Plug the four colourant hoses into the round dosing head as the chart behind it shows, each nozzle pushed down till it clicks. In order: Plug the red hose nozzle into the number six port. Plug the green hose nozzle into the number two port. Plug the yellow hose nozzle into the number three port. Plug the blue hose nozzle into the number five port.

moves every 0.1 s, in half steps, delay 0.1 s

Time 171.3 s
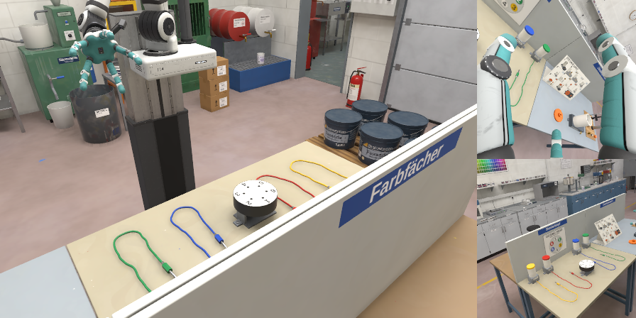C531 R407560480541531414410503457158t500410647i585472647m553573647r447573647l415472647e412464593

hold
B503500500
B511501500
R501500498 B523501500
B534502501
B542503501
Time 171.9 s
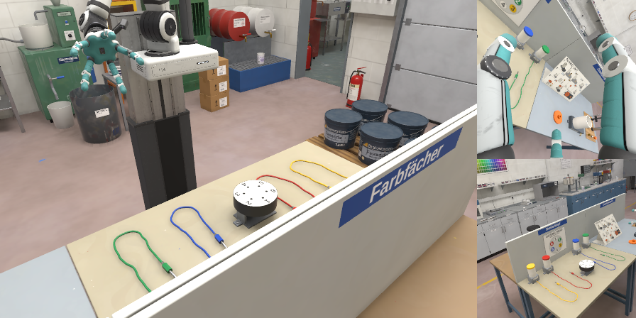C531 R412560474542531414410503457158t500410647i585472647m553573647r447573647l415472647e417464586

B547503501
B549503501
B548503501
B544503501
B538502501
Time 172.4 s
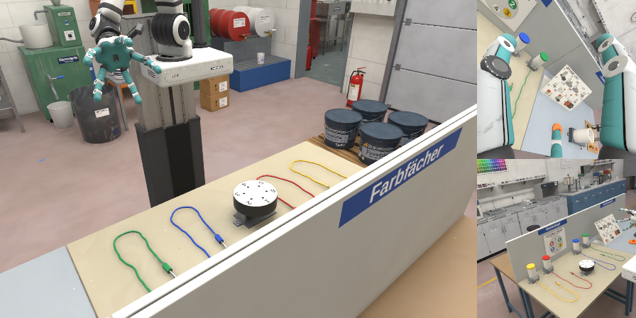C531 R429560453542531415410503457158t500410647i585472647m553573647r447573647l415472647e433464566

B530502500
B519501500
B508500500
hold
hold
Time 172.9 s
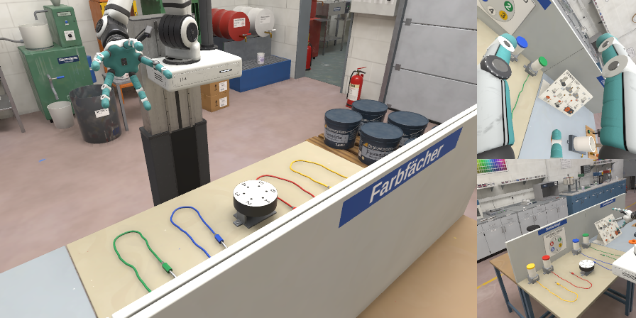C531 R434560447542531415410503457158t500410647i585472647m553573647r447573647l415472647e439464559

hold
hold
hold
hold
hold
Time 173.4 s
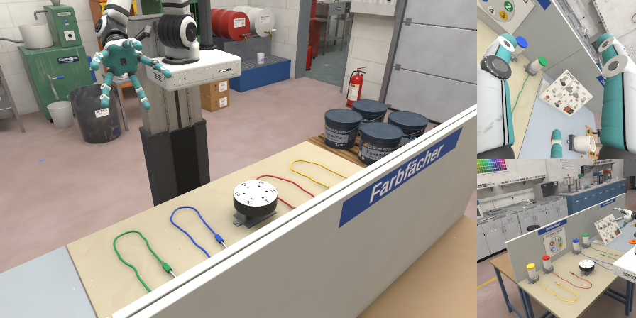C531 R434560447542531415410503457158t500410647i585472647m553573647r447573647l415472647e438464559

R515508501507498498500t500502500i498501500m499499500r501499500l502501500
R534518501514498496500t500505500i495502500m497496500r503496500l505502500
R550528502520496496500t500508500i492503500m495493500r505493500l508502500
R560534503525494496500t500510500i491503500m494492500r506492500l509503500
R569540502529494495500t500509500i491503500m494492500r506492500l509503500
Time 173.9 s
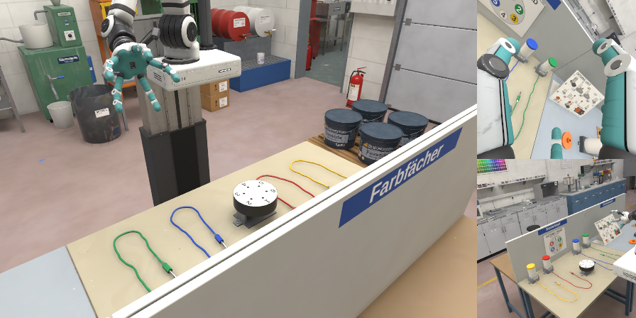C531 R444566447545541421411512455146t500419647i577475647m547565647r453565647l423475647e440464559

R573544503531494496500t500507500i491503500m494492500r506492500l509503500
R574546506532494498500t500506500i490503500m494491500r506492500l510503500
R576546507532496500500t500506500i490503500m494491500r506491500l510503500
R575546508530496504500t500506500i490503500m494491500r506491500l510503500
R575548508530496506500t500507500i490503500m494491500r506491500l510504500
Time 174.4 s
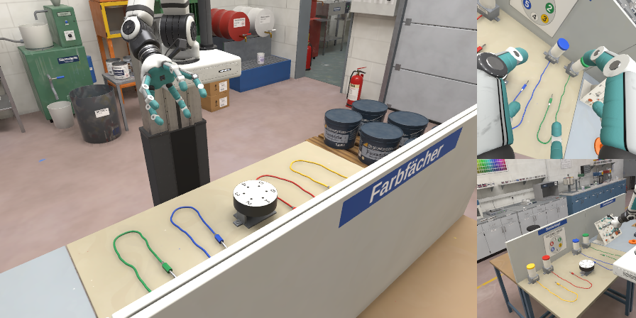C531 R464579449548561438413525457117t500430647i562480647m538552647r462552647l438480647e442465555

R573548510528498505500t500508500i489503500m493491500r507491500l510504500
R573550510527500507500t500508500i489503500m493491500r507491500l511504500
R572550512524500510500t500508500i489504500m493491500r507491500l511503500
R572550512521500513500t500508500i489504500m493491500r507491500l511503500
R571552514518500515500t500508500i489504500m493491500r507491500l511503500
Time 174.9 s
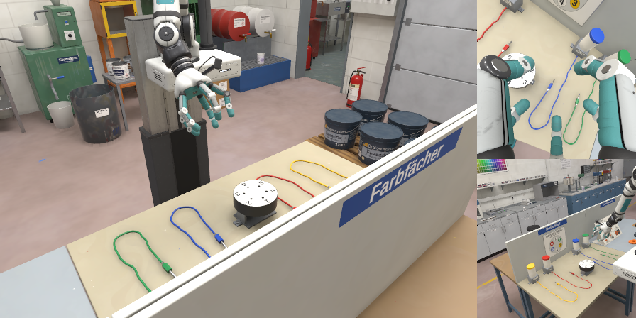C531 R484594452542578455411527463086t500443647i546485647m528539647r472539647l454485647e447467545

R571552514516502514500t500509500i489504500m493490500r507490500l511504500
R569550515510504514500t500510500i489504500m493490500r507490500l511504500
R563546515502504518500t500511500m497495500r504494500l511504500
R544532513493504521500t500511499i494502499m497495499r503495499l506502499
R528520510486504523500t500511499i495501499m497496499r503496499l504501499
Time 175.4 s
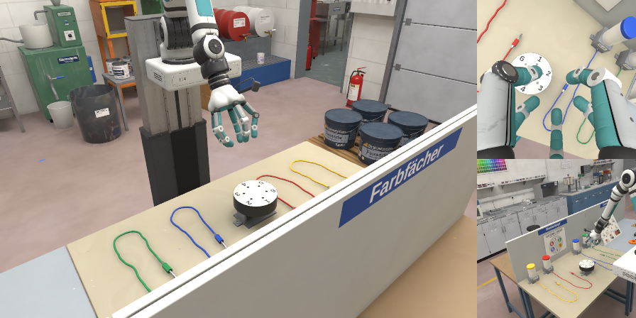C531 R501607455527587458406514468057t500459647i532490647m520528647r480528647l469490647e459471536

R522518510482502523500t500511500
R530522510482502521500t500508497i486504495m491489495r509488495l514504495
R546538513485502514500t500499500i499500500m499500500r500499500l501500500
R560550516489504507500t500500501
R566558516491504501500t500508498i492503497m495493497r505494497l507503497
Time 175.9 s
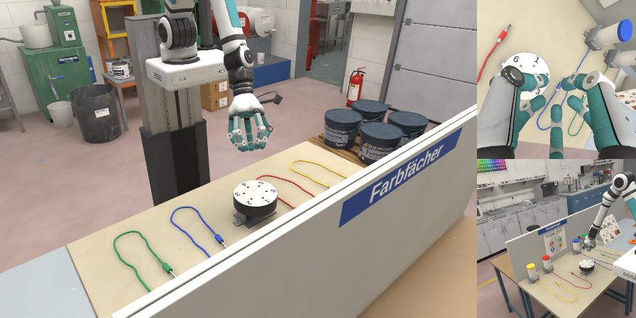C531 R512616458512583446405494470043t500467646i526491645m516523645r484522645l474491645e472476533

R564560517491504497500t500522490i474509484m484477484r517478484l527509484
R561560519487502494500t500500501i504499501m503503501r498503501l496499501
R561560519488502492500
R559562518489502488500
R558564515488502485500
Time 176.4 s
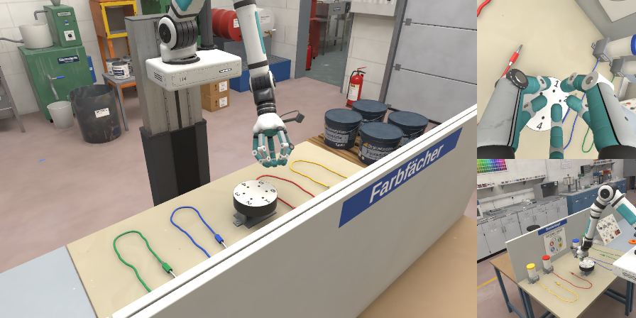C531 R529633462514577437404496474040t500471646i526491645m517523645r484522645l474491645e491491527

R556566515489502484500i503499501
R552570513489504482500r499501501
R549572510492504480500
R544572506491502482500
R534564501494500487500
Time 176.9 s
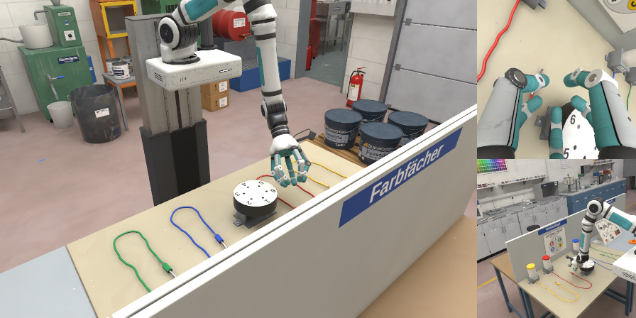C531 R545652465523568430403509477045t500470647i529491646m518525646r482525647l471491646e508511524

R522556497497500491500
R513540494
R504528495499500497500
R501512496
hold
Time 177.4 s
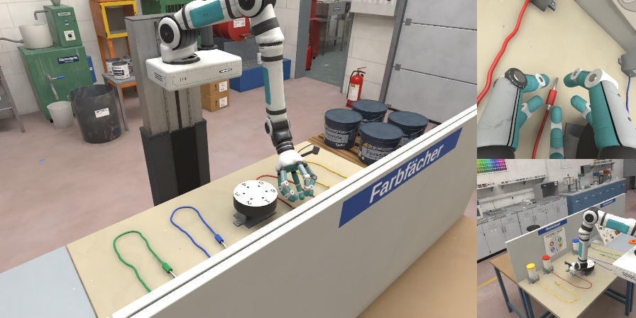C531 R549662463526565429404513477045t500470647i529491646m518525646r482525647l471491646e512523522

hold
R496498501
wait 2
R496496501
hold
R496496501
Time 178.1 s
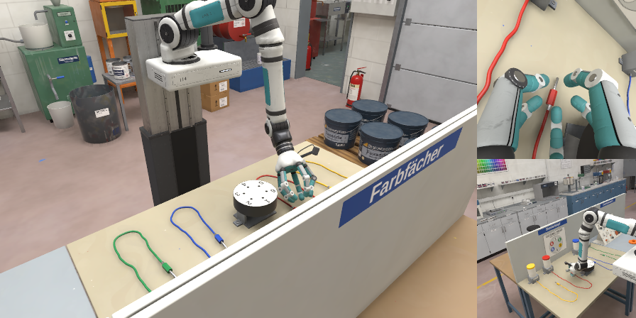C531 R548662463526565429404513477045t500470647i529491646m518525646r482525647l471491646e512522522

hold
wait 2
R492502493
R488508485500502500500
R486510480
R487510483501502498500
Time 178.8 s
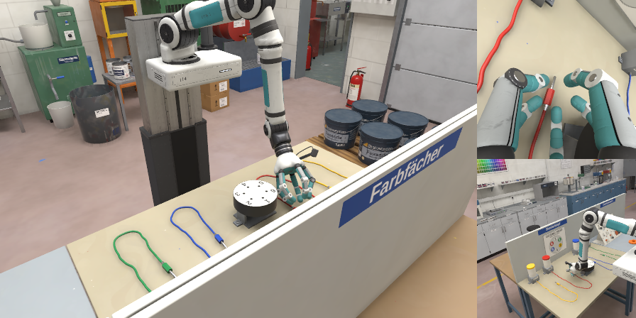C531 R547664461525565429403513477045t500470647i529491646m518525646r482525647l471491646e511524519

R494514487
R499520491
R502522494
R501520498
R497516501
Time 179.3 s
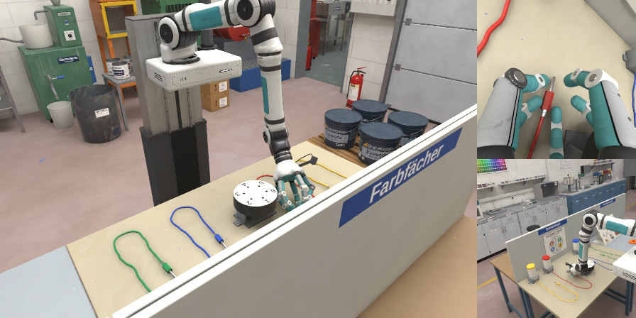C531 R547669458525565429403514478045t500470647i529491646m518525646r482525647l473491645e512529517

R497514501
R496514499l495500503
Rl492500504
R497510497501500496500l489501504
R497510497503500492500t500502500i499500500r499499500l493502503
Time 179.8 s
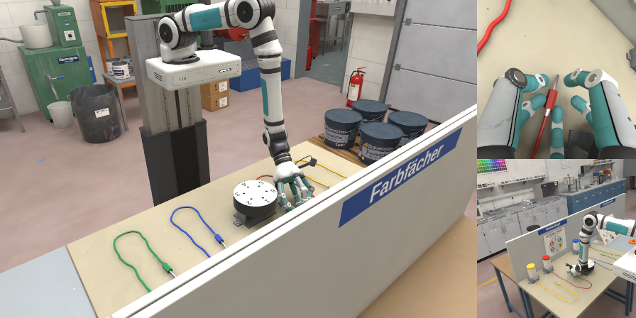C531 R546670459527566430404515478043t500470647i529491646m518525646r485524646l479490645e511530517

R497510497500500494500t500506500i496501501m498497501r501496501l498503503
Rt500509500i492503500m496494501r502493501l502503502
Rt500508500i490503500m494491500r503491501l501503501
Rt500506500i494502500m496495500r500495501l502503501
Rt500504499i495502499m496495499r497501500l496502501
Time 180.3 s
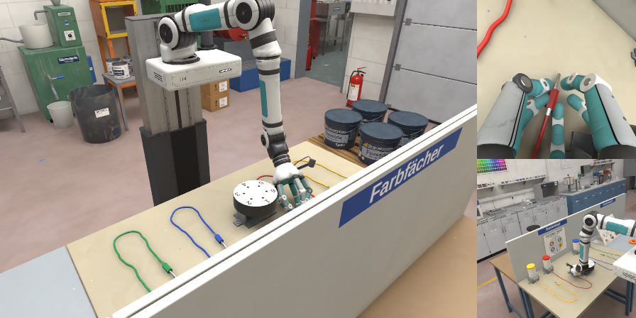C531 R546671459528566431404518478026t500480647i520493647m513518647r490517647l485491645e511531516

Rt500504498i495502497m496495497r501494497l501505499
Rt500512492i482506489m489485489r509483489l514509490
Rt500520487i472509480m483477480r517473479l525513481
Rt500525481i467511470m480472470r521465466l533517468
Rt500517488i479508482m487481482r515471476l526515477
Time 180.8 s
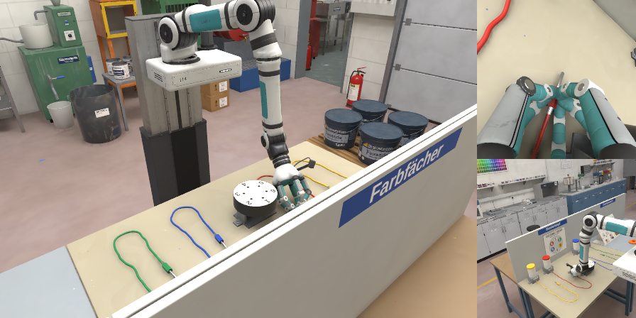C531 R546672458528566430404518478006t500490641i507497639m505507640r496514643l489491643e511531516

Rt500516488i479507482m486481482r514472476l527516476
Rt500522482i473509473m482476472r518467465l533519466
Rt500523480i471510470m481474469r519465462l534520463
Rt500523480l535520462
Rr519465462
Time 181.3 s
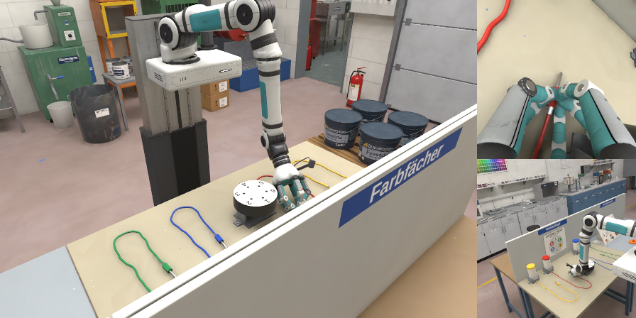C531 R546672458528566430404518478004t500491641i507498639m505507640r497513643l489491643e511531516

hold
hold
hold
hold
hold
R498482499
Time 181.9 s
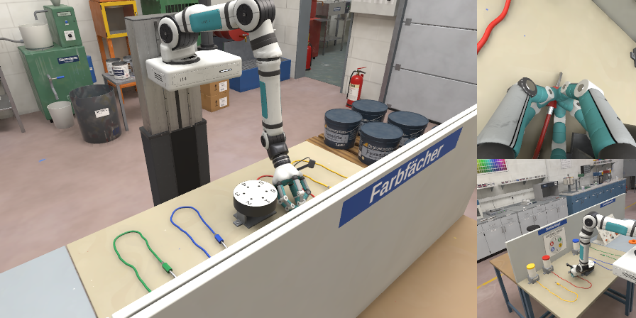C531 R546672458528566430404518478004t500491640i507498639m505507640r497513643l490491643e511531516

R500464500497496501500
R502452501496490507500
R499448502494482513500
R499450502492476518500i471510471r518464460l533517463
R499458502490474522500
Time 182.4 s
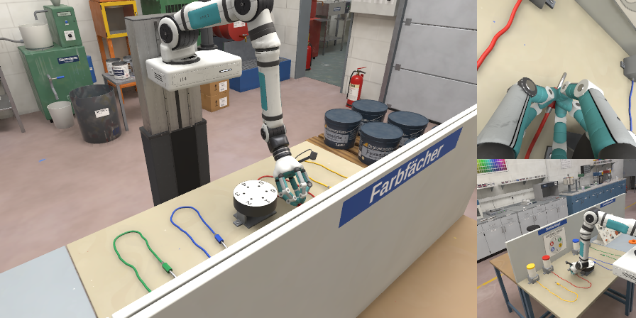C531 R547662459531565430406510468004t500492640i506497639m504506639r498515644l491493642e508521517

R499464502490474522500l533517464
R499466502490472522500
R499468504488472523500
R497468503488472523500i472510471r517464460l532517464
R496468505489472521500t500517486i477508478m484479477r514467468l528516472
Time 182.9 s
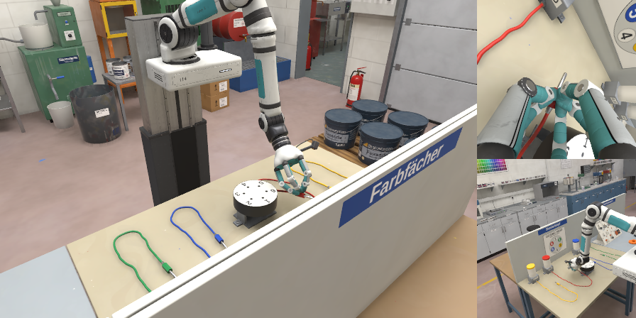C531 R548653459534565432416489447004t500492640i506497639m504506639r498515644l491493642e506514518

R497468503489472521500t500512490i483507485m486484484r511472476l522514479
R497470503489472521500t500507494i490505491m490489490r507477483l515512486
R497468503489472521500t500502498i498502497m494495496r502483490l507509493
R494468504489472521500t500496502i506500502m498501501r498490496l499506499
R496468505489472521500t500491504i513498506m503508505r493497500l491504503
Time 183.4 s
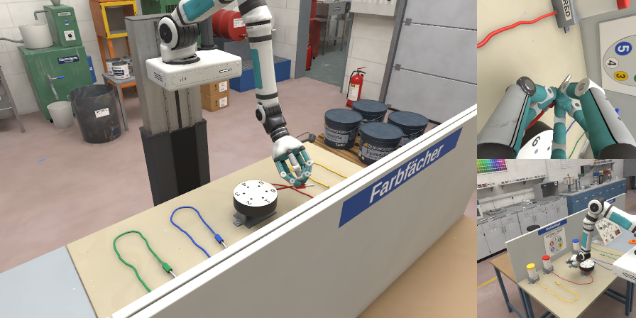C531 R547645460538565435439465429006t500489641i509497639m502506639r495515645l489492642e501505520

R496468507487472521500
R496468507487472521500i507498503r498497499
R494468506487472521500t500511493i484505490m492488491r512481486l515510489
R494470506487472521500t500525483i466510473m482473474r523468469l533515472
R494470506485472520500t500529477i462512464m480470464r526463456l536518462
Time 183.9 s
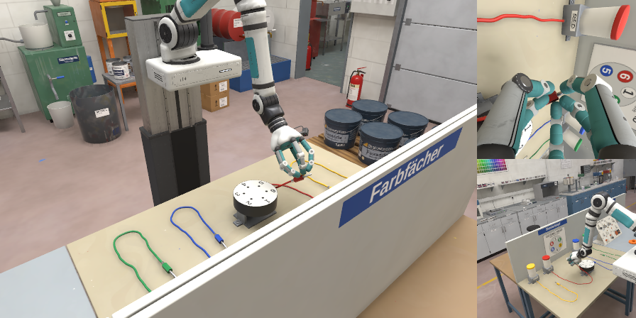C531 R547636462542566437468446422005t500488640i511497639m502506640r491510643l490496641e496498522

R492470506485472520500t500519485i473509474m484479474r521472467l528511472
R492470506485472520500t500485508i516495509m505510509r497508505l486498508
R491470508485472520500t500488507i513496509m503507509r499505505l489499508
R492470510485472520500t500490506m501505507
R490470509485472520500i504499503m498500503r502499501l497500503
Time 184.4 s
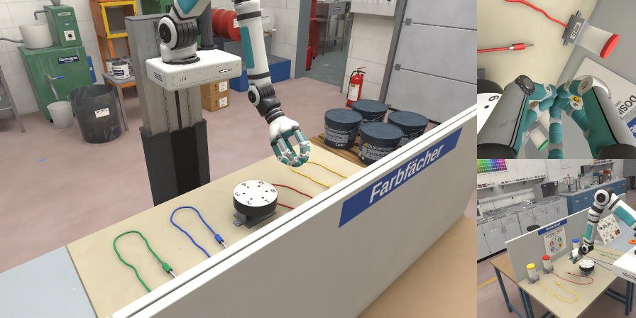C531 R546629464546565440500432427014t500482645i518495645m504509645r490513646l483497645e491491525

R489470509485472520500t500501501i499500501m495496501r503497500l502500501
R489470509485472520500t500502501m495494502r504496500l504500501
R487472508485474520500t500503501i497501500m495495500r505496500l505500500
R487472508483474520500t500504500i496501500r505495499l506501499
R487478508487478515500t500504500i496501500r506494498l506501499
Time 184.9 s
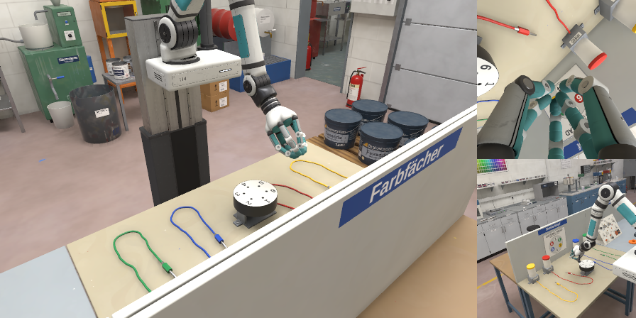C531 R543621466548566442532425441008t500483647i518495647m502505650r490511648l485496648e485485529

R492488504494488506500t500505500i495501500r507492500l506502499
Rt500505500i495501500r507492500l506502499
Rt500506499i495501499l508503500
Rt500506499i494501499l509503500
R497500501501502498500t500501499i498500499m500507501r503496496l504502499
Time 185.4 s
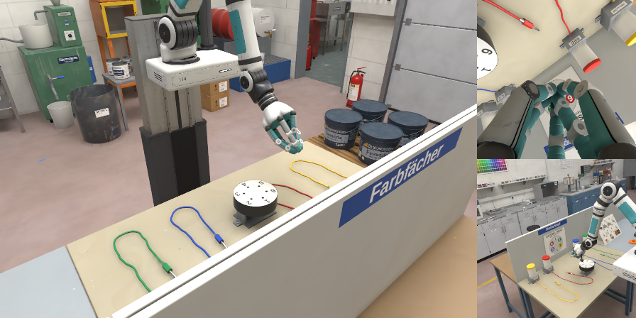C531 R542620467550565443540425448001t500487648i513496647m500500647r493510653l488496650e484484529

R501504498504506495500t500497498i501499499m506514501r497504496l497499495
R504510495510510491500t500494499i504498499m507515500r496505495l493498496
R506518494513516485500t500491499i507497499m508517500r495506495l490497497
R508524494517522482500t500489500i510497500m507514500r495508497l488496500
R510526495518524479500t500489500i511496500m508511500r494509499l489496500
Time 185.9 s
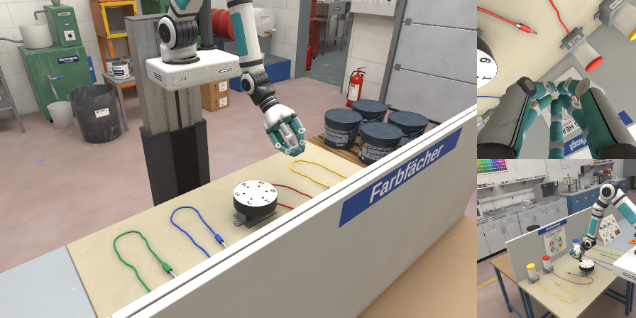C531 R544623466549566443528426439020t500480646i517494646m506515647r489515647l482495647e487487527

R510528495518524479500t500491500i510497500m508508500r494508500l491497500
R508528494518524479500m506505500l494498500
R508528496520524479500m504503500
R508528496520524479500
R506530496518524479500m502501500
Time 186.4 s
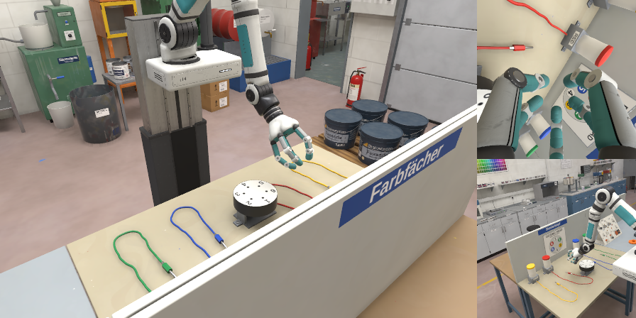C531 R547631464549566444498436423043t500470646i529491646m515524647r482524647l471491647e492494523

R505530497518524479500
R505530497517524480500
R505528497517524480500m501500500
R505530497520524479500m501500500
R505530497520524479500
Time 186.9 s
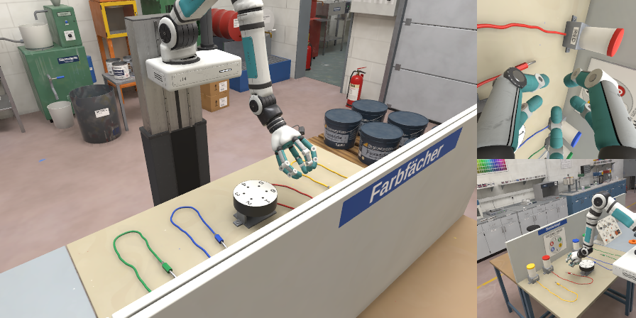C531 R550640464549566444469453418045t500470646i529491646m517525647r482524647l471491647e497502519

R504528495518526479500
R504530495518526479500
R506530496518524479500
R505530497518524479500
R503528497517524480500
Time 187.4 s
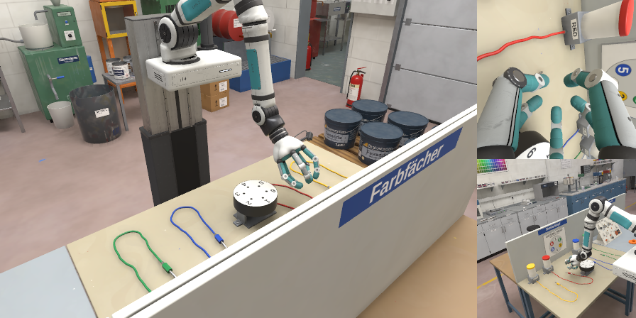C531 R552648462549566444443476422045t500470646i529491646m517525647r482524647l471491647e501509516

R504528495517524480500
R506528494516524478500
R504530493516524478500
R504528493516524478500
R504524493515520482500
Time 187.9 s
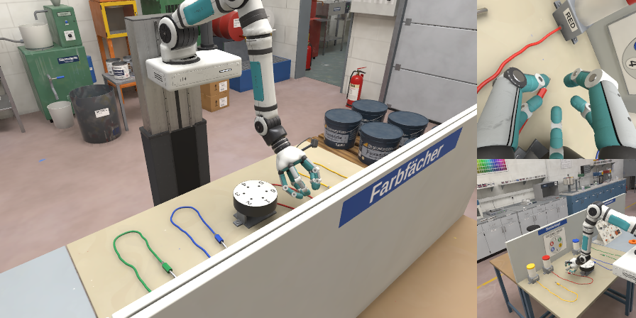C531 R553656461549566443425498433045t500470646i529491646m517525647r482524647l471491647e503516514

R504524495511516487500
R502522494506512489500
R501518496504506493500
R501508496
R498500499
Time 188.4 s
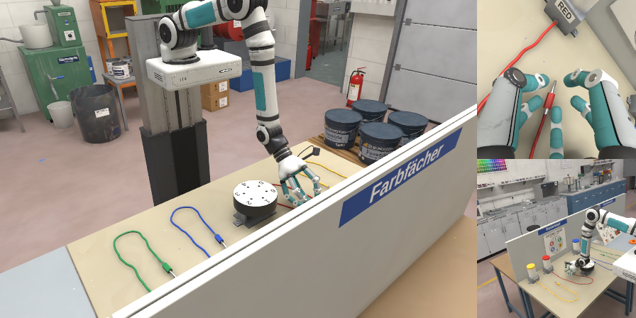C531 R555663459549565442418513445045t500470646i529491646m517525647r482524647l471491647e505523512

hold
R497498501
R496500499501502498500t500499500i501500500m501500500r500501500l499499500
R492500493
R490502486501500496500
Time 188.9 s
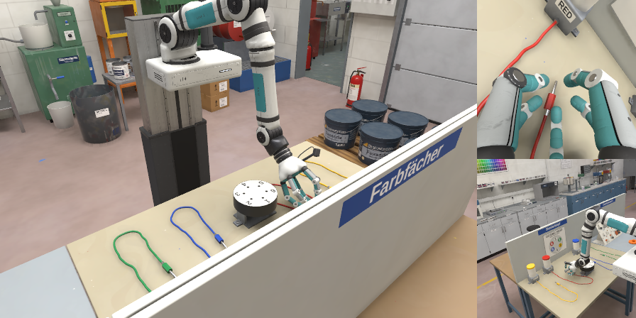C531 R555663459549565442417514445045t500469646i529491646m518525647r482525647l470491647e505524512

R489502484503500497500
R487506487503500497500
R492514493
R496522499
R498522499
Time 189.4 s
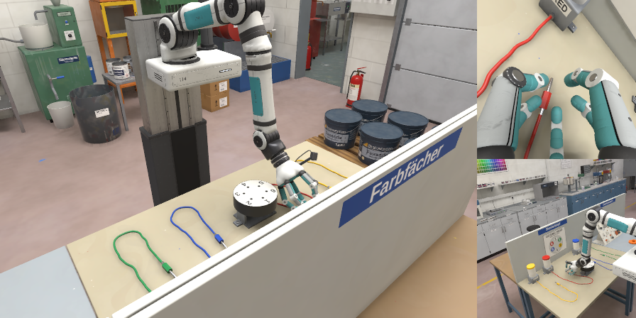C531 R553666455551565444418516445046t500469646i530490646m518525647r482525647l470490647e503527509

R497520501
R497516501
R497512501
R498510499
R499510497t500502500i498500500m498498500r501498500l498502501
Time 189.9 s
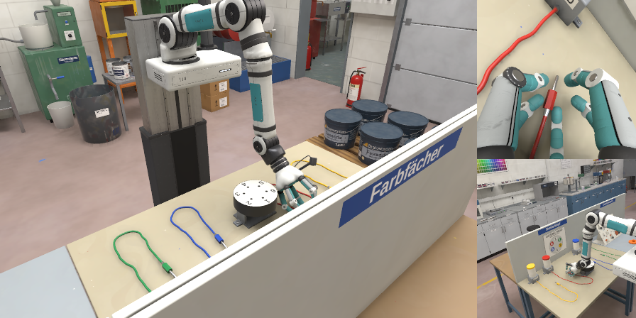C531 R553670456551566444418517446046t500469646i530490646m518525647r483525646l476489645e504530508

R499508497t500505500i495502500m496495500r502495500l501503502
Rt500508500i492503500m495493500r503493500l503504502
Rt500510500i490503500m494491500r504491501l502504502
Rt500505500i495501500m497495500r501496501l501504501
Rt500504500i495501500m497495500r498501500l497503501
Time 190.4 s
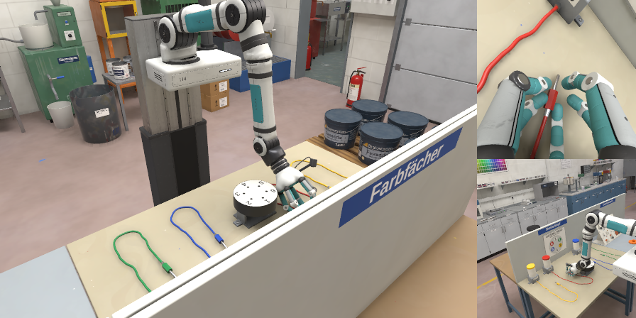C531 R553671455550566444418517446027t500478646i521493647m513517647r488518647l483491646e504531508

Rt500501499i497501499m498497498r502496498l500504499
Rt500511494i484506491m489486490r510484490l514509491
Rt500523485i469510476m480474475r520470475l530514477
Rt500530476i461513461m476468461r525462458l538518460
Rt500522483i472510473m482475471r519467466l532519467
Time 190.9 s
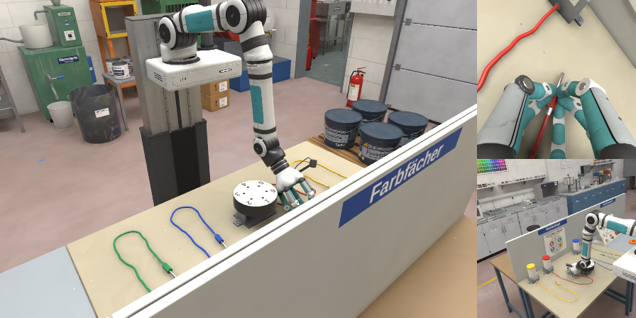C531 R553671455550565444418517446006t500489641i507497640m504507640r496513643l489490643e504531508

Rt500516488i477508480m485478478r515471473l529518473
Rt500521482i471510471m481473468r519466463l535521462
Rt500522482i471510470m481473467r519466462
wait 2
R497482501
R497464501497496501500
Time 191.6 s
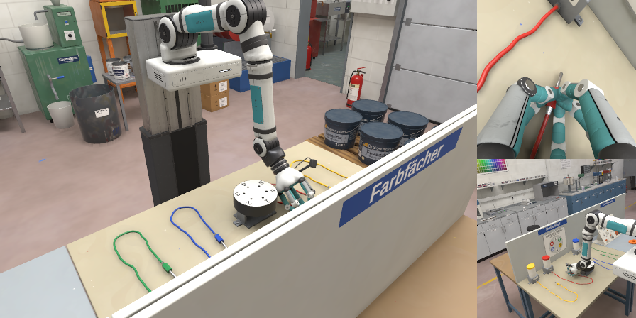C531 R553671455550565444418516446004t500491640i507497639m504506640r496513643l489490643e504530508

R499450502492490506500
R497446503486484510500
R499450504482478515500
R497456503481476519500
R497462503480474521500
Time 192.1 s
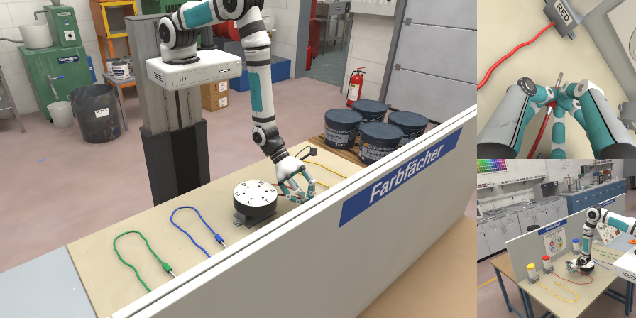C531 R553658456552564443425503434004t500491640i507497639m504506640r496513643l489490643e501519511

R496464505480474521500
R496464505480474521500
R496466507480474521500
R494466506481474519500
R494466506481474519500
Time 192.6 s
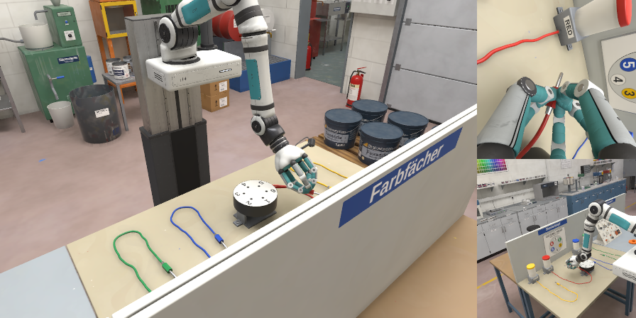C531 R553649457553564444445476420004t500491640i507497639m504506640r496512643l489490643e499511513

R494466506480474521500
R493466508478474520500
R495466509479474518500
R493468508481474519500
R493468508478474520500
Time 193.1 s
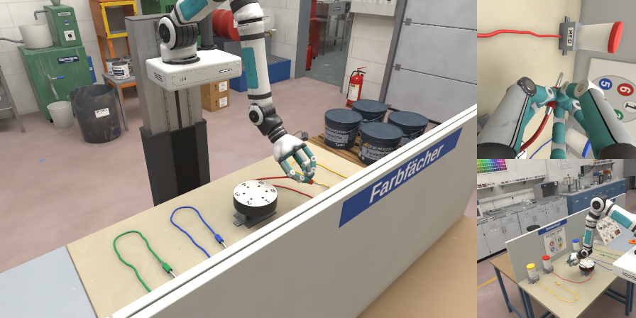C531 R552641459555563446472452416004t500491640i507497639m504506640r496512643l489489643e495503516

R490468509478474520500
R490468511479474518500
R490468511481476519500
R490468511480476521500
R489468513478474520500
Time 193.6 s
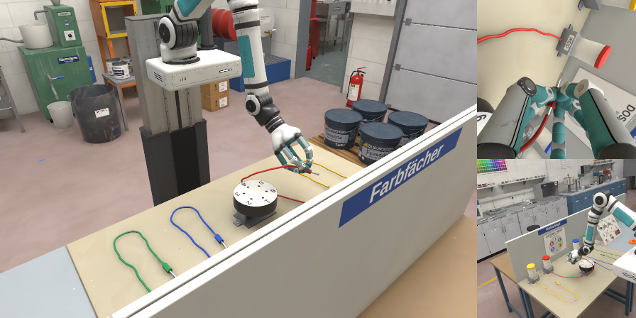C531 R550633462556563447502434424004t500491640i507498639m504506640r496512642l489489643e491496520

R487468513479474518500
R485470512479474518500
R485470512479474518500
R485472512478476520500
R483472513478476520500
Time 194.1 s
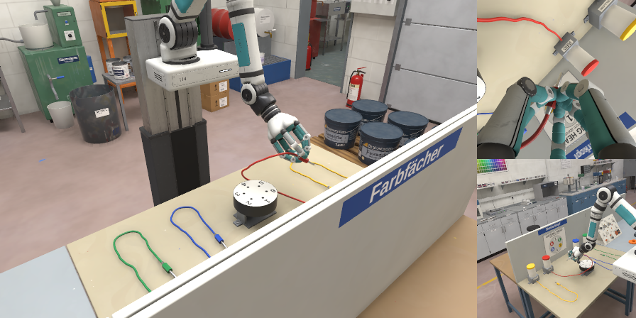C531 R547625465558563448531424443004t500491640i507498639m504506640r496512642l489489643e487489524

R483472513478474520500
R479472512478474520500
R478472509478476520500
R476474509477476520500
R474474508477476520500
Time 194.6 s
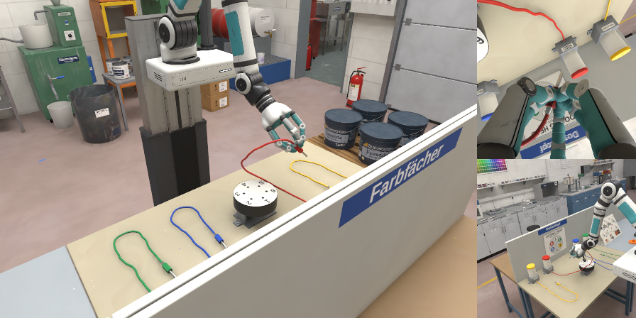C531 R543618468558563448557423469004t500491640i507498639m504506640r496512642l489489643e481483528

R471478505478478520500
R468480500478478520500
R465484497478478522500
R462488494478478522500
R463494492480478523500
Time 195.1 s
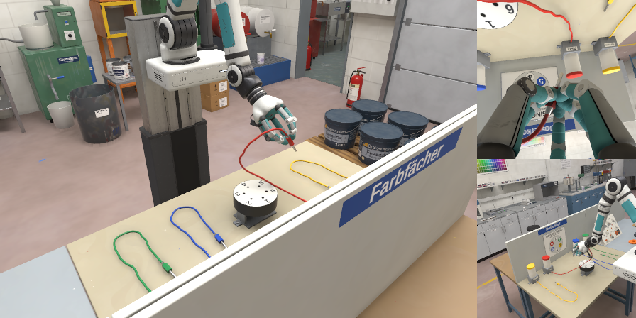C531 R535613469557564447574433499004t500491640i507498639m504506640r496512642l489489643e475478531

R464500488479480525500
R467508487479480525500
R467514487481478525500
R467520487483478526500t500522482i470510470r520466462l535522461
R467530485485478527500
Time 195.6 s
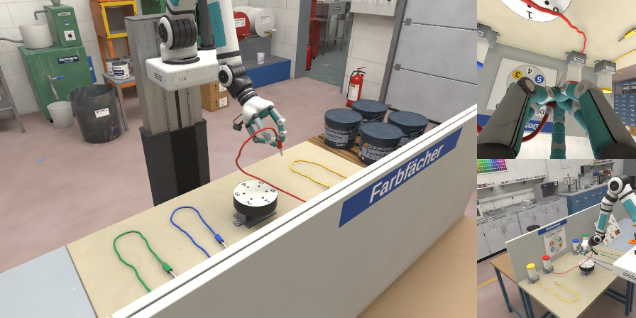C531 R526615465553566447585454526004t500491640i507498639m504507640r496512642l489489643e472479528

R467554485492482525500
R468576483497488520500m480472467
R475580487504496514500
R484570492506502508500
R492552499507502504500
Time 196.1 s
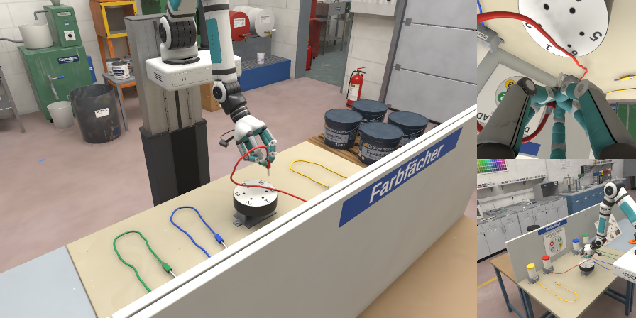C531 R519633461546573450588471538004t500491640i507498639m504506640r496512643l489490643e476490515

R495536503
R496516501
hold
R497498501
hold
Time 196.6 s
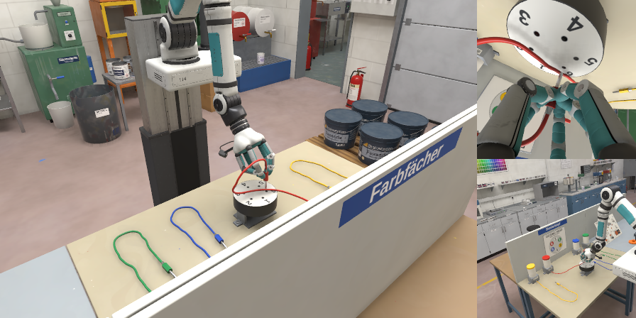C531 R518640461545575452588471537004t500491640i507498639m504506640r496512643l489490643e478494512

hold
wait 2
R501502498503498503500
R503506497504498506500
R503510499
R500510500
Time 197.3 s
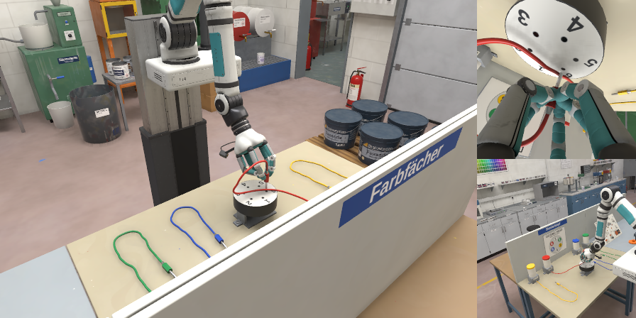C531 R519641461543577454589472537004t500491640i507498639m504506640r496512643l489490643e479494512

R497510501
R496512501
R497516501
R497520501
R497522501
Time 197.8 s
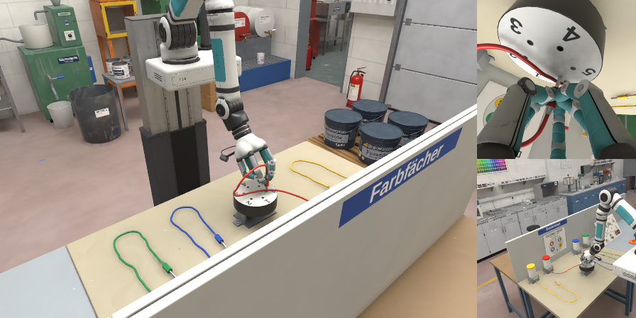C531 R519645461543577454589472537004t500491640i507498639m504507640r496513643l489490643e480498509

R496524501502500501500
R497526501505500504500
R497526501506500506500
R497530501506500506500
R497526501506500506500
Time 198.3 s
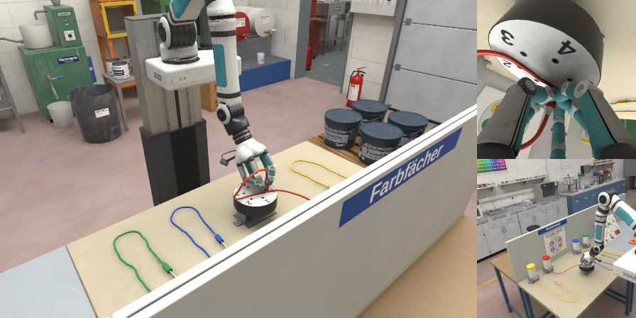C531 R519650461542579455589474537004t500491640i506498639m504507640r496513643l489490643e481501507

R497524501508500507500
hold
R498512499505500504500
R498502499
R498494499
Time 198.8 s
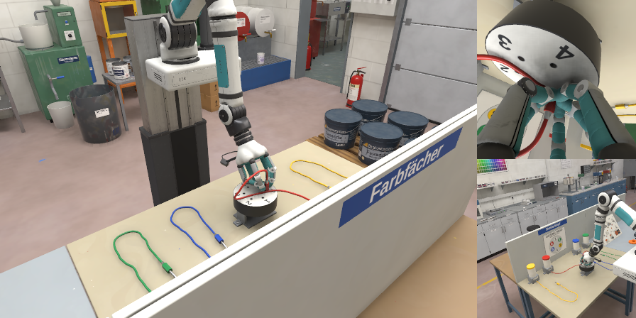C531 R519651461539582458590475536003t500492640i506498639m504507640r496513643l490489643e482501508

R498490499
R497492501
Ri470510469
hold
hold
R497490501
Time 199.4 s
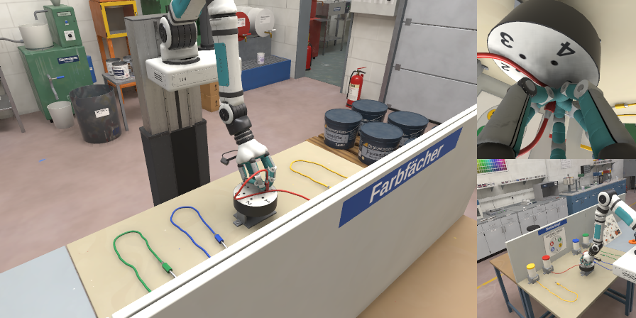C531 R519650461539582459590476535003t500492640i507498639m504506640r496513643l490489643e481500508

R497486501
R498478499
R498470499
R497462501
R497462501
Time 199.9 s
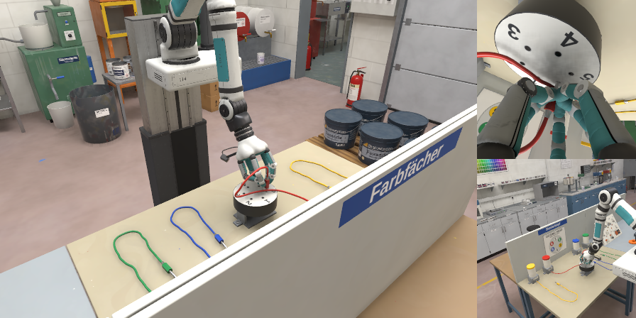C531 R519645461539582458590475536003t500492640i507498639m504506640r496513643l490489643e479495511

R499462496500496500500
R503458491500492500500
R510458482503488499500
R518462472502484501500
R524474460500482500500
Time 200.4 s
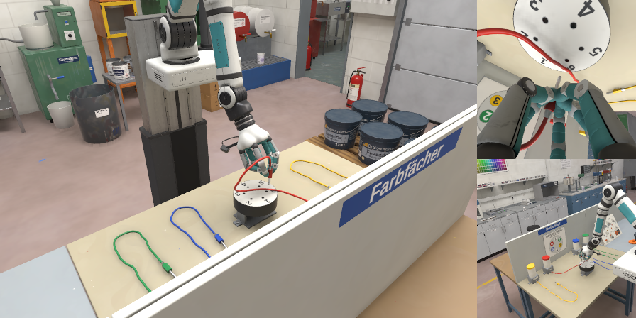C531 R522634457542582462587475543003t500492640i507498639m504506640r496512643l490489643e475489515

R528490455500482500500
R530506455500482500500
R531516458500484500500
R524526466500488500500
R518528472499490497500
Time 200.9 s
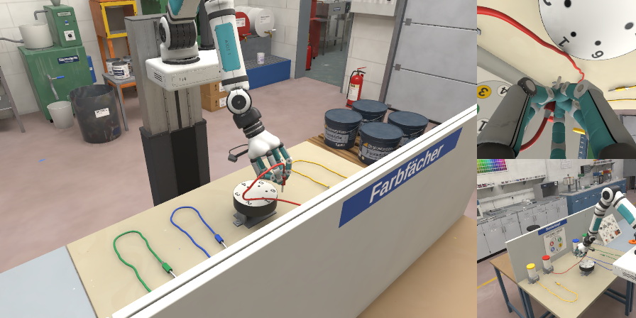C531 R530637446547583469580475555003t500492640i507498639m504506640r496512643l490489643e477496509

R510526482
R505520491
R501510498
hold
hold
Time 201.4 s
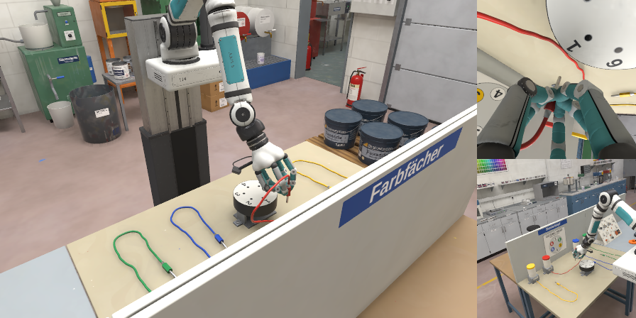C531 R532642443549582470578475557003t500492640i507498639m504506640r496512643l490489643e478501505

hold
hold
hold
hold
hold
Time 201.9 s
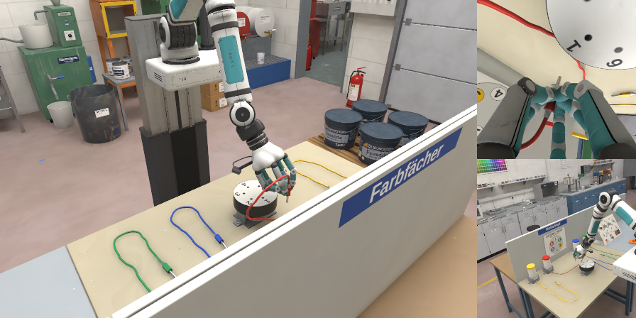C531 R532642443549582470578475557003t500492640i507498639m504506640r496512643l490489643e478501505

hold
hold
R490498511499500502500
R479496525499502502500
R470494538499504502500
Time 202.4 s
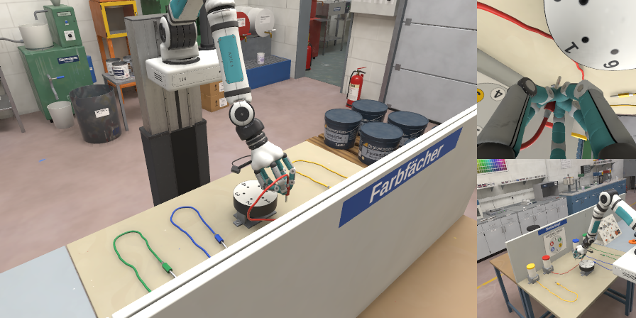C531 R530641445548582470578475557003t500492640i507498639m504506640r496512643l490489643e478500506

R466494545497504501500
R463496547497504501500
R464496545499504502500
R468496538499504502500
R474496533497504501500
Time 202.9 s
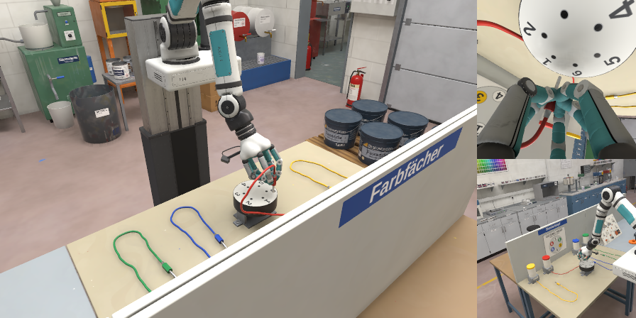C531 R522640457545583467581477554003t500492640i507498639m504506640r496512643l490489643e475494510

R480496527
R485498520
R490498509
R495498503500502500500
hold
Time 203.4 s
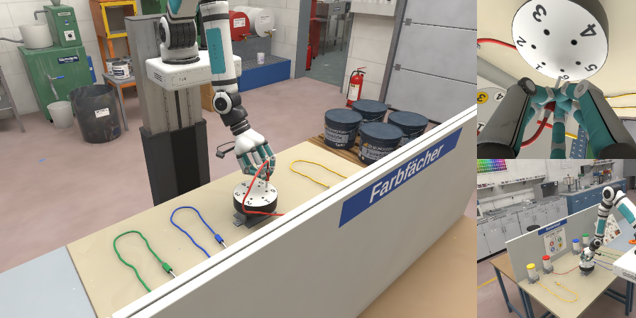C531 R518640461544583465582478553003t500492640i507498639m504506640r496512643l490489643e475492511

hold
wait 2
R499504502
R499512502499498497500
R497514501
R496512501
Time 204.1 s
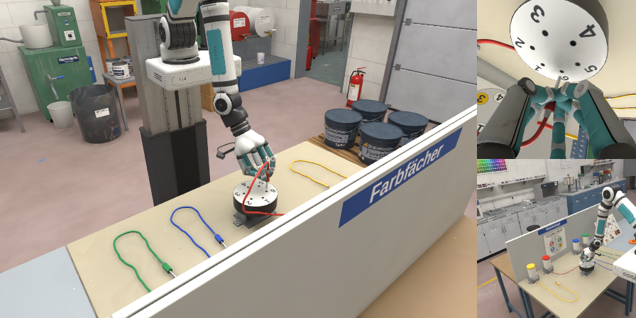C531 R519642461545582465582478553003t500492640i507498639m504506640r496512643l490489643e475494510

R497510501
R499512502
R499516502
R497520501
R497522501
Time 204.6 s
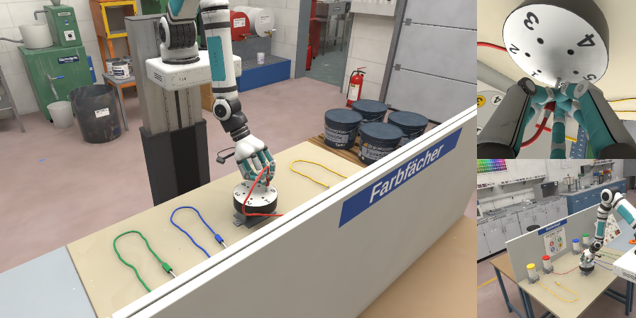C531 R519646461545582465581478553003t500492640i507498639m504506640r496512643l490489643e477498507

R497524503501500503500
R497526501504500506500
R497524501506500506500
R497528501506500506500
R499530502508500509500
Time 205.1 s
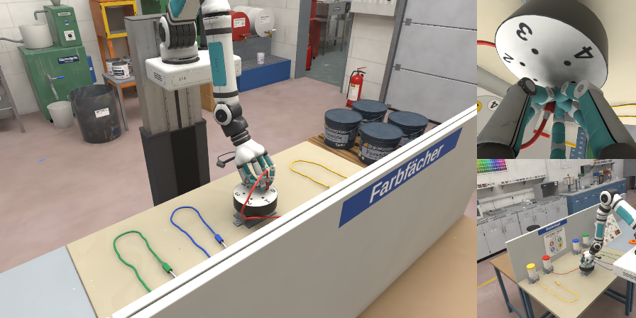C531 R518650461543584467582479553003t500492640i507498639m503506640r496513643l490489643e478500506

R500526500508500509500
R503516497506500506500t500521482r521466461l534520463
R503510499
R503502499
R503496497
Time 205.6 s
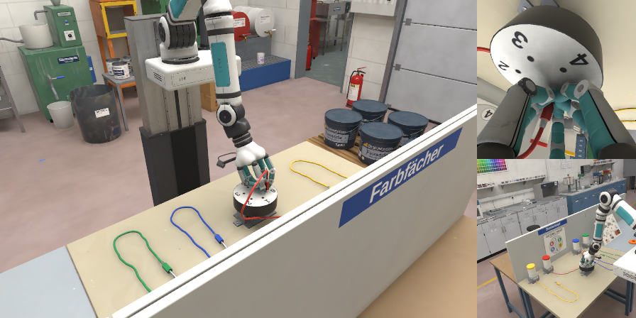C531 R518652461539587470583481552002t500492640i506498639m502506639r495512643l491492642e478500506

R503492497t500519484i472509473m483474471r520468464l532519466
R503492497t500514489i478508481m485479479r516472473l527517475
R503492497498500499500t500509493i484506488m488484486r512477481l521515482
Rt500487507i513497508m504507507r493502504l490504505
Rt500491506i510499507m501505506r495500503l493505504
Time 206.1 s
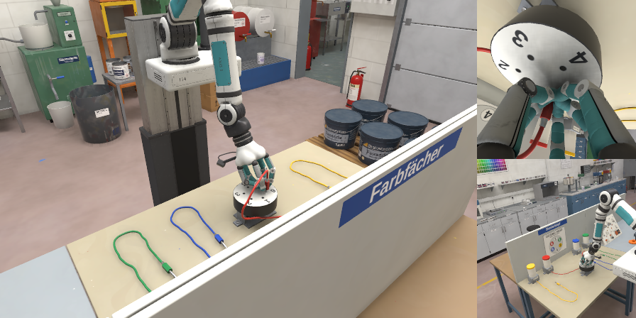C531 R518651461538588471583481552002t500491640i508497640m502505641r494512643l490491643e478499507

Ri509499506m499503505r495498503l494506504
Ri505500503m497498502r497495500l497508502
Rt500500502i503500503m496496501r499494500l500508501
Rt500506496i493503495m494493491r505486491l510512492
R500502500t500516489i480507485m488483480r513476480l523516481
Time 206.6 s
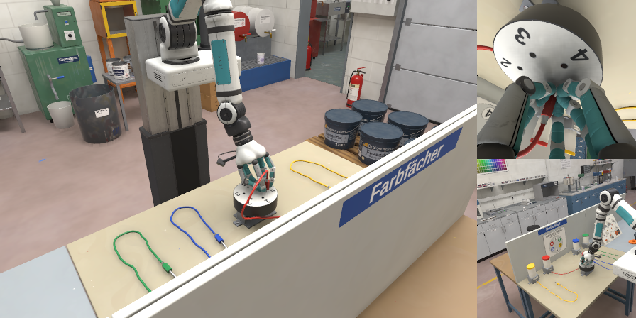C531 R518650461539587470583481552010t500485645i512496645m503507648r493515648l487489647e478499507

Rt500514491i481507486m488484482r513476481
Rt500504498i492503495m497496495r505486491l510511492
R499494502t500493503i505499502m507509504r496498499l497503500
R499490502t500486504i514496504m513518506r491506501l487500502
R499488502t500491504i509497504m511514507r492503502l491501503
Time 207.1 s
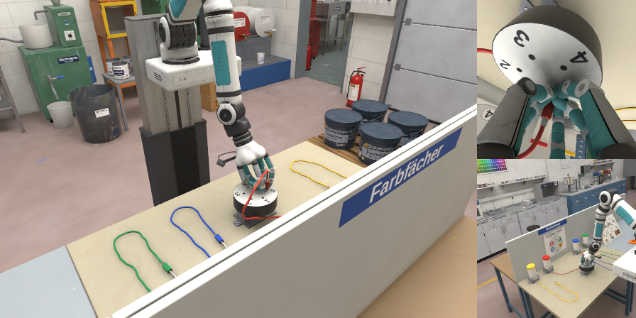C531 R518651462539587470583481552006t500487643i512497643m501504640r493514645l488491645e478499507

R497488501t500492503i510496504m509512505r491505502l488501503
R497488501500498500500t500494501i511496503m506508502r491507501l487501502
R496488499497494501500i511496502m505505500r493506500l489503500
R496488499495490503500i509497501r499503500l497501500
R497488497493490502500r502500500l502500500
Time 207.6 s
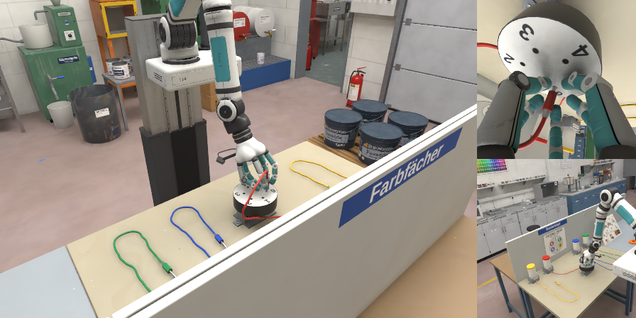C531 R518648461539587470582482555038t500474647i527491647m515521647r482523647l471492647e477497509

R497490497496492501500i499500500
R496494499497496501500i496501499
Rr501499500l501500499
hold
hold
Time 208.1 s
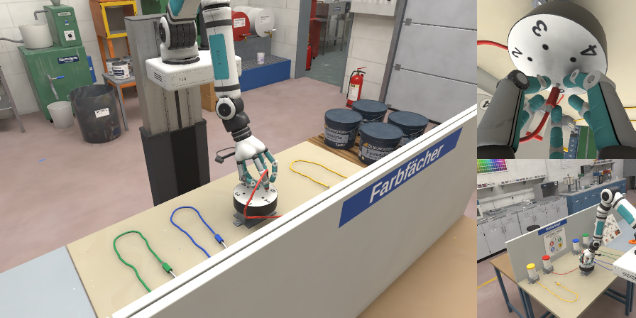C531 R517646461539587470579485559038t500473647i526491647m516521646r484522647l474491646e477496509

R501498498t500503500i497501500m498498500r502497500l503501500
R503496497t500504498i494502498m497496498r504495497l505502498
R503496497t500516492i478507488m487482488r514481488l521507489
R503496497t500502500i499500500m499499500r501498500l501500500
R503498497t500499503i501500504m501502504r496504503l494498503
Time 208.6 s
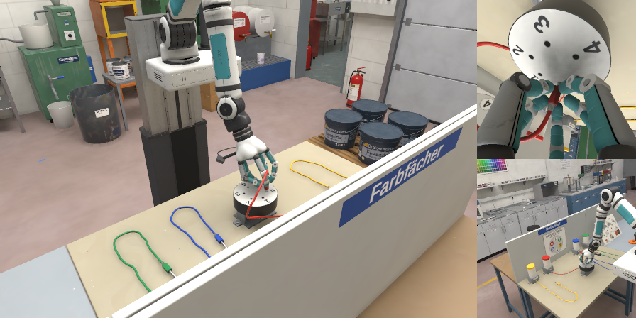C531 R519646460539587469579485559016t500484642i513496641m508511641r492516644l484493643e477496509

Rt500497504i505498506m503505506
R500498500t500502501i499500502m500499502r497503501
Rt500508496i488504494m493490494r508488494l513505495
Rt500519488i473509481m484477481r519474481l529510482
Rt500501501i499500501m500500501r500500501l500500501
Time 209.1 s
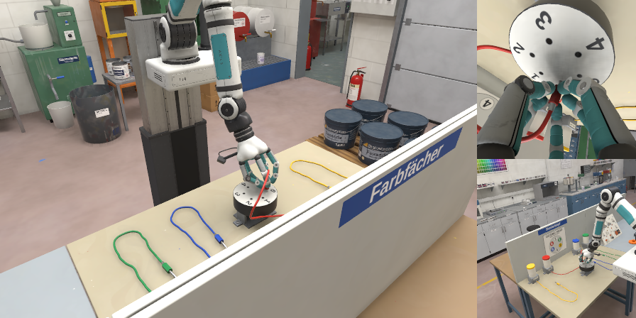C531 R519646459539587470579485559010t500488642i511496643m507509642r491513643l485494644e477496509

Rt500496503i501500501m501502502r499500501l500501501
Rt500510494i482507488m489486489r511483488l519508488
Rt500526480i466512468m479471469r522469469l536513469
Rt500525481i466512468m479471468r521469468l536513468
Rt500519487i471510475m483476476r517474476l530511476
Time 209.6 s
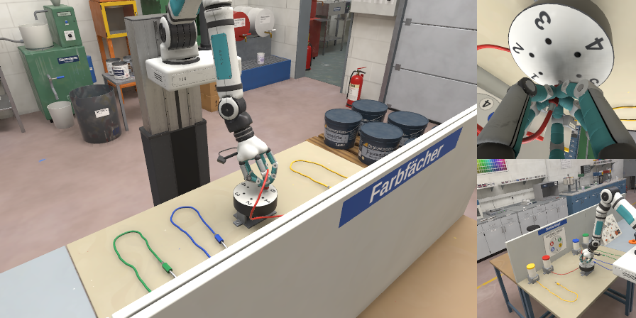C531 R519646460539587470579485559007t500490642i510496643m506508643r493513644l486494644e477496509

R498500499t500519486r517473475l530511475
R498504499i470510473m482475474r518473474l531512474
R498512499t500521484i468511470m481473471r519471471l533512471
R498518499t500524480i465512465m479471466r521468466l536514465
R498526499t500527477i462513460m478468461r523466460l539515460
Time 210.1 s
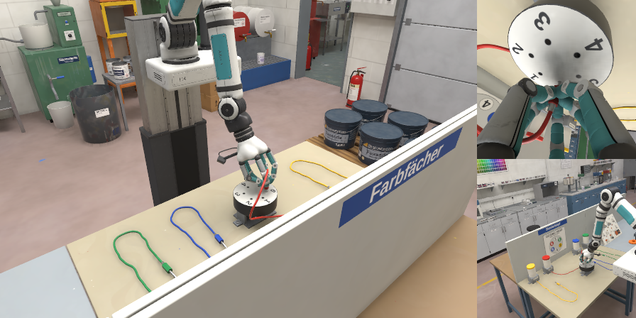C531 R519646460539587470579485559007t500490642i509496643m505509642r492513644l486494644e477497509

R498534499i463513460
R499538497t500526478
R501538498i464512462
R501532498
R499510497
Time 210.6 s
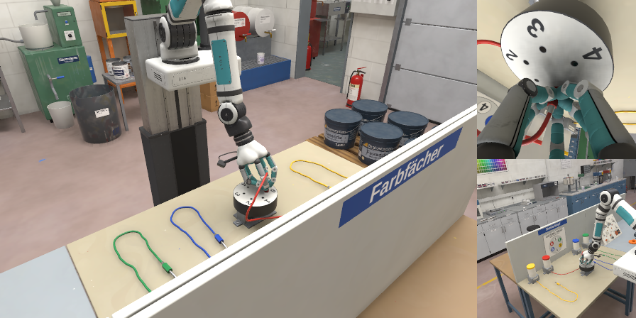C531 R519650460539587470579485559006t500491641i508498641m504509642r493513644l487493644e478499507

R499500497
R499496497
R498492499
R498490499
hold
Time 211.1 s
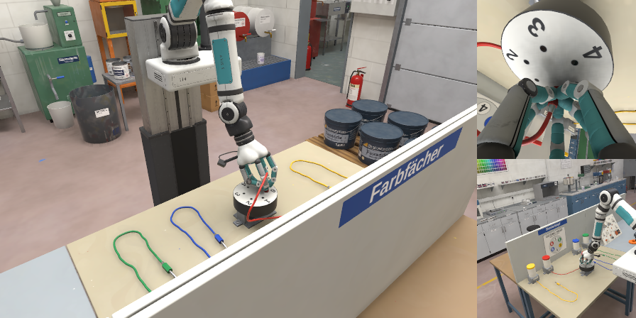C531 R519650460538588470579485559006t500491641i509497642m505509642r493513644l487493644e478498508

hold
R498494499t500522482i466511466m480470466r521467465l535515465
Rt500510493i480506485m489482485r512479484l522511484
Rt500493503i503499501m503502501r499497499l500503499
R496490501t500489505i510496504m507508504r495503503l494501503
R492486504t500485505i513496504m510512505r492507503l489500503
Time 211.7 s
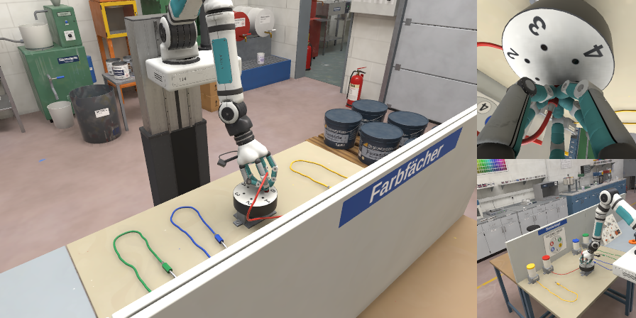C531 R519649459539587470579485559014t500485644i512496644m508511644r492515645l485493645e478498508

R489484509t500493503i508498503m507509504r493504502l492501502
R486482510t500495501i507498501m505506501r495505501l492499501
R486480510t500499500i503499500m501501500r499501500l499500500
R484478511t500496499i505498500m502502499r499503499l497499499
R478474514500502500500t500499499i502499500m500500499r500500499l500500499
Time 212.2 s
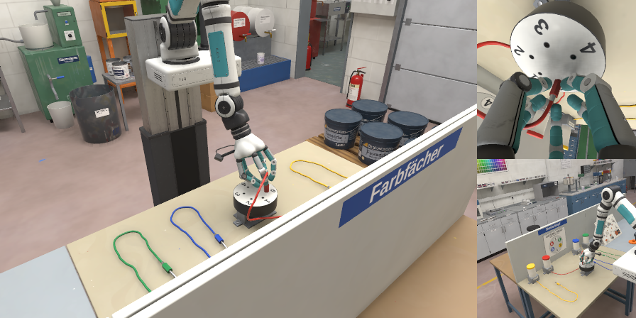C531 R516644462539587470579485559034t500475647i523493646m515520647r485520647l476493647e475493511

R466470512503514499500t500496500i504499500m502503500r498503500l497498500
R455470508504526499500t500494500i506498500m504505500r496505500l494498500
R454476497504534499500t500493500i507498500m504506500r496506500l493497500
R460484488504538499500
R462490481504538499500
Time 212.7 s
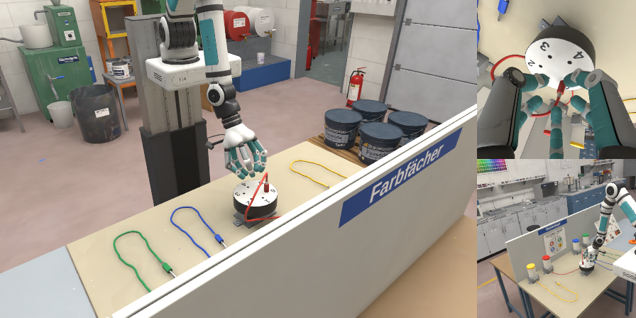C531 R507637462533587464589483541047t500468646i530490646m518525646r482525646l470490646e471487515

R463492477503538497500
R464492475504538495500
R464494475506538496500
R467496474506536496500
R467496474506536494500
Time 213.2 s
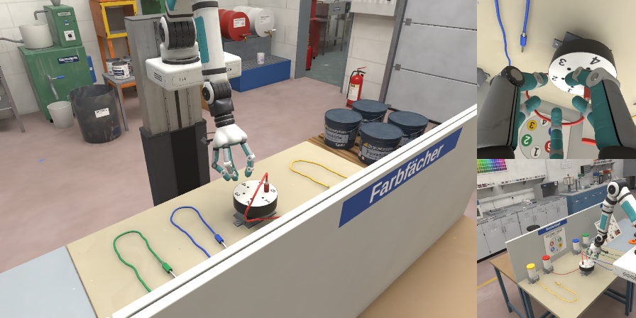C531 R497636455522588459597478504050t500467646i531490646m519527646r481527646l468489646e468486515

R468498475507536492500
R468498475507536492500
R468498475509536492500
R470498475513534494500
R476500477520530496500
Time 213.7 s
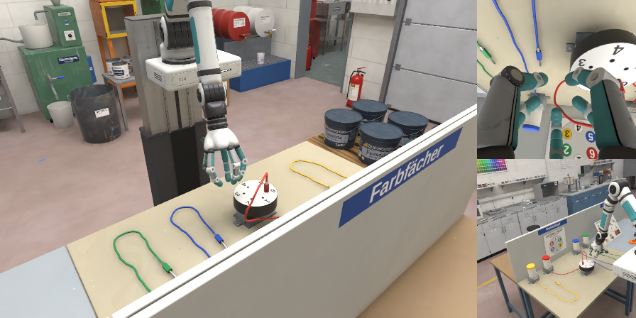C531 R489636448514591460591472470050t500467646i531490646m519527646r481527646l468489646e465487513

R479500480526526498500
R477500480525526496500
R472500478519530494500
R470500475513534492500
R470500475510534491500
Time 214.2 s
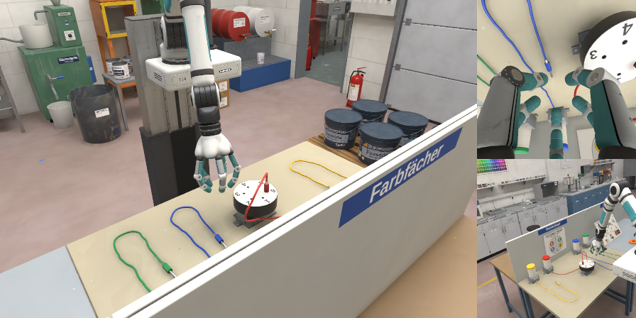C531 R483636442510596475577477441050t500467646i531490646m519527646r481527646l468489646e461489509

R472502476508534488500
R472502476507534485500
R472502476507534485500
R472502476507534485500
R472504476506534483500
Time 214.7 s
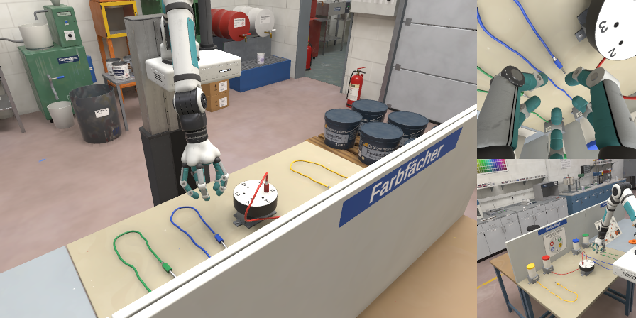C531 R476637435515597479551474418050t500467646i531490646m519527646r481527646l468489646e456493504

R472504478506534483500
R472504478506532483500
R474504478506532483500
R474504478506532481500
R474504477504532480500
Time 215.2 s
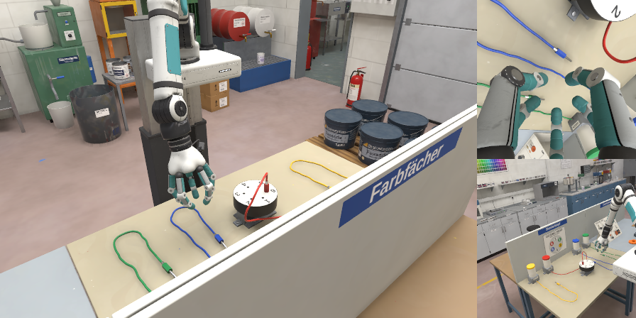C531 R469639429524595478519473406050t500467646i531490646m519527646r481527646l468489646e449496500

R472506476504532480500
R474506477504532480500
R474508478504532480500
R474508477503532480500
R474510478503532478500
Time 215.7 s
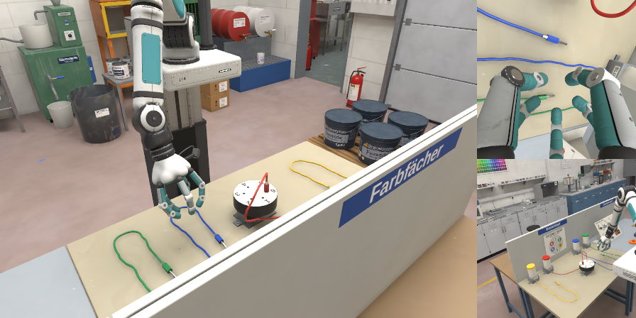C531 R462641422534590474485477404050t500467646i531490646m519527646r481527646l468489646e442501496

R474510477503532478500
R476512477503532478500
R477512475503530480500
R476516477503530480500
R479518476503530478500
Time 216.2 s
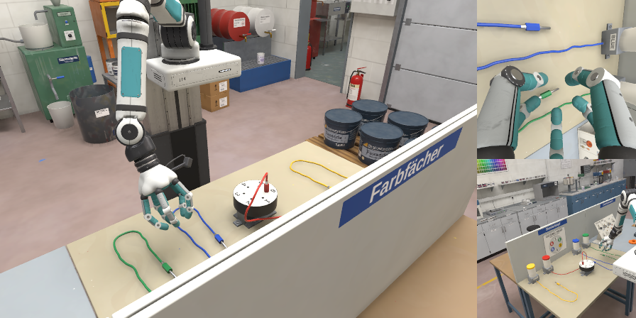C531 R456645414543584465454487412050t500467646i531490646m519527646r481527646l468489646e435508493

R480520477503530478500
R480522477503530478500
R482524477502530475500
R487528477502530475500
R491532478504530476500
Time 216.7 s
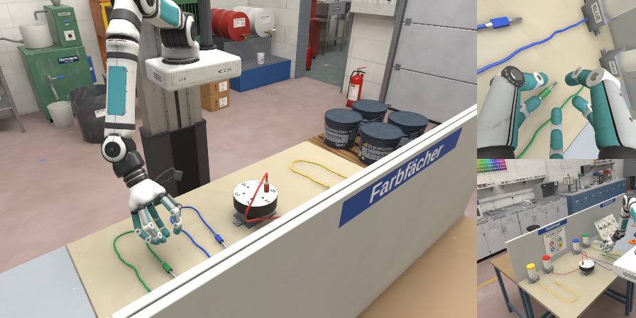C531 R451652407549575455431503428050t500467646i531490646m519527646r481527646l468489646e430518488

R494534479504528476500
R499534483503526478500
R502532488504522480500
R503526492503518484500
R504518495503514486500
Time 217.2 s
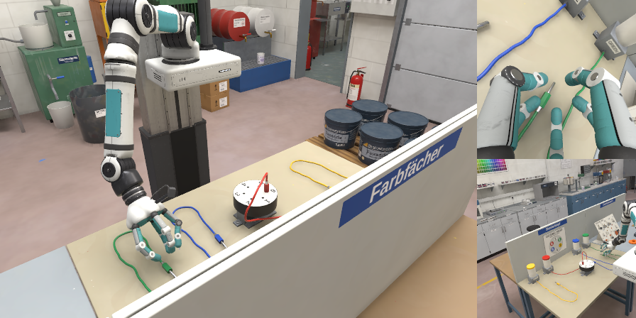C531 R451661402552567447419520446050t500467646i531490646m519527646r481527646l468489646e428530485

R503510499
R501500503499502497500
hold
hold
hold
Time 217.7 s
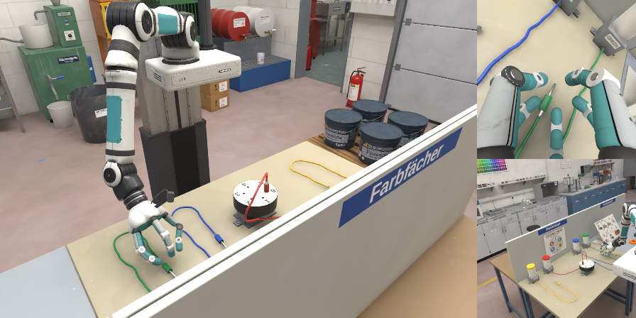C531 R452662401553565446418524448050t500467646i531490646m519527646r481527646l468489646e428532484

hold
R501498503
R503498503
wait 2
R501496503
hold
R499500502
R494508500
R490514499500498500500
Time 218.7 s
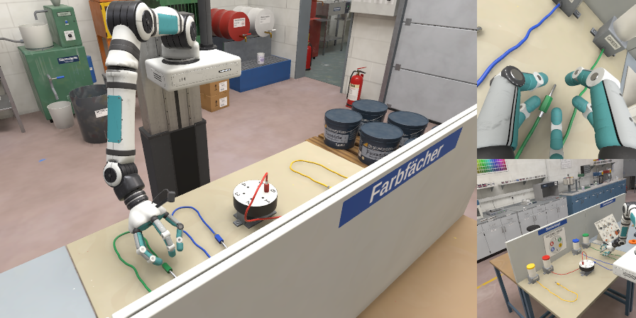C531 R452662401553565446418523448050t500467646i531490646m519527646r481527646l468489646e427533484

R493520502
R497522503
R499522502
R501518503
R501514503
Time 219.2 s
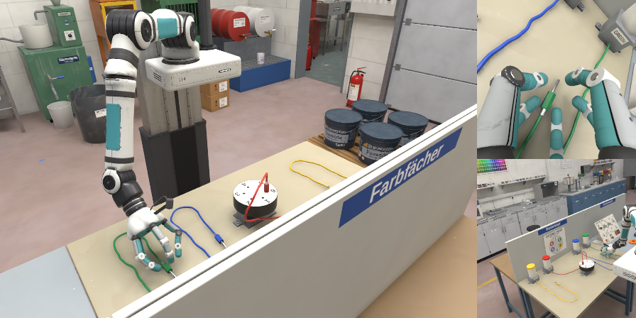C531 R450668401553566446418524448050t500467646i531490646m519527646r481527646l468489646e427539483

R501510504
R501508504l499501501
R501508503r497501501l497502501
Rt500502500i497501500m499498500r498499501l499502501
Rt500506500i494502500m497495500r500496501l502503501
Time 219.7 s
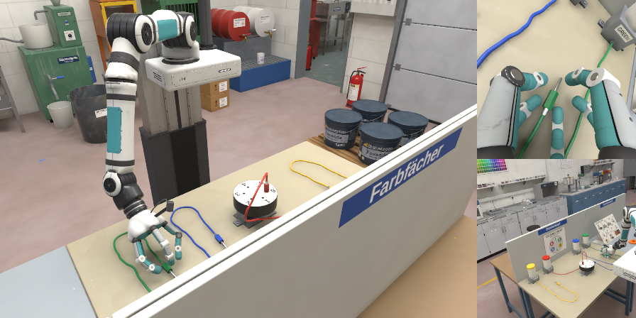C531 R450670401553566447418523448048t500467646i531490646m519527646r484525645l472488646e427539483

Rt500509500i491503500m495493500r502493501l505505501
Rt500511500i490503500m493491500r504491501l508506501
Rr502494500
Rt500508496i487504494m492489494r506489494l511505494
Rt500518488i473509481m484478481r515477481l526510481
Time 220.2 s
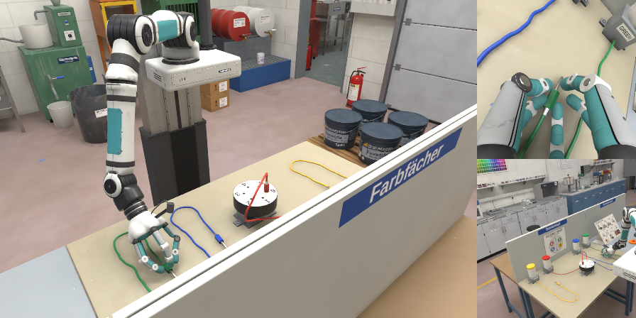C531 R451671401553566447418524448025t500480646i520494647m512517646r489518647l480492647e427540483

Rt500527479i463512466m478469467r522466465l537515465
Rt500524480i469510468m481474469r519466464l534518464
Rt500516488i477509479m484479478r515471472l529517472
Rt500518485i473509474m483476473r517469466l533520465
hold
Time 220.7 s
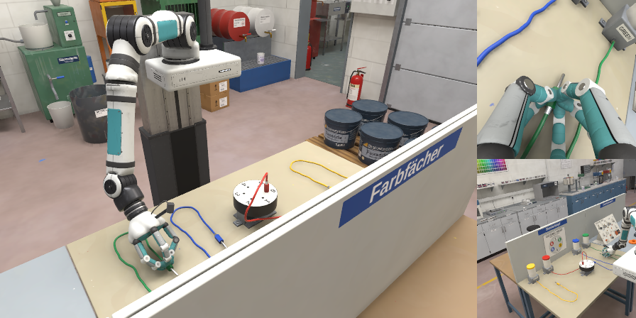C531 R451671401553566446418524448004t500491639i507498638m505507638r496513641l488490642e427540483

hold
hold
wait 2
R499482502
R499464502500502500500
R497444503504510495500
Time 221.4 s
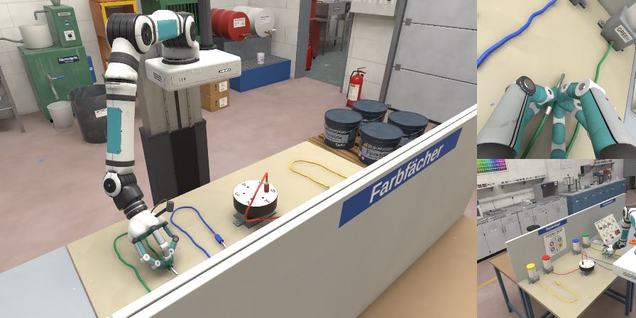C531 R450667401553566446418524448004t500491638i507498638m505507638r496513641l488490642e427537483

R498434506508516490500
R496436505511522485500
R497446508515526482500
R497454508517528482500
R497458508517528482500
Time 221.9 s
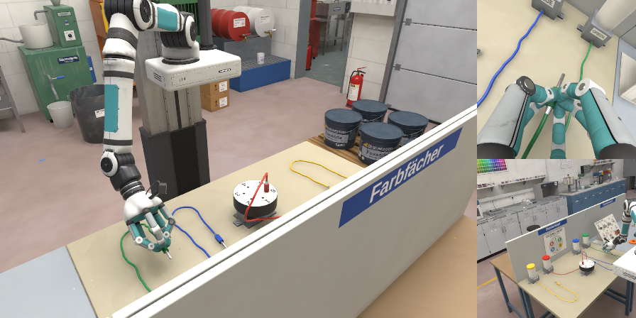C531 R449653402550565443413540470004t500491638i507498638m505507638r496513641l488490642e427523487

R497462509515528480500
R497464509515526480500
R496464511515526480500
R496462511515528480500
R496464513515528480500
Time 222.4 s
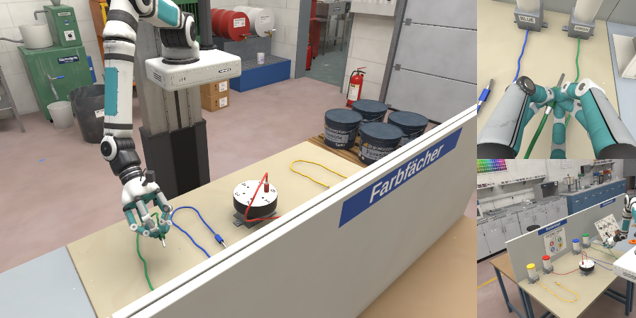C531 R448643404547565440419558499004t500491638i507498638m505507638r496513641l488490642e428514491

R497464514515528480500
R497464516513528479500
R498464518513528479500
R497466520515526480500
R500468519515526480500
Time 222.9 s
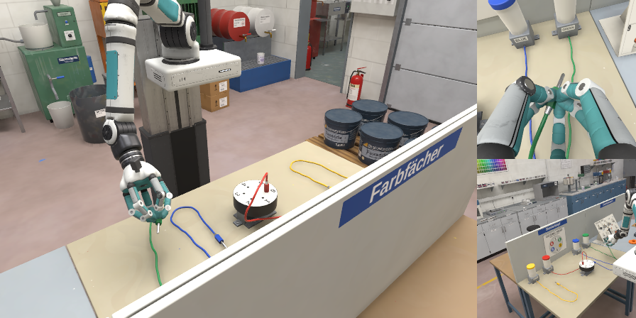C531 R447634408543564437435571527004t500491638i507498638m505507638r496513641l488490642e429504496

R501468522513528479500
R502470524514528477500
R504470527514526477500
R506472527514526477500
R507474528516526478500
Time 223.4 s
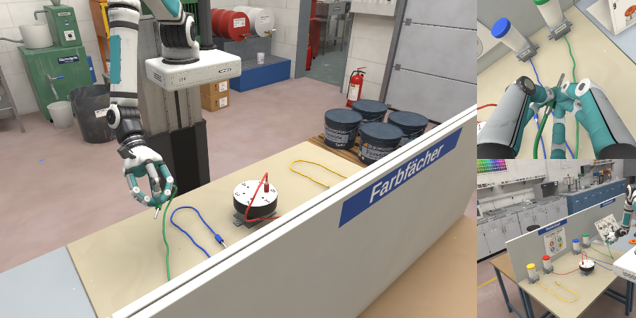C531 R448626414540564435460576551004t500491638i507498638m505507638r496513641l488490642e431496501

R509476528516526478500
R513476530514526477500
R518478529514526477500
R520482530516524478500
R521484530516524478500
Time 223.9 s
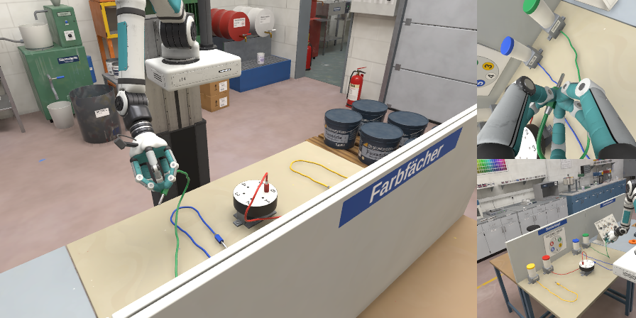C531 R452621421538566435491573568004t500491638i507498638m505507638r497513641l488490642e434489507

R524484529516524478500
R526486530517524476500
R528488530517524476500
R529488527515524475500
R529492527515526475500
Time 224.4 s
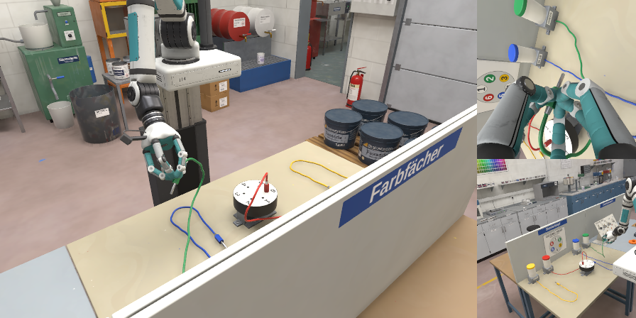C531 R459618428537567436522561576004t500491638i507498638m505507638r497513641l488490642e439484512

R531492527517524476500
R533494528517524476500
R533494526516524478500
R533494526516524478500
R533496526517524476500
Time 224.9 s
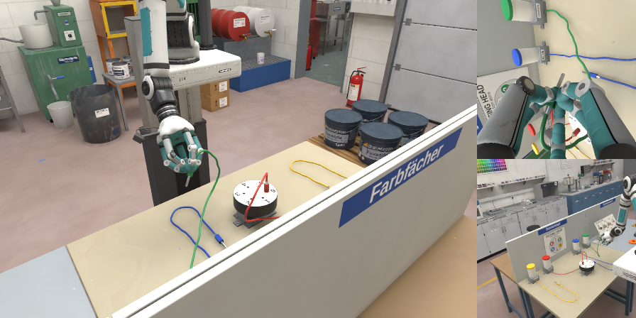C531 R468617435537568437551541575004t500491638i507498638m505507638r497513641l488490642e444481516

R534498524517524476500
R534498524517524476500
R536500525517524476500
R537500523518524477500
R537502523518524479500
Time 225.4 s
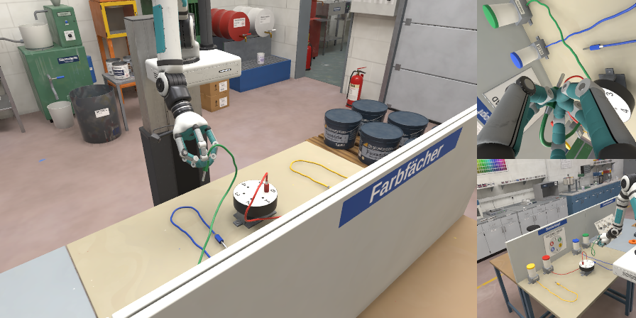C531 R478617441538570440574516565004t500491638i507498638m505507638r497513641l488490642e449480518

R537502523516524478500
R539504522517524476500
R543506523518524477500
R554514527520520479500
R566524529519516481500
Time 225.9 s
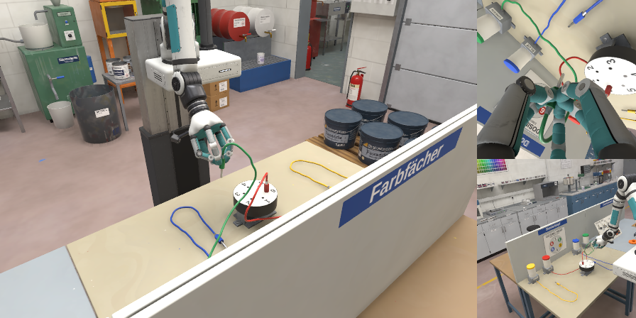C531 R490620447539572443587490547004t500491638i507498638m505507638r497513641l488490642e456480519

R574540525516504489500
R574556519512492496500
R556562510509490499500
R535560503506492500500
R515548501504496501500
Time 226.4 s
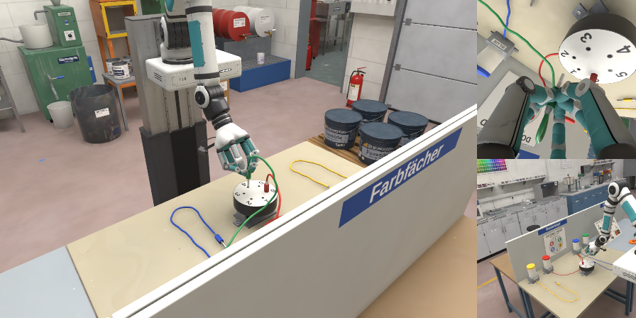C531 R506634451544576452586481547004t500491638i507498638m505507638r496513641l488490642e467490510

R504534501504498501500
R499516502
hold
hold
hold
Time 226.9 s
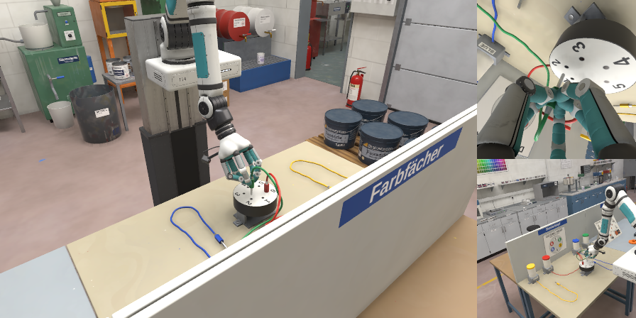C531 R507639451544577454586480548004t500491638i507498638m505507638r496513641l488490642e468493507

hold
R497498501
R496498501
hold
hold
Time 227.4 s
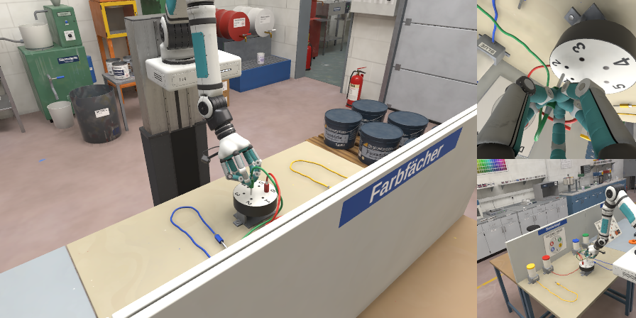C531 R507639451543577454586480548004t500491638i507498638m505507638r496513641l488490642e468493507

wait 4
R497506501501502498500
R499514502501504498500
R499516502
R500510500
R497510501
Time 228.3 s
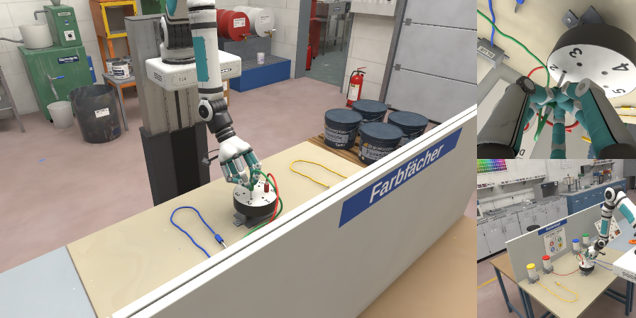C531 R507642451543577453586480546004t500491638i507498638m505507638r496513641l488490642e469496505

R497512501
R497516501
R497520501
R497522501
R497524501502500501500
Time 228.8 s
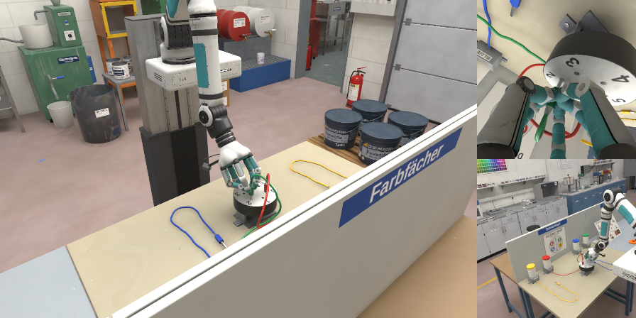C531 R507647451543577453586479546004t500491638i507498638m505507638r496513641l488490642e470500503

R497526501505500504500
R497526501507500504500
R497530501508502507500
R497526501508500507500
R497518501506500506500
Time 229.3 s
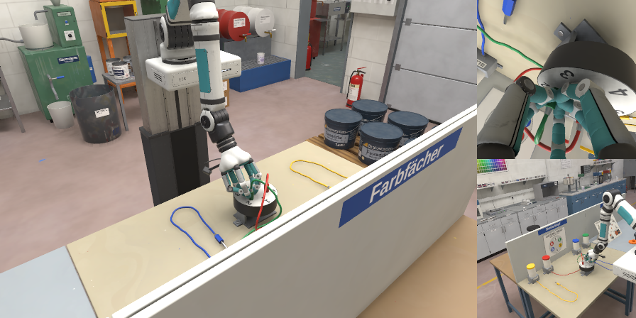C531 R507651451541580456587480545004t500492638i507498637m504508638r496513641l488490642e471502501

R497518501506500506500
R497512501
R497506501
R497498501
R497494501
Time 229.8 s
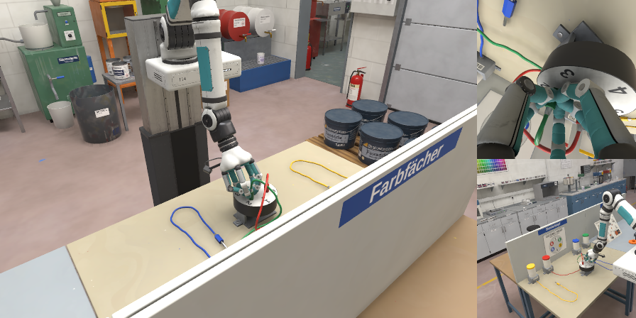C531 R507651451539582458587482545004t500492638i507498637m505507638r496512641l488490642e472501502

hold
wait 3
R497494503t500517486r518470467l532519465
R495492503t500511493i480506485m488482484r513476479l525516477
R494488504t500496503i499500501m499498500r501493496l506509495
R491484508t500485507i515495508m509511507r491507504l490503503
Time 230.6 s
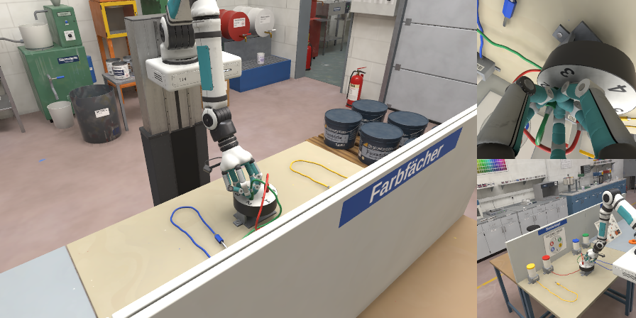C531 R507650451538583459588482545006t500490640i508497639m505508639r496513642l489490642e471500503

R491482508500500500500t500486507i515495508m509512508r491507505l488502505
R490482509t500487505i515496506m509512506r488509504l485500504
R492482512t500495502i507498502m504506502r491505503l489501503
R487478515t500495500i506498500m503505500r495504500l494500500
R483474518t500499500i502499500m501502500r500499500l500501500
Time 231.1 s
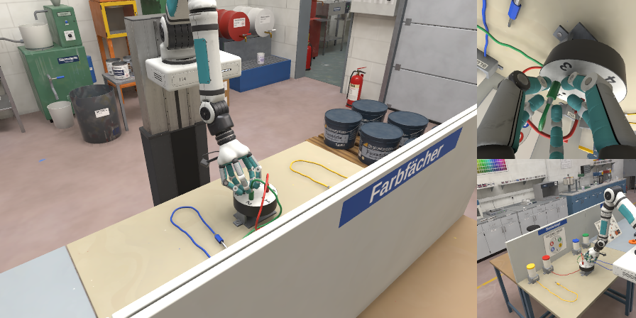C531 R504645454538583459588482545038t500474647i524492646m515521646r483523647l472492647e469495506

R489470528501492503500t500496500i504499500m503504500r499501499l499499499
R499470535500484506500t500494500i506498500m504505500r498504500l496498500
R514474534497474509500
R525482532497466509500
R533488526496462511500
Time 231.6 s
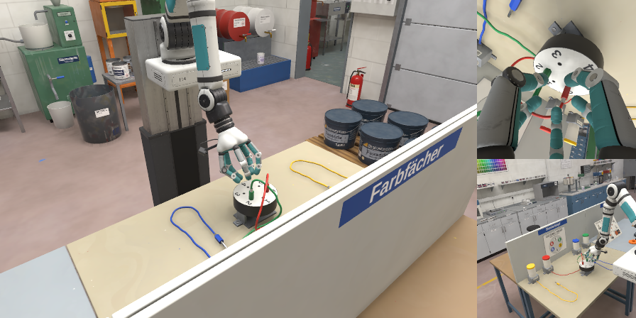C531 R506638462540584464579488560049t500467647i531490646m519526646r481526647l469490647e468489512

R533492522496462511500
R533494520496462511500
R533496520494464513500
R533496520494464513500
R533496520494464513500
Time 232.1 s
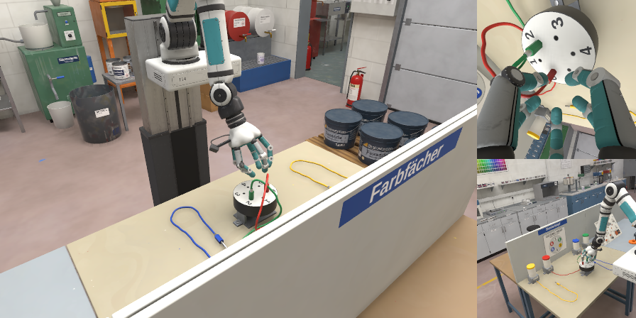C531 R516637467541588474555499584050t500467647i531490646m520527646r481527647l468490647e472487516

R533498515492464512500
R535498516492464512500
R532500517490464511500
R533498515490464511500
R533500515489466513500
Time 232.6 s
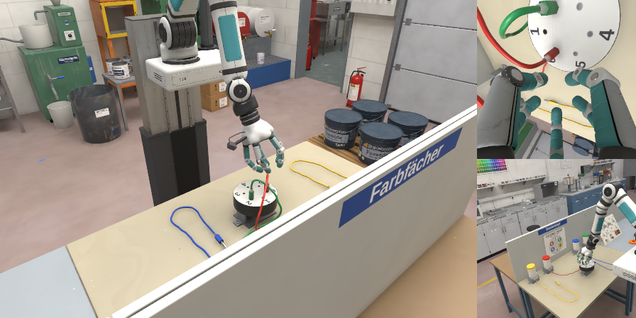C531 R525637472538590480523512597050t500467647i531490646m520527646r481527647l468490647e478488519

R533500515487466513500
R531500515485466514500
R527498513483470518500
R521498511482476521500
R516498510481480525500
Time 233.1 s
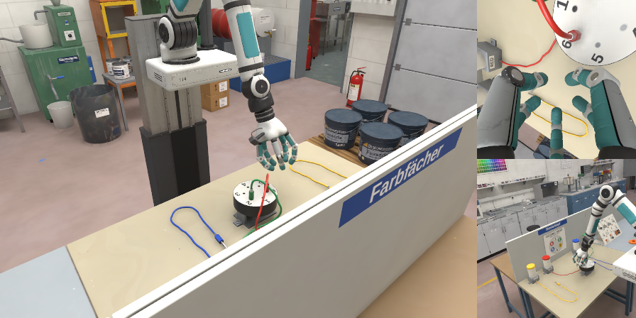C531 R533638475529593477492527596050t500467647i531490646m520527646r481527647l468490647e485488523

R514500509478480526500
R516500510478480526500
R521502511482476521500
R527502513483472518500
R529502514484468516500
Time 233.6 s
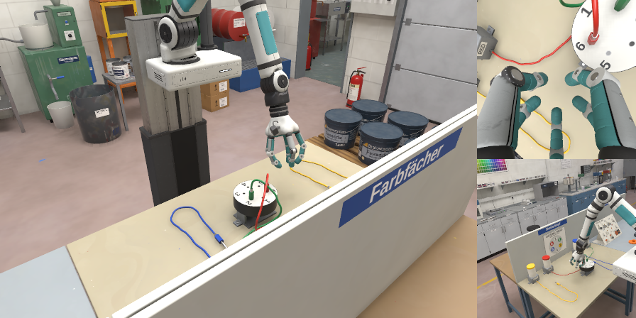C531 R539638477515592465465539585050t500467647i531490646m520527646r481527647l468490647e493490529

R531502515485466514500
R533502515485466512500
R532502517485466512500
R532504517485466512500
R533504515484466511500
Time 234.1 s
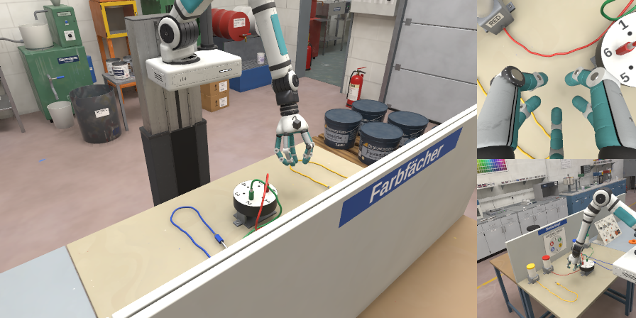C531 R548639481516589457435543563050t500467647i531490646m520527646r481527647l468490647e499493533

R533504515484466511500
R533506515484466509500
R533506515483468507500
R535508516482468509500
R535510514482466509500
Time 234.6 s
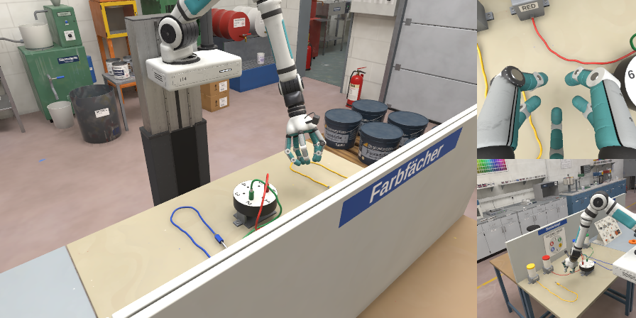C531 R558641485523583449416543533050t500467647i531490646m520527646r481527647l468490647e505497537

R535510514483466507500
R533512513483466507500
R535512514483466507500
R536516512481466506500
R536518512481466506500
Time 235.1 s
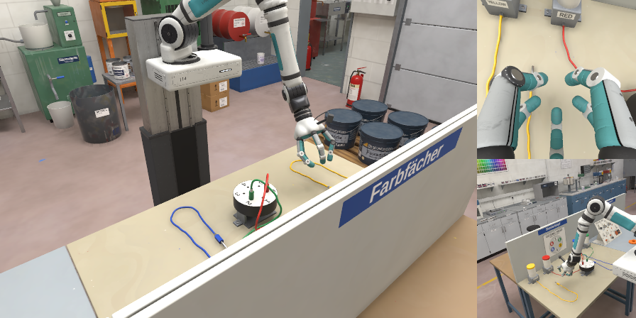C531 R569645488534576445408539498050t500467647i531490646m520527646r481527647l468490647e511504539

R535522510481466506500
R533526507481466506500
R534530505481466506500
R533536503479468506500
R530540498481474506500
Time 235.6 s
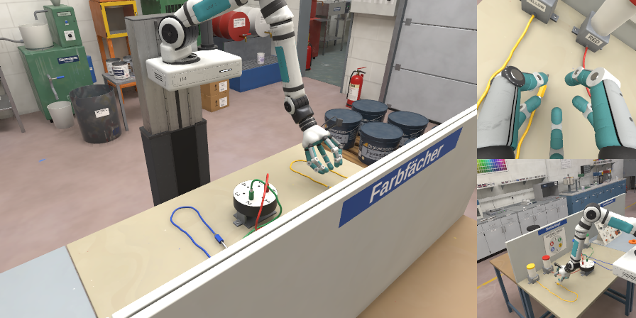C531 R580653490546569444412529463050t500467647i531490646m520527646r481527647l468490647e518515538

R525542494486480504500
R516538491491486501500
R507530492496492501500
R501514496
R498502499
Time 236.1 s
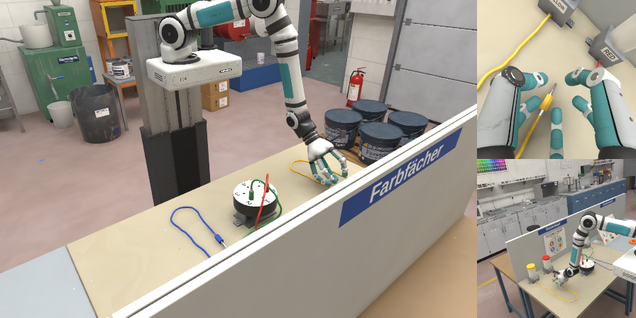C531 R584662488551566444416523451050t500467647i531490646m520527646r481527647l468490647e521525536

hold
R498498499
hold
R492504497498502499500
R489510496498504499500
R491516497
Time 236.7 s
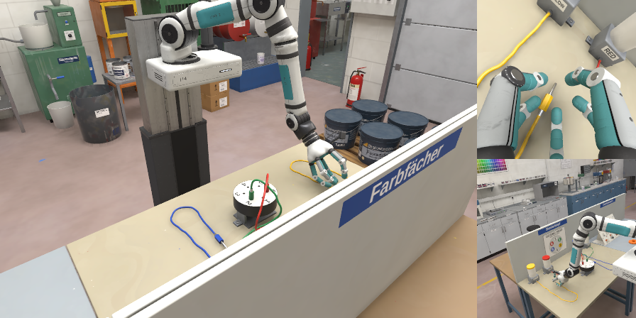C531 R583664487550565443415523452050t500467647i531490646m520527646r481527647l468490647e522526536

R496518501
R496522501
R497522501
R497516501
R497512501
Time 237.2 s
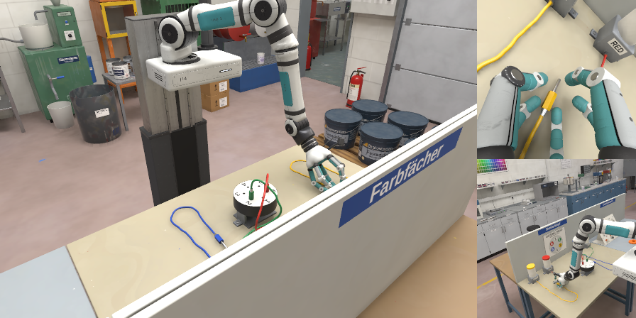C531 R583669487550565443415523453049t500467647i531490646m520527646r482526647l470490646e523531535

Rr498500500
R498508499t500502500i499500500m499499500r499498500l499501500
Rt500505500i496501500m497496500r500496500l502502500
Rt500508500i493502500m495494500r502493501l505504501
Rt500510500i490503500m494492500r503491501l507505501
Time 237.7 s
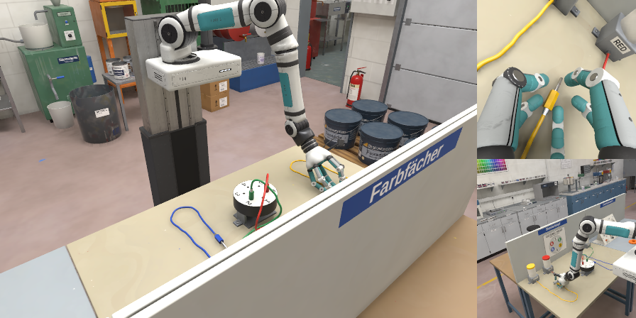C531 R583670488550566443415523453040t500472647i528491646m517524647r486523646l476490646e523532535

Rt500511500i489504500m493491500r503491501l508505501
Rt500505500i496502500m497496500r501496500l503503500
Rt500504500i496502500m497496500r499500500l498501500
Rt500503499i496501498m497496498r503494497l505503498
Rt500512493i483505490m490486490r511482489l518508490
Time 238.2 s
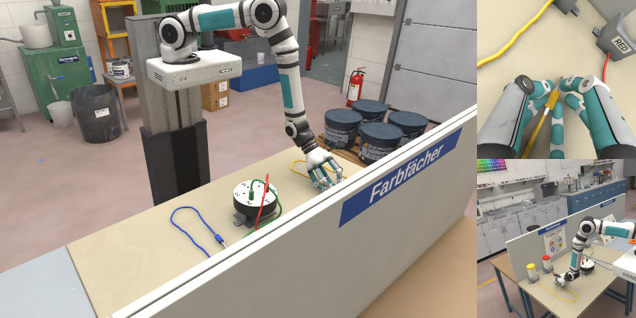C531 R583671487550565443415523453022t500482646i519494646m511515646r489518647l481492646e523533535

Rt500520487i472509480m483476480r518472478l530512479
Rt500519487i475508480m485479480r516472477l528514477
Rt500516489i479507483m486482482r514473477l526515477
Rt500523480i469510469m480473468r519465461l535520462
Rt500523480i469510469m480473467r519465460l536520461
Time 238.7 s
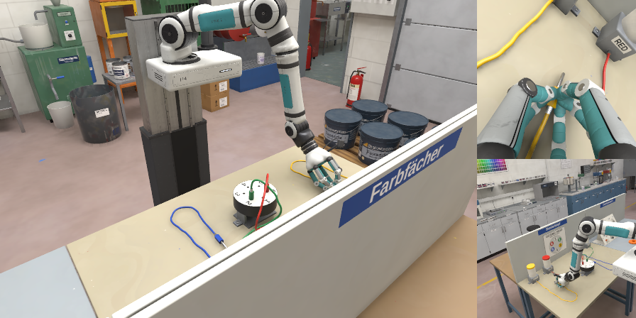C531 R583671487550565443415523453004t500492641i508497640m506507640r497513643l489491643e523533535

hold
hold
R497482501l536520460
R497464501498498499500
R497444503495492503500
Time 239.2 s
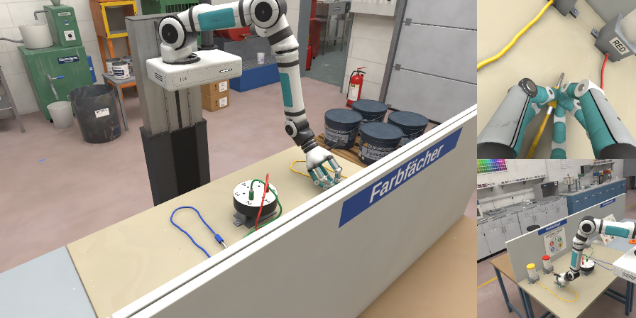C531 R583667487550565443415523452004t500492640i508498639m506507640r497513643l489491643e523530536

R494432504489486507500
R494432506485480512500
R493442508483474518500
R491450508481472519500r518465461
R489456507481472519500
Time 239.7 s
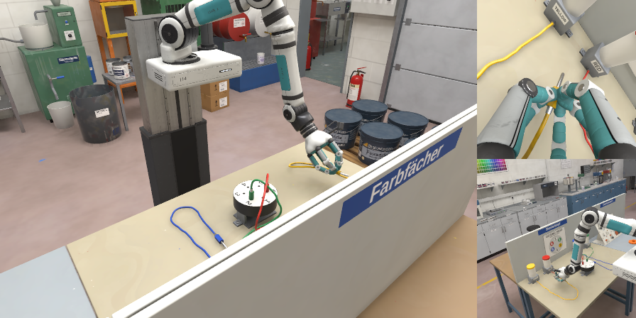C531 R582652489554564444425505434004t500492640i508498639m506507640r497513643l489491643e518515537

R489460509481474519500
R489460509482474517500
R487462508482472517500
R485462508481472519500
R482462509481474519500
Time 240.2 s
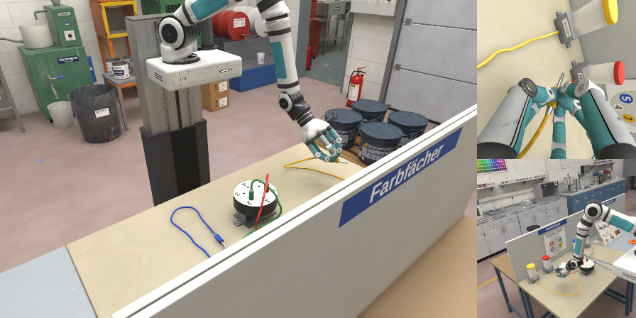C531 R579642491556563447445481418004t500492640i508498639m506507640r497513643l489491643e513506538

R482464511479474518500
R479464512479474518500
R479466512482474517500l536519460
R475466511482474517500
R473468510479474518500
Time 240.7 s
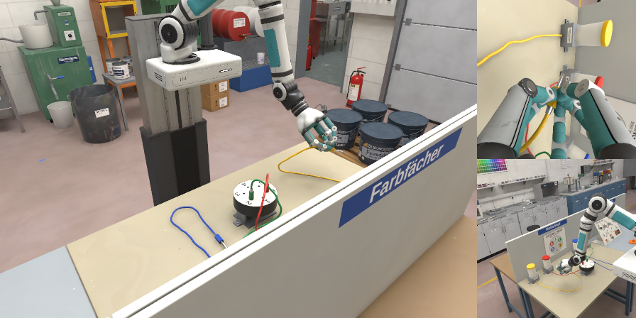C531 R574633495558564450472458414004t500492640i508498639m505507640r497513643l489491643e507497540

R472468507479474518500
R470470507481474519500
R466472506481474519500
R463474504479474518500
R461476502478476520500
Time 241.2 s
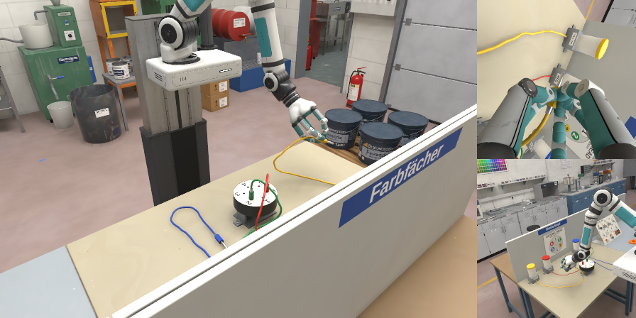C531 R567625496560564452502439421004t500492640i508498639m505507640r497513643l489491643e499489541

R460478499478476520500
R460480495478476520500
R458482492478476520500
R456484492478476520500
R458484488478476520500
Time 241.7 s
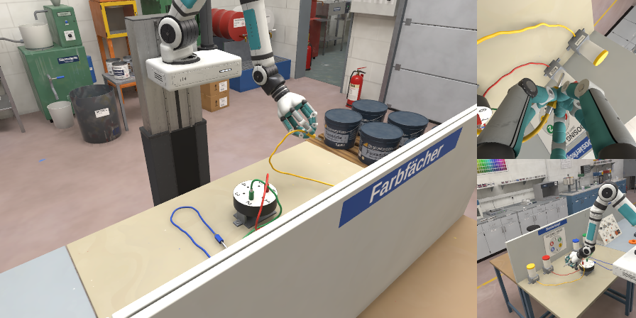C531 R556621495558566452531428438004t500492640i508498639m505507640r497513643l489491643e491483541

R458486486478478520500
R457490483480478521500
R456490481480478521500
R456490481478478522500
R456492479478478522500
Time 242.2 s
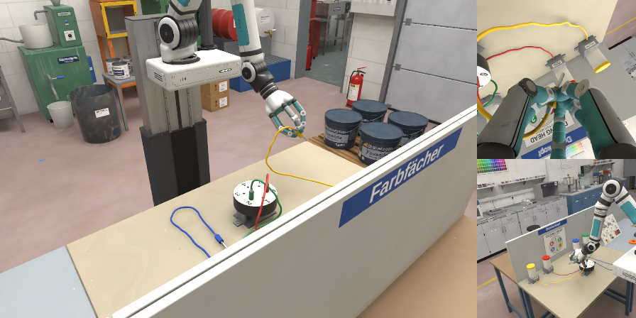C531 R545618490555567451556426462004t500492640i508498639m505507640r497513643l489491643e484479539

R456492479478478522500
R457494477478478520500
R458496475480478521500r517464461
R458496475480478523500
R458496475480478523500
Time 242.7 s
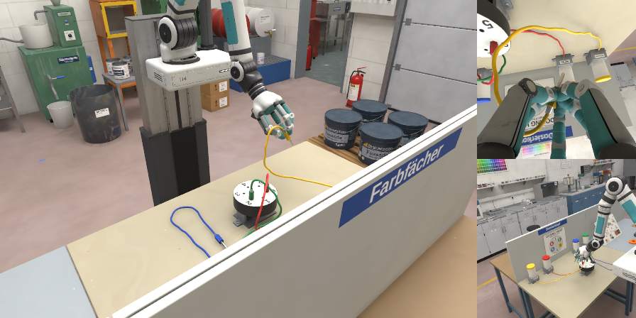C531 R534617484552569449575435490004t500492640i508498639m505507640r497513643l489491643e478477537

R458498475480478523500
R456500473480478523500
R456502473480478523500
R456502473482478523500
R455504470481478525500
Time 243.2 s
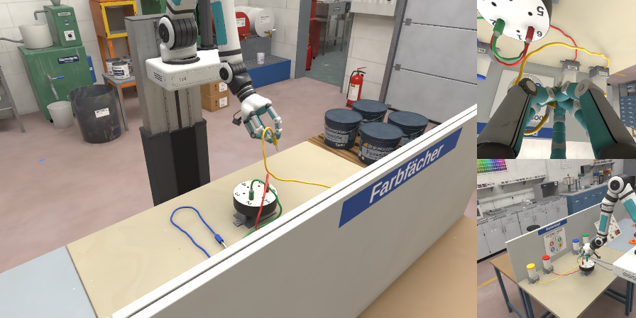C531 R524618476549570448587453518004t500492640i508498639m505507640r497513643l489491643e473477533

R452506467481478525500
R444512458483482524500
R434522450487490521500
R430538445495502515500
R433554448501512509500
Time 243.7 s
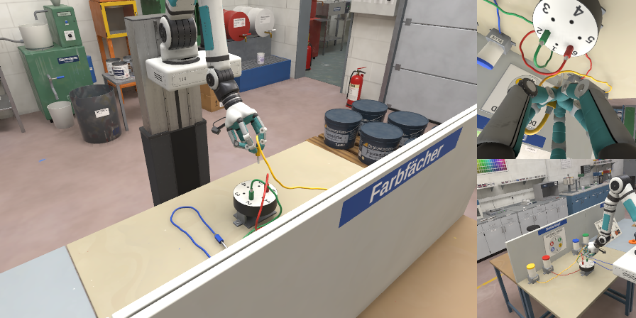C531 R508624464541573445591474534004t500492640i508498639m505507640r497513643l489491643e469480523

R454562461506512506500
R474560478507508504500
R486548491505504504500
R492534497503502503500
R496516499
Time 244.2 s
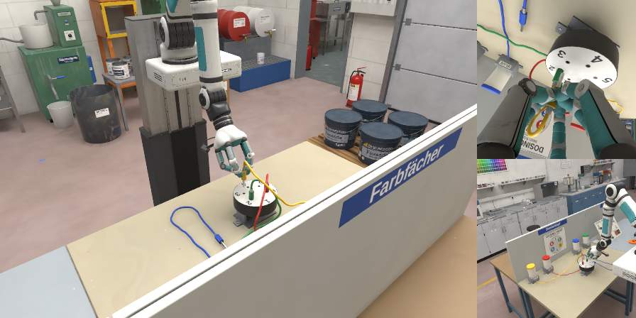C531 R501638458535577446593477527004t500492640i508498639m505507640r497513643l489491643e470491511

R497504501
hold
hold
R499506502501502498500r517464462
R499514504501502496500
R499514504
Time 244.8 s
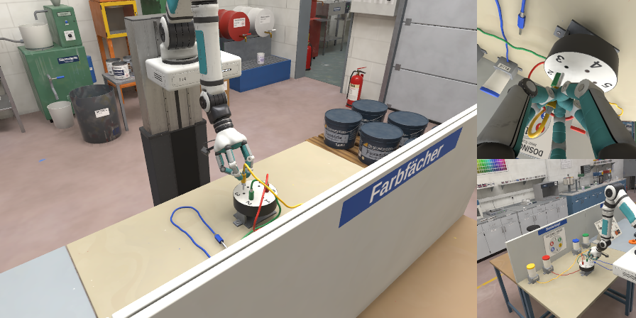C531 R501640458535577446594476526004t500492640i508498639m505507640r497513643l489491643e471493509

R497510501501500498500
R497510501
R498512499
R500516500
R499520502l537519459
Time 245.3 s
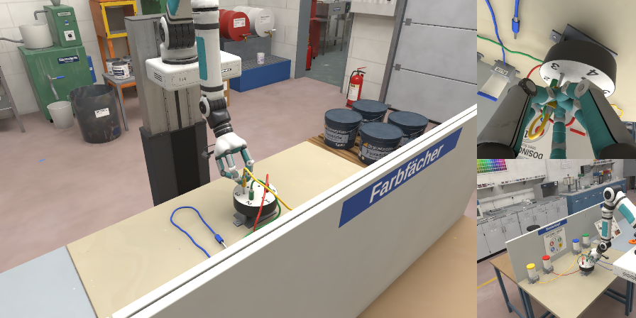C531 R502644458535577447593475526004t500492640i508498639m506507640r497513643l489491643e472496507

R497522503
R497524503502500501500r519465460l536520461
R499526502505500504500
R499526504507500504500
R497530503507500504500
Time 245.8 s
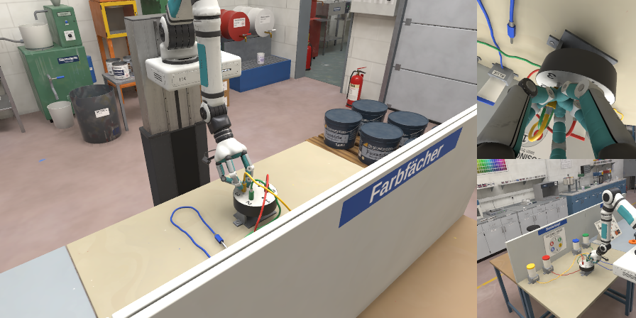C531 R502648458535578447594476526004t500492640i507498639m505507640r497513643l489491643e474500504

R497526501509500505500
R497518501509500505500
hold
R499512504506500502500
R499506504
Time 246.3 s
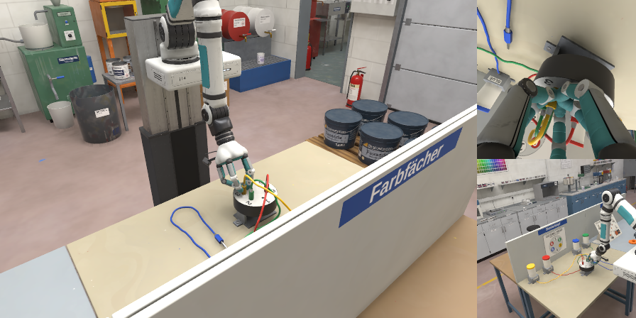C531 R502650458533580450594477525004t500492640i507498639m505507640r497513643l489491643e474500504

R497500503
R497494503
hold
R497494503
Rl536520460
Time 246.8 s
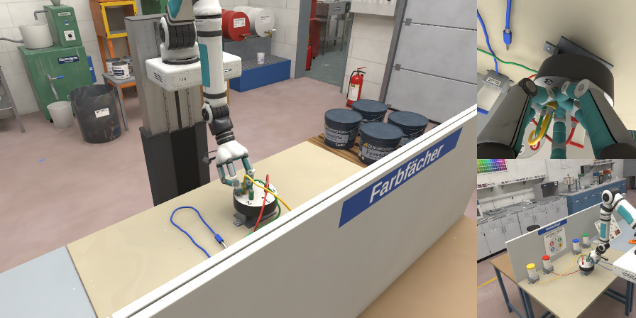C531 R502650458532582452594477524004t500492640i507498639m506507640r498513643l489491643e473499505

hold
Rt500517486i476508478m484478476r516472472l530516472
Rt500506496i491503494m494492494r506489493l512506493
Rt500499500i499500500m500500501r500500501l499500500
R497492503i500500499m500501500r500500499
R497490503t500502499i498501499m500499499r501498499l501501499
R496490505t500501499i499501499m500500499r500498498l501501499
R495488509t500498501i502500501m502502501r497500500l498501500
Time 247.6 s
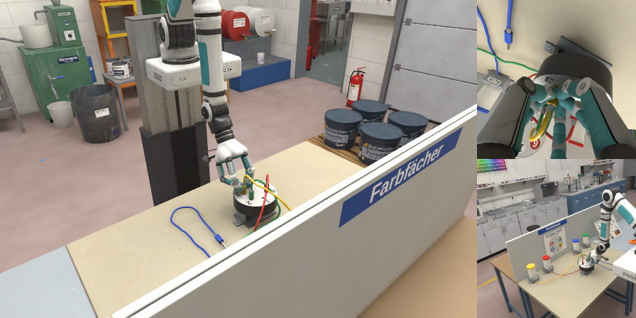C531 R501649459532582452594477524009t500489642i510497641m507509641r496516645l486490645e473497506

R492484510t500493502i506498502m504506502r495503500l494501501
R492480512t500495502i504499502m503504502r496501500l495503501
R489476515t500493501i507498502m504506502r495503500l494501500
R485474520502502501500t500495502i506498503m503505502r496502501l497501501
R483474520503508497500t500491502i509497503m505507502r494504501l494499501
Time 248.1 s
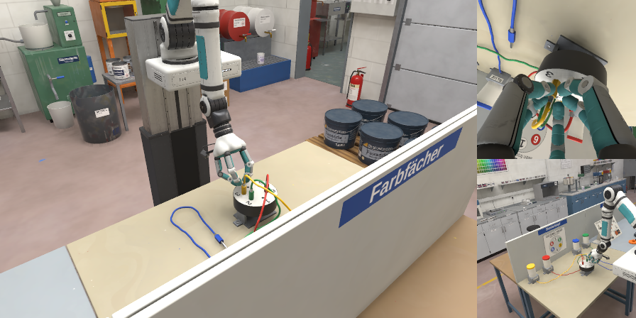C531 R499644462532582452594477524022t500481644i517495643m511515644r490518645l480492645e471492510

R484478516505514491500t500489502i511496502m506509502r493506501l492499501
R484480511507522485500t500489502i511496502m506509502r493507501l491498501
R481482506508528482500t500493501
R482484498509530480500l496499500
R482488492509532480500
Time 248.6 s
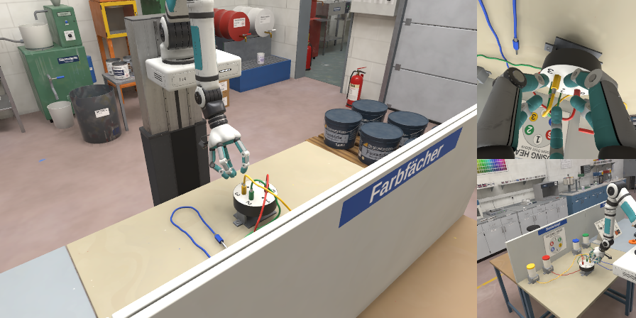C531 R495639465532581451594466505047t500468647i530490647m518526647r482526646l470490647e467488513

R483490488509532480500m501501500r499501500
R485494487509530480500
R487496483509530480500
R487498483510530478500
R487498483510530478500
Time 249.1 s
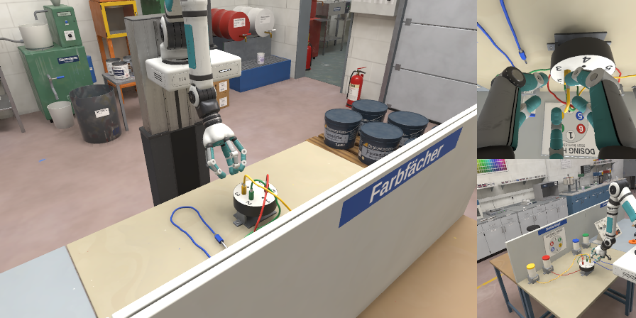C531 R491637461533579449583449475050t500467647i531490647m519527647r481527647l469490646e463488511

R487498483509530480500
R489500482509528480500
R490500480510528478500
R490502480510530478500
R489502482510530478500
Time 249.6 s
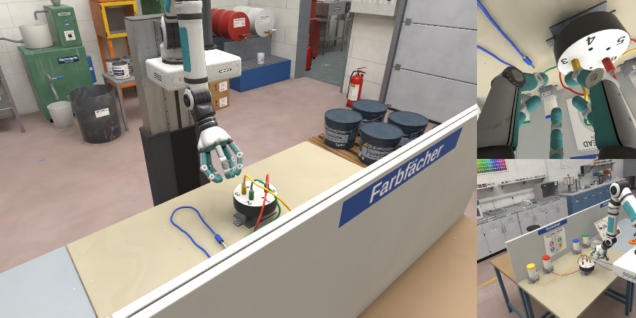C531 R489637455534577446561438450050t500467647i531490647m519527647r480527647l469490646e461490509

R489502482510528478500
R489502482508528477500
R491504482510528478500
R491504482510528478500
R490504480510528478500
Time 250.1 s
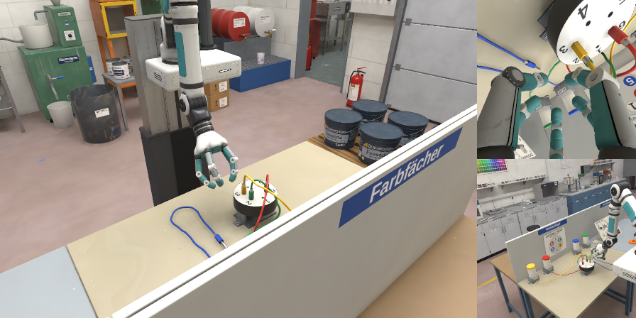C531 R487638450535575444531434431050t500467647i531490647m519527647r480527647l469490646e459492505

R490506480510528478500
R491508482510528476500
R491508482510528476500
R491506482510526476500
R493508483510526476500
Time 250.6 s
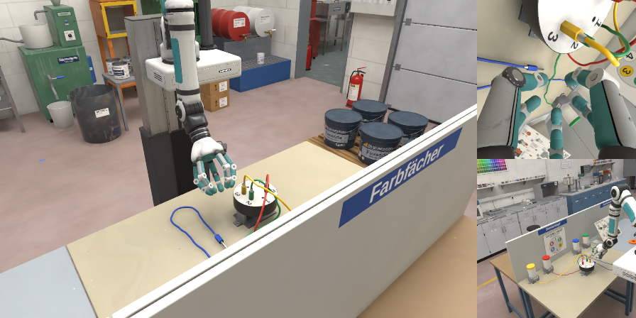C531 R485640444536573442497438421050t500467647i531490647m519527647r480527647l469490646e457496502

R493510483512526477500
R493512483512526477500
R493512483512526477500
R495512484510526476500
R496514486510526476500
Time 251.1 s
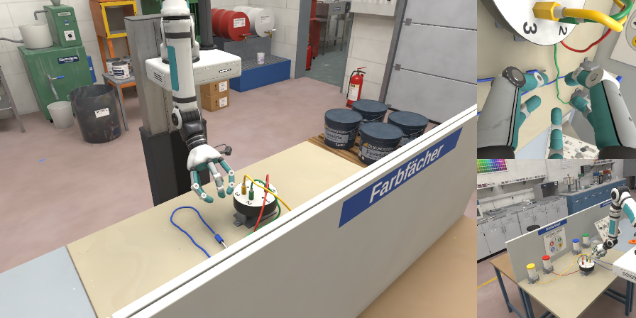C531 R483644439538571441465451420050t500467647i531490647m519527647r480527647l469490646e455501498

R496516486513526475500
R496516486513524475500
R496516486513524475500
R498516489513524475500
R500518487513524475500
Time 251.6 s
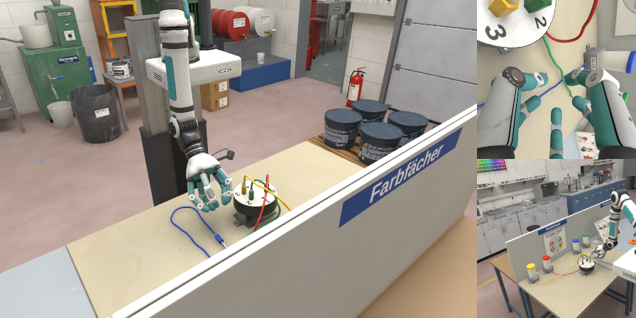C531 R483649435540569440438472427050t500467647i531490647m519527647r480527647l469490646e454506494

R502518488515524475500
R501518490515524475500
R501518492515524475500
R501520492513524475500
R503520491513524475500
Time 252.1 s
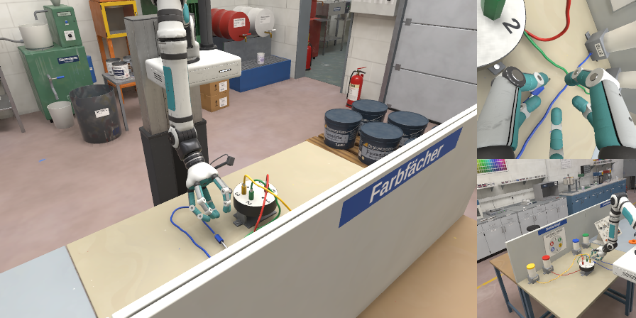C531 R483654432542567440419498441050t500467647i531490647m519527647r480527647l469490646e454513490

R503522491515522475500
R503522492513520479500
R503520492510516482500
R504520495506510487500
R504518495505506491500
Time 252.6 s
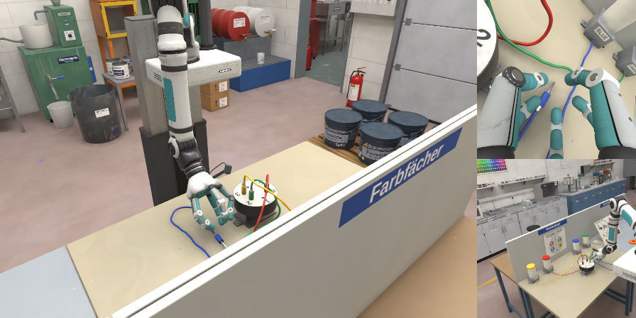C531 R485660429545566439412521458050t500467647i531490647m519527647r480527647l469490646e454520487

R503512499504504495500
hold
hold
hold
R494504498497502501500
R491510497497504503500
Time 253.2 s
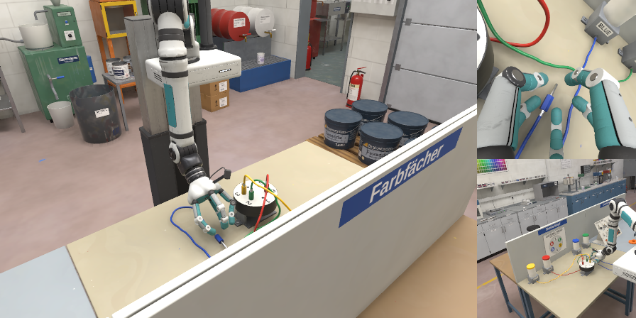C531 R485662428545566440411524460050t500467647i531490647m519527647r480527647l469490646e454522486

R492516499
R496520501
R497522501
R499522502
R499518502
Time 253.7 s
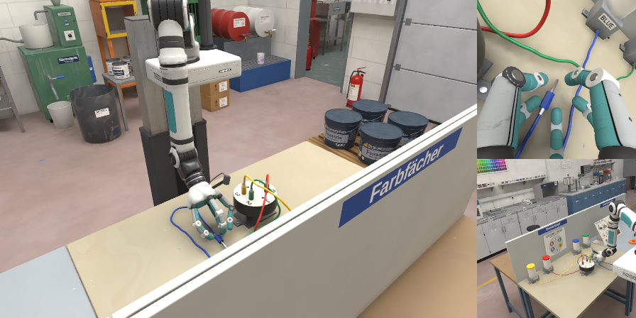C531 R484668428543566438411523462050t500467647i531490647m519527647r480527647l469490646e454527485

R499514502
hold
R500508500t500502500i498501500m499498500r498500501l498502501
Rt500506500i495502500m497496500r500497501l501503501
Rt500509500i491503500m495493500r502494501l504504501
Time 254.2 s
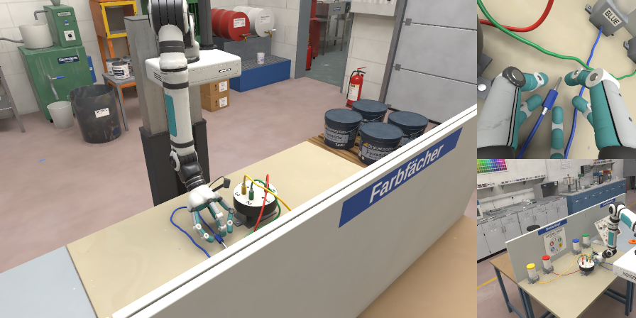C531 R483670428543566439410522462046t500468647i530490647m519526647r485525646l473488645e454528484

Rt500510500i490503500m494491500r503492501l507505501
Rt500505500i494502500m493491500r504491501l508506501
Rt500505500i494502500m497495500r501495501l503503501
Rt500501499i498501499m499499499r500498499l500502499
R499498504t500510495i486504492m493490492r507488492l512506492
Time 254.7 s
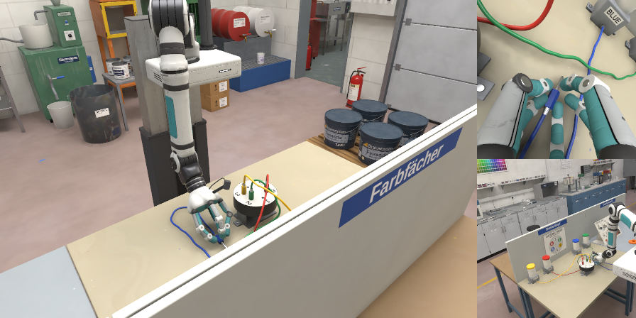C531 R484671427543566438410523462024t500479647i520494647m512516647r489517648l481492647e454529484

Rt500519488i474508481m484478481r515476480l526511481
Rt500527481i465511470m478470470r521467468l536515469
Rt500522482i471510472m482475473r518468467l532517468
Rt500523481i470510469m481473468r519466462l535520463
Rr518467464
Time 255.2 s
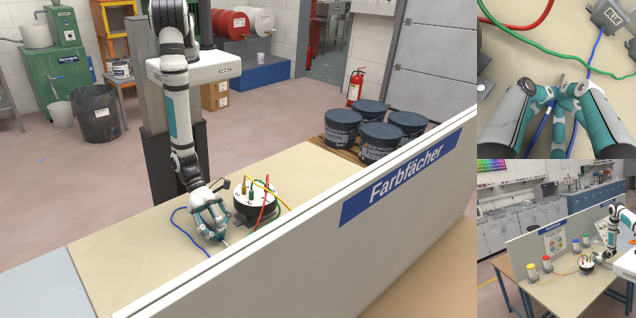C531 R484671428543566438410523462004t500492640i507498639m505507640r497513642l488490643e454529484

Rt500521482i470510470
Rr518467463
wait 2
R497482501498500499500
R497464501496500501500
R497448501493496508500
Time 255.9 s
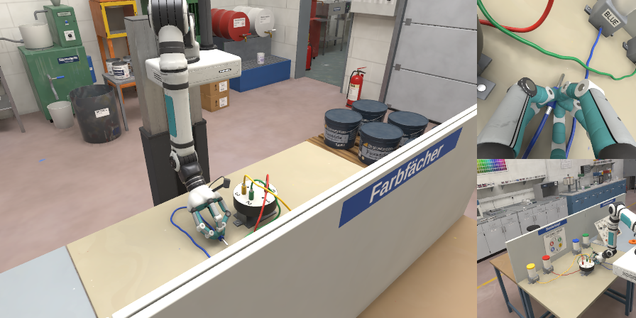C531 R483667428543565437410522461004t500492640i507498639m505507640r497513642l489490643e454527485

R498442506488490517500
R498442506485486525500
R499450508484484528500
R502456511483484530500
R502460513483484532500
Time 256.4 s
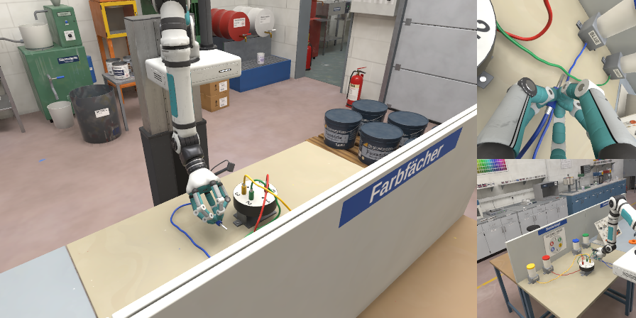C531 R483654429537565434414496449004t500492640i507498639m505507640r497513642l489490643e457513491

R501460515485482533500
R502462518487482532500
R502464520487482532500
R504464520487482532500
R505466523489480532500
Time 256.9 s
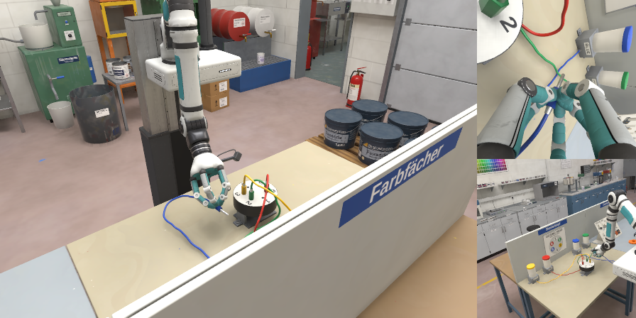C531 R484644434528566430430465438004t500492640i507498639m505507640r497513642l489490643e461503497

R506468525491480533500
R506470527491480533500
R507472530491480533500
R507474530491480533500
R509476530494480532500
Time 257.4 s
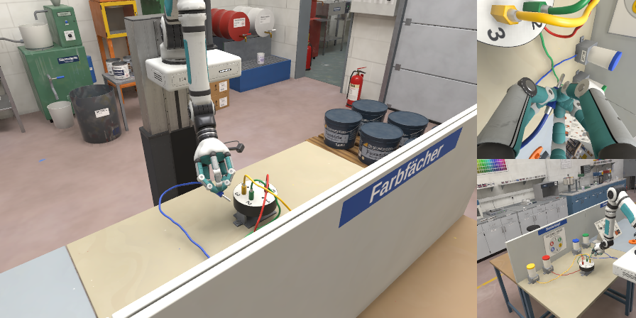C531 R485636441521568429457442431004t500492640i507498639m505507640r497513642l489490643e465495505

R510480533495478532500
R510482533494478532500
R512484534495478532500
R513484532495478532500
R513486532496476530500
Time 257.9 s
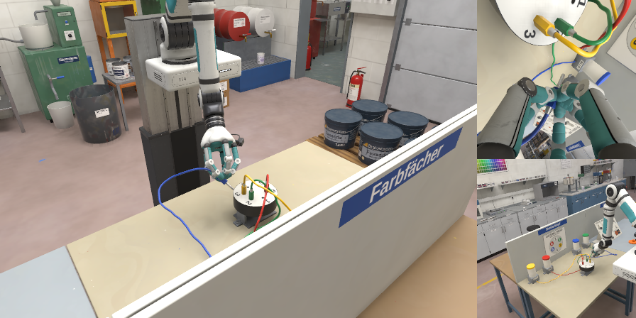C531 R489632449515570430491430429004t500492640i507498639m505507640r497513642l489490643e470489513

R513488532498476531500
R514490532498478531500
R517490531498476531500
R517492531498476531500
R518494529499476529500
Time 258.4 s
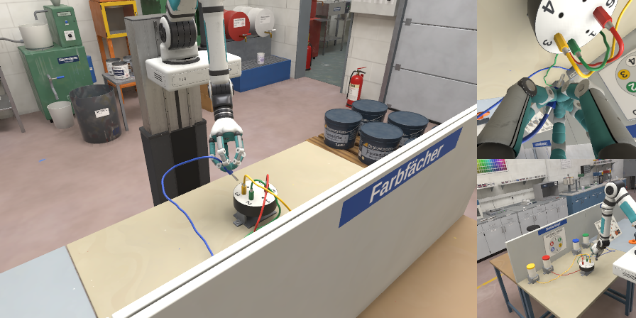C531 R493630458510572431527431432004t500492640i507498639m505507640r497513642l489490643e475485520

R520496530499474529500
R520496528499474529500
R523498527501474530500
R523500525501474530500
R524500523501474530500
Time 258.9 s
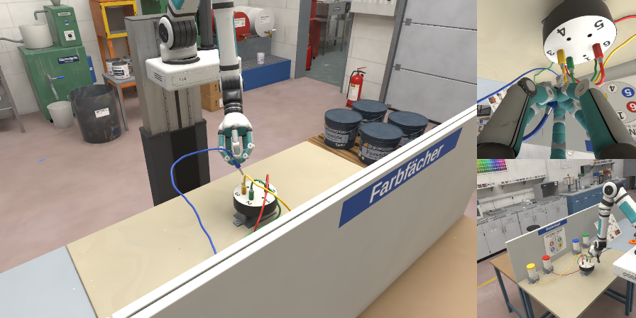C531 R499630465507574433560443443004t500492640i507498639m505507640r497513642l489490643e480484525

R526504522501474530500
R530506518501474528500
R530510517501474528500
R529514514502474530500
R531518508503476528500
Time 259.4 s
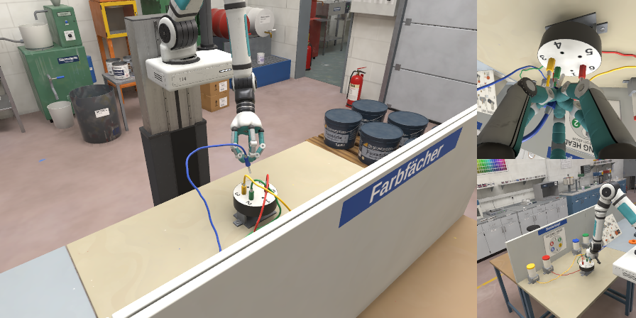C531 R508632470502576435585464461004t500492640i507498639m505507640r497513642l489490643e487486528

R531520502504478525500
R527524496504482520500
R520524490502490513500
R516522489501494509500
R508512494
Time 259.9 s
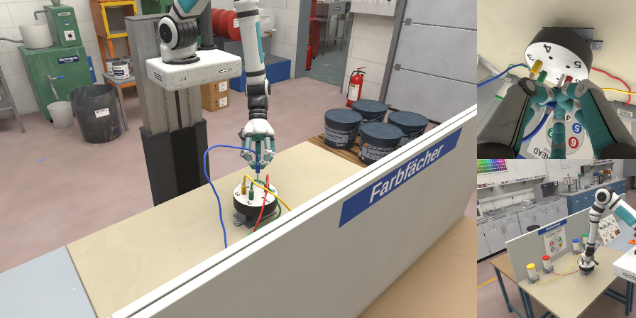C531 R515639468498578437594480472004t500492640i507498639m505507640r497513642l489490643e494493527

hold
R496498501
hold
hold
hold
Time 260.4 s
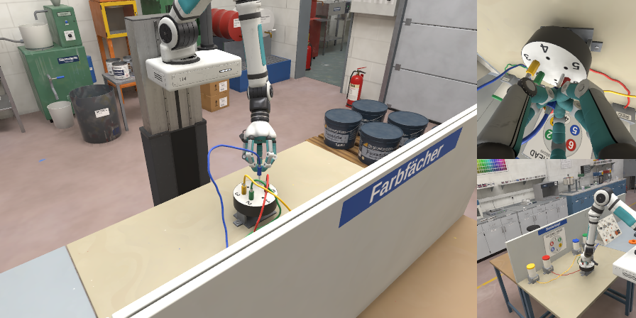C531 R515639468498578437594480472004t500492640i507498639m505507640r497513642l489490643e494493526

hold
hold
R496504499
R497510497503500499500
R497512497
R496512499
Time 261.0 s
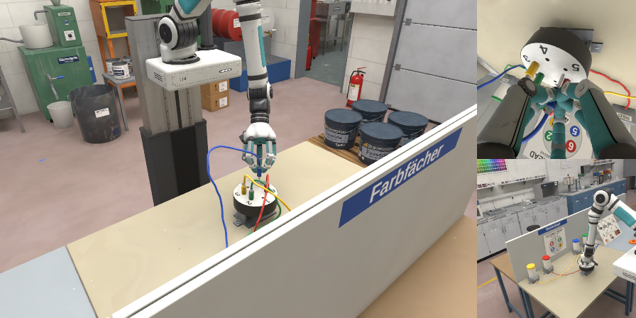C531 R515641468498578438594480472004t500492640i507498639m505507640r497513642l489490643e495495525

R497512501
R497512501
R497514501
R497518501l534520462
R497522501
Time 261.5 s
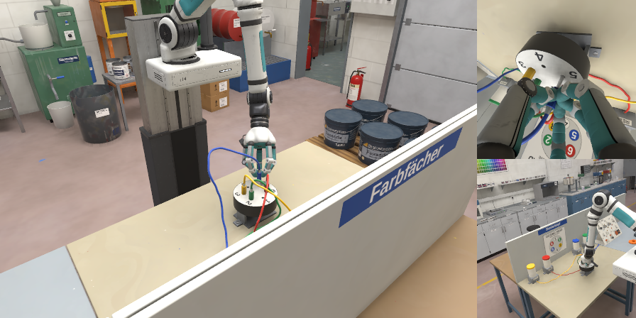C531 R515645468498578438594480472004t500492640i507498639m505507640r497513642l489490643e497498523

R496526501503498499500
R496526499504498499500
R496526499506500500500m481473469
R496530499508500501500
R496526499508500501500
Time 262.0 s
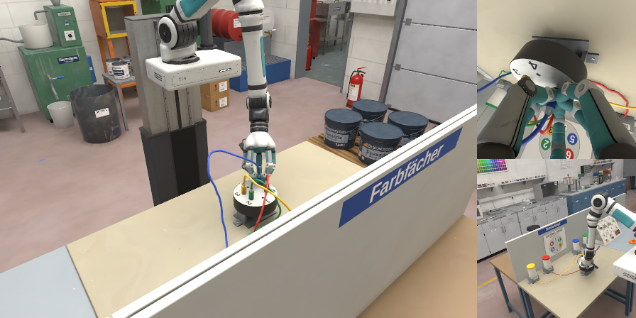C531 R515650468498580440594481472004t500492640i507498639m505507640r496513642l488490643e498502521

R496518499506500500500l534520463
R496518499506500500500
R496512499506500500500
R496506499
R496498499
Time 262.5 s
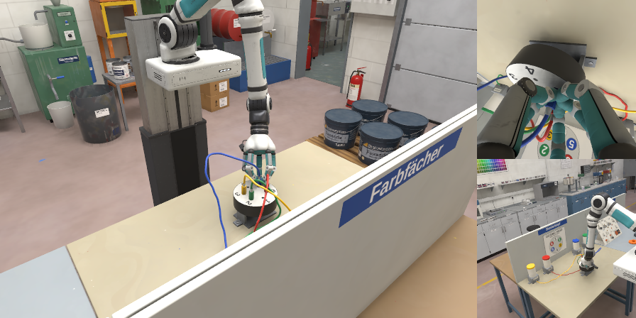C531 R515651468498582442594481471004t500492640i507498639m504507639r496513642l488490643e497501521

R496494499
hold
R496494501
hold
hold
Rt500517487i474508477m484477476r516470471l530518470
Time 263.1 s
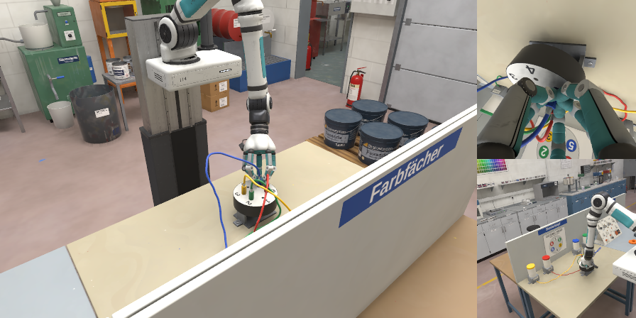C531 R515650468498582443594482471004t500492640i507498639m505507640r497513642l489490643e497500521

Rt500512491i480506484m487482483r512475478l525516478
R497494501t500506496i489503493m493490493r507486491l514509491
R497492503t500501500i499500500m499500500r500499500l500501500
R498488506t500500499i500500499m500500499r500500499l499500500
R497486508t500499500i502500500m501502500r498500499l498501500
R499486510t500493502i507498503m504505503r495502501l495502501
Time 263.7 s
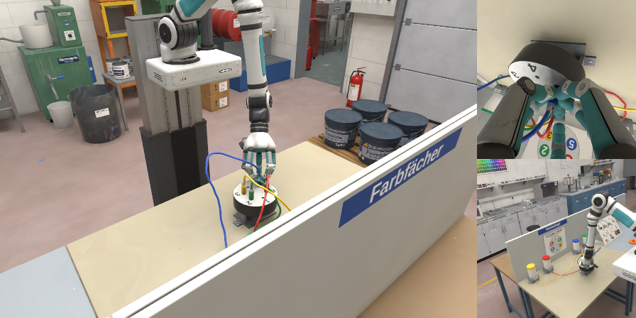C531 R515648469498582443594482471010t500489641i510497640m506509641r495516644l486489644e496498522

R498484512t500488504i512496505m508510505r492505502l491500502
R497480516t500491504i509497505m506507504r494503502l493502502
R497474522t500491502i510497503m506508502r494505501l492501501
R499468527t500495501m503504501l496501500
R497464533501498503500t500493501i508497501m504506501r495505501l494500500
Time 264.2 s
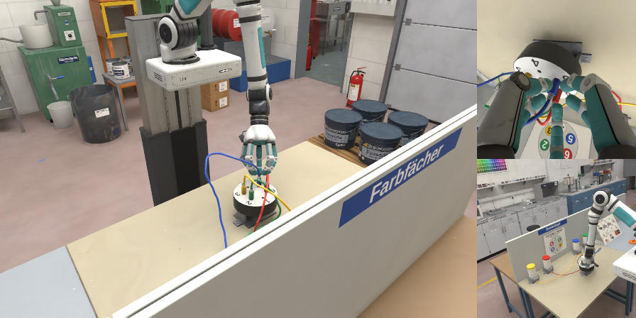C531 R515642474498582443594482471034t500475646i523493646m514520645r486521646l476491646e495493527

R499452535501498504500t500491501i509497501m505507501r495506501l492498501
R499436540501498504500t500489501i510496501m507509501r494508501l490497501
R499424542t500489500i511496500m507510500r493509500l489497500
R497420539500500500500t500489500i511496500m507510500r493510500l489497500
R498424531501502498500i509497500m505507500l491497500
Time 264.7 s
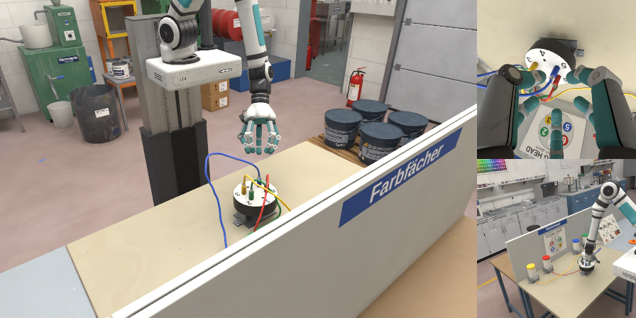C531 R516625484497582443595484473063t500459647i537488647m523532646r477532647l463488647e485479541

R497434522501502498500r497504500
R497450516499502497500
R498464512499502497500m501501500l499500500
R497478508501502498500
R497490503
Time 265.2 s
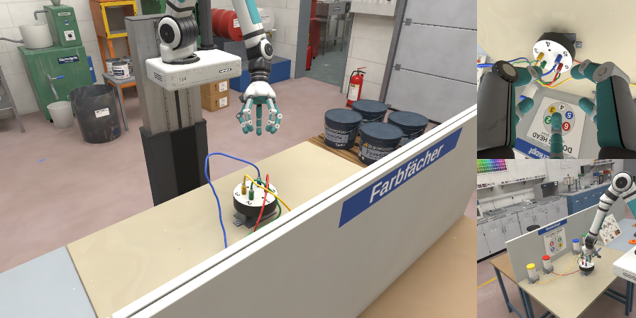C531 R516613489498582443594482471073t500456647i543486647m526536647r474536647l457486647e476472549

hold
hold
hold
hold
hold
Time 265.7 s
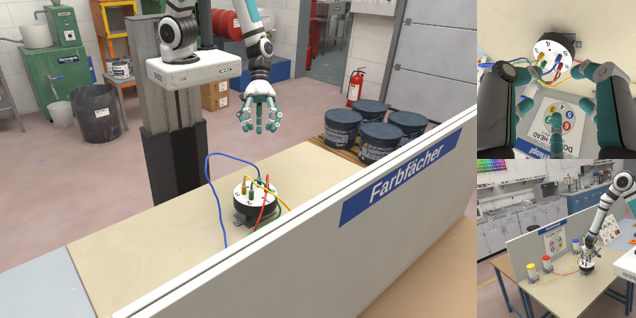C531 R515613489498582444594482471073t500456647i543486647m526536647r474536647l457486647e475472549

hold
hold
hold
hold
hold
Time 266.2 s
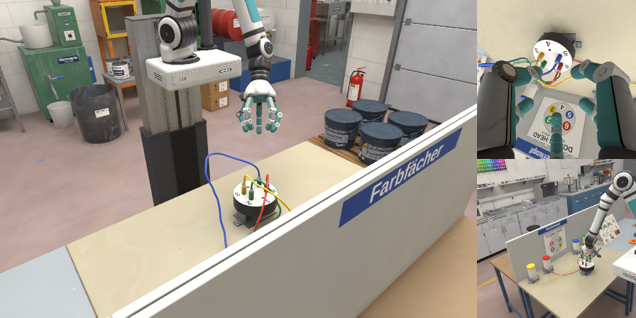C531 R515613489498582444594482471073t500456647i543486647m526536647r474536647l457486647e476472549

done
